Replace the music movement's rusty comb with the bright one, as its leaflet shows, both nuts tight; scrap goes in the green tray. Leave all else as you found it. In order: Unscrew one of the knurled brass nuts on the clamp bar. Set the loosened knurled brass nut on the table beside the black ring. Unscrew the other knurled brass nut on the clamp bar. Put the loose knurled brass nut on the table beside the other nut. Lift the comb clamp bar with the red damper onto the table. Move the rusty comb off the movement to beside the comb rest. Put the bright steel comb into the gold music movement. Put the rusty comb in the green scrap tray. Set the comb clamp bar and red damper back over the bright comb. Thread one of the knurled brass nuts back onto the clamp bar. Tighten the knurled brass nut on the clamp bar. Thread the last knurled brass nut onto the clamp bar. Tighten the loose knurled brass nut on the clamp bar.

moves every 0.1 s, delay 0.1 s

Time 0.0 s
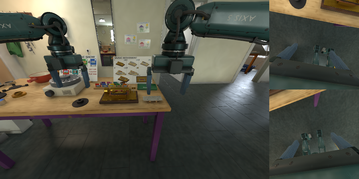C528 R528542321500600499600500498110e592499284 L434543337500600500600500498110e394500275 E501528

hold
R500498500 L500497500
R500491500e500491500 L500491500e500491500
R500483500e500482500 L500483500e500482500
R500476500e500477500 L500476500e500477500
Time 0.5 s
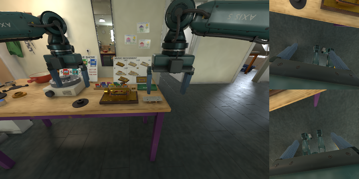C528 R528541321500600499600500498110e592498284 L434543337500600500600500498110e394500275 E501528

R500473500e499477500 L500472500e501477500
R500474500e499477500 L500474500e501477500
R500477500e500478500 L500478500e500478500
R500479500e500478500 L500480500e500479500
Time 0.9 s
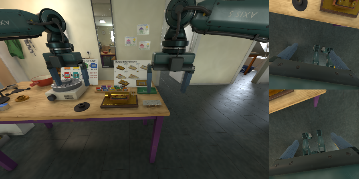C528 R528540321500600499600500498110e592498284 L434541337500600500600500498110e394500275 E501528

R500480500e500479500 L500480500e500479500
R500484500e501480500 L500483500e499480500
R500491500e501486501 L500491500e498486500
L500498500
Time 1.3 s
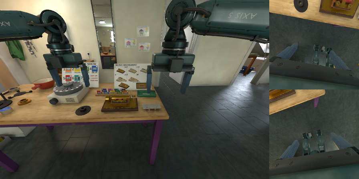C528 R528542321500600500600500498110e592498284 L434543337500600500600500498110e394500275 E501528

hold
hold
hold
hold
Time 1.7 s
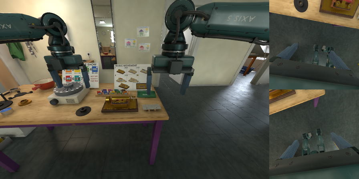C528 R528542321500600499600500498110e592499284 L434543337500600500600500498110e394500275 E501528

B504500500
B514500501
B527500502
B540500503
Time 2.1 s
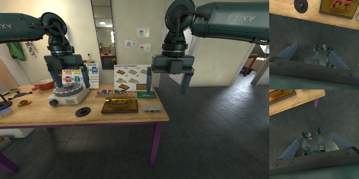C528 R528542321500600500600500498110e592499284 L434543337500600501600500498110e394500275 E501528

B550500504
B558499505
B563499506
B566500506
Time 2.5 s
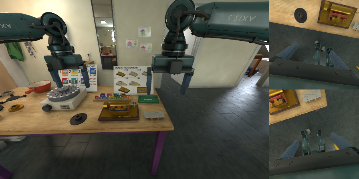C528 R528542321500600500600500498110e592499284 L434543337500600500600500498110e394500275 E501528

B566500505
B564500505
B558500505
B551500504
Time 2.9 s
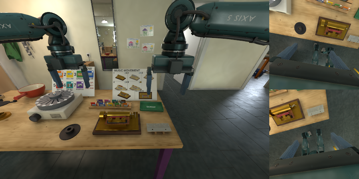C528 R528542321500600499600500498110e592499283 L434543337500600500600500498110e394500274 E501528

B541499503
B529499502
B516500502
hold
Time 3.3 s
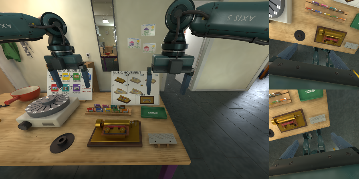C528 R528542321500600499600500498110e592499283 L434543337500600500600500498110e394500274 E501528

hold
hold
hold
hold
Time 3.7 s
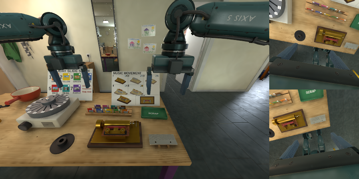C528 R528542321500600499600500498110e592499284 L434543337500600500600500498110e394500275 E501528

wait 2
E500501
E499515
E497538
E496557
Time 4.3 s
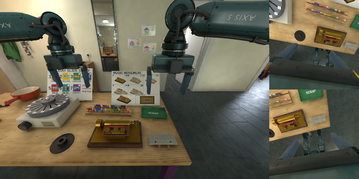C530 R528541321500600499600500498110e592498284 L434543337500600500600500498110e394500275 E501530

E495558
E497540
hold
hold
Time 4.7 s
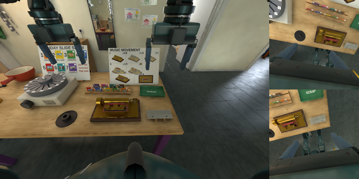C542 R526537323500600499600500500110e591493287 L432538338500600500600500500110e393495275 E500542

hold
hold
hold
hold
L510510497500489500460
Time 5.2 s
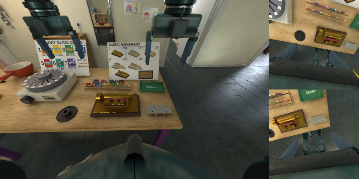C543 R526536323500600499600500500110e591493288 L432538338500600500600500500110e393495275 E500543

L520521495500477500460
L525528494500470500460
L525529494500469500460e504503508
L526530493500469500460e505504509
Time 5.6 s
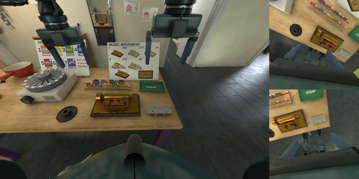C543 R526536323500600499600500500110e591493288 L442548336500600500593500537078e395495277 E500543

L526531493500468500466
L525531493500468500500e506506512
L524531494500468499500
L523532494500468499500
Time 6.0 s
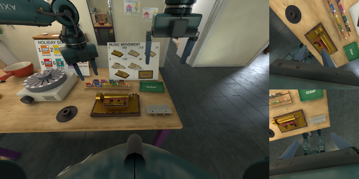C543 R526536323500600499600500500110e591493288 L452561333500600500567500575044e398497282 E500543

L521533494500468500500e510504513
L520533494500468500500e509509515
L519534495501468500500
L515536496501469500500e509512515
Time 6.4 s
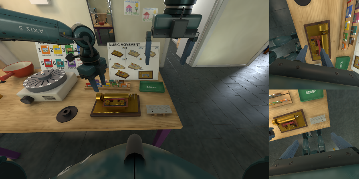C543 R526536323500600499600500500110e591493288 L461575331499600500526500597044e403499288 E500543

L511536497500471499500e506516515
L505532499500481499500
L501525500
L500513500
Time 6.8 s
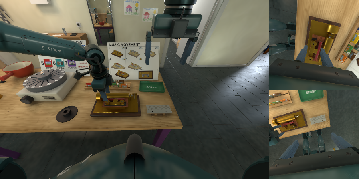C543 R526536323500600499600500500110e591493288 L464589330500600500499500600044e405505293 E500543

hold
L500500500
hold
L500500500500503500496
L499504500500518500500
L499507499500535500500
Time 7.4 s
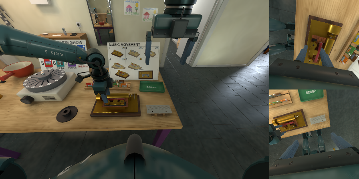C543 R526536323500600499600500500110e591493288 L464590330500600500503500600040e404506294 E500543

L499509499500545500500
L499510499500546500500e496511503
L498510499500546500500e497510502
L498509499500546500500e497510502
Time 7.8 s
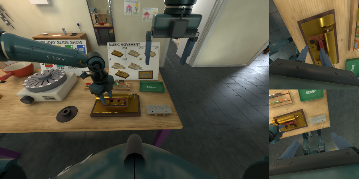C543 R526536323500600499600500500110e591493288 L463594330500600500561500579040e402511295 E500543

L499509499499546500500e497511503
L499509499499543500460e498509503
L499506500500527500500
hold
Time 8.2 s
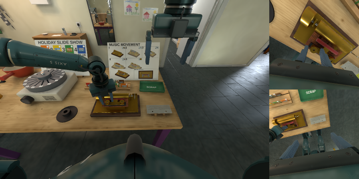C543 R526536323500600499600500500110e591493288 L462597329500600499596500528034e401515296 E500543

hold
L500500500500500500500
hold
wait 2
L500500500500478500500
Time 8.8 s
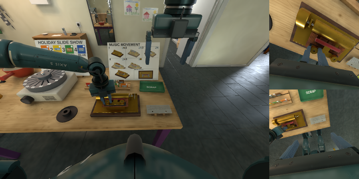C543 R526536323500600499600500500110e591493288 L462598330500600500597500525024e401515296 E500543

L500500500500457500500
L500500500500447500500e504492499
L500500500500446500500
L501500500500446500500
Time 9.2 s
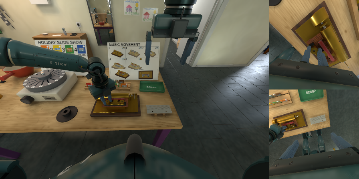C543 R526536323500600499600500500110e591493288 L462597330500600500559500581023e402512295 E500543

L501500500500446500500e500500500
L501499500500446500500
L501499500500445500500
L501499500500446500500
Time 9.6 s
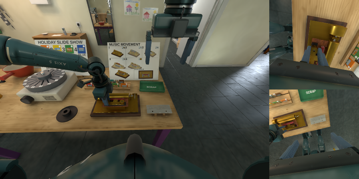C543 R526536323500600499600500500110e591493288 L462597329500600500485500599023e403511295 E500543

L501499501500446500500e499504501
L501499501499446500500
L501499501500446500500
L501499501500446500500e500501501
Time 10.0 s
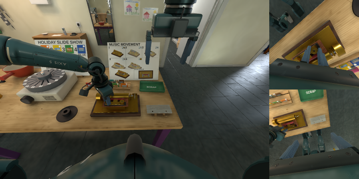C543 R526536323500600499600500500110e591493288 L462597329500600500420500560023e403511295 E500543

L500499501500445500500
L500499501500445500500
L500499501500446500500
L500499501500446500500e499504500
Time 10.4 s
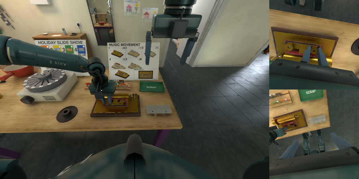C543 R526537323500600499600500500110e591493288 L462598329500600500401500486023e403511295 E500543

L500499501500446501500
L500499501500445501500
L500499501500445500500e502499501
L499499501500446500500e498502500
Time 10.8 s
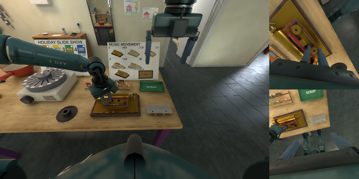C543 R526536323500600499600500500110e591493288 L463597329500600500440500420023e403511295 E500543

L499499501499446500500
L499499501499446500500
L499499501500449501500
L499499501500467501500
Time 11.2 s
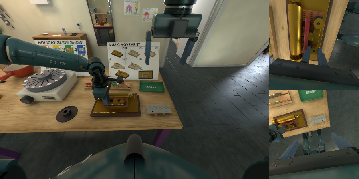C543 R526536323500600499600500500110e591493288 L463597329501600500503500400023e403511295 E500543

hold
hold
hold
L499499500500523500510
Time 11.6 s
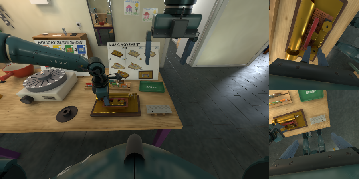C543 R526536323500600499600500500110e591493288 L463597329501600500522500403023e404510295 E500543

L499499500500546500508
L499501499500557501500
L500501500500558501500
L501500500500559500500e498506501
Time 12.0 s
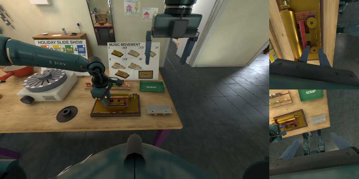C543 R526536323500600499600500500110e591493288 L462597329500600500452500412031e402513296 E500543

L500500500500558500500
L500500500500558500500
L500501500500558500500
L500501500500558500500
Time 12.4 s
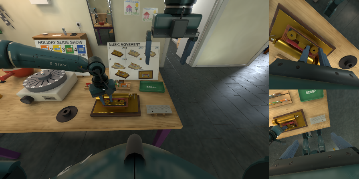C543 R526536323500600499600500500110e591493288 L463597329500600500403500478031e400516296 E500543

L500500499500558500500e498504500
L500500499500558500500
L500500500500558500500
L500500500500558500500
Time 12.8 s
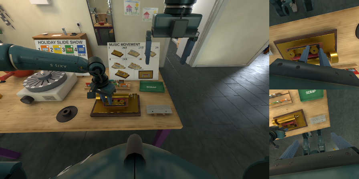C543 R526536323500600499600500500110e591493288 L462597329500600500418500557031e399519296 E500543

L500500500500558499500e498504500
L500500500500557500500
L500500500500558500500
L500500500500558500500
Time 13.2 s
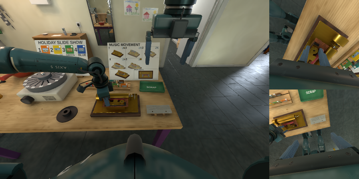C543 R526537323500600500600500500110e591493288 L463597329500600500487500599031e398521296 E500543

L500501500499558500500
L500500500500558500500e499504500
L500500500500558500500
L500500500500558500500e499502500
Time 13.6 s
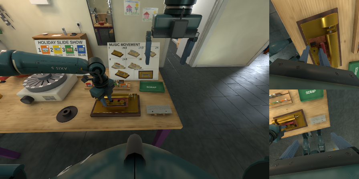C543 R526536323500600499600500500110e591493288 L463597329500600500565500576031e398523296 E500543

L500500500500550500469
L500500500500512500500
L500500500500469500500
L500500500499446500500e502495500
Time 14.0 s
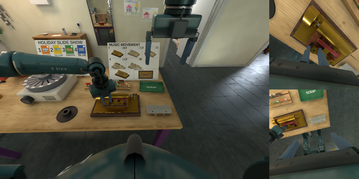C543 R526537323500600499600500500110e591493288 L463597329500600500579500561024e397524296 E500543

L500500500500442500500
L500500500500442500500
L500500500500442500500e502495500
L500500500500442500500
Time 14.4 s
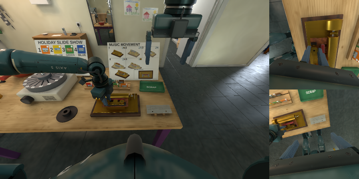C543 R526536323500600499600500500110e591493288 L463597329500600500508500600024e398522296 E500543

L500500500500442500500
L500500500500442500500e503494500
L500500500500442500500
L500500499500442500500
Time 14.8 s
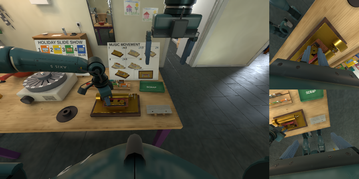C543 R526536323500600499600500500110e591493288 L463597329500600500431500573024e399519296 E500543

L500500499500442500500e503494500
L500500499499442500500
L500500499499442500500
L500500499499442500500e504492500
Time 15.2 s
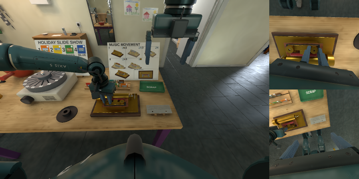C543 R526536323500600499600500500110e591493288 L462597329500600500400500498024e400517296 E500543

L500500499500442501500
L500500499500442501500
L500500499499442500500
L500500499499442500500e506492500
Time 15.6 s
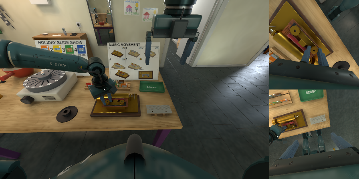C543 R526537323500600499600500500110e591493288 L462597329500600500435500424024e401514295 E500543

L500500499499442500500
L500500499499442500500
L501500500499446500500
L501500500499465500500
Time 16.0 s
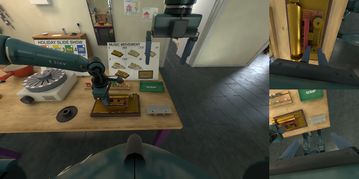C543 R526536323500600499600500500110e591493288 L462597329500600500510500401024e403511295 E500543

hold
L500500500500498500500
hold
hold
L501500500500523500510
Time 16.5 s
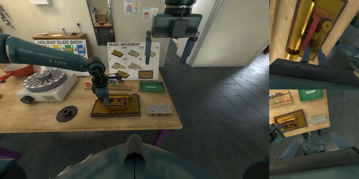C543 R526536323500600499600500500110e591493288 L462597329500600500522500403024e403510295 E500543

L501500500500546500507
L500500500500557500500e497507501
L499500500500558500500
L500500500500558500500
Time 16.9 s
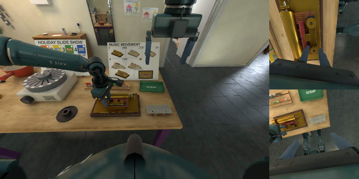C543 R526536323500600499600500500110e591493288 L463597329500600500451500413031e402513296 E500543

L500501500500558500500
L500500500500558499500e497506500
L500500500500558500500
L500500500500558500500
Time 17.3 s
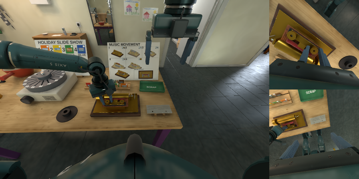C543 R526536323500600499600500500110e591493288 L463597329500600500403500477031e400516296 E500543

L500500500500558500500
L500500500500558499500e497505500
L499500500500558500500
L500500500500558500500
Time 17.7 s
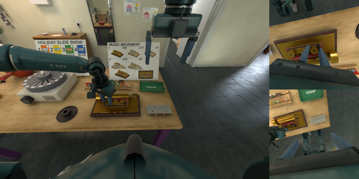C543 R526537323500600500600500500110e591493288 L462597329500600500418500557031e399519296 E500543

L500501500500558500500
L500501500500558499500e499504500
L500500500500557499500
L500500500500557500500
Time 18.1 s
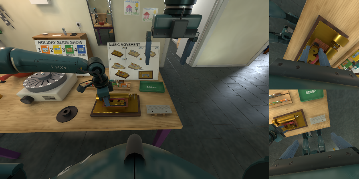C543 R526536323500600499600500500110e591493288 L463597329500600500487500599031e398521296 E500543

L500500500500558500500
L500500500500558500500
L500500500500558500500e499502500
L500500500500558500500
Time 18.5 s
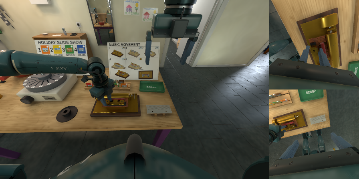C543 R526536323500600499600500500110e591493288 L463597329500600500565500576031e398523296 E500543

L500500500500551500469
L500500500500512500500
L500500500500469500500e502495500
L500500500500446500500
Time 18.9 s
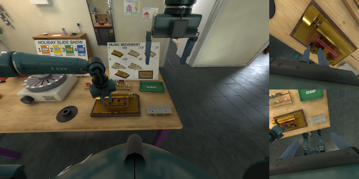C543 R526536323500600499600500500110e591493288 L463597329500600500579500561025e398524296 E500543

L500500500500442500500
L500500500500442500500
L500500500500442500500e502495500
L500500500500442500500
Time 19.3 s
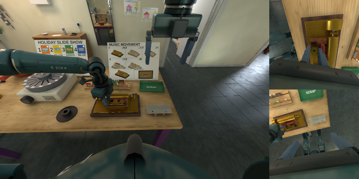C543 R526536323500600499600500500110e591493288 L463597329500600500518500598025e398523296 E500543

L500500500500442500500
L500500500500442500500e502495500
L500500499500442500500
L500500499500442500500e503493500
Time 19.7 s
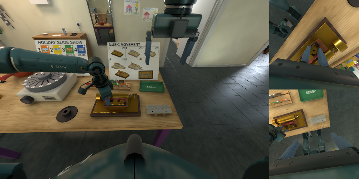C543 R526536323500600499600500500110e591493288 L463597329500600500431500573025e399520296 E500543

L500500499499442500500
L500500499499442500500
L500500499499442500500e503492499
L500500499500442500500
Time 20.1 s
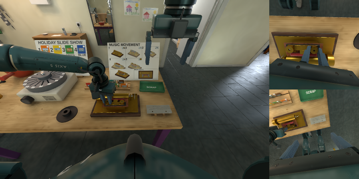C543 R526537323500600499600500500110e591493288 L463597329500600500400500498025e400517296 E500543

L500500499500442500500
L500500499499442500500
L500500499499442500500
L501500499499442500500e505491500
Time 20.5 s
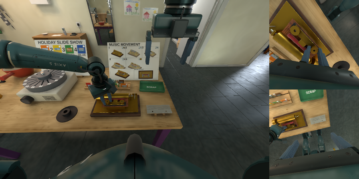C543 R526536323500600499600500500110e591493288 L462597329500600500435500424025e401515295 E500543

L501500499499442500500
L501500499499442500500
L501500499499446500500
L501500500499465500500
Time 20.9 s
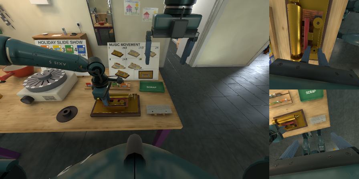C543 R526536323500600499600500500110e591493288 L462597329500600500510500401025e403511295 E500543

L501500500499486500500
hold
hold
L501500500500524500510
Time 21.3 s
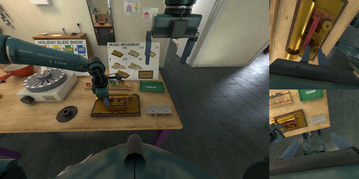C543 R526536323500600499600500500110e591493288 L462597329500600500523500403025e403511295 E500543

L501500500500547500506e498505501
L500500500499557500500
L499500500500558500500
L500500500500558500500
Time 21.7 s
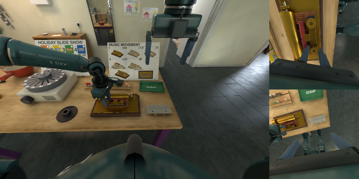C543 R526537323500600499600500500110e591493288 L463597329500600500451500413031e401514296 E500543

L500500500500558500500
L500500501500558500500e497505500
L500500500500558500500
L500500500500558500500
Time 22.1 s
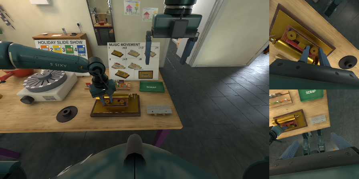C543 R526536323500600499600500500110e591493288 L463597329500600500403500477031e400517296 E500543

L500501500500558499500
L500501500500558499500e498505500
L500500500500558500500
L500500500500558500500
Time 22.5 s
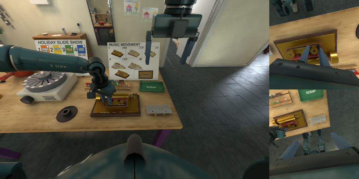C543 R526536323500600499600500500110e591493288 L463597329500600500418500557031e399519296 E500543

L500500500500558500500
L499500500500558500500e498504500
L500500500500558500500
L500500500500558499500
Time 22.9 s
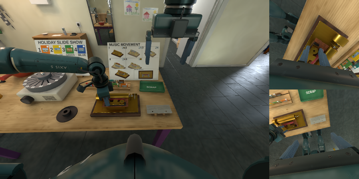C543 R526536323500600500600500500110e591493288 L462597329500600500487500599031e398522296 E500543

L500500500500558499500e499505500
L500500500500558500500
L500500500500558500500
L500501500500558500500e499503500
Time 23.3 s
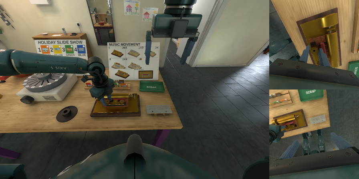C543 R526536323500600499600500500110e591493288 L463597329500600500565500576031e397524296 E500543

L500501500500550500469
L500500500500512500500
L500499500500470500500
L500499500500446500500e502494500
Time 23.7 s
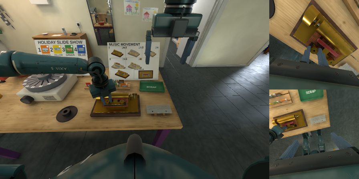C543 R526536323500600499600500500110e591493288 L463597329500600500579500561023e397524296 E500543

L500499500500442500500
L500499500500442500500
L500499500500442500500
L500499500500442500500e502495500
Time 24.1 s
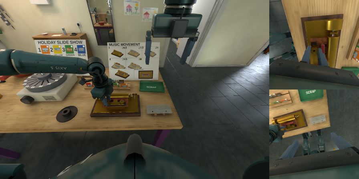C543 R526536323500600499600500500110e591493288 L463597329500600500508500600023e398522296 E500543

L500499500499442500500
L500499500499442500500e503493500
L500499499499442500500
L500499499499442500500
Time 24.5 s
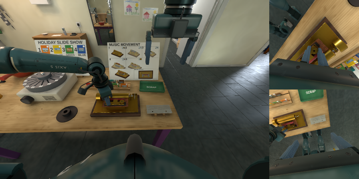C543 R526536323500600499600500500110e591493288 L463597329500600500431500573023e399520296 E500543

L500499499499442500500
L500499499499442500500e504492500
L500499499499442500500
L500499499499442500500
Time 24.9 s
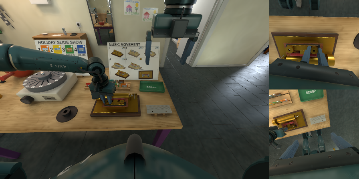C543 R526536323500600499600500500110e591493288 L462597329500600500400500498023e400517296 E500543

L500499499499441500500
L500499499499442500500e504492500
L500499499499442500500
L501499499499442500500
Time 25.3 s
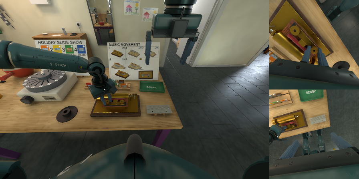C543 R526537323500600499600500500110e591493288 L462598329500600500434500424023e401515296 E500543

L501499499499442500500
L501499499499442500500e505491499
L501499499499446500500
L501499500500465500500
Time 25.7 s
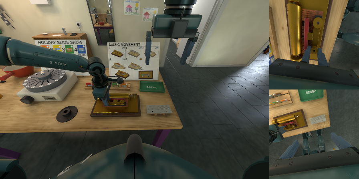C543 R526536323500600499600500500110e591493288 L462597329500600500510500401023e403511295 E500543

L501499500500486500500
hold
hold
L501499500499524500510
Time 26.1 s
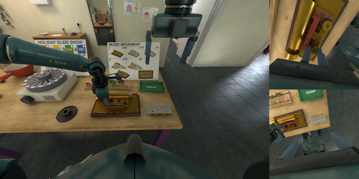C543 R526536323500600499600500500110e591493288 L462597329500600500523500403023e403511295 E500543

L501499500499547500508
L501499500500558499500
L499500500500559499500e496507500
L499501500500558500500
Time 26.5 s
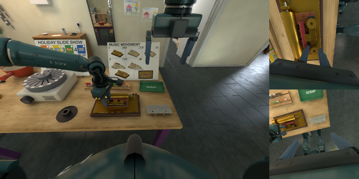C543 R526536323500600499600500500110e591493288 L463597329500600500451500413031e401514295 E500543

L500500500500558500500
L500500500500558500500
L500501500500558500500e496506500
L500501500500558500500
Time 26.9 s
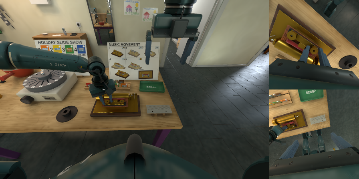C543 R526536323500600499600500500110e591493288 L463597329500600500403500477031e400517296 E500543

L500500500500558499500
L500500500500558499500e497506500
L500500500500558500500
L500500500500558500500
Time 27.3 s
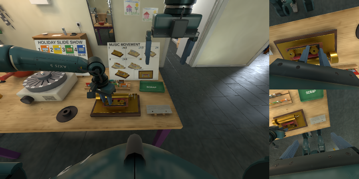C543 R526536323500600499600500500110e591493288 L463597329500600500418500557031e399520296 E500543

L500500500500558500500e498504500
L500500500500558499500
L500501500500558499500
L500501500500557500500e498505500
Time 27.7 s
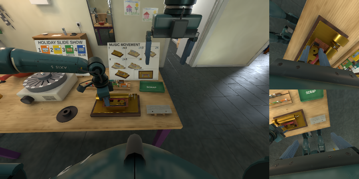C543 R526537323500600499600500500110e591493288 L463598329500600500487500599031e398522296 E500543

L500500500500558500500
L500500500500558500500
L500500500500558500500e499503500
L500500500500558500500
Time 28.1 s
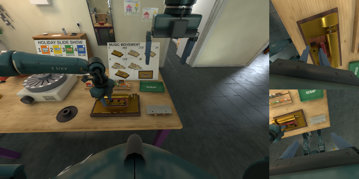C543 R526536323500600499600500500110e591493288 L463597329500600500565500576031e398524296 E500543

L500500500500551500469
L499500500500511500500e499498499
L500500500500469500500
L500500500500446500500
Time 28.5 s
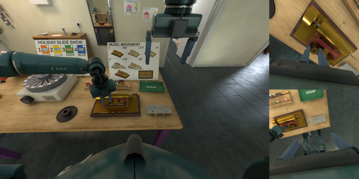C543 R526536323500600499600500500110e591493288 L463597329500600500579500561025e398524296 E500543

L500500500500442500500
L500500500500442500500e502495500
L500500500500442500500
L500500500500442500500
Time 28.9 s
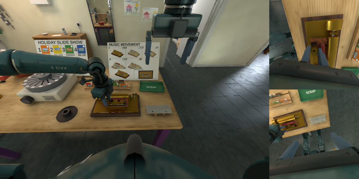C543 R526536323500600499600500500110e591493288 L463597329500600500518500598025e398523296 E500543

L500500500500442500500e502494500
L500500500500442500500
L500500500500442500500
L500500499500442500500e502493499
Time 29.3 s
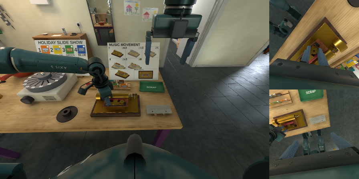C543 R526537323500600499600500500110e591493288 L463598329500600500431500573025e399521296 E500543

L500500499500442500500
L500500499499442500500
L500499499499442500500
L500499499500442500500e504493500
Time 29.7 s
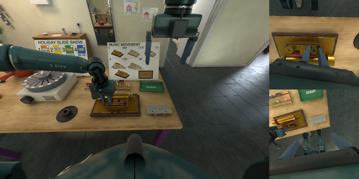C543 R526536323500600499600500500110e591493288 L463597329500600500400500497025e399518296 E500543

L500499499500442500500
L500499499499442500500
L500499499499442500500e505492500
L500499499499442500500
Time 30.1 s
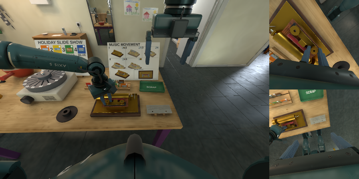C543 R526536323500600499600500500110e591493288 L462597329500600500435500424025e401515295 E500543

L501499499499442501500
L500499499499442500500
L501499499500446500500
L501499500500465500500e505493500
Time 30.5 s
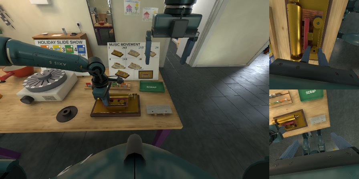C543 R526536323500600499600500500110e591493288 L462597329500600500511500401025e402512295 E500543

L501499500499486500500
hold
hold
L500500500500524500510
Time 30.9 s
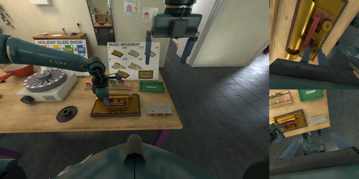C543 R526536323500600499600500500110e591493288 L462597329500600500523500403025e403511295 E500543

L501500500500547500506
L500500499499557500500
L499500500500558500500
L499500500500558500500e496506500
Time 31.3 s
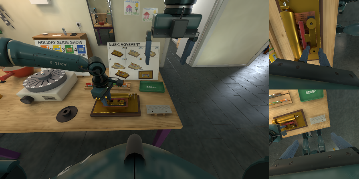C543 R526536323500600499600500500110e591493288 L463597329500600500452500413031e401515296 E500543

L500500500500558499500
L500500500500558500500
L500501500500558500500
L500501500500558500500e498504500
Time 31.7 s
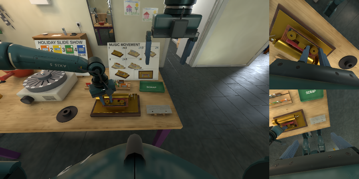C543 R526537323500600499600500500110e591493288 L463597329500600500403500477031e400518296 E500543

L500500500500558500500
L500499500500558500500
L500500500500558500500
L500501500500558499500e498505500
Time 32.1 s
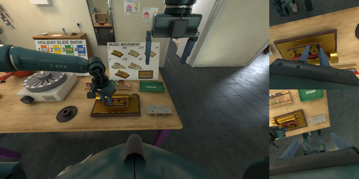C543 R526536323500600499600500500110e591493288 L463597329500600500418500557031e399520296 E500543

L500501500500558499500
L500500500500558500500
L500500500500558500500
L500500500500558500500e499503500
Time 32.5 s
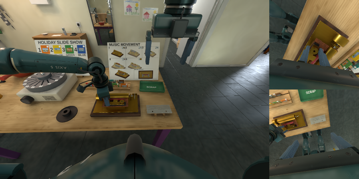C543 R526536323500600499600500500110e591493288 L463597329500600500487500599031e398522296 E500543

L500500500500558500500
L500500500500558500500
L500500500500558500500
L500500501500558500500e499502500
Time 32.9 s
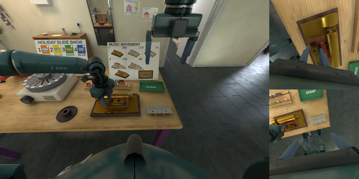C543 R526536323500600499600500500110e591493288 L463597329500600500565500576031e397524296 E500543

L500500500500551500469
L500500500500512500500
L500500500500469500500
L500500500500446500500e502494500
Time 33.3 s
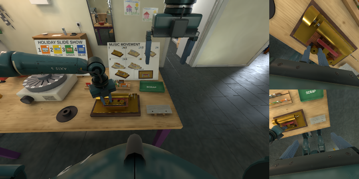C543 R526536323500600499600500500110e591493288 L463597329500600500579500561024e397524296 E500543

L500500500500442500500
L500500500500442500500
L500500500500442500500
L500500500500442500500e502494500
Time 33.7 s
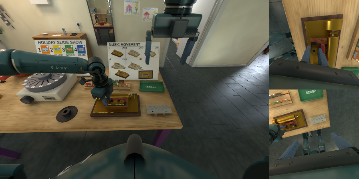C543 R526536323500600499600500500110e591493288 L463597329500600500508500600024e398523296 E500543

L500500500500442500500
L500500500500442500500
L500500500500442500500e501494499
L500500499500442500500
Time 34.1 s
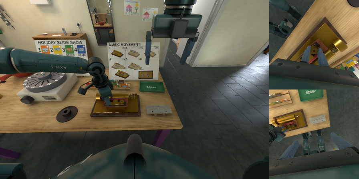C543 R526537323500600499600500500110e591493288 L463597329500600500431500573024e399520296 E500543

L500500499500442500500
L500499499500442500500e504493500
L500499499499442500500
L500499499499442500500
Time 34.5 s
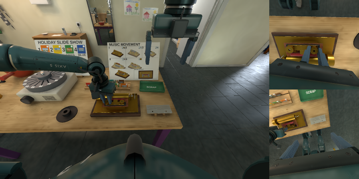C543 R526536323500600499600500500110e591493288 L462597329500600500400500498024e400518296 E500543

L500499499500442500500
L500498499500442500500e504490499
L500498500499442500500
L500499500499442501500
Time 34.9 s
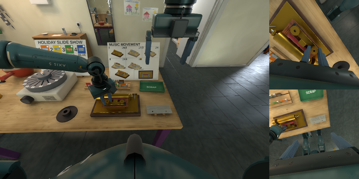C543 R526536323500600499600500500110e591493288 L462597329501600500435500424024e401514295 E500543

L500499500500442501500
L500499500500442500500
L500499500500446500500e504491499
L500500500500465500500
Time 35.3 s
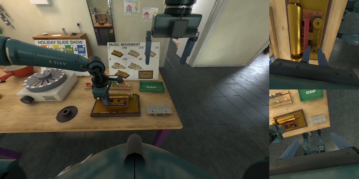C543 R526536323500600499600500500110e591493288 L462597329500600500510500401024e402512295 E500543

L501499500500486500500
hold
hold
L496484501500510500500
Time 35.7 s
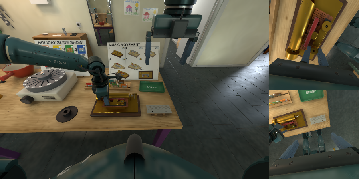C543 R526537323500600499600500500110e591493288 L463597329500600500523500403024e403511295 E500543

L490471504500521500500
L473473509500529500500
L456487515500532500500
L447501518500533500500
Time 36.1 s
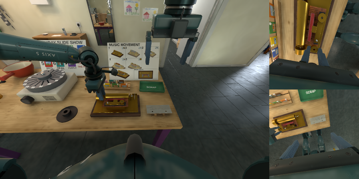C543 R526537323500600499600500500110e591493288 L455588332500600500492500400025e398510291 E500543

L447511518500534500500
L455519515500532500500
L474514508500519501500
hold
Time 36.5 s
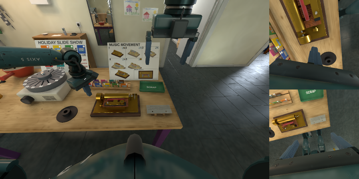C543 R526537323500600499600500500110e591493288 L434593339501600499448500415000e387518284 E500543

L501500500
L500500499500499499533
L501501495498494493500
L503501489497489486500
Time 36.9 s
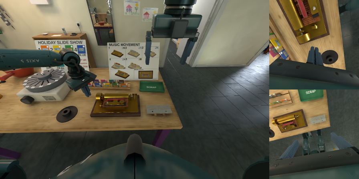C543 R526537323500600499600500500110e591493288 L434593338504600499450501413011e385519283 E500543

L505502487497485482500
L505504488497484481500
L505506489496485480500
L504507490496485480500
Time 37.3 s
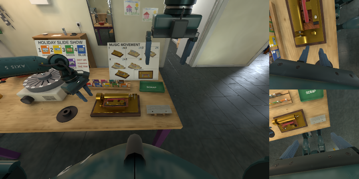C543 R526537323500600499600500500110e591493288 L436594333531595497471507404033e377526274 E500543

L504508492496485481500
L505509493496485481500
L506509495496485481500
L506509497496484481500
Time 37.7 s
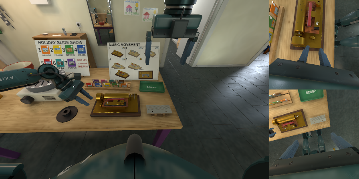C543 R526537323500600499600500500110e591493288 L438598330556583502495506400033e372533266 E500543

L508509499497484481500
L510508500497485481500
L507505501498491488500
L502502501499496495500
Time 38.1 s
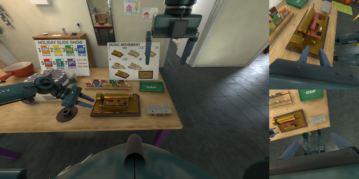C543 R526537323500600499600500500110e591493288 L442601330573568511515500401033e369538261 E500543

hold
hold
L506501501501502501500
L511502503503503502500
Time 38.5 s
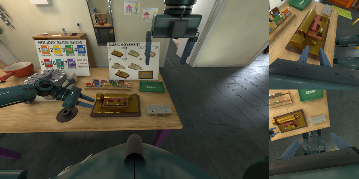C543 R526537323500600499600500500110e591493288 L442601330573567512515500401033e370538261 E500543

L514503504504503502500
L513504504503503501500
L512506504503503501500
L510508504503502501500
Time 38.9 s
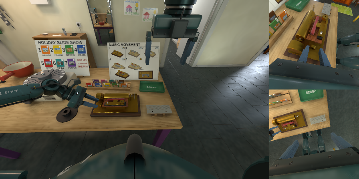C543 R526537323500600499600500500110e591493288 L448603332572568512511506401033e371538266 E500543

L506506501
hold
hold
hold
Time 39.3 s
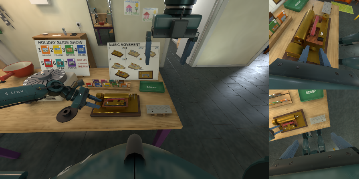C543 R526537323500600499600500500110e591493288 L450605332572568512510507401033e372539267 E500543

L500502501
L501504502
Re500500500 L502506501499499500500e503498505
L503506500
L503506501
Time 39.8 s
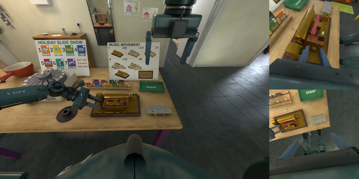C543 R526537323500600499600500500110e591493288 L450607332572568512511506401033e373538268 E500543

L502506501
hold
L500501500
L500500500500500500467
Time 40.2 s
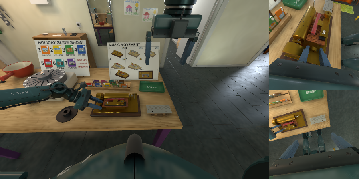C543 R526537323500600499600500500110e591493288 L451608333572568512511506401033e373539269 E500543

hold
hold
hold
hold
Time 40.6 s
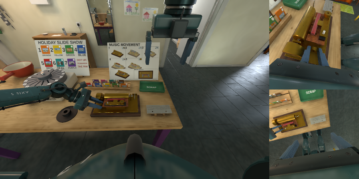C543 R526537323500600499600500500110e591493288 L451608333572568512511506401024e373539269 E500543

hold
L494490497
L487481494501501502500
L484479493506507508500
L484484495510513515500
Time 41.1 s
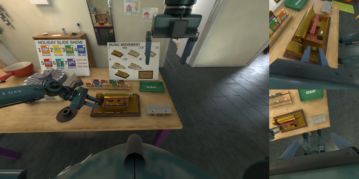C543 R526537323500600499600500500110e591493288 L447602331569571512507510401024e371537265 E500543

L484488499513516519500
L483491502514517520500
L482494505515517520500
L481497507515517521500
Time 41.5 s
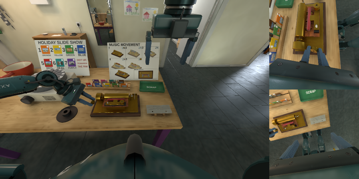C543 R526537323500600499600500500110e591493288 L439598331550586514478528406024e371532264 E500543

L481499509515517521500
L481501511514517521500
L481504512514517521500e503492505
L482506512515517521500e503497505
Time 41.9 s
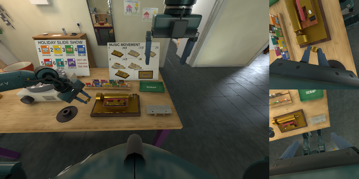C543 R526537323500600499600500500110e591493288 L431599335527594523447534423024e372530265 E500543

L484507512515518521500e501503503
L485509512514517521500
L486511512515517521500
L489512511515517520500e499509501
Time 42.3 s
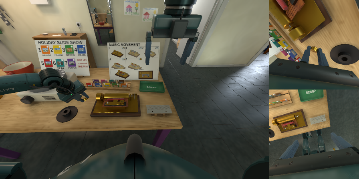C543 R526537323500600499600500500110e591493288 L425603341505592539420527447024e372531266 E500543

L491513509515517520500
L491514508515517521500
L494514507515518521500
L496514506514517520500e500517502
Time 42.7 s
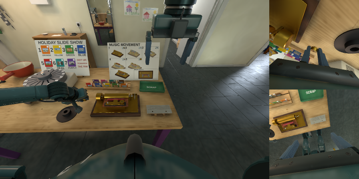C543 R526537323500600499600500500110e591493288 L421608344492581558404509473024e372535268 E500543

L498515503509511513500e500516503
L499516501504504505500e502510503
L500513501502501501500
L500511500
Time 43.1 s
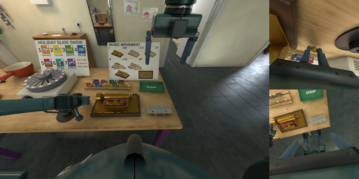C543 R526536323500600500600500500110e591493288 L421615345489574566401500483024e373540269 E500543

L500506500
hold
hold
L500500500499500500515
hold
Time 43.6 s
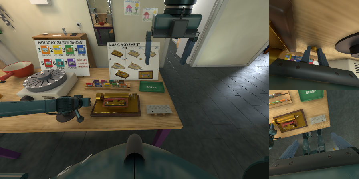C543 R526536323500600499600500500110e591493288 L421616345489574566401500483024e373540270 E500543

L500500500
hold
hold
hold
L500484500500501500504
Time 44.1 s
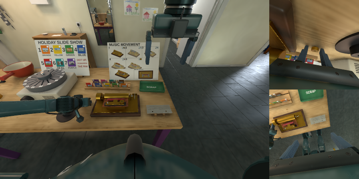C543 R526536323500600499600500500110e591493288 L421616345489575565401499484039e373540270 E500543

L501467500499504501500
L507457499495513504500
L514459496491523508500e497480490
L523462495489529509500e501477498
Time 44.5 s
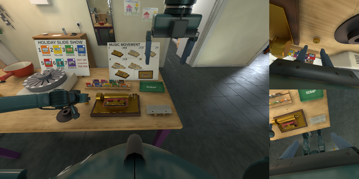C543 R526536323500600499600500500110e591493288 L422605345492576564400497492043e371536265 E500543

L532467493488530509500
L538473492488530510500
L541480491488530510500
L544485490488530509500
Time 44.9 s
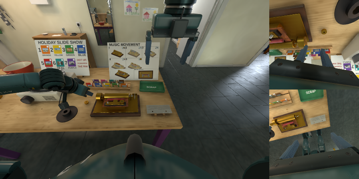C543 R526536323500600499600500500110e591493288 L436590341506587549410484540043e375525271 E500543

L545489489488529509500
L546492489489529509500e531479534
L546495489489529509500e535481535
L545498489489529509500e539486535
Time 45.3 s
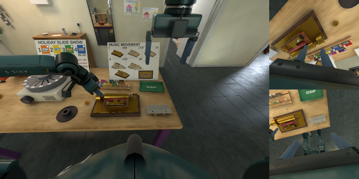C543 R526536323500600499600500500110e591493288 L455585337511595530437483576043e388517285 E500543

L546501489488530509500e543491535
L545504489488530509500
L543507489489529509500
L533510491491524507500
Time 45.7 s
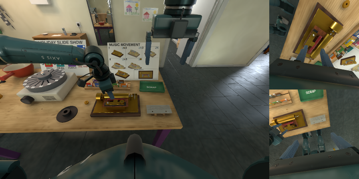C543 R526537323500600499600500500110e591493288 L474586332506599509476492597043e406515299 E500543

L523511494493518505500
L511508497497510503500
L504503499499503501500
hold
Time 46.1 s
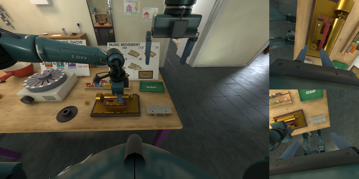C543 R526537323500600499600500500110e591493288 L482590330500600500498500600043e414516303 E500543

hold
L500504501500521500496
L500507501500542500500
L499509500500551500500e499509502
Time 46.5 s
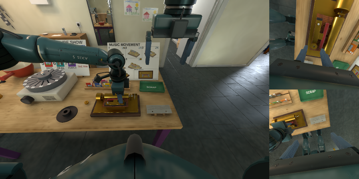C543 R526537323500600499600500500110e591493288 L483591330500600500518500598039e414519304 E500543

L499509500501552500500e499509502
L500509500500553500500e499509502
L500510500500553500500e499509502
L500510500500552500500
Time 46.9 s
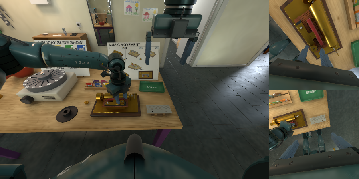C543 R526536323500600499600500500110e591493288 L482595330500600500580500560039e414522305 E500543

L500509500500549500460
L500505500500532500500
hold
hold
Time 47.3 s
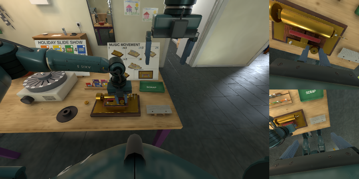C543 R526537323500600499600500500110e591493288 L483598330500600500600500508025e413525305 E500543

hold
hold
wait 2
L500500500500478500500
L500500500500457500500
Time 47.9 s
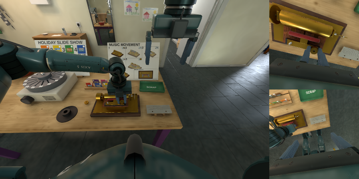C543 R526537323500600499600500500110e591493288 L482598330500600500598500519025e413525305 E500543

L500500500500447500500e504493500
L500500500500446500500
L500500500500445500500
L500500500500445500500
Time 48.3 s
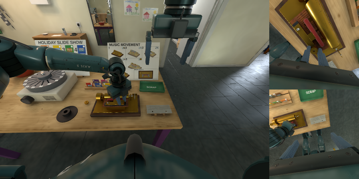C543 R526537323500600499600500500110e591493288 L482598330500600500557500582025e414523305 E500543

L501499500500446500500e504494500
L501499501500446500500
L501499501500445500500
L501499501500445500500e504491499
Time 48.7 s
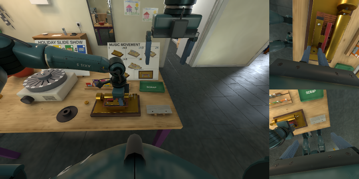C543 R526536323500600499600500500110e591493288 L482598330500600500483500599025e415521305 E500543

L501499501500445499500
L501499502500446499500
L501499502500446500500
L501499502500445500500e504491499
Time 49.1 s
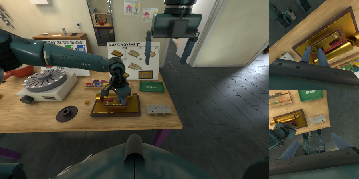C543 R526536323500600500600500500110e591493288 L482597329500600500418500558025e416517305 E500543

L501499502501445500500
L500499503501446500500
L500499503501446500500
L500499503501445500500e505489498
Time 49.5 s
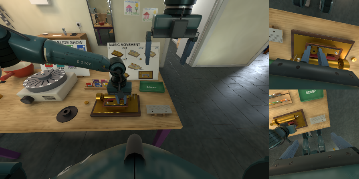C543 R526537323500600500600500500110e591493288 L483598329500600500401500484025e417514304 E500543

L499499503501445500500
L499499503501446500500
L499499503501446500500
L499499502501445501500e508487497
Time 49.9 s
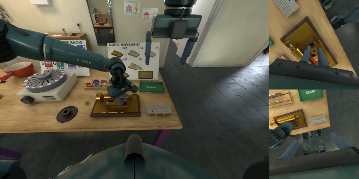C543 R526537323500600499600500500110e591493288 L483598329501600500441500419025e420511303 E500543

L499499502501445501500
L498499502500449500500
L498499502500467500500
hold
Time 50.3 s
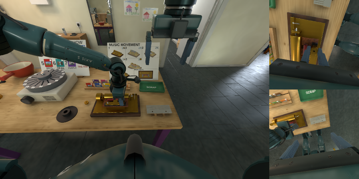C543 R526537323500600499600500500110e591493288 L483598330501600500504500400025e422507302 E500543

hold
hold
L498499501500523501510
L498499501500547501506
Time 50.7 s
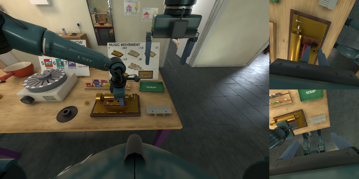C543 R526537323500600499600500500110e591493288 L482597330500600500495500400031e422507302 E500543

L499500500500558500500e494509502
L500501500500558500500
L501500500500557500500
L500500500500557500500
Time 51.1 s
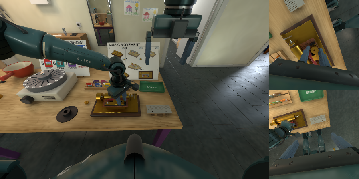C543 R526537323500600499600500500110e591493288 L482597330500600500423500436031e419511303 E500543

L500500500501558500500
L500501499501558500500
L500500500500558500500
L500500500500558500500e497507501
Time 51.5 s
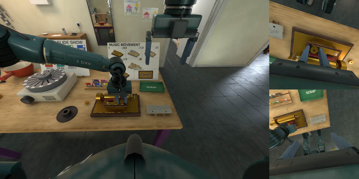C543 R526537323500600499600500500110e591493288 L482597330500600500401500514031e417516304 E500543

L500500500500558500500
L500500500500558500500
L500500500500558500500
L500501500500557500500e498506501
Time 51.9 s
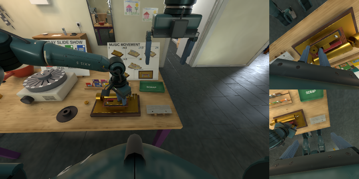C543 R526536323500600499600500500110e591493288 L482597330500600500445500583031e415519305 E500543

L500501499500557500500
L500500500500558500500
L500500500500558500500
L500500500500558500500e500504501
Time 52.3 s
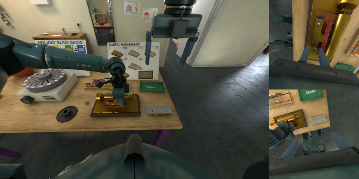C543 R526536323500600499600500500110e591493288 L482597330500600500524500597031e414522305 E500543

L500500500500558500500
L500500500500558500500
L500501500500558500500
L500500500500550500469
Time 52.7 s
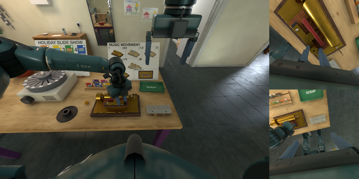C543 R526537323500600499600500500110e591493288 L482598330500600500588500547031e413524305 E500543

L500500500500511500500
L500500500500470500500e503495500
L500500500500447500500
L500500500500442500500
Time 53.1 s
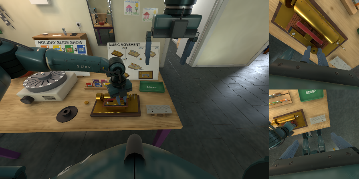C543 R526537323500600499600500500110e591493288 L482598330500600500576500565023e414524305 E500543

L500500500500442500500
L500500500500442500500e502492499
L500500500500442500500
L500500500500442500500
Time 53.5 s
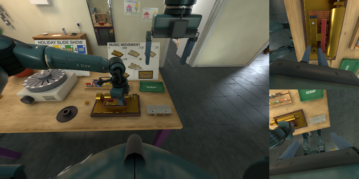C543 R526537323500600499600500500110e591493288 L482598330500600500503500600023e414521305 E500543

L500500500500442500500e503492499
L500500500500442500500
L500500500500442500500
L500500501500442500500
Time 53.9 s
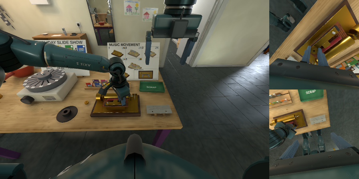C543 R526537323500600499600500500110e591493288 L482597330500600500428500569023e416518305 E500543

L500500501500442500500e505490499
L500500501500442500500
L500500501500442500500
L500500501500442500500
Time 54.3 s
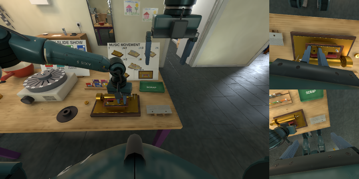C543 R526537323500600500600500500110e591493288 L482598330500600500400500493023e417515304 E500543

L500500501500442500500e505490498
L500500501500442500500
L500500501500442500500
L500500501500442500500
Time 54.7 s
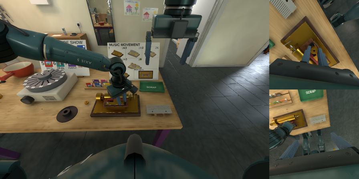C543 R526537323500600499600500500110e591493288 L483598330500600500438500421023e420511303 E500543

L499500501500442500500e508486496
L499499500500446500500
L499500500500465500500
L499500500500486500500
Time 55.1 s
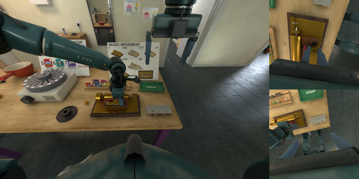C543 R526536323500600499600500500110e591493288 L482597330500600500501500400023e422506302 E500543

hold
hold
L499500500500524500510
L499500500500547500508
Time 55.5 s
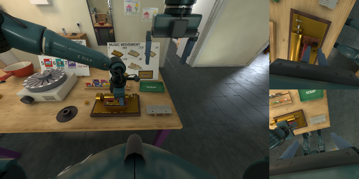C543 R526536323500600499600500500110e591493288 L482597330500600500495500400026e422506302 E500543

L500500500500557500500
L500500500500558500500
L501500500500558500500
L500500500500558500500
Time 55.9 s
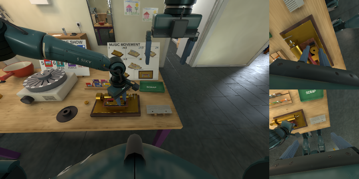C543 R526536323500600499600500500110e591493288 L482597330500600500423500436031e419512303 E500543

L500500500500558500500e494507501
L500500500500558500500
L500501500500558500500
L500501500500557500500
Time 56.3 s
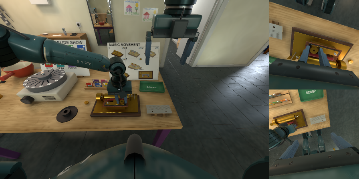C543 R526537323500600500600500500110e591493288 L482597330500600500401500515031e417516304 E500543

L500500500500557500500
L500500500500558500500e498506501
L500500500500558500500
L500500500500558500500
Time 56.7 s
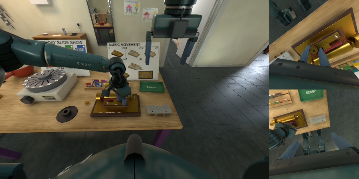C543 R526537323500600499600500500110e591493288 L482598330500600500444499583031e415519305 E500543

L500500500500558500500
L500501500500558500500e499506501
L500500500500558500500
L500500500500558500500
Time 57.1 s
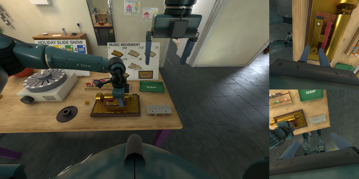C543 R526537323500600499600500500110e591493288 L482598330500600501524499597031e414522305 E500543

L500500500500557500500
L500501500500558500500e500505501
L500500500500558500500
L500500500500550500469
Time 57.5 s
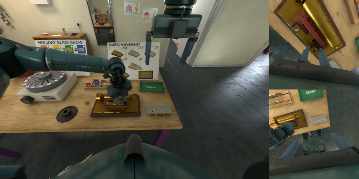C543 R526537323500600499600500500110e591493288 L482598330500600501588499547031e413524305 E500543

L500500500500511500500
L500500500500470500500e503495500
L500500500500447500500
L500500500499442500500
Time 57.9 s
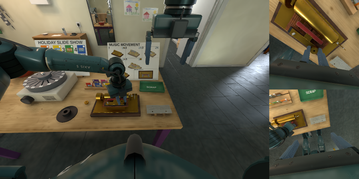C543 R526537323500600499600500500110e591493288 L482597330500600501576499565024e413523305 E500543

L500500500499441500500
L500500500500442500500e502492499
L500500500500442500500
L500500500500442500500
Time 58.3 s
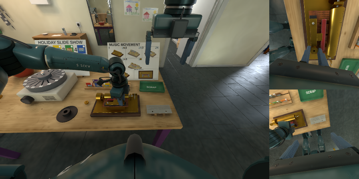C543 R526536323500600499600500500110e591493288 L482597330500600501503499600024e414521305 E500543

L500500500500442500500
L500500500500442500500e503492499
L500500500500442500500
L500500500500442500500
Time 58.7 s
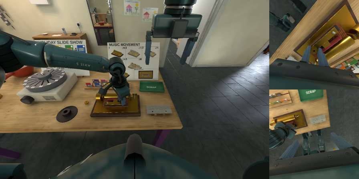C543 R526536323500600499600500500110e591493288 L482597330500600501428500569024e415518305 E500543

L500500500500442500500e504491499
L500500500500442500500
L500500501500442500500
L500500501500442499500e504490498
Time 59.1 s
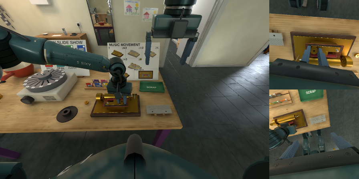C543 R526537323500600499600500500110e591493288 L482598330500600500400500493024e417515304 E500543

L500500501500442499500
L500500500500442500500
L500500500500442500500
L500499500500442500500
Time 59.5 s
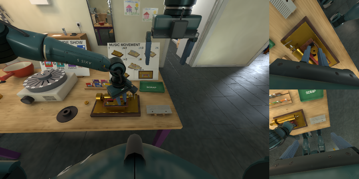C543 R526537323500600499600500500110e591493288 L483598330500600500438500421024e419511303 E500543

L500499500500442500500e508487497
L500499500500446500500
L500499500500465500500
L500499500500486500500
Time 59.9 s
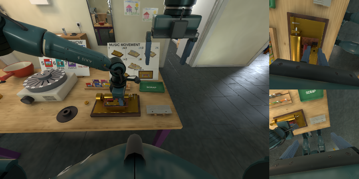C543 R526537323500600499600500500110e591493288 L483598330500600500504500400024e422507302 E500543

hold
hold
L500500500500523500510
L500500500500547500506
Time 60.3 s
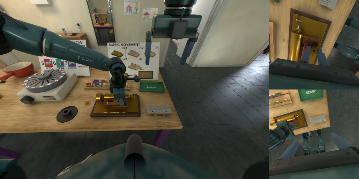C543 R526537323500600499600500500110e591493288 L483598330500600500495500400026e422507303 E500543

L499500500500557500500
L499500500500557500500
L500500500500558500500
L500500500500559500500e496508501
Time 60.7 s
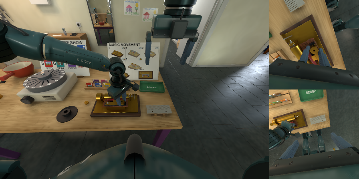C543 R526537323500600499600500500110e591493288 L482598330500600500423500436030e418513304 E500543

L500500500500558500500
L501500500500558500500
L500501500500558500500
L500501500500558500500
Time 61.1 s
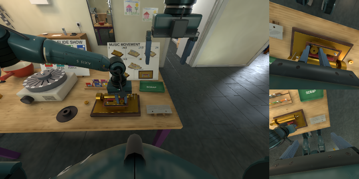C543 R526536323500600499600500500110e591493288 L483597330500600500401500514030e417516304 E500543

L499500500500558500500e497506501
L500500500500558500500
L500500500500558500500
L500501500500558500500
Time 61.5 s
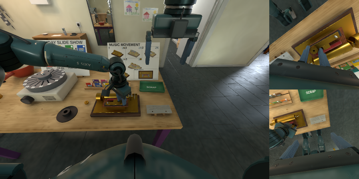C543 R526537323500600500600500500110e591493288 L482598330500600500444500583030e415519305 E500543

L500500500500557500500
L500500500500557500500e498503500
L500500500500558500500
L500500500500558500500
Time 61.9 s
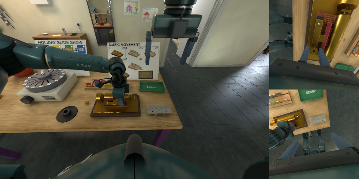C543 R526537323500600499600500500110e591493288 L482597330500600500524500597030e414522305 E500543

L500500500500558500500
L500500500500558500500
L500501500500558500500e498503500
L500501500500551500469
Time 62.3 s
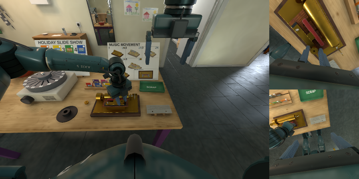C543 R526537323500600499600500500110e591493288 L482598330500600501588500547030e413524305 E500543

L500500500500512500500
L500500500500469500500
L500500500500446500500
L500500500500442500500e504493500
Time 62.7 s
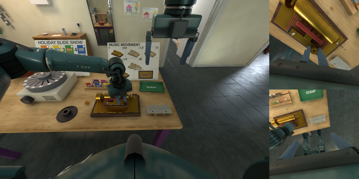C543 R526537323500600499600500500110e591493288 L482598330500600501576499565024e413524305 E500543

L500500500500442500500
L500500500500442500500
L500500500500442500500
L500500500500442500500e502493499
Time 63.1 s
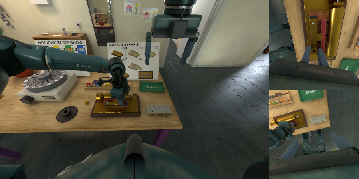C543 R526537323500600499600500500110e591493288 L482598330500600501503499600024e414522305 E500543

L500500500500442499500
L500500500500442499500
L500500500500442500500e503491499
L500500501500442500500
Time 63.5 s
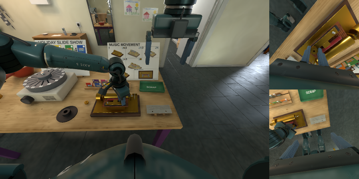C543 R526537323500600499600500500110e591493288 L482598330500600501428500569024e415519305 E500543

L500500501500442500500
L500499501500442500500
L500499501500442500500e505490498
L500499501500442500500
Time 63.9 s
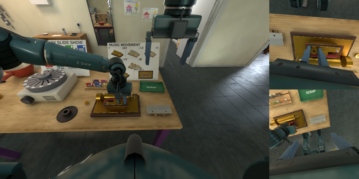C543 R526537323500600499600500500110e591493288 L483598330500600500400500493024e417515304 E500543

L500499501500442500500
L500499501500442500500
L500499501500442500500e507488498
L500499501500441500500
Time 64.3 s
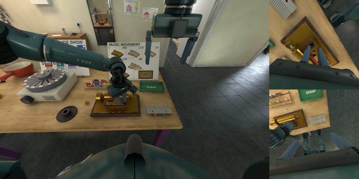C543 R526536323500600499600500500110e591493288 L483597330500600500438500421024e419511303 E500543

L499499501500442500500
L499499500501446500500
L499499500501465500500
L499499500500486500500
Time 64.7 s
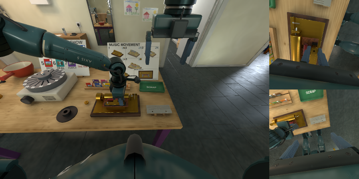C543 R526537323500600499600500500110e591493288 L482597330500600501504501400024e421507302 E500543

hold
hold
L499500500500524501510
L499500500500547501507
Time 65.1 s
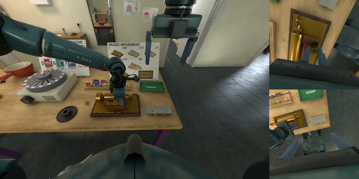C543 R526537323500600499600500500110e591493288 L482597330500600501495501400027e421508303 E500543

L500500500500557500500
L500500500500558500500e494509502
L500500500500558500500
L500500500500558500500
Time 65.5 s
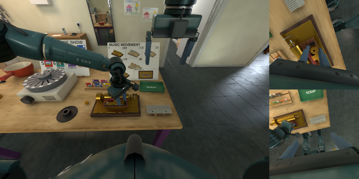C543 R526537323500600499600500500110e591493288 L482598330500600500423500436031e418512304 E500543

L500500500500558500500
L501500500500558500500
L500500500500558500500e497507501
L500501500500558500500
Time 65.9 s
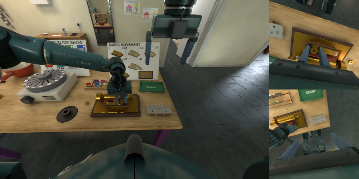C543 R526537323500600499600500500110e591493288 L482597330500600500401500514031e416516304 E500543

L500500500500558500500
L500500500500558500500
L500500500500558500500
L500500500500558500500e499505501
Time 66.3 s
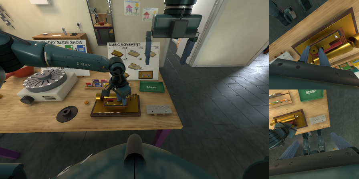C543 R526537323500600499600500500110e591493288 L482597330500600500444500583031e415520305 E500543

L500501500500558500500
L500500500500558500500
L500500500500558500500
L500500500500558500500e498504500
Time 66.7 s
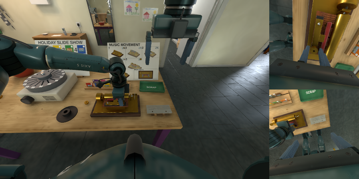C543 R526537323500600499600500500110e591493288 L483597330500600500524500597031e414523305 E500543

L500501500500558500500
L500500500500558500500
L500500500500558500500
L500500500500550500469e498503500
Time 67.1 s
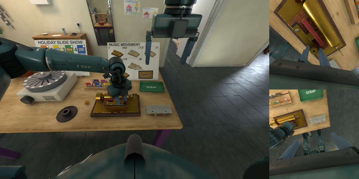C543 R526536323500600499600500500110e591493288 L483597330500600500588500547031e413525305 E500543

L500500500500511500500
L500500500500469500500
L500500500500447500500
L500500500500443500500e502491499
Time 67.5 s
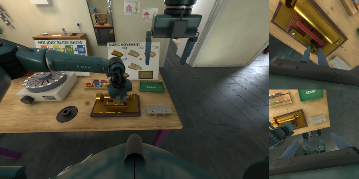C543 R526537323500600499600500500110e591493288 L482598330500600500576500565023e413525305 E500543

L500500500500442500500
L500500500500441500500
L500500500500442500500
L500500500500442500500
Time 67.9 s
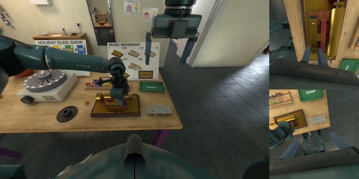C543 R526537323500600499600500500110e591493288 L482598330500600500503500600023e414522305 E500543

L500500500500442500500e503492499
L500500500500442500500
L500500501500442500500
L500500501500442500500
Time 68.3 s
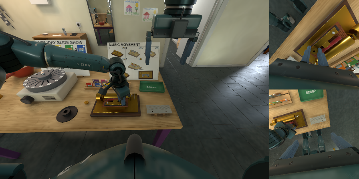C543 R526537323500600499600500500110e591493288 L482597330500600500428500570023e415519305 E500543

L500500501500441500500e504491499
L500500500500442500500
L500500500500442500500
L500500500500442500500
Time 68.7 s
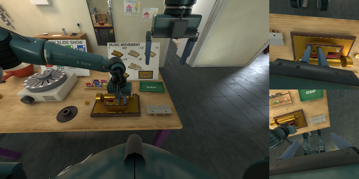C543 R526537323500600500600500500110e591493288 L483598330500600500400500493023e417516304 E500543

L500500500500442500500e505489498
L500500500500442500500
L500500500500442500500
L500500500500442500500
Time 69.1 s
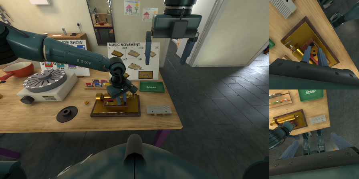C543 R526537323500600499600500500110e591493288 L483598330500600500438500421023e419512303 E500543

L500499500500442500500
L500499500500446500500e508487497
L500499500500465500500
hold
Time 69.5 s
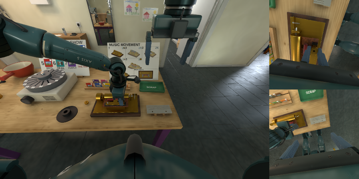C543 R526537323500600499600500500110e591493288 L482598330500600500504500400023e421508302 E500543

L500500500500498500500
hold
L500500500500504500510
L500500500500523500508
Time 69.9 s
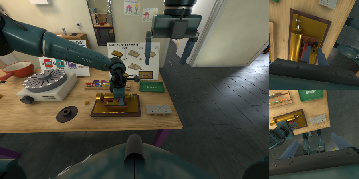C543 R526537323500600499600500500110e591493288 L483598330500600500504500400027e421508303 E500543

L500500500500544500500
L499500500500555500500
L499500500500558500500
L500500500500558500500
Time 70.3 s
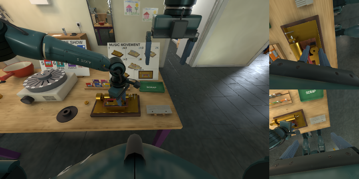C543 R526537323500600499600500500110e591493288 L482598330500600500438500422031e419512303 E500543

L500500500500558500500
L500500501501558500500e497507501
L500500500500558500500
L501500500500558500500
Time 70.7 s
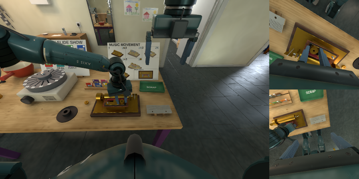C543 R526537323500600499600500500110e591493288 L482597330500600500400500494031e417516304 E500543

L500501500500557500500
L500501500500558500500
L500500500500558500500e498505501
L500500500500558500500
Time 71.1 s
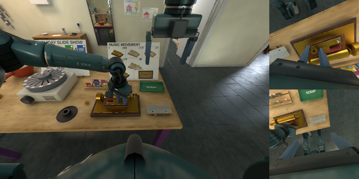C543 R526537323500600499600500500110e591493288 L483598330500600500428500570031e415519305 E500543

L500500500500558500500
L500501500500558500500
L500500500500558500500
L500500500500558500500e498504500
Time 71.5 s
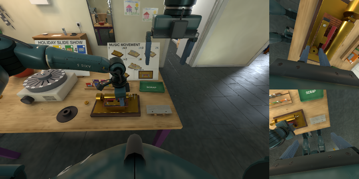C543 R526537323500600499600500500110e591493288 L483598330500600500503500600031e414523305 E500543

L500500500500558500500
L500500500500557500500
L500500500500558500500
L500500500500558500500e499503500
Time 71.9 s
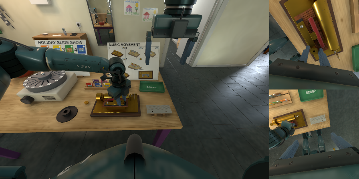C543 R526537323500600499600500500110e591493288 L483597330500600500576500565031e413525305 E500543

L500501500500551500469
L500500500500512500500
L500500500500469500500
L500500500500446500500
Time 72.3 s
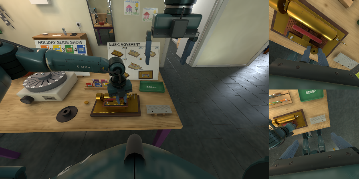C543 R526536323500600499600500500110e591493288 L482597330500600500588500548025e413525305 E500543

L500500500500442500500e503494500
L500500500500443500500
L500500500500442500500
L500500500500442500500e502492499
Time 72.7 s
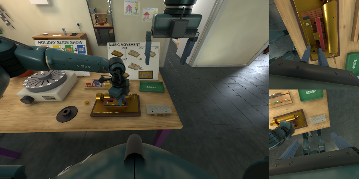C543 R526536323500600500600500500110e591493288 L482598330500600500524500597024e414523305 E500543

L500500500500442500500
L500500500500442500500
L500500500500442500500
L500499500500442500500e503491499
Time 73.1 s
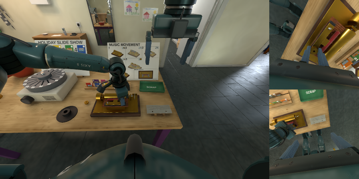C543 R526537323500600499600500500110e591493288 L482598330500600500444500583024e415520305 E500543

L500499500500442500500
L500499501500442500500
L500499501500442500500
L500498501501442500500e504489498
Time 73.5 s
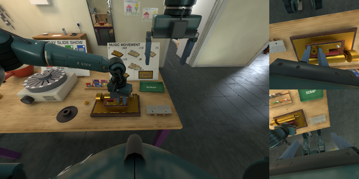C543 R526537323500600499600500500110e591493288 L483598330500600500401500514024e416517305 E500543

L500498501501442500500
L500498500500442500500
L500499500500442500500
L500499500500442500500e506488497
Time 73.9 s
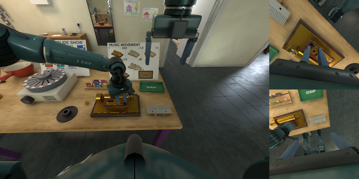C543 R526537323500600499600500500110e591493288 L483597330500600500424500436024e418513304 E500543

L500499500500442500500
L500499500500442500500
L500499500500446500500
L500500500500466500500
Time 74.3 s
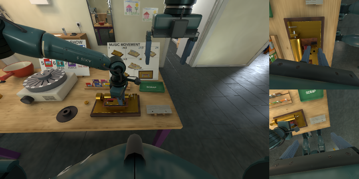C543 R526536323500600499600500500110e591493288 L483597330500600500495500400024e421508303 E500543

L500500500500487500500
hold
hold
L497485500500507500500
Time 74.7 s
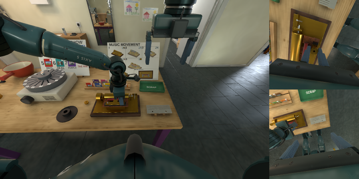C543 R526536323500600499600500500110e591493288 L483597330500600500506500400024e421508302 E500543

L492473500500514500500
L475474500500520500500
L458484500500523500500
L448494500500525500500
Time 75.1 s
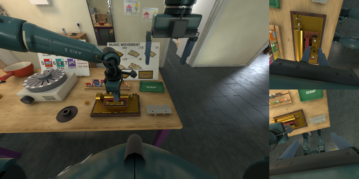C543 R526536323500600499600500500110e591493288 L473587330500600501480501402024e410506297 E500543

L447500500500525500500e458507477
L448505500500525501500
L448508500500525501500
L449513501500525500500e462526477
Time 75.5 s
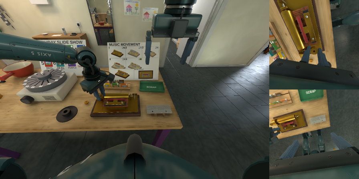C543 R526536323500600499600500500110e591493288 L451588330500600501447501415024e393510287 E500543

L450518500499525500500e465528477
L453524500500525501500e472526479
L457529500500525501500e477529482
L465536500500525500500
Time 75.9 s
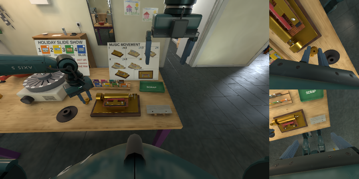C543 R526537323500600500600500500110e591493288 L431598330500600500420500440024e380522278 E500543

L473541501500524500500
L485539501501521500500
L494532500501516500500e499518502
L499522500501511500500e501515504
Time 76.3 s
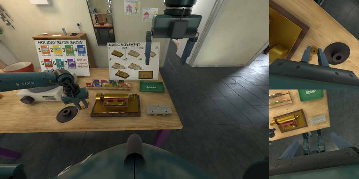C543 R526537323500600499600500500110e591493288 L423614330500600500406500466024e378531277 E500543

L500514500500507500500e502509504
L501506500e502503503
hold
hold
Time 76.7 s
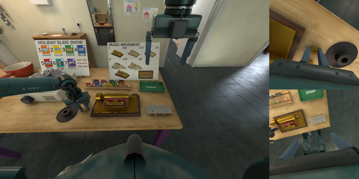C543 R526537323500600499600500500110e591493288 L424618330500600500404500472024e378533278 E500543

hold
L500501500500500500515
hold
hold
hold
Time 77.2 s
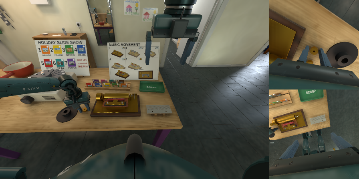C543 R526537323500600499600500500110e591493288 L424618330500600500404500472039e378533278 E500543

hold
hold
L500483500500514500484
L502466500500528500500
L510454500500539500500
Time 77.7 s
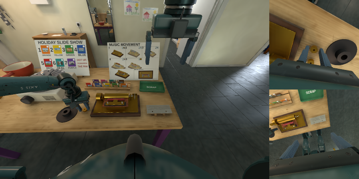C543 R526537323500600499600500500110e591493287 L424613330500600500401500485030e378532277 E500543

L519452500500545500500
L530456500500547500500e510481510
L540463499500548500500
L548473499500548500500
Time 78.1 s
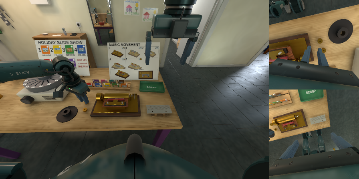C543 R526537323500600499600500500110e591493288 L436593330500600501416500554023e381524280 E500543

L552482499500547500500
L554491500500547500500
L553498500500546500500e535494531
L544507499500540500500e530498525
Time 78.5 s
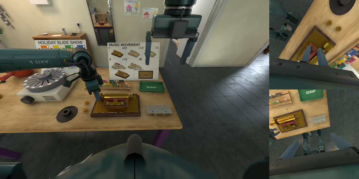C543 R526537323500600499600500500110e591493288 L458588330500600500469499595023e393521292 E500543

L532513499500531500500
L516511500500517499500
L505504501500506499500
L500500500
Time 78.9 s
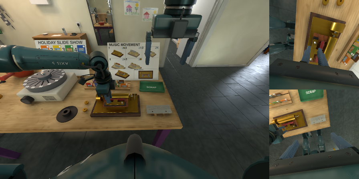C543 R526537323500600499600500500110e591493288 L466592329500600500499500600023e400522297 E500543

hold
L500501500
L499508500
L499515500
L500519500
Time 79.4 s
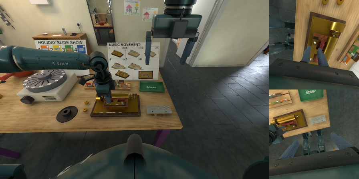C543 R526537323500600499600500500110e591493288 L466594329500600500498500600023e400524298 E500543

L500517500
L500515499
L500512500
L500507500
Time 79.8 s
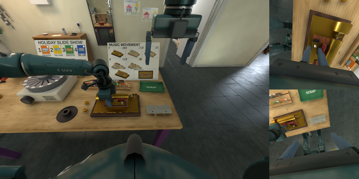C543 R526537323500600499600500500110e591493288 L466601329500600500498500600023e400527299 E500543

hold
hold
L500500500500500500476
hold
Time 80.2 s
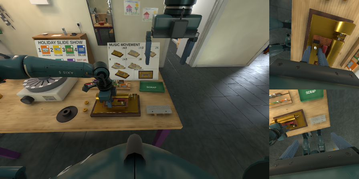C543 R526537323500600499600500500110e591493288 L466602329500600500498500600023e400527299 E500543

hold
hold
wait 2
L500492500
L500484500
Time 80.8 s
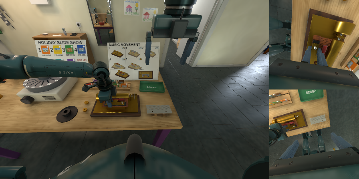C543 R526537323500600499600500500110e591493288 L466601329500600500498500600019e400527298 E500543

L501478500
L499478499
L488479493
L476481486e476490479
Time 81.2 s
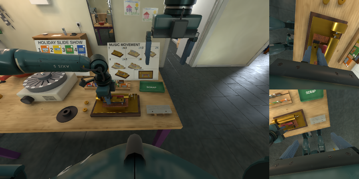C543 R526537323500600499600500500110e591493288 L464593328500600500498500600019e397523296 E500543

L463488479e467495470
L455496474e461501462
L452504472
L453510472
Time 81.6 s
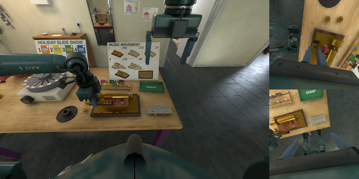C543 R526537323500600499600500500110e591493288 L447590318500600501498499600019e382523281 E500543

L454519473
L457526475
L464535479
L473541484
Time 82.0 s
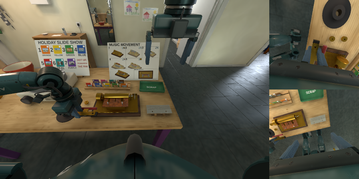C543 R526536323500600499600500500110e591493288 L429601308500600500498500600019e371532263 E500543

L484541490
L492536495
L498526499
L500515500e503499506
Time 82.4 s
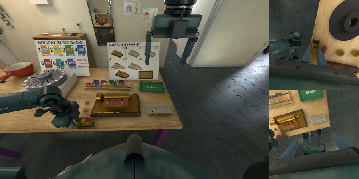C543 R526537323500600499600500500110e591493288 L425616305500600500498500600019e369537260 E500543

L500506500e502497504
Le501498501
L500500500
hold
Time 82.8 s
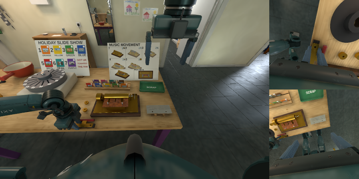C543 R526537323500600499600500500110e591493288 L425618305500600500498500600019e370536261 E500543

L500501500500500500510
L500501500500500500504
hold
hold
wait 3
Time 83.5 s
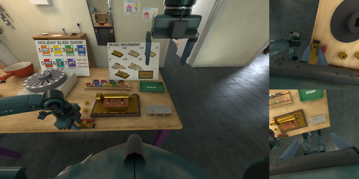C543 R526537323500600499600500500110e591493288 L425618305500600500498500600023e370536261 E500543

hold
R491512502500500500460 L500484500500503500500
R481525505500500500460 L501469501500508500500
R473536506500499500460 L503462504500519500500
R470541507500499500460 L507463506499530500500
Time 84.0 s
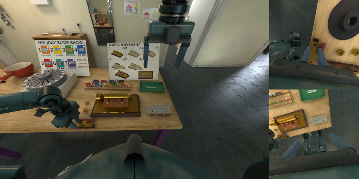C543 R521543325500600499600500500092e587496292 L425610306500600501506499600023e369535259 E500543

R469544507500499500460e476512518 L512466511499536500500
R470544508500500501460e475512517 L516470517500538500476
R471544507501500501460 L520475521500538500500
R472545507501500501460 L524480524500537500500
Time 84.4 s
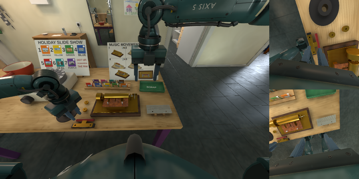C543 R509561328500600499600500501056e576501300 L430596311500600500555500584017e372529266 E500543

R474547506500499500460 L526487526500537500500e521485534
R477548506500499500460 L527492527500537500500
R482547504501499501466 L527498527500537500500
R487545503 L526503526500536500500
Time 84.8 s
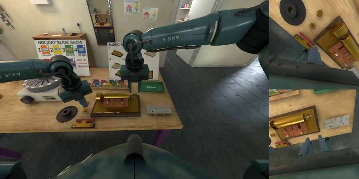C543 R498581330501600499600499502020e566511307 L441591322500600500590500544000e382524281 E500543

R493536502e489515507 L521510520500531500500
R497525501500500500500 L514513514501524499500
R500512500 L507509507501514499500
hold
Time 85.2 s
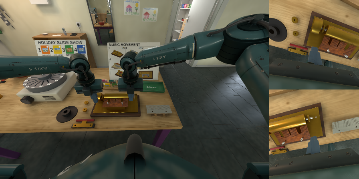C543 R496595331500600500600500502000e563516309 L449595329500600500600500504000e388526288 E500543

L500500500
L499500500500500500500
R500500500
L500500500
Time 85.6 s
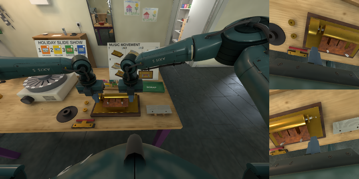C543 R496595331500600500600500502000e563516309 L449595330500600500600500502000e388526288 E500543

R500501500 L501502499
R499506501 L504510500
R498511501 L506519501
R498514501 L505523501
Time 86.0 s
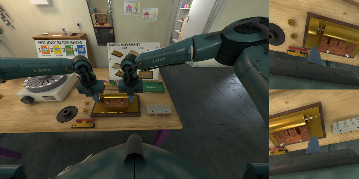C543 R496597331500600500600500502000e562517309 L450598330500600500600500502000e389528290 E500543

R498515501 L503519500e506505506
R498516501 L504511500
R498517500 L506504501
R496511500 L505500500
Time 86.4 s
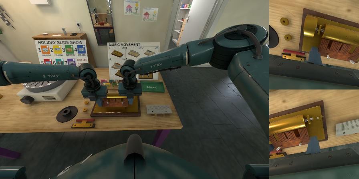C543 R495603331500600500600500502000e561521310 L452605330500600500600500502000e391529292 E500543

R493504500 L503500500
hold
hold
R497494499 L503493500
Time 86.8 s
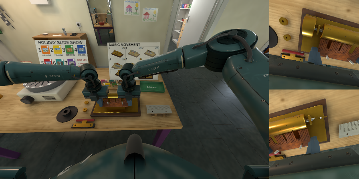C543 R494605331501600500600499502000e559522311 L452605330499600500600501503000e391529292 E500543

R497487499 L503487500
R497483499 L503483500
R497482499 L503482500
R497482500 L503482500
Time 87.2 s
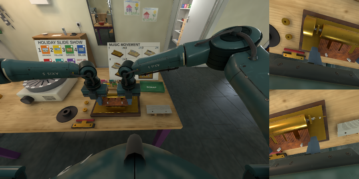C543 R494601331501600500600499502000e560519310 L452600330499600500600501503000e390527291 E500543

R497483500 L503484500
R497489499 L503489500
L503495500
hold
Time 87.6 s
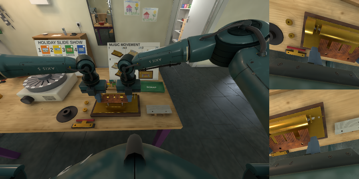C543 R494596331501600500600499502000e561517309 L452595330499600500600501502000e390525290 E500543

hold
R510496493 L516496493
R524494487e526488494 L530494487
R537495481 L543495481
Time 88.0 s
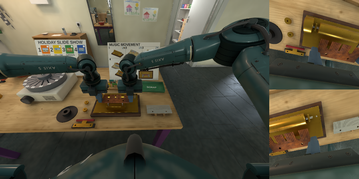C543 R499595329501600500600499502000e566515308 L457594327499600500600501502000e393524292 E500543

R542498478 L548498478e529493520
R545501476 L551502477e535494522
R545503476 L551503477e537495521
R545506477 L551506476
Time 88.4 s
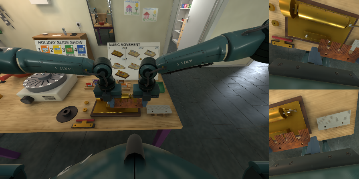C543 R518595319501600500600499502000e584512302 L476595318499600500600501502000e406522301 E500543

R545509477 L550509477
R544513478e540505478 L549514478
R541519478e536507478 L547520479
R533528482e532520484 L539529482
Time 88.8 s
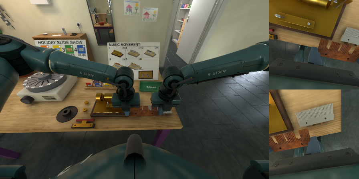C543 R536601310500600500600499502000e601514293 L495601309499600500600501502000e424524309 E500543

R524536486e526533491 L530536486
R512536493e517537498 L518536493
R503531497e505532503 L509531497
R498522499e498520505 L504522500
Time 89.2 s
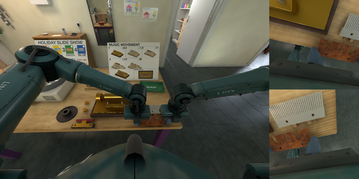C543 R544616307501600500600499502000e609527292 L503615306499600500600501502000e433532311 E500543

R497514500e497509504 L503514500
R497506500 L503506500
R497502500
hold
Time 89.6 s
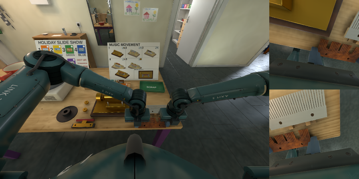C543 R544619307501600500600499502000e608529293 L503618306499600500600501502000e434534312 E500543

hold
R501502500 L499502500
R505500500 L495499500
R505489500 L495485500
R504476501 L499470503
R506467508 L509463515
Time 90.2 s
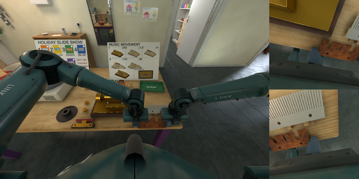C543 R545616306500600500600500502000e611527289 L501614306500600500600500502000e431531311 E500543

R513466516 L517467528
R520474527 L524480538
R525485533 L525493540
R525496534e505499494 L519504532
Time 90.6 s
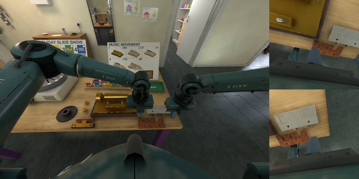C543 R551604315500600500600500502000e615524284 L509603318500600500600500502000e438529312 E500543

R523502531e502500498 L512509521
R516507522 L506508510
R510510513
R505507506
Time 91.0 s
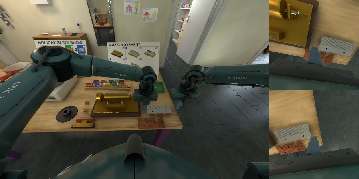C543 R560605326499600499600501502000e616525284 L513606325500600500600500502000e442531312 E500543

hold
hold
R500500500
R499502500501500500500 L500502500
R496510499 L502510500
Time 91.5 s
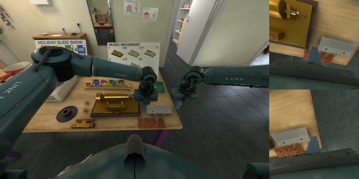C543 R561606327500600500600500502000e616525284 L513606325500600500600500502000e442531312 E500543

R493519498 L504518500500500501500
R495519498 L504519500
R498514500 L502514501
R499511500 L501511500
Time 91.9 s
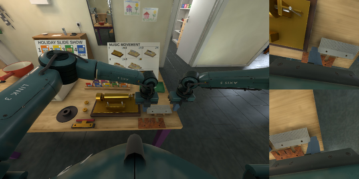C543 R559613326500600500600500502000e614528286 L515612326499600500600501502000e444535312 E500543

R498510500 L501510500
R496506500 L504506500
R494502500 L507502500
R495500500
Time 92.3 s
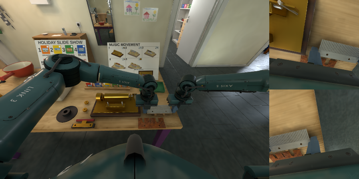C543 R557616326500600500600500502000e613529288 L516615326499600500600501502000e446537312 E500543

hold
L503500500
hold
R497498500 L503498500
R497485500 L503485500
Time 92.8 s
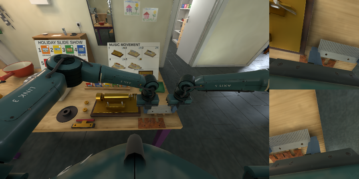C543 R557616326501600500600499502000e613529288 L516615326498600500600502502000e446537312 E500543

R494471500e501485496 L501471500e494480498
R482462500 L489462500
R468463501 L475463501
R456470502 L463469502
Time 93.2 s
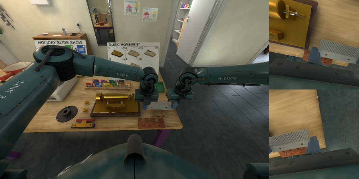C543 R552603327501600500600499502000e610523289 L510602326498600500600502502000e440528312 E500543

R449478503 L456477503
R445485503500499501500e460488527 L452484503
R444488503 L451488503
R444491503 L451491502
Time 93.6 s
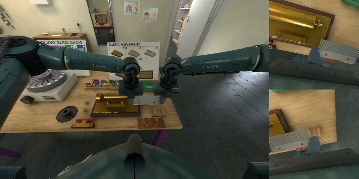C543 R532596328502600500600498502000e595518299 L490596327499600500600501502000e420524307 E500543

R444493503 L451493502
R443495503 L450495503e455497478
R444496503 L451497503e460497477
R446499503 L453498503500500499500
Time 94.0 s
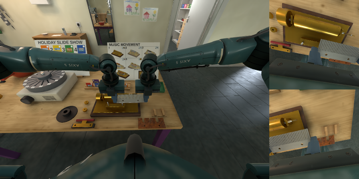C543 R510595330502600500600498502000e577518307 L469594329499600500600501502000e402523299 E500543

R450501502 L457500502
R460502502 L467502502
R472503501e476502503 L479503501
R484502500 L491502500
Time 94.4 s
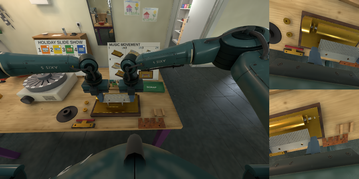C543 R495596331502600500600498502000e563520310 L454595330499600500600501503000e391525291 E500543

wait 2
R496498500
hold
R496500501 L503502500
R496503501 L504505501
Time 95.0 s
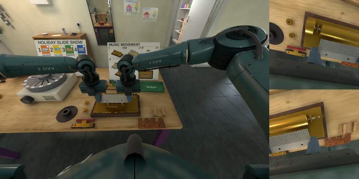C543 R494596331502600500600498502000e561520310 L452595330498600500600502503000e390525290 E500543

R497506501 L504508501
R497508500 L504508501
L503505500
R496502500
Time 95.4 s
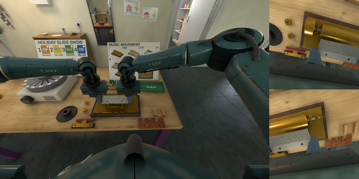C543 R494599331502600500600498502000e561521310 L452599330498600500600502503000e391527291 E500543

hold
hold
R497501499 L504502500
R497504499 L504505500
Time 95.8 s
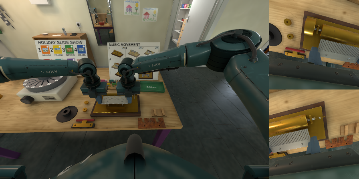C543 R494600331502600500600498502000e561522310 L452599330498600500600502503000e391527291 E500543

R497506499 L504506500
R496506500 L503505500
L504504500
hold
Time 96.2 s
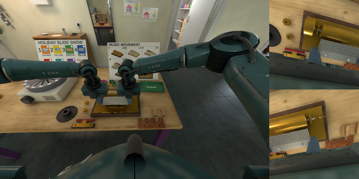C543 R494601332501600501600499502000e561523311 L452601331498600501600502503000e391528292 E500543

hold
R497502500 L503503500
R497501500 L503501500
hold
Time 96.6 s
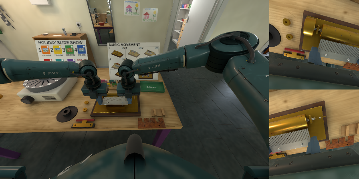C543 R494601332501600501600499502000e561523311 L452600330499600500600501503000e391528292 E500543

hold
R496500500
hold
R496501499 L503501499
hold
R497500499 L504501499
L504501500
R497501500
hold
R496502500 L503502500
R496503500 L503504500
hold
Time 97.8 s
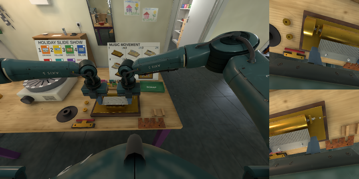C543 R494601332501600501600499502000e561523311 L452600330498600500600502503000e391528292 E500543

R497504499
hold
hold
hold
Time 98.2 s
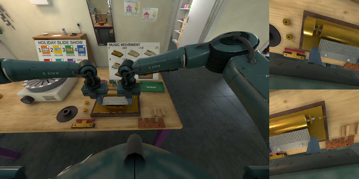C543 R494601332501600501600499502000e561523311 L452601330499600500600501503000e391528292 E500543

R496501499 L503502500
R496500500 L503501500
L503500500
R496500501 L503500501
hold
R495500500 L502500500
R495500499 L503500499
R496500498
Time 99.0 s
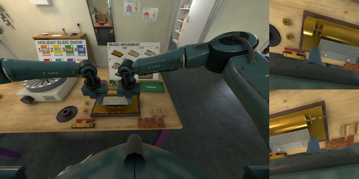C543 R494601331502600500600498502000e561523311 L452601330498600500600502503000e391528292 E500543

R498499498 L505499499
hold
R498498500 L505499500
R498498501 L505499501
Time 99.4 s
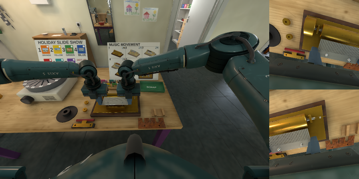C543 R494602331501600500600499502000e561523311 L452601330498600500600502503000e391528291 E500543

R497499502 L504499501
hold
R496500500 L503500500
R496502499 L503502500
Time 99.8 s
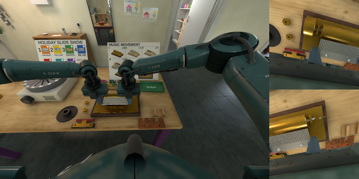C543 R494602331501600500600499502000e561523311 L452601330498600500600502503000e391528292 E500543

hold
hold
hold
R497502500 L504502500
R497506500 L504506500
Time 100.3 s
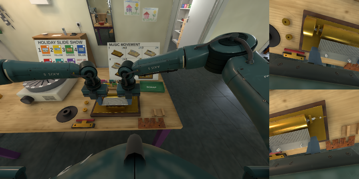C543 R494602331502600500600498502000e561523311 L452602330498600500600502503000e391529292 E500543

R497508500 L504508500
R496508500 L504508500
hold
R496501500 L503501500
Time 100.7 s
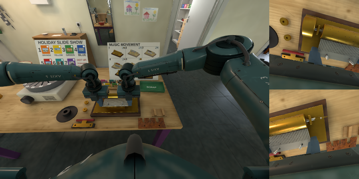C543 R494606331502600500600498502000e560525311 L452605330498600500600502503000e391530292 E500543

hold
hold
R501501500 L499501499
R504498500 L496498499
R505483500 L496484500e495490494
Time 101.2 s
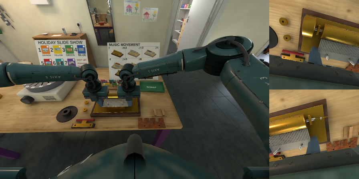C543 R494606331501600500600499503000e561525311 L451605330499600500600501502000e390530291 E500543

R504468499500503500500 L497468499500497500500
R511467492500516500500 L490467491500484500500
R520477484500530500540e522476491 L482476482500471500524
R527488479500537500540e527478489 L476488477500464500500
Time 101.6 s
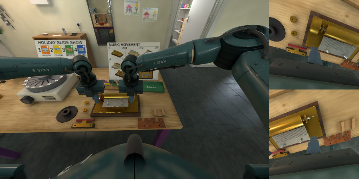C543 R499594328500600501598500481000e568517309 L447593326500600500597500523002e385525285 E500543

R530496477500538501540e528482488 L473495474500462500500
R531503477499538501540 L472502473500461500500
R531507477499538500540 L472506474500462500500
R530512478499539500540 L473512474500462500500
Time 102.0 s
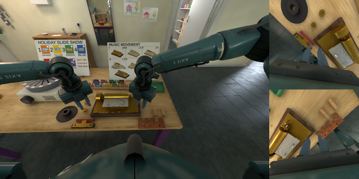C543 R512594318500600501574500432036e579511304 L436593316500600501570500571024e375527272 E500543

R527517480500539500536 L474517476500462500500e483510467
R524524483500539500500 L478523479499462500500
R519529485500537500500e507503499 L482527483499463500500
R513529490499533500500e500507503 L488529488500467500500
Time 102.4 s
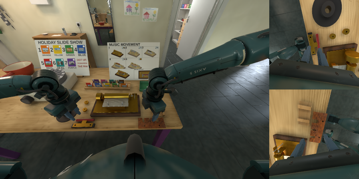C543 R522603311500600501527501404072e586511301 L426602307500600500523500597024e369532260 E500543

R506525495500527500500e497508505 L493525494500473500500
R502516499500516500500e497507504 L497515498500484500500
hold
hold
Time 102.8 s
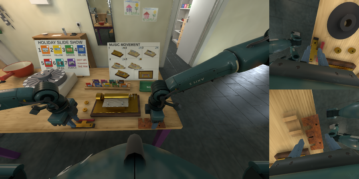C543 R523611309500600500502500400072e585514303 L424609305500600500498500600024e369535258 E500543

hold
R500509500500500500500 L501500500
R501518500
R501520499e500519506
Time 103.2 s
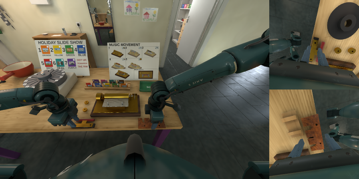C543 R523614310500600500502500400072e584516304 L425609305500600500498500600024e369535258 E500543

R500516500e506519504
R500509500500500501500e504515502
hold
hold
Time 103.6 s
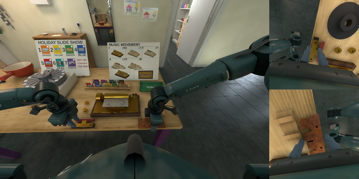C543 R524618309500600501502501400072e586522305 L425609305500600500498500600024e369535259 E500543

R500501500500500500460
R500501500499500500460
R500501500499500500460
R500501499499500500460
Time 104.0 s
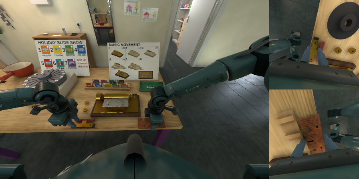C543 R524618310500600501502501400058e586522305 L425609305500600500498500600024e369535259 E500543

R500501499500500500490
R500501499500500500490
R500501499499500500490
hold
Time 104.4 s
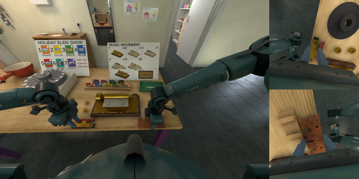C543 R524618310500600501502501400058e586522305 L425609305500600500498500600024e369535259 E500543

hold
hold
hold
R500486499
R501471501
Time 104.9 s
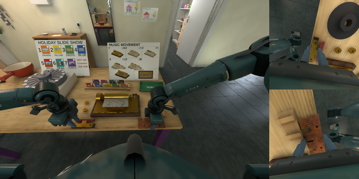C543 R524618309500600500502500400058e586521304 L425609305500600500498500600024e369535259 E500543

R502462512501501500500
R503464523501501500500
R505474537502501500500
R506484547502502500500
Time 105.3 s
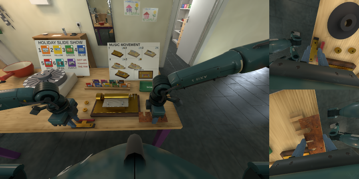C543 R524604316500600501501501400058e590515301 L425609305500600500498500600024e369535259 E500543

R507492552502502501500e497503502
R507494553502502501500
R508496553503502500500
R507497553503502500500
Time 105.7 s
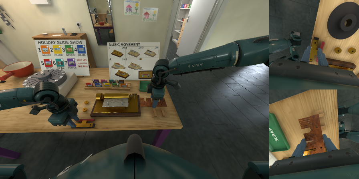C543 R528600337499600503498503400058e588517302 L425609305500600500498500600024e369535258 E500543

R507499553503502500500
R507500553
R507501553503501501500
R507503552503502501500
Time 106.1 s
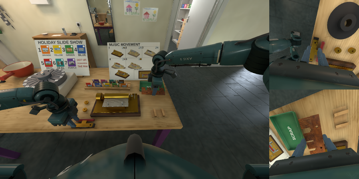C543 R531600359499600506496506400058e581523307 L425609305500600500498500600024e369535258 E500543

R507505551503502500500
R506507547503502500500
R504509536
R502510522502501500500
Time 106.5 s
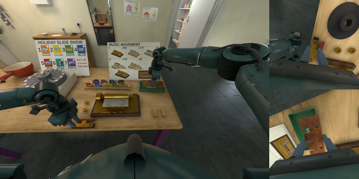C543 R534602380498600509493509401058e570532311 L425609305500600500498500600024e369535258 E500543

R501507511
hold
hold
hold
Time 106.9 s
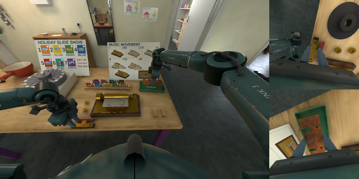C543 R534605384499599510493510401058e567535312 L425609305500600500498500600024e369535258 E500543

hold
R500509500
R500518500
R500523499
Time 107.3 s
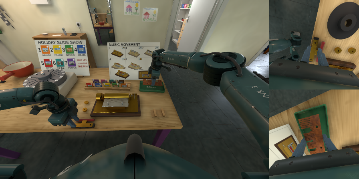C543 R534609384499599511493510401058e566537312 L425609305500600500498500600024e369535258 E500543

R500520499
R500515499
R500510500
R500505500
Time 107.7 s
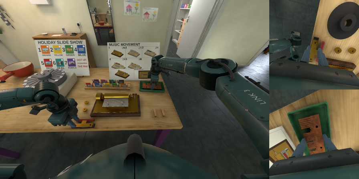C543 R534615384499599511493510401058e565541312 L425609305500600500498500600024e369535258 E500543

hold
hold
R500500500500500500510
R500500500500500500508
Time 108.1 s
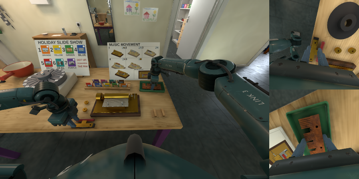C543 R534616384499599511493510401063e565541312 L425609305500600500498500600024e369535258 E500543

hold
hold
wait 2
R501485500 L499507500
R501470498e507477499 L499514500
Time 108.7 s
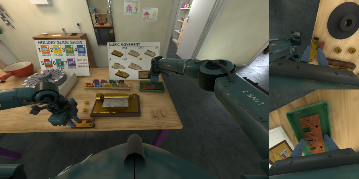C543 R534616383499599510493510401066e566540312 L425609305500600500498500600024e369535259 E500543

R501459491499500500500 L500517500
R503458482497499500500 L500515501
R505460471496500500500 L500513501
R505464463496500500500 L500510500500500500476
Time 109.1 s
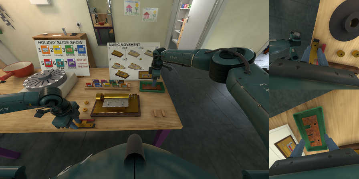C543 R535600379499600509493508401066e574527310 L424616305500600500498500600024e369536261 E500543

R506469457497500499500 L500506500
R506472455497500499500
R507475454496500500500
R506477456496500500500
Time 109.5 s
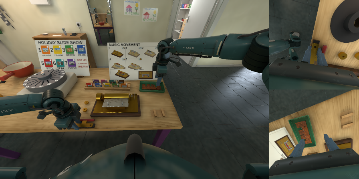C543 R538587361500600505493505400066e588516302 L424618305500600500498500600019e370537261 E500543

R506482461496500500500e520483483
R504486470497500499500
R502493483
R501498494498500500500
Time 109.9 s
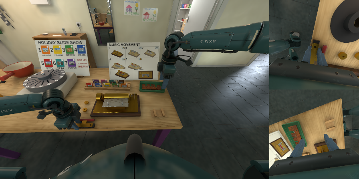C543 R540579346500600501493501400066e594510297 L424618305500600500498500600019e370536261 E500543

R500500499
hold
hold
hold
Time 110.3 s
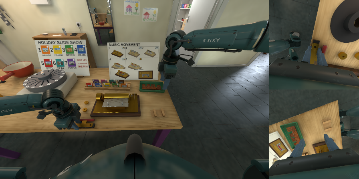C543 R540579346500600500493500400066e594510297 L425618305500600500498500600019e370536261 E500543

L500486501
L502470502
L509457505
L516454509
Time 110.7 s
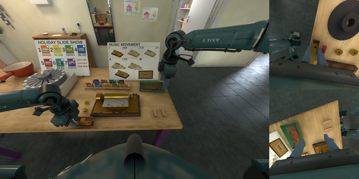C543 R540579346500600500493500400066e594510297 L426608306500600500498500600019e369534260 E500543

L526458515
L534465520e519477536
L539474523
L542480525
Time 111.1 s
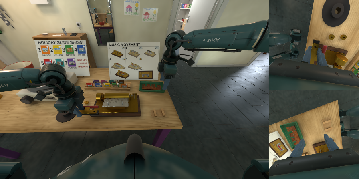C543 R540579346500600500493500400066e594510297 L439592314499600500498500600019e376526273 E500543

R500500500 L544487526
L545493526
L543500525
L540505523e535497531
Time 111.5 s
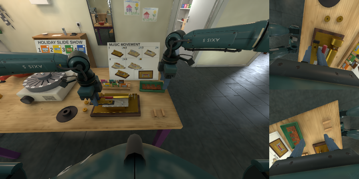C543 R540579346500600500493500400066e594510297 L457589324499600499498501600019e391522291 E500543

L529509517e527500522
L518510511e516503513
L507507505e508502506
hold
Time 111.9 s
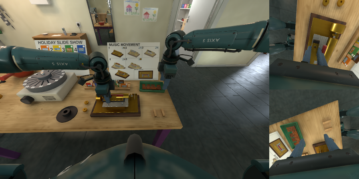C543 R540579346500600500493500400066e594510297 L466593329500600500498500600019e400522297 E500543

hold
hold
L500503500
L500506500
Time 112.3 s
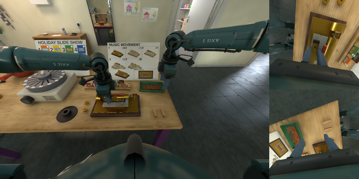C543 R540579346500600500493500400066e594510297 L466594330500600500498500600019e400522297 E500543

L500508499
L500507500
L500504500
hold
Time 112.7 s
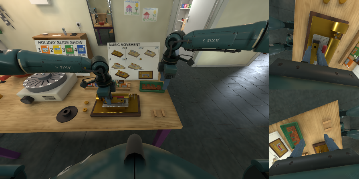C543 R540579346500600500493500400066e594510297 L466597329500600500498500600019e400524298 E500543

hold
L500504499
L500508500
hold
L500501501
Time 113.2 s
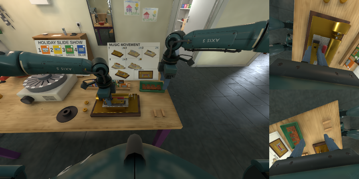C543 R540579346500600500493500400066e594510297 L466599329500600500498500600019e400525298 E500543

hold
L499499500
L500499499
hold
hold
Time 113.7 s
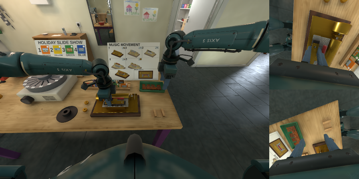C543 R540579346500600500493500400066e594510297 L466599329500600500498500600019e400525298 E500543

L501499500
L501499501
L500500501
L500501500
L500502500
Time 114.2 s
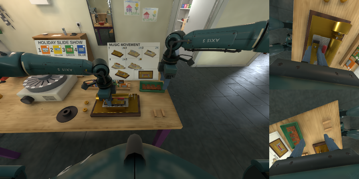C543 R540579346500600500493500400066e594510297 L466599329500600500498500600019e400525298 E500543

hold
hold
hold
L500501500
L500503500
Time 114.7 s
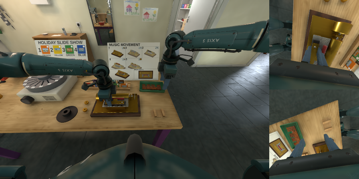C543 R540579346500600500493500400066e594510297 L466600329500600500498500600019e400526298 E500543

L500505500
L500504500
L500502499
hold
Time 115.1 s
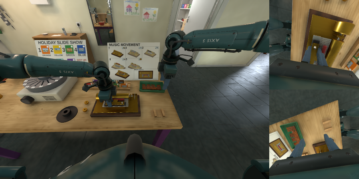C543 R540579346500600500493500400066e594510297 L466602329500600500498500600019e400526299 E500543

hold
L499500500
L499501500500500500510
L500501500500500500504
hold
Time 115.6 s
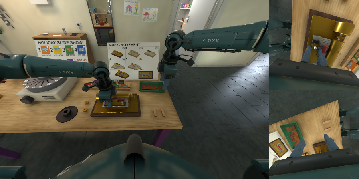C543 R540579346500600500493500400066e594510297 L466602329500600500498500600027e400527299 E500543

hold
hold
hold
L498485500500497500500
L494471500500492500500
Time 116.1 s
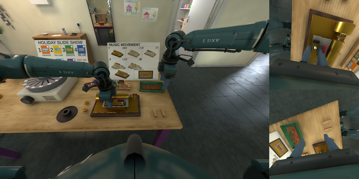C543 R540579346500600500493500400066e594510297 L466600329500600500496500600023e400526298 E500543

L478471501501477500500
L460482501500462500500e471492475
L448494501500454500500e467497470
L447502500500452500520e468502469
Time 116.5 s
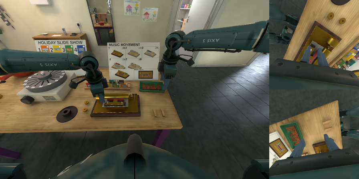C543 R540579346500600500493500400066e594510297 L452592330500600501451500587023e390522289 E500543

L448510500500452500500e472508471
L450516501499452500500e476509473
L454525501499453500500
L462532501500455501500
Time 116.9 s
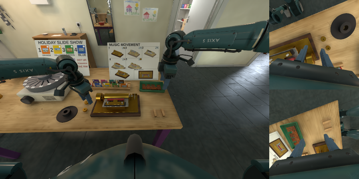C543 R540579346500600500493500400066e594510297 L431598330501600500407501536043e379526277 E500543

L475535500500461501500
L487530500500469500500
L496518500500482500500
hold
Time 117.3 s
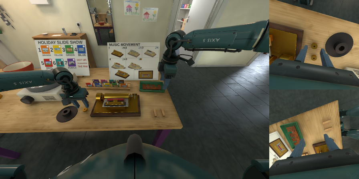C543 R540579346500600500493500400066e594510297 L424610330500600500400500492043e377531276 E500543

hold
L500500500
L500501500500500500496
L500507500
L500514500
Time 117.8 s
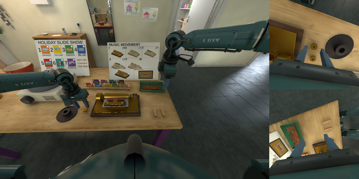C543 R540579346500600500493500400066e594510297 L424610330500600500400500491039e377531276 E500543

L500518500
L500518500
L500511500
hold
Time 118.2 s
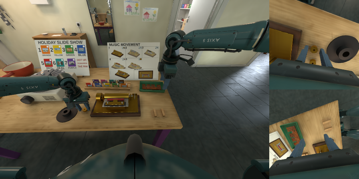C543 R540579346500600500493500400066e594510297 L424618330500600500400500491039e378534278 E500543

hold
L500499500501501500460
hold
L500500501500500500500
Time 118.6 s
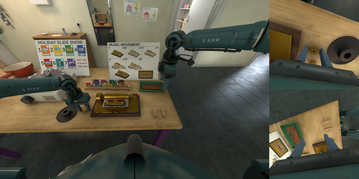C543 R540579346500600500493500400066e594510297 L424618330500600500400500492034e378534277 E500543

hold
hold
hold
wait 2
L500485500500492500500
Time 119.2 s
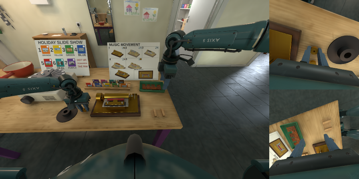C543 R540579346500600500493500400066e594510297 L424618330500600500400500492023e378534278 E500543

L502470500500483500500e498487495
L510459500500476500500e501482498
L520457499500472500500
L531460499500470500500
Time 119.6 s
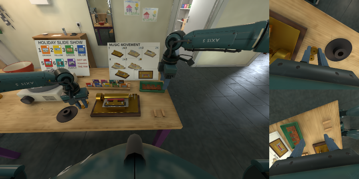C543 R540579346500600500493500400066e594510297 L426605330500600501406501466023e378528277 E500543

L539467499499470500500
L545475500499471500500
L548481500500470500500
L550486499500470500500e531483527
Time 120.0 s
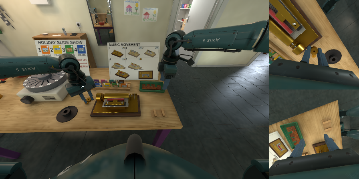C543 R540579346500600500493500400066e594510297 L443592330500600500428500430023e387521285 E500543

L551490499500470500500e535483527
L552494500500470500500
L552498500500470499500
L549502500500472499500
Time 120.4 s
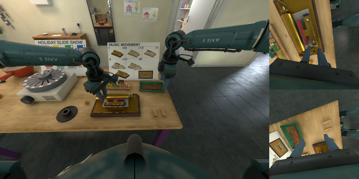C543 R540579346500600500493500400066e594510297 L464588330499600500465500406023e402516297 E500543

L545506499500474499500
L533509499500479500500
L521510500501485500500
L509507500
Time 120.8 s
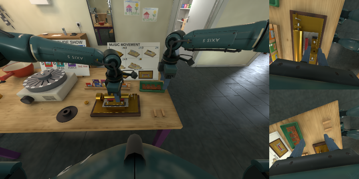C543 R540579346500600500493500400066e594510297 L481591329499600500498500400023e414515303 E500543

L502503500500498499500
hold
hold
L500503500
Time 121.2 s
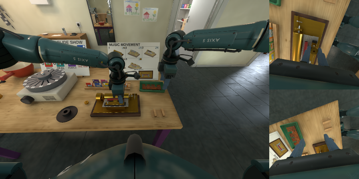C543 R540579346500600500493500400066e594510297 L482593329500600500502500400023e415516303 E500543

L501507500
L501509501
L500508501
L500508500
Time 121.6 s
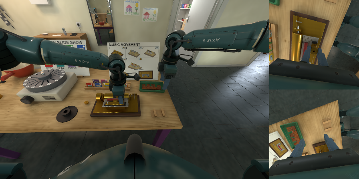C543 R540579346500600500493500400066e594510297 L482595330500600500502500400023e415518304 E500543

L501507500
L501505500
hold
L500501500
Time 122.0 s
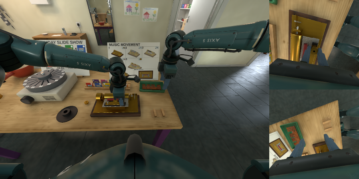C543 R540579346500600500493500400066e594510297 L483597330500600500502500400023e416518305 E500543

hold
L500501500500503500500
L500501500500521500500
L500501500500541500500e501502501
L500501500500552500500
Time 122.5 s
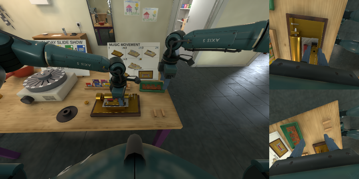C543 R540579346500600500493500400066e594510297 L483598330500600500473500404023e415519305 E500543

L500501500500554500500
L500501500500554500500
L500501500500554500500
L500501501500554500500
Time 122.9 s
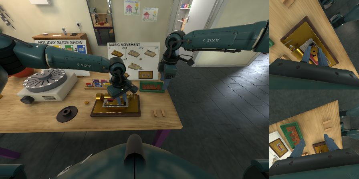C543 R540579346500600500493500400066e594510297 L483598330500600500414500449023e415522305 E500543

L500501501500554500500
L500501501500554500500e498504500
L500501501500555500500
L501501501500555500500
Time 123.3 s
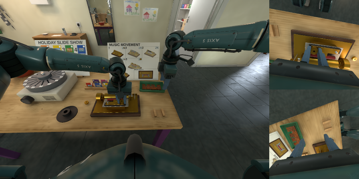C543 R540579346500600500493500400066e594510297 L482597330500600500403500524023e414524305 E500543

L501501501500554500500
L501501501500554500500
L501501501500554500500e498503500
L501501500500554500500
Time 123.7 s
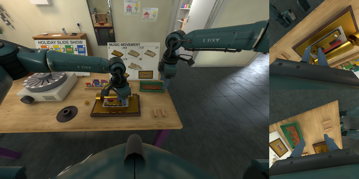C543 R540579346500600500493500400066e594510297 L483598330500600500447500585023e413526305 E500543

L501501500500555500500
L501501500500555500500
L501502500500554500500e499502500
L501502500500554500500
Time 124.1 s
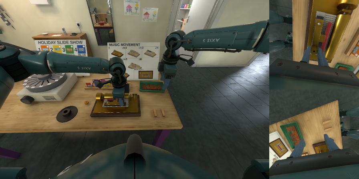C543 R540579346500600500493500400066e594510297 L482598330500600501522500598023e413527305 E500543

L501502500500554500500
L501502500500554500500
L501502500500555500500
L501502500500555500500
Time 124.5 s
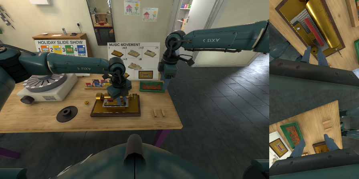C543 R540579346500600500493500400066e594510297 L483598330500600501584500554023e412529306 E500543

L501502500500554500500e502502501
L501502500500554501500
L501502500500551501500
L500502500500533500500
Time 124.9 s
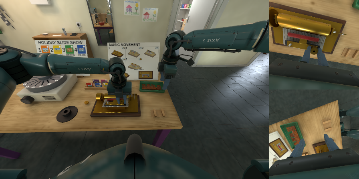C543 R540579346500600500493500400066e594510297 L483598330500600501598500482023e412530306 E500543

L500502500500513500500
hold
hold
L500502500500477500510
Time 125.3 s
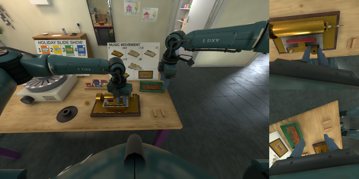C543 R540579346500600500493500400066e594510297 L483598330500600501596500471023e412530306 E500543

L500502500500454500508
L500501500500442500500e502495500
L500500500500442500500
L500499500500442500500
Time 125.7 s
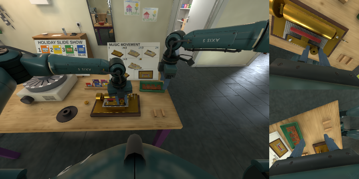C543 R540579346500600500493500400066e594510297 L483598330500600501591500542031e413529306 E500543

L500500500500442500500
L500500500500442500500e501495500
L500500500500442500500
L500499500500442500500
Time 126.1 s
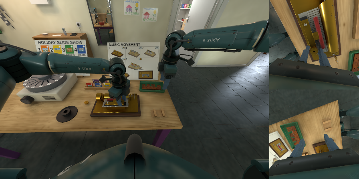C543 R540579346500600500493500400066e594510297 L483598330500600500530500595031e413528306 E500543

L500500500500442500500
L500500500501442500500e501493499
L500500500501442500500
L500499500500442500500
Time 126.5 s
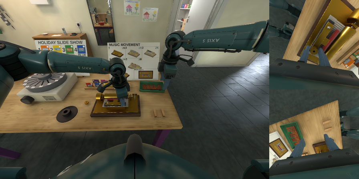C543 R540579346500600500493500400066e594510297 L482598330500600500449499586031e413526305 E500543

L501500500500442500500
L500500500500442500500
L500500500501442500500e501493499
L500500500500442500500
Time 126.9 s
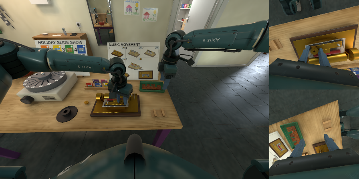C543 R540579346500600500493500400066e594510297 L483598330500600500402500520031e414524305 E500543

L501500500500442500500
L500500500500442500500
L499499500500442500500e502492499
L500500500500442500500
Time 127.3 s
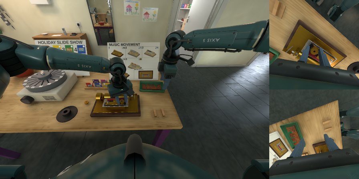C543 R540579346500600500493500400066e594510297 L483598330500600500420500440031e415522305 E500543

L500500500500450500469
L500500500500488500500
L500499500500530500500
L500500500500553500500
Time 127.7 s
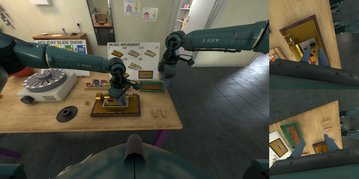C543 R540579346500600500493500400066e594510297 L483598330500600500433500425025e415521305 E500543

L500500500500558500500
L500500500500558500500e499503500
L500500500500558500500
L500500500500558500500
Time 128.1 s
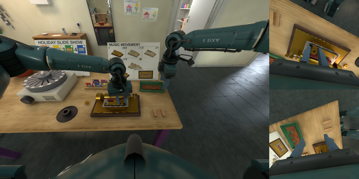C543 R540579346500600500493500400066e594510297 L483598330500600500400500499025e414523305 E500543

L501500500500558500500
L501500500500558500500
L501500500500558500500
L501500500500559500500e499501500
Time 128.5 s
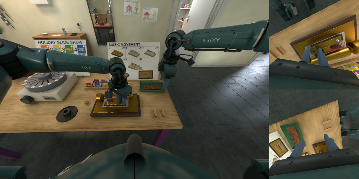C543 R540579346500600500493500400066e594510297 L483598330500600501432499573025e413526305 E500543

L501500500500559500500
L501500500500558500500
L501500500500558500500
L501500500500558500500
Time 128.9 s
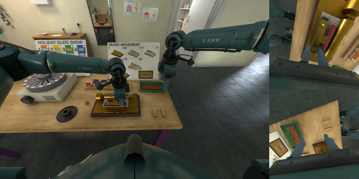C543 R540579346500600500493500400066e594510297 L483598330500600501510499600025e413527305 E500543

L501500500500558500500
L501500500500558500500e502502501
L501500500500558501500
L501500500500558501500
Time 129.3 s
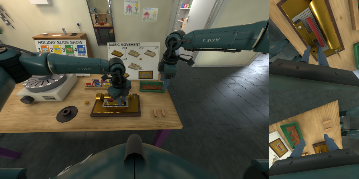C543 R540579346500600500493500400066e594510297 L483598330500600501580500559025e413529306 E500543

L501500500500558500500
L501500500499558500500
L500500500499555500500
L500500500500535500500e500500500
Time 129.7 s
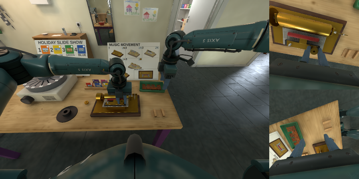C543 R540579346500600500493500400066e594510297 L483598330500600500598500482025e412531306 E500543

L500500500500514500500
hold
hold
L500500500500476500510
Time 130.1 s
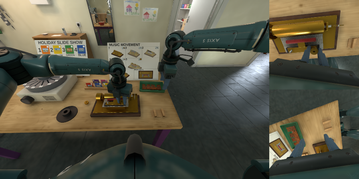C543 R540579346500600500493500400066e594510297 L483598330500600500595500470025e412531306 E500543

L500500500500453500506
L500500500500443500500e502495500
L500500500500442500500
L500499500500442500500
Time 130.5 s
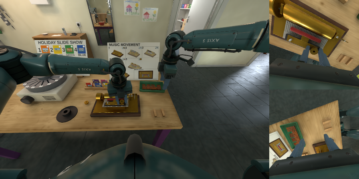C543 R540579346500600500493500400066e594510297 L483598330500600500591500542031e413529306 E500543

L500499500500442500500
L500500500500442500500
L500500500500442500500e502494500
L500500500500442500500
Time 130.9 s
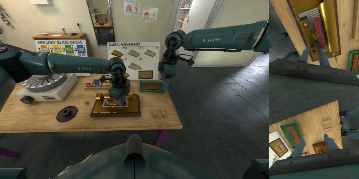C543 R540579346500600500493500400066e594510297 L483598330500600500530500596031e413528306 E500543

L500500500501442500500
L500500500500442500500
L500500500500442500500
L500500500500442500500e500494499
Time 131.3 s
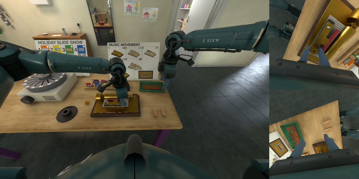C543 R540579346500600500493500400066e594510297 L483598330500600500449500586031e413527306 E500543

L500500500501442500500
L501500500501442500500
L500500500500442500500
L500500500500442500500e501493499
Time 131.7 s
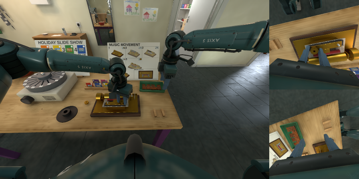C543 R540579346500600500493500400066e594510297 L483598330500600500402500520031e414525305 E500543

L500500500500442500500
L501499499500442500500
L500499500500442500500
L500500500500442500500
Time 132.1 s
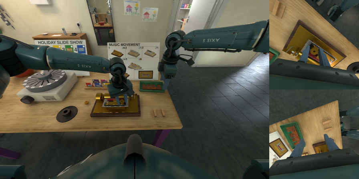C543 R540579346500600500493500400066e594510297 L483598330500600500420500440031e415522305 E500543

L500500500500450500469e502492499
L500500500500488500500
L500500500500531500500
L499501500500553500500
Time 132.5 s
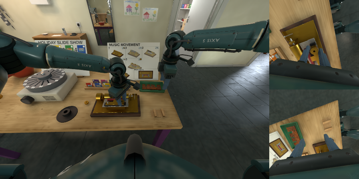C543 R540579346500600500493500400066e594510297 L483598330500600500433500426031e415521305 E500543

L499500500500558500500
L500500500500558500500
L501500500500558500500
L501500500500558500500e499503500
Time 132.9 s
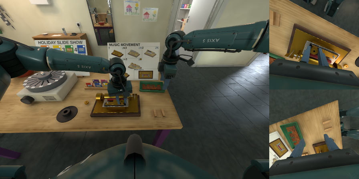C543 R540579346500600500493500400066e594510297 L483598330500600500400500499025e414524305 E500543

L500500500500559500500
L500500500500559500500
L500500500500558500500
L500500500500558500500
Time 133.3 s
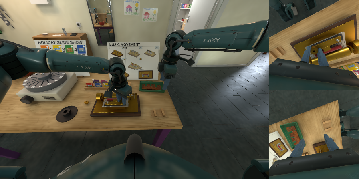C543 R540579346500600500493500400066e594510297 L483598330500600500433500574025e413526305 E500543

L500500500500558500500e499502500
L500500500500558500500
L500500500500558500500
L500500500500558501500
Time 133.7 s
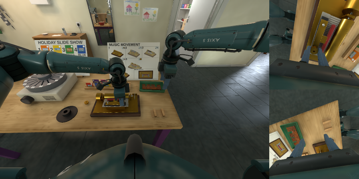C543 R540579346500600500493500400066e594510297 L483598330500600500510500600025e413528305 E500543

L500500500500558501500
L500500500500558500500e500500500
L500500500499558500500
L500500500500558500500
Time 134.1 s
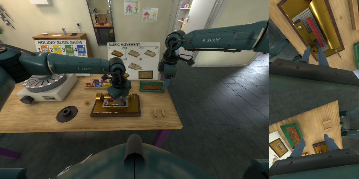C543 R540579346500600500493500400066e594510297 L483598330500600500581500559025e412529306 E500543

L500500500500558500500
L500500500500558500500
L500500500500554500500
L500500500500535500500
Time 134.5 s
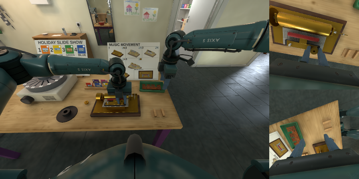C543 R540579346500600500493500400066e594510297 L483598330500600500598500482025e412531306 E500543

hold
L501500500500502500500
hold
L500500500500496500510
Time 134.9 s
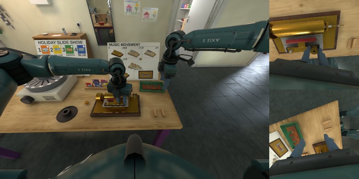C543 R540579346500600500493500400066e594510297 L483598330500600500596500471025e412531306 E500543

L500500500500477500506e502494500
L500500500500456500500
L500500500500444500500
L500500500500442500500
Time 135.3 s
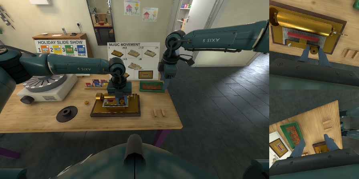C543 R540579346500600500493500400066e594510297 L483598330500600500597500522031e412529306 E500543

L500500500500442500500
L500500500500442500500
L500500500500442500500e502494500
L500500500500442500500
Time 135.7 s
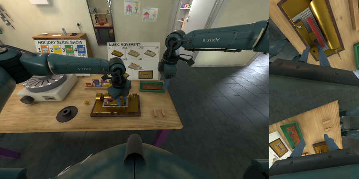C543 R540579346500600500493500400066e594510297 L483598330500600500549500587031e413528306 E500543

L500500500500442500500
L500500500500442500500
L500499500500442500500
L500499500501442500500e500494499
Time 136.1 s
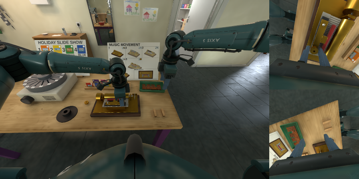C543 R540579346500600500493500400066e594510297 L483598330500600500468500595031e413527306 E500543

L500500500501442500500
L500500500500442500500
L500500500500442500500e503494500
L500500500500442500500
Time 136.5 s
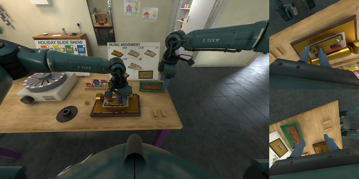C543 R540579346500600500493500400066e594510297 L483598330500600500408500540031e414525305 E500543

L500500500500442500500
L500500500500442500500
L500500500500442500500
L500500500501442500500e502492499
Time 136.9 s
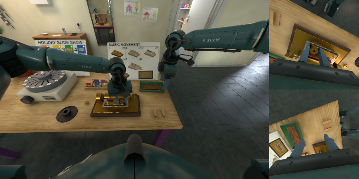C543 R540579346500600500493500400066e594510297 L483598330500600500409500458031e414523305 E500543

L500500500501442500500
L500499500500450500469
L500500500499489500500
L500500500500531500500
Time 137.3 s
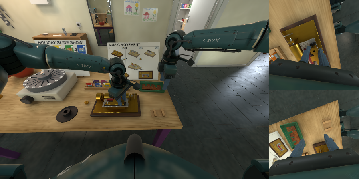C543 R540579346500600500493500400066e594510297 L483598330500600500447500416024e415521305 E500543

L500500500500553500500e498503500
L500500500500558500500
L500500501500558500500
L500500501500558500500
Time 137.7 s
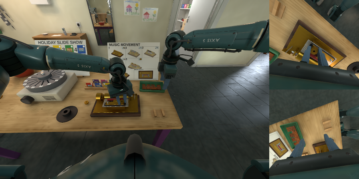C543 R540579346500600500493500400066e594510297 L483598330500600500402500479023e414523305 E500543

L500500501500558500500
L500500501500559500500
L501500501500558500500e501503501
L501500501500558500500
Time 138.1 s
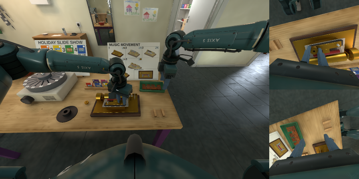C543 R540579346500600500493500400066e594510297 L483598330500600500419500558023e413526305 E500543

L501500501500558500500
L501500500500558500500
L501500500500558500500
L501500500500558500500e502503501
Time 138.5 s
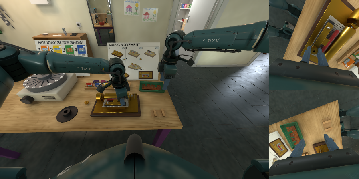C543 R540579346500600500493500400066e594510297 L482598330500600500489500599023e413528305 E500543

L501500500500558501500
L501500500500558501500
L501500500500559500500
L501500500500558500500e499502500
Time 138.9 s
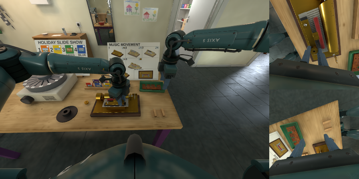C543 R540579346500600500493500400066e594510297 L482598330500600501566500575023e412529306 E500543

L501500500500558500500
L501500500499558500500
L501500500499559500500
L501500500500555500500e500500500
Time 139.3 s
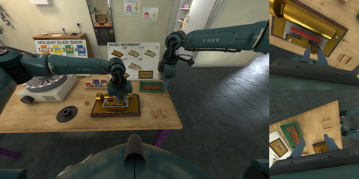C543 R540579346500600500493500400066e594510297 L483598330500600500600500501023e412531306 E500543

L500500500500535500500
hold
L500500500500502500500
hold
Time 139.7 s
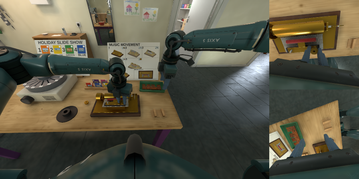C543 R540579346500600500493500400066e594510297 L483598330500600500596500471023e412530306 E500543

L500500500500496500510
L500500500500477500508
L500500500500456500500
L500500500500444500500
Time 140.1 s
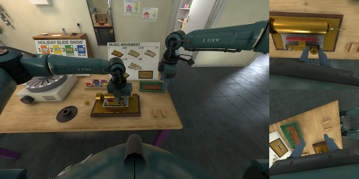C543 R540579346500600500493500400066e594510297 L483598330500600500600500502031e412530306 E500543

L500500500500442500500
L500500500500442500500e502495500
L500500500500442500500
L500500500500442500500
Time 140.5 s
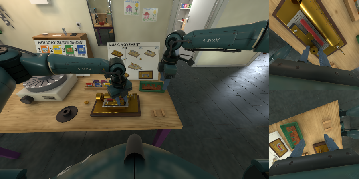C543 R540579346500600500493500400066e594510297 L483598330500600500566500575031e413528306 E500543

L500500499500442500500
L500500500500442500500
L500500500500442500500e502494500
L500500500501442500500
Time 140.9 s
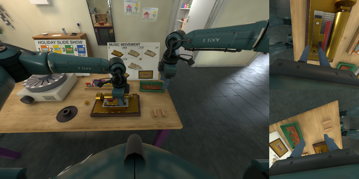C543 R540579346500600500493500400066e594510297 L483598330500600500488500599031e413527306 E500543

L500499500501442500500
L500500500500442500500
L500500500500442500500e500494499
L501500500500442500500
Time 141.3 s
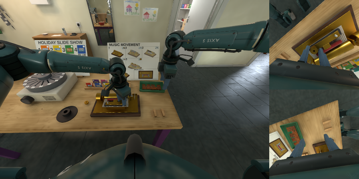C543 R540579346500600500493500400066e594510297 L483598330500600500418500558031e414526305 E500543

L501499500500442500500
L500500500500442500500
L499500500501442500500e501493499
L500500500500442500500
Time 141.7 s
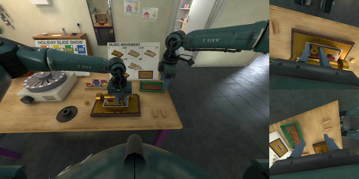C543 R540579346500600500493500400066e594510297 L483598330500600500402500478031e414524305 E500543

L500500500500442500500
L500500500500442500500
L500500500500450500469
L500500500500488500500e500496499
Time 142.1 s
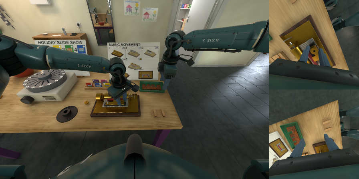C543 R540579346500600500493500400066e594510297 L483598330500600500447500415026e415522305 E500543

L500500500500531500500
L500500500500554500500
L500500500500558500500
L500500500500558500500
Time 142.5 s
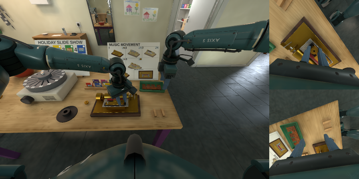C543 R540579346500600500493500400066e594510297 L483598330500600500409500459024e414523305 E500543

L500500500500558500500
L500500500500558500500e499502500
L501500500500558500500
L501500500500558500500
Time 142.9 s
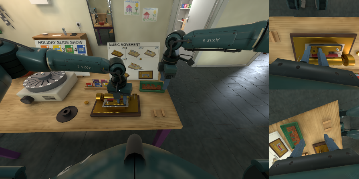C543 R540579346500600500493500400066e594510297 L483598330500600500408500540024e414525305 E500543

L501500500500558500500
L501500500500558500500
L501500500500559500500
L501500500500559500500e499502500
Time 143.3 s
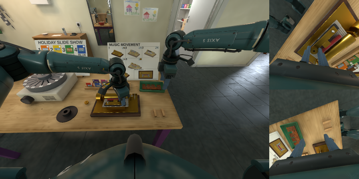C543 R540579346500600500493500400066e594510297 L483598330500600501468500595024e413527305 E500543

L501500500500558500500
L501500500500558500500
L501500500500558500500
L501500500500558500500
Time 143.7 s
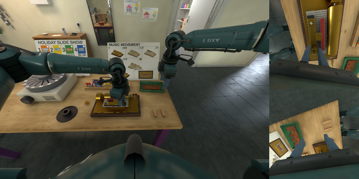C543 R540579346500600500493500400066e594510297 L483598330500600501549499587024e412529306 E500543

L501500500500558500500e500500500
L501500500500558501500
L501500500500558501500
L501500500499558500500
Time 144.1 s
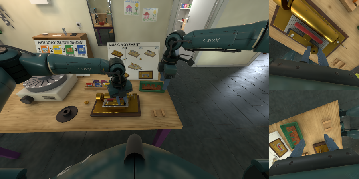C543 R540579346500600500493500400066e594510297 L483598330500600501598500522024e412530306 E500543

L500500500499555500500
L500500500500535500500
L500500500500514500500
hold
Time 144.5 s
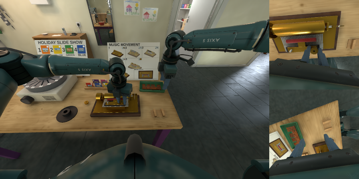C543 R540579346500600500493500400066e594510297 L483598330500600500596500470024e412531306 E500543

hold
L501500500500476500510
L500500500500453500506e501496500
L500500500500443500500
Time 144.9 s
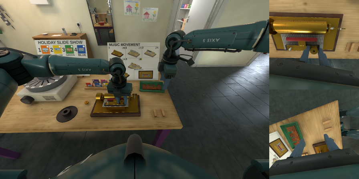C543 R540579346500600500493500400066e594510297 L483598330500600500600500502030e412531306 E500543

L500500500500442500500
L500500500500442500500
L500500500500442500500e502495500
L500500500500442500500
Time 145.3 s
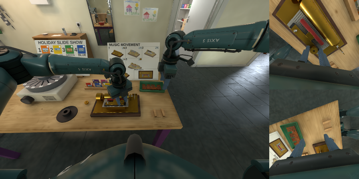C543 R540579346500600500493500400066e594510297 L483598330500600500566500575030e413529306 E500543

L500500500500442500500
L500500500500442500500
L500500500500442500500e502495500
L500500500501442500500
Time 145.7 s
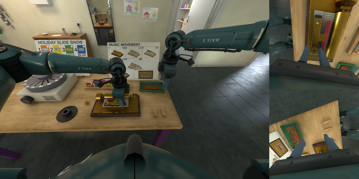C543 R540579346500600500493500400066e594510297 L483598330500600500488500599030e413528306 E500543

L500499500501442500500
L500500500500442500500
L500500500500442500500e502495500
L500500500500442500500
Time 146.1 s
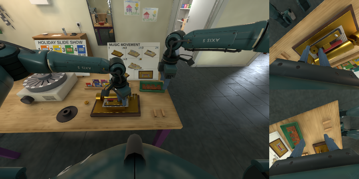C543 R540579346500600500493500400066e594510297 L483598330500600500418500558030e413526305 E500543

L500499500500442500500
L500500500500442500500e501493499
L500500500500442500500
L500500499500443500500
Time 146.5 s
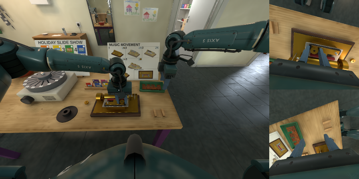C543 R540579346500600500493500400066e594510297 L483598330500600500402500478030e414523305 E500543

L500500500500442500500
L500500500500442500500
L500500500500450500469e503492499
L500500500500489500500
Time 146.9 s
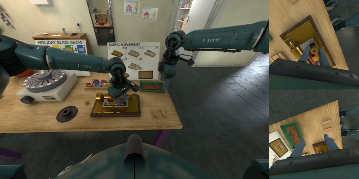C543 R540579346500600500493500400066e594510297 L483598330500600500447500415026e415521305 E500543

L500500500500531500500
L500500500500553500500
L500500500500558500500
L500500500500558500500
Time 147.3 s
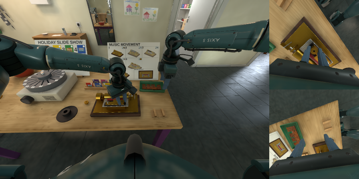C543 R540579346500600500493500400066e594510297 L483598330500600500409500459024e414523305 E500543

L500500501500558500500
L500500501500558500500e501503501
L501500501500558500500
L501500501500558500500
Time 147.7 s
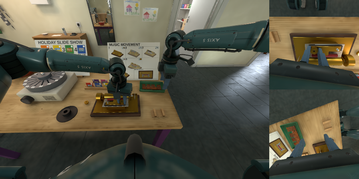C543 R540579346500600500493500400066e594510297 L483598330500600500408500540024e414525305 E500543

L501500500500558500500
L501500500500558500500
L501500500500558500500e499502500
L501500500500558500500
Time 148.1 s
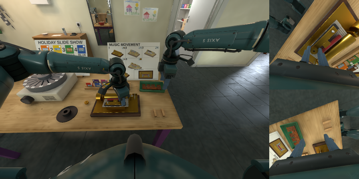C543 R540579346500600500493500400066e594510297 L483598330500600500468500595024e413527305 E500543

L501500500500558500500
L501500500500559500500
L501500500500559500500
L501500500500558500500e500501500
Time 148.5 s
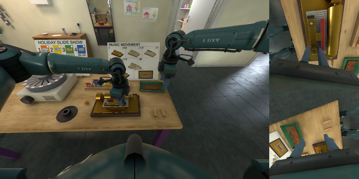C543 R540579346500600500493500400066e594510297 L482598330500600501549500587024e413529306 E500543

L501500500500558500500
L500500500500559500500
L500500501500558500500
L500500501500558500500
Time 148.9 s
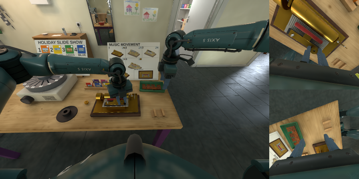C543 R540579346500600500493500400066e594510297 L483598330500600500597500523023e412530306 E500543

L501500500500555500500
L501500500500537500500e500499500
hold
hold
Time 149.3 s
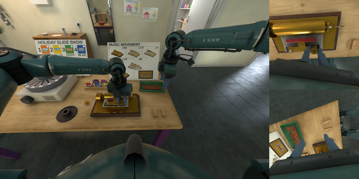C543 R540579346500600500493500400066e594510297 L483598330500600501596500471025e412530306 E500543

hold
L500500500500521500500
L500500500500539500500
L500500500500531500500
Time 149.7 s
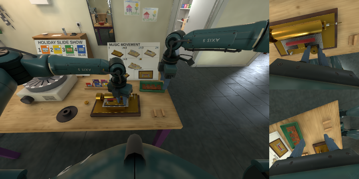C543 R540579346500600500493500400066e594510297 L483598330500600501585500447025e412531306 E500543

hold
hold
hold
L500500500500500500516
hold
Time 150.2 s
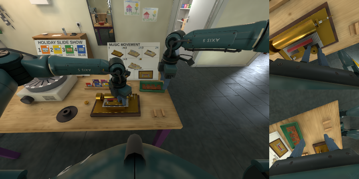C543 R540579346500600500493500400066e594510297 L483598330500600501579500438023e412531306 E500543

hold
hold
hold
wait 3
L498485500500480500500
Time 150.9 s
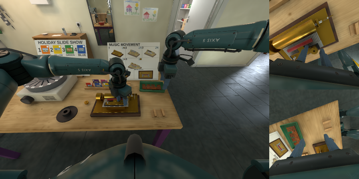C543 R540579346500600500493500400066e594510297 L483598330500600501579500438039e412531306 E500543

L494472501500460500500
L480472505500449500500e485482490
L466483508499446500500e477487486
L457492510499443500500e470493482
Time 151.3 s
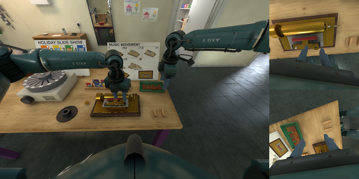C543 R540579346500600500493500400066e594510297 L477589331500600501599500489039e406525302 E500543

L456497510500443500504e472497482
L456500510500443500500e473499481
L456502510500444500500
L456504511500444500500
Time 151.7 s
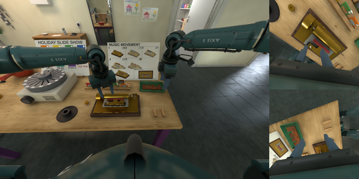C543 R540579346500600500493500400066e594510297 L459588335500600500575500566043e394525294 E500543

L456507510500444501500
L457510510500443501500
L458512510500443500500e484502484
L459515510500443500500
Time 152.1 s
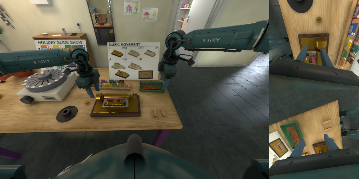C543 R540579346500600500493500400066e594510297 L441591340500600500503500600043e386527287 E500543

L460518509500444501500
L464525508500444501500
L469530507501445500500
L478532505501449500500
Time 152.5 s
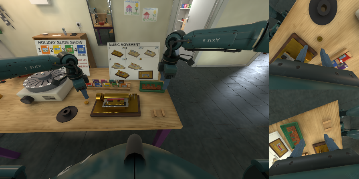C543 R540579346500600500493500400066e594510297 L425600343500600500429500571043e382531282 E500543

L487530503500457500500
L495520501500473501500e502504503
hold
hold
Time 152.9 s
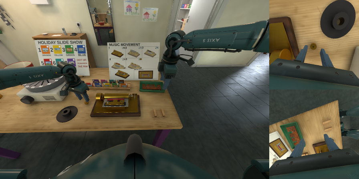C543 R540579346500600500493500400066e594510297 L420610344500600500404500527043e382534283 E500543

hold
L500507501500500500496
L501515501
L502519500
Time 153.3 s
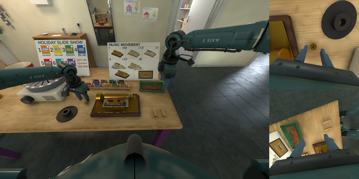C543 R540579346500600500493500400066e594510297 L420612344499600500404499527039e382535284 E500543

L502517500
L501511500
hold
hold
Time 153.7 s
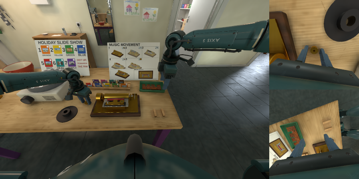C543 R540579346500600500493500400066e594510297 L420618344499600500404499527039e383537285 E500543

L500499500500500500460
hold
hold
hold
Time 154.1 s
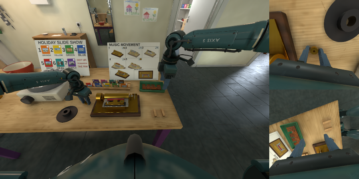C543 R540579346500600500493500400066e594510297 L420618344499600500404499527025e383537285 E500543

hold
hold
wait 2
L500486500500488500500
L501470500501474500500
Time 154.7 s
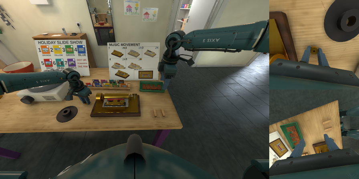C543 R540579346500600500493500400066e594510297 L420616344499600500402499521025e383536284 E500543

L507458498501462500500
L515455494500457499500e500479497
L524458491499455499500
L532464488499454500500
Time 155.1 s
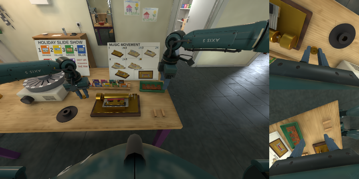C543 R540579346500600500493500400066e594510297 L425600343500600501404500471025e382531282 E500543

L539473486499454500500
L544479485500454500500
L547487483500453500500
L547492483500453500500e520485516
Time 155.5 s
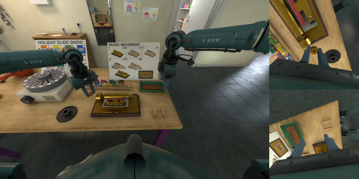C543 R540579346500600500493500400066e594510297 L444589336500600501450500414025e387523287 E500543

L545499484500455499500
L541504485500459499500
L530510489499468499500
L518511494499478499500
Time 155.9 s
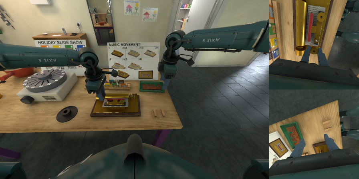C543 R540579346500600500493500400066e594510297 L460590330500600500504500400025e396519294 E500543

L508508497500488500500
hold
L500500500
hold
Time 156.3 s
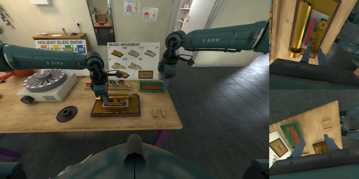C543 R540579346500600500493500400066e594510297 L462592329500600500515500401025e397520295 E500543

hold
hold
L500503500
L500507500
L500509500
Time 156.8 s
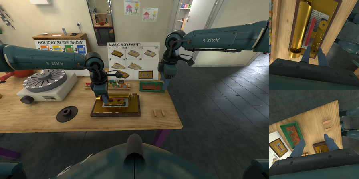C543 R540579346500600500493500400066e594510297 L462593329500600500515500401025e397520295 E500543

L500509501
L500509501
L500508500
hold
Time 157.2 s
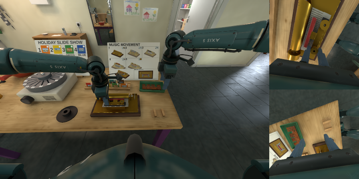C543 R540579346500600500493500400066e594510297 L462597329500600500515500401025e398522296 E500543

hold
L499500500
hold
L499500500500503500500
L499500500500521500500
L499500500500541500500
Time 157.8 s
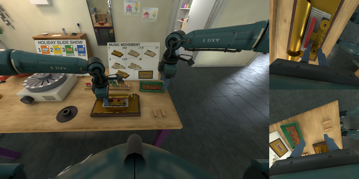C543 R540579346500600500493500400066e594510297 L462597329500600500510500401025e397523296 E500543

L499500500500552500500e500501500
L499500500500554500500
L499500500500555500500
L499500500500555500500
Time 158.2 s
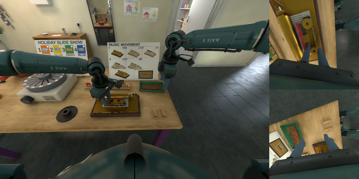C543 R540579346500600500493500400066e594510297 L462597329500600500441500419025e397524296 E500543

L499500500500554500500
L499500500500554500500e500500500
L499500500500554500500
L499501500500554500500
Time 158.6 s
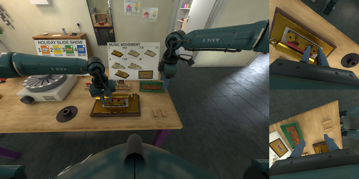C543 R540579346500600500493500400066e594510297 L462597329500600500401500484025e397525296 E500543

L499501500500554500500
L499501500500554500500
L499501500500554500500
L499501500500554500500e500500500
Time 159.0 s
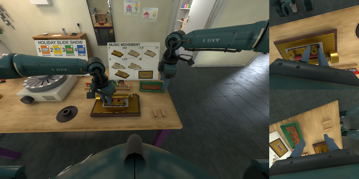C543 R540579346500600500493500400066e594510297 L462598329500600500418500557025e396527296 E500543

L499501500500555500500
L499501500500555500500
L499501500500554500500
L499501500500554500500
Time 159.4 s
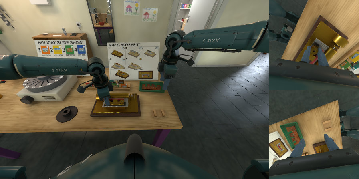C543 R540579346500600500493500400066e594510297 L462598329500600500482500598025e396528296 E500543

L499501500500554500500e500501500
L499501500500554500500
L499501500500554500500
L499501500500554500500
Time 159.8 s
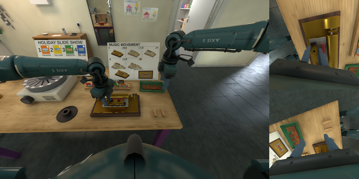C543 R540579346500600500493500400066e594510297 L462598329500600500556500583025e396529296 E500543

L499501500500554500500
L499501500500554500500e500500500
L499501500500554500500
L499501500500550500500
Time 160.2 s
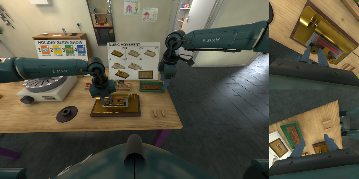C543 R540579346500600500493500400066e594510297 L462598329500600500598500520025e396530296 E500543

L499501500500532500500
L499501500500513500500
hold
hold
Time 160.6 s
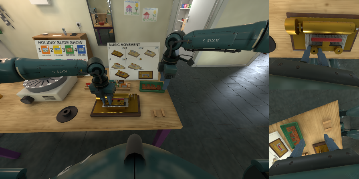C543 R540579346500600500493500400066e594510297 L462598329500600500598500481025e396530296 E500543

L499501500500476500510
L499501500500453500506e499497499
L500501500500442500500
L501499500500442500500
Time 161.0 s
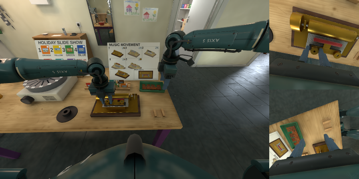C543 R540579346500600500493500400066e594510297 L462598329500600500597500523031e396530296 E500543

L501499500500442500500e501495500
L500500500500442500500
L500500500500442500500
L500500500500442500500
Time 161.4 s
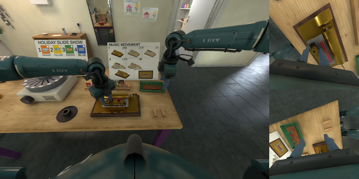C543 R540579346500600500493500400066e594510297 L462598329500600500548500588031e396528296 E500543

L500500500500443500500
L500500500500442500500e501496500
L501500500500442500500
L501499500501442500500
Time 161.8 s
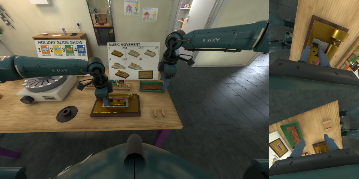C543 R540579346500600500493500400066e594510297 L462598329500600500467500594031e397527296 E500543

L500500500500442500500
L499500500500442500500e500495499
L500500500500442500500
L501499500500443500500
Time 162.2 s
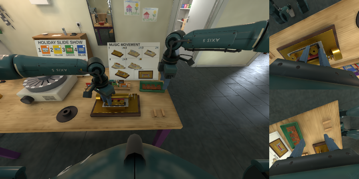C543 R540579346500600500493500400066e594510297 L462598329500600500412500548031e397527296 E500543

L500500500500442500500
L500500500500442500500e501495500
L500500500500442500500
L500500500500442500500
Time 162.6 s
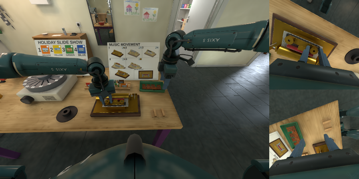C543 R540579346500600500493500400066e594510297 L462598329500600500409500458031e397525296 E500543

L500500500500442500500
L500500500500450500469e502494500
L500500500500488500500
L500500500500531500500
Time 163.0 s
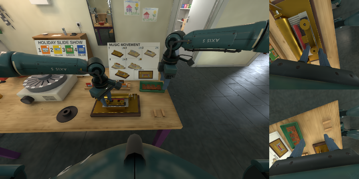C543 R540579346500600500493500400066e594510297 L462598329500600501460501408024e397523296 E500543

L500500500500553500500
L500500500500558500500
L500500500500558500500
L500500500500558500500e500501500
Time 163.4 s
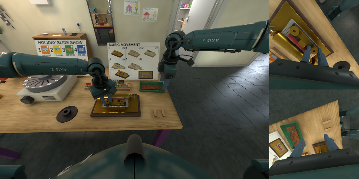C543 R540579346500600500493500400066e594510297 L462598329500600500409500458023e397526296 E500543

L500500500500558500500
L500500500500558500500
L500500500500558500500
L500500500500558500500
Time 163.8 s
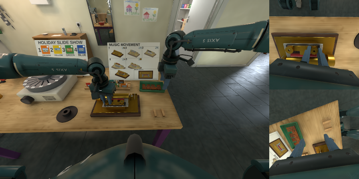C543 R540579346500600500493500400066e594510297 L463598329500600500408500539023e397527296 E500543

L500500500500559500500e500500500
L499500500500558500500
L499500500501558500500
L499500500500558500500
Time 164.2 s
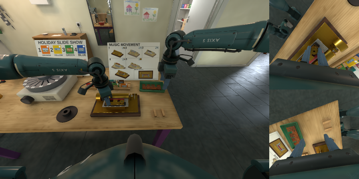C543 R540579346500600500493500400066e594510297 L462598329500600500468500595023e396528296 E500543

L499500500500557500500
L500500500500558500500e500499500
L499500500500558500500
L499500500500558500500
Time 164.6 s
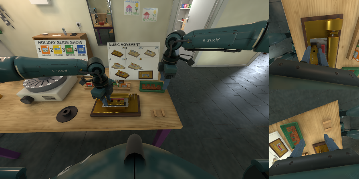C543 R540579346500600500493500400066e594510297 L463598329500600500549500587023e396528296 E500543

L499500500500558500500
L500500500500558500500
L500500500500558500500e500500500
L500500500500554500500
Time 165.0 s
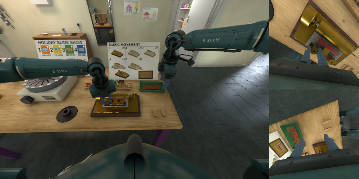C543 R540579346500600500493500400066e594510297 L463598329500600500597500522023e396530296 E500543

L500500500500535500500
hold
hold
hold
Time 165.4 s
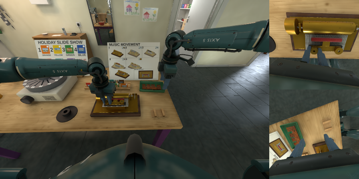C543 R540579346500600500493500400066e594510297 L463598329500600500598500482023e396530296 E500543

L500500500500477500510
L500500500500454500508
L500500500500443500500e499495499
L500500500500442500500
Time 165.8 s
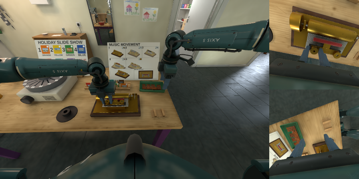C543 R540579346500600500493500400066e594510297 L462598329500600500597500523031e396529296 E500543

L500499500500442500500
L500500500500442500500
L500500500500442500500
L500500500500442500500e501496500
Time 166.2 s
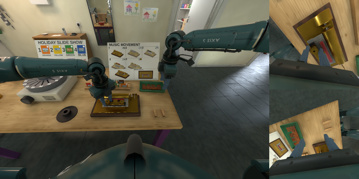C543 R540579346500600500493500400066e594510297 L462598329500600500548500588031e396529296 E500543

L500500500500442500500
L500500500500442500500
L500500500500442500500
L500499500500442500500e502494500
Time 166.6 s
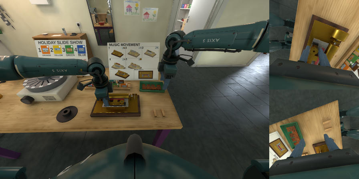C543 R540579346500600500493500400066e594510297 L462598329500600500467500594031e396528296 E500543

L500499500500442500500
L500500500500443500500
L500500500500442500500
L500500500500442500500
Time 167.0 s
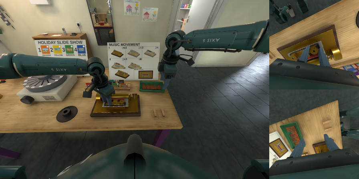C543 R540579346500600500493500400066e594510297 L462598329501600500408500539031e396526296 E500543

L500500500500442500500e501496500
L500500500500442500500
L500500500500442500500
L500500500500442500500e502494500
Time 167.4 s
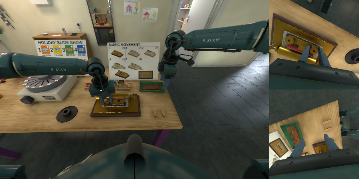C543 R540579346500600500493500400066e594510297 L462598329501600500409501458031e397525296 E500543

L500500500499442500500
L500499500499450500469
L500500500500488500500
L500500501500531500500
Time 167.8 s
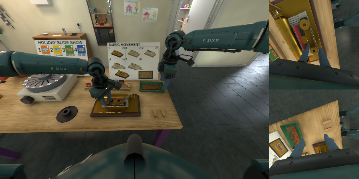C543 R540579346500600500493500400066e594510297 L462598329501600500461500408025e397524296 E500543

L500500500500554500500
L500500500500558500500e499503500
L500500500500558500500
L500500500501558500500
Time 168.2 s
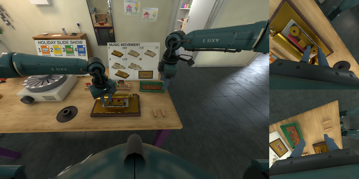C543 R540579346500600500493500400066e594510297 L462598329500600500409500459024e397525296 E500543

L500500500501558500500e498501499
L500500500500558500500
L500500500500558500500
L500500500500558500500
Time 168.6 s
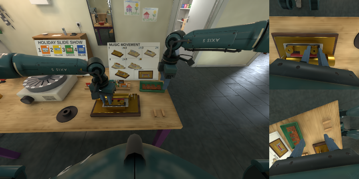C543 R540579346500600500493500400066e594510297 L462598329500600500408500539024e397527296 E500543

L500500500500558500500e499503500
L500500500500558500500
L500500500500558500500
L500500500500558500500e500501500
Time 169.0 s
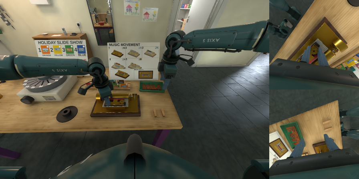C543 R540579346500600500493500400066e594510297 L463598329500600500468500595024e396528296 E500543

L500500500500558500500
L500500500500558500500
L500500500500558500500e500500500
L500500500500558500500
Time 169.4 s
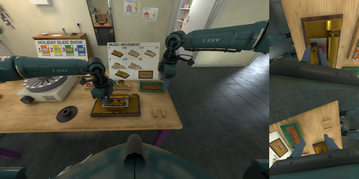C543 R540579346500600500493500400066e594510297 L463598329500600500549500587024e396529296 E500543

L500500500500558500500
L500500500500558500500
L500500500500558500500
L500500500500554500500e500500500
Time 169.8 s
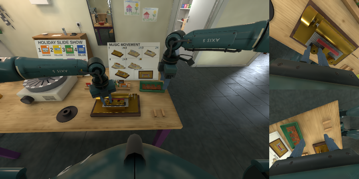C543 R540579346500600500493500400066e594510297 L463598329500600500597500522024e396530296 E500543

L500500500500535500500
L500500500500514500500
hold
hold
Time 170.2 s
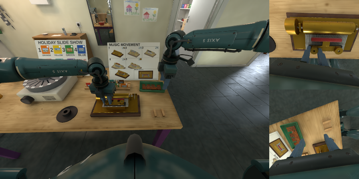C543 R540579346500600500493500400066e594510297 L463598329500600500598500481024e396530296 E500543

L500500500500477500510
L500500500500454500506
L500500500500443500500
L500500500500442500500e501496500
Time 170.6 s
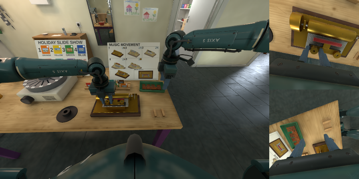C543 R540579346500600500493500400066e594510297 L462598329500600500597500523030e396530296 E500543

L500500500500441500500
L500500500500442500500
L500500500500442500500
L500500500500442500500e499496499
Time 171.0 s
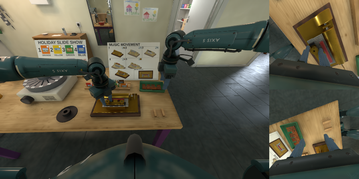C543 R540579346500600500493500400066e594510297 L463598329500600500548500588030e396529296 E500543

L500500500500442500500
L500500500500442500500
L500500500500442500500
L500500500500442500500e499496499
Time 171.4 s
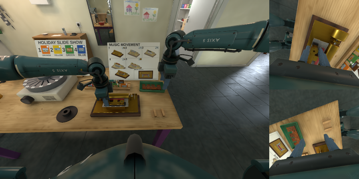C543 R540579346500600500493500400066e594510297 L462598329500600500467500594030e396528296 E500543

L500499500500442500500
L500499500500442500500
L500500500500442500500e502494500
L500500500500442500500
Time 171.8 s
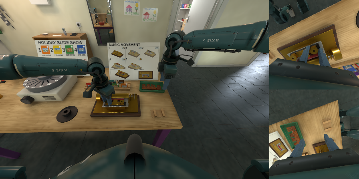C543 R540579346500600500493500400066e594510297 L462598329501600500408501539030e397526296 E500543

L500500500500442500500
L500500500500443500500
L500500500500442501500
L500500500500442501500e503495501
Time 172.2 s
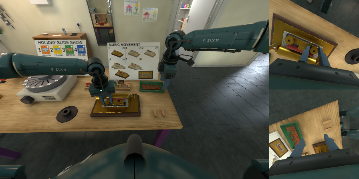C543 R540579346500600500493500400066e594510297 L462598329501600500409501458030e397525296 E500543

L500500500500442500500
L500499500500450499469
L500500500500488500500
L500500500500530500500
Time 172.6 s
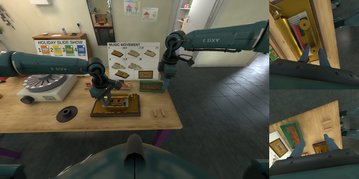C543 R540579346500600500493500400066e594510297 L462598329500600500461501408030e397524296 E500543

L500500500500554500500e500501500
L499500500500558500500
L500500500500558500500
L500501500500558500500
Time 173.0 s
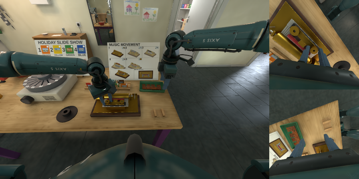C543 R540579346500600500493500400066e594510297 L462597329500600500409501458026e397525296 E500543

L500501500500558500500
L500501500500558500500e499502500
L500501500500558500500
L500501500500558500500
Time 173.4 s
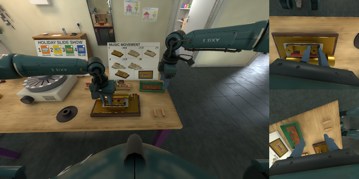C543 R540579346500600500493500400066e594510297 L462598329500600500408500540025e397527296 E500543

L499501500500558500500
L499501500500558500500e500501500
L499501500500558500500
L499501500501558500500
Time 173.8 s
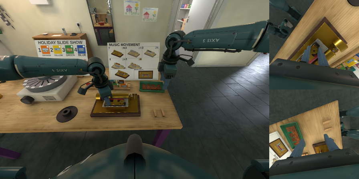C543 R540579346500600500493500400066e594510297 L462598329500600500468500595025e396528296 E500543

L499501500501558500500
L499501500500558500500e500501500
L499501500500558500500
L499501500500558500500
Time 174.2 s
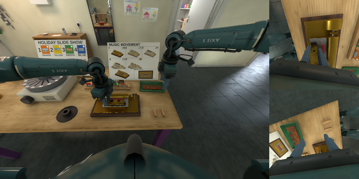C543 R540579346500600500493500400066e594510297 L463597329500600500549500587025e396529296 E500543

L499501500500558500500
L499501500500558500500e500500500
L499501501500558500500
L500501501500554500500
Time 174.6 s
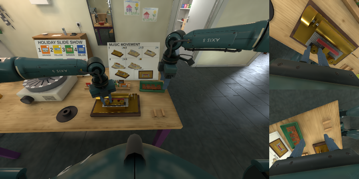C543 R540579346500600500493500400066e594510297 L462598329500600500597500523025e396529296 E500543

L500501501500535500500
hold
hold
L500501500500500500500
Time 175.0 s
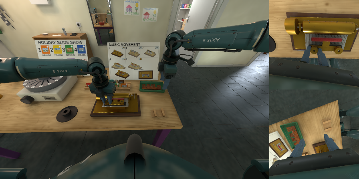C543 R540579346500600500493500400066e594510297 L462598329500600500598500481025e396530296 E500543

L500501500500496500510
L500501501500477500506
L500501501500455500500e500498500
L500500500500444500500
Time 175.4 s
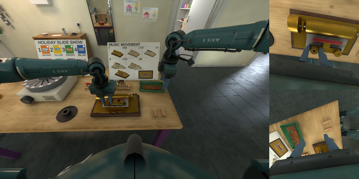C543 R540579346500600500493500400066e594510297 L462598329500600500599500513031e396530296 E500543

L500499499500442500500
L500500500500442500500e499497499
L500500500500442500500
L500499500500443500500
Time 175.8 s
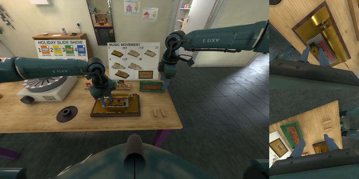C543 R540579346500600500493500400066e594510297 L462598329500600500557500582031e396529296 E500543

L500499500500442500500e501496500
L500500500500442500500
L500500500500442500500
L500500500500442500500
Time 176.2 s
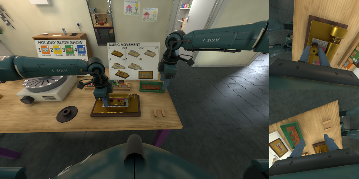C543 R540579346500600500493500400066e594510297 L462598329500600500477500597031e396528296 E500543

L500500500500442500500e502494500
L500500500500442500500
L500499500500442500500
L500500500500442500500
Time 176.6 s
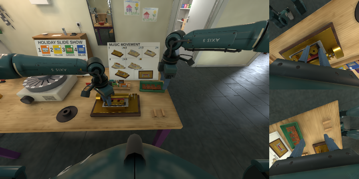C543 R540579346500600500493500400066e594510297 L462598329500600500412500548031e396526296 E500543

L500500500500442500500
L501500500500442500500e503495501
L501500500500442500500
L500500500500442500500
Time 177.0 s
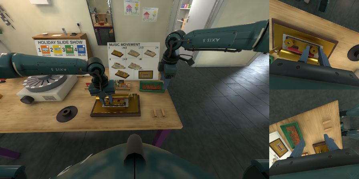C543 R540579346500600500493500400066e594510297 L463598329500600501405501468031e397525296 E500543

L499500500499442500500
L499500500499442500500e502494500
L500500500500450500469
L501500500500489500500
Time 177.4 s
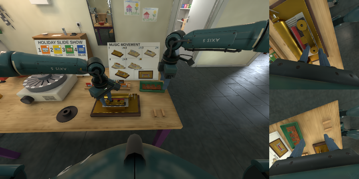C543 R540579346500600500493500400066e594510297 L462598329500600500457500410030e397523296 E500543

L500500500500531500500
L500500500500553500500
L500500500500558500500
L500500500500558500500
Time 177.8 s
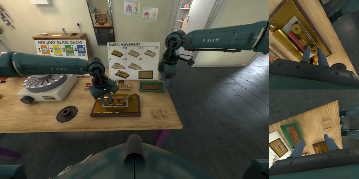C543 R540579346500600500493500400066e594510297 L462598329500600500414500449024e397525296 E500543

L500500500500558500500e500500500
L500500500500558500500
L500500500501558500500
L500500500501558500500
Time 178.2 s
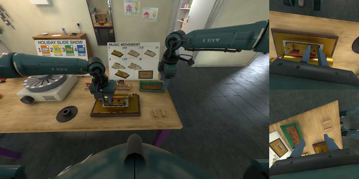C543 R540579346500600500493500400066e594510297 L462598329500600500404500530024e397526296 E500543

L500500500500558500500
L500500500500558500500e500500500
L500500500500558500500
L500500500500559500500
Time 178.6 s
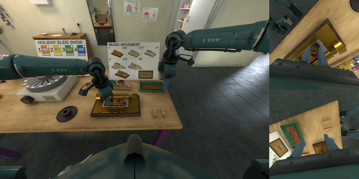C543 R540579346500600500493500400066e594510297 L462598329500600500458500591024e396527296 E500543

L500500500500558500500
L500500500500558500500
L500500500500558500500e500501500
L500500500500558500500
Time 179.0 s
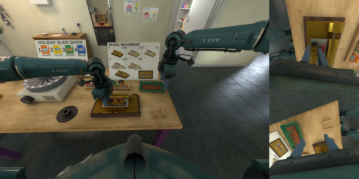C543 R540579346500600500493500400066e594510297 L463598329500600500539500592024e396529296 E500543

L500500500500558500500
L500500500500558500500
L500500500500558500500e500501500
L500500500500558500500
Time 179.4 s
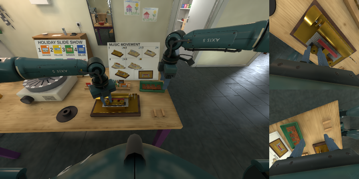C543 R540579346500600500493500400066e594510297 L463598329500600500595500533024e396530296 E500543

L500500500500554500500
L500500500500535500500
L500500500500514500500
hold
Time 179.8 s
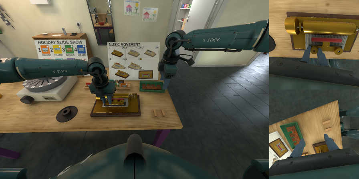C543 R540579346500600500493500400066e594510297 L463598329500600500598500481024e396530296 E500543

hold
L500500500500476500510e501495500
L500500500500453500507
L500500500500443500500
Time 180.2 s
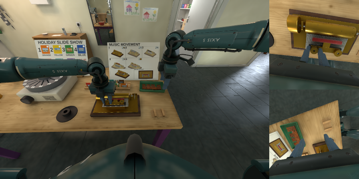C543 R540579346500600500493500400066e594510297 L462598329500600500599500513031e396529296 E500543

L500500500500443500500
L500500500500442500500
L500500500500441500500e501495500
L500500500500442500500
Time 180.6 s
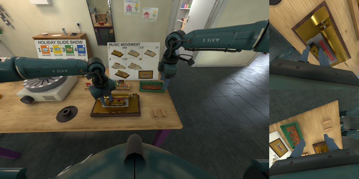C543 R540579346500600500493500400066e594510297 L462598329500600500557500582031e396529296 E500543

L500499500500442500500
L500500500500442500500
L500500500500442500500
L500500500500442500500e501496500
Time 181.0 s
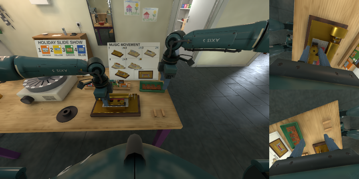C543 R540579346500600500493500400066e594510297 L462598329500600500478500597031e396528296 E500543

L500500500500442500500
L500499500500442500500
L500500500500442500500
L500500500500442500500e501496500
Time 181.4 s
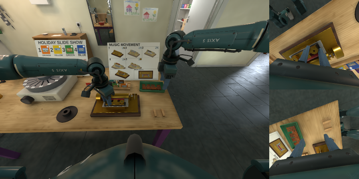C543 R540579346500600500493500400066e594510297 L462598329500600500412500548031e396527296 E500543

L500500500500442500500
L500499500500442500500
L500500500500442500500e502495500
L500500500500442500500
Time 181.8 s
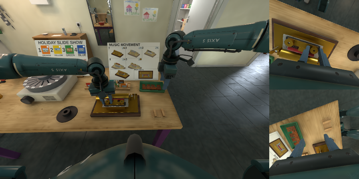C543 R540579346500600500493500400066e594510297 L462598329500600500406501467031e397525296 E500543

L500500500500443500500
L500500500499443500500
L500500500499449500469
L500500500500488500500e501497500
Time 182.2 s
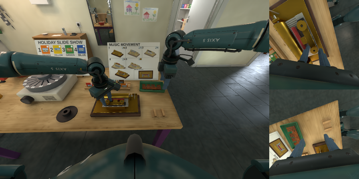C543 R540579346500600500493500400066e594510297 L462598329500600500450500413031e397524296 E500543

L500500500500531500500
L500500500500554500500
L500500500500557500500
L500500500500558500500e499502500
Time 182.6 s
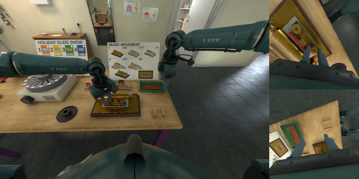C543 R540579346500600500493500400066e594510297 L462598329500600500414500449024e397525296 E500543

L500500500500558500500
L500500500500558500500
L500500500500558500500
L500500500500558500500e498500499
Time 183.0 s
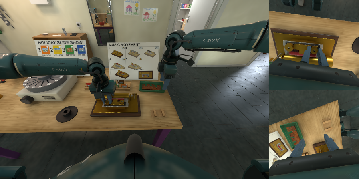C543 R540579346500600500493500400066e594510297 L463598329500600500404500529024e397527296 E500543

L500500500500558500500
L500500500500559500500
L500500500500558499500
L500500500500558499500
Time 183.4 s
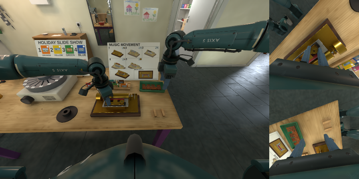C543 R540579346500600500493500400066e594510297 L463598329500600500458500591024e396528296 E500543

L500500500500558500500e498500499
L500500500500558500500
L500500500500558500500
L500500500500558500500
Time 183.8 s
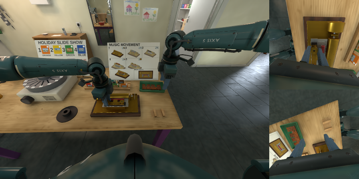C543 R540579346500600500493500400066e594510297 L463598329500600500539500592024e396529296 E500543

L500500500500558500500e500501500
L499500500500558500500
L500500500500559500500
L500500500500560500500
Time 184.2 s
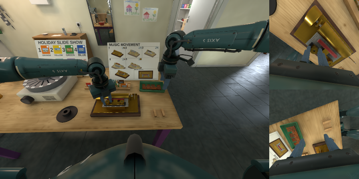C543 R540579346500600500493500400066e594510297 L462598329500600500594500534026e396530296 E500543

L500501500500556500500e500500500
L500501500500536500500
hold
hold
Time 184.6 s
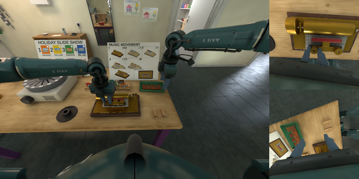C543 R540579346500600500493500400066e594510297 L462598329500600500598500483023e396530296 E500543

L500501500500502500500
hold
hold
L500501500500501500516
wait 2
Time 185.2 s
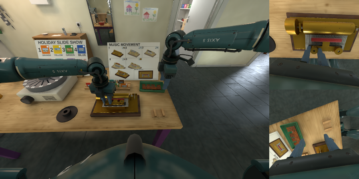C543 R540579346500600500493500400066e594510297 L463598329500600500598500482033e396530296 E500543

hold
hold
hold
L498484499500500500510
L495469497500499500500
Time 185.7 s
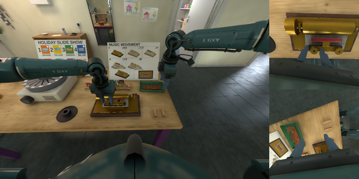C543 R540579346500600500493500400066e594510296 L462596329500600500598500481042e396529296 E500543

L486463490500497500500
L475466482500495500500
L465471476500494500500
L461476473499494500500
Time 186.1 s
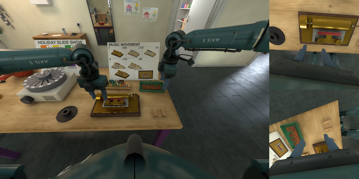C543 R540579346500600500493500400066e594510297 L453581323500600501599500488049e386524286 E500543

L459482472499494500500
L460485472499494500500e471501457
L465489475499495500500
L473492480499497501500
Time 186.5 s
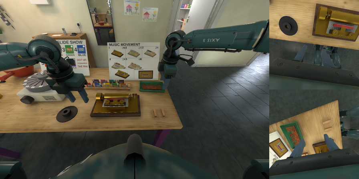C543 R540579346500600500493500400066e594510297 L437575312501600500600499496049e374525269 E500543

L484497489500498501500
hold
hold
hold
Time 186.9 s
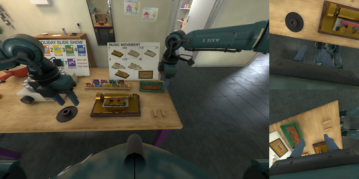C543 R540579346500600500493500400066e594510297 L433574309500600500600500497049e372527264 E500543

hold
hold
hold
hold
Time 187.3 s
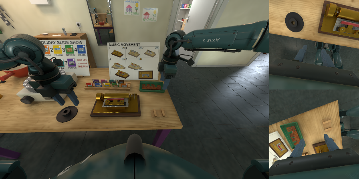C543 R540579346500600500493500400066e594510297 L433574309500600500600500497049e372527265 E500543

hold
hold
hold
hold
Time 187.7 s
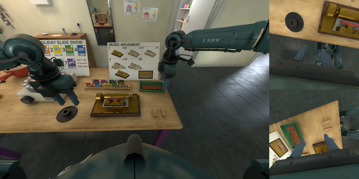C543 R540579346500600500493500400066e594510297 L433574309500600500600500497049e372527265 E500543

done
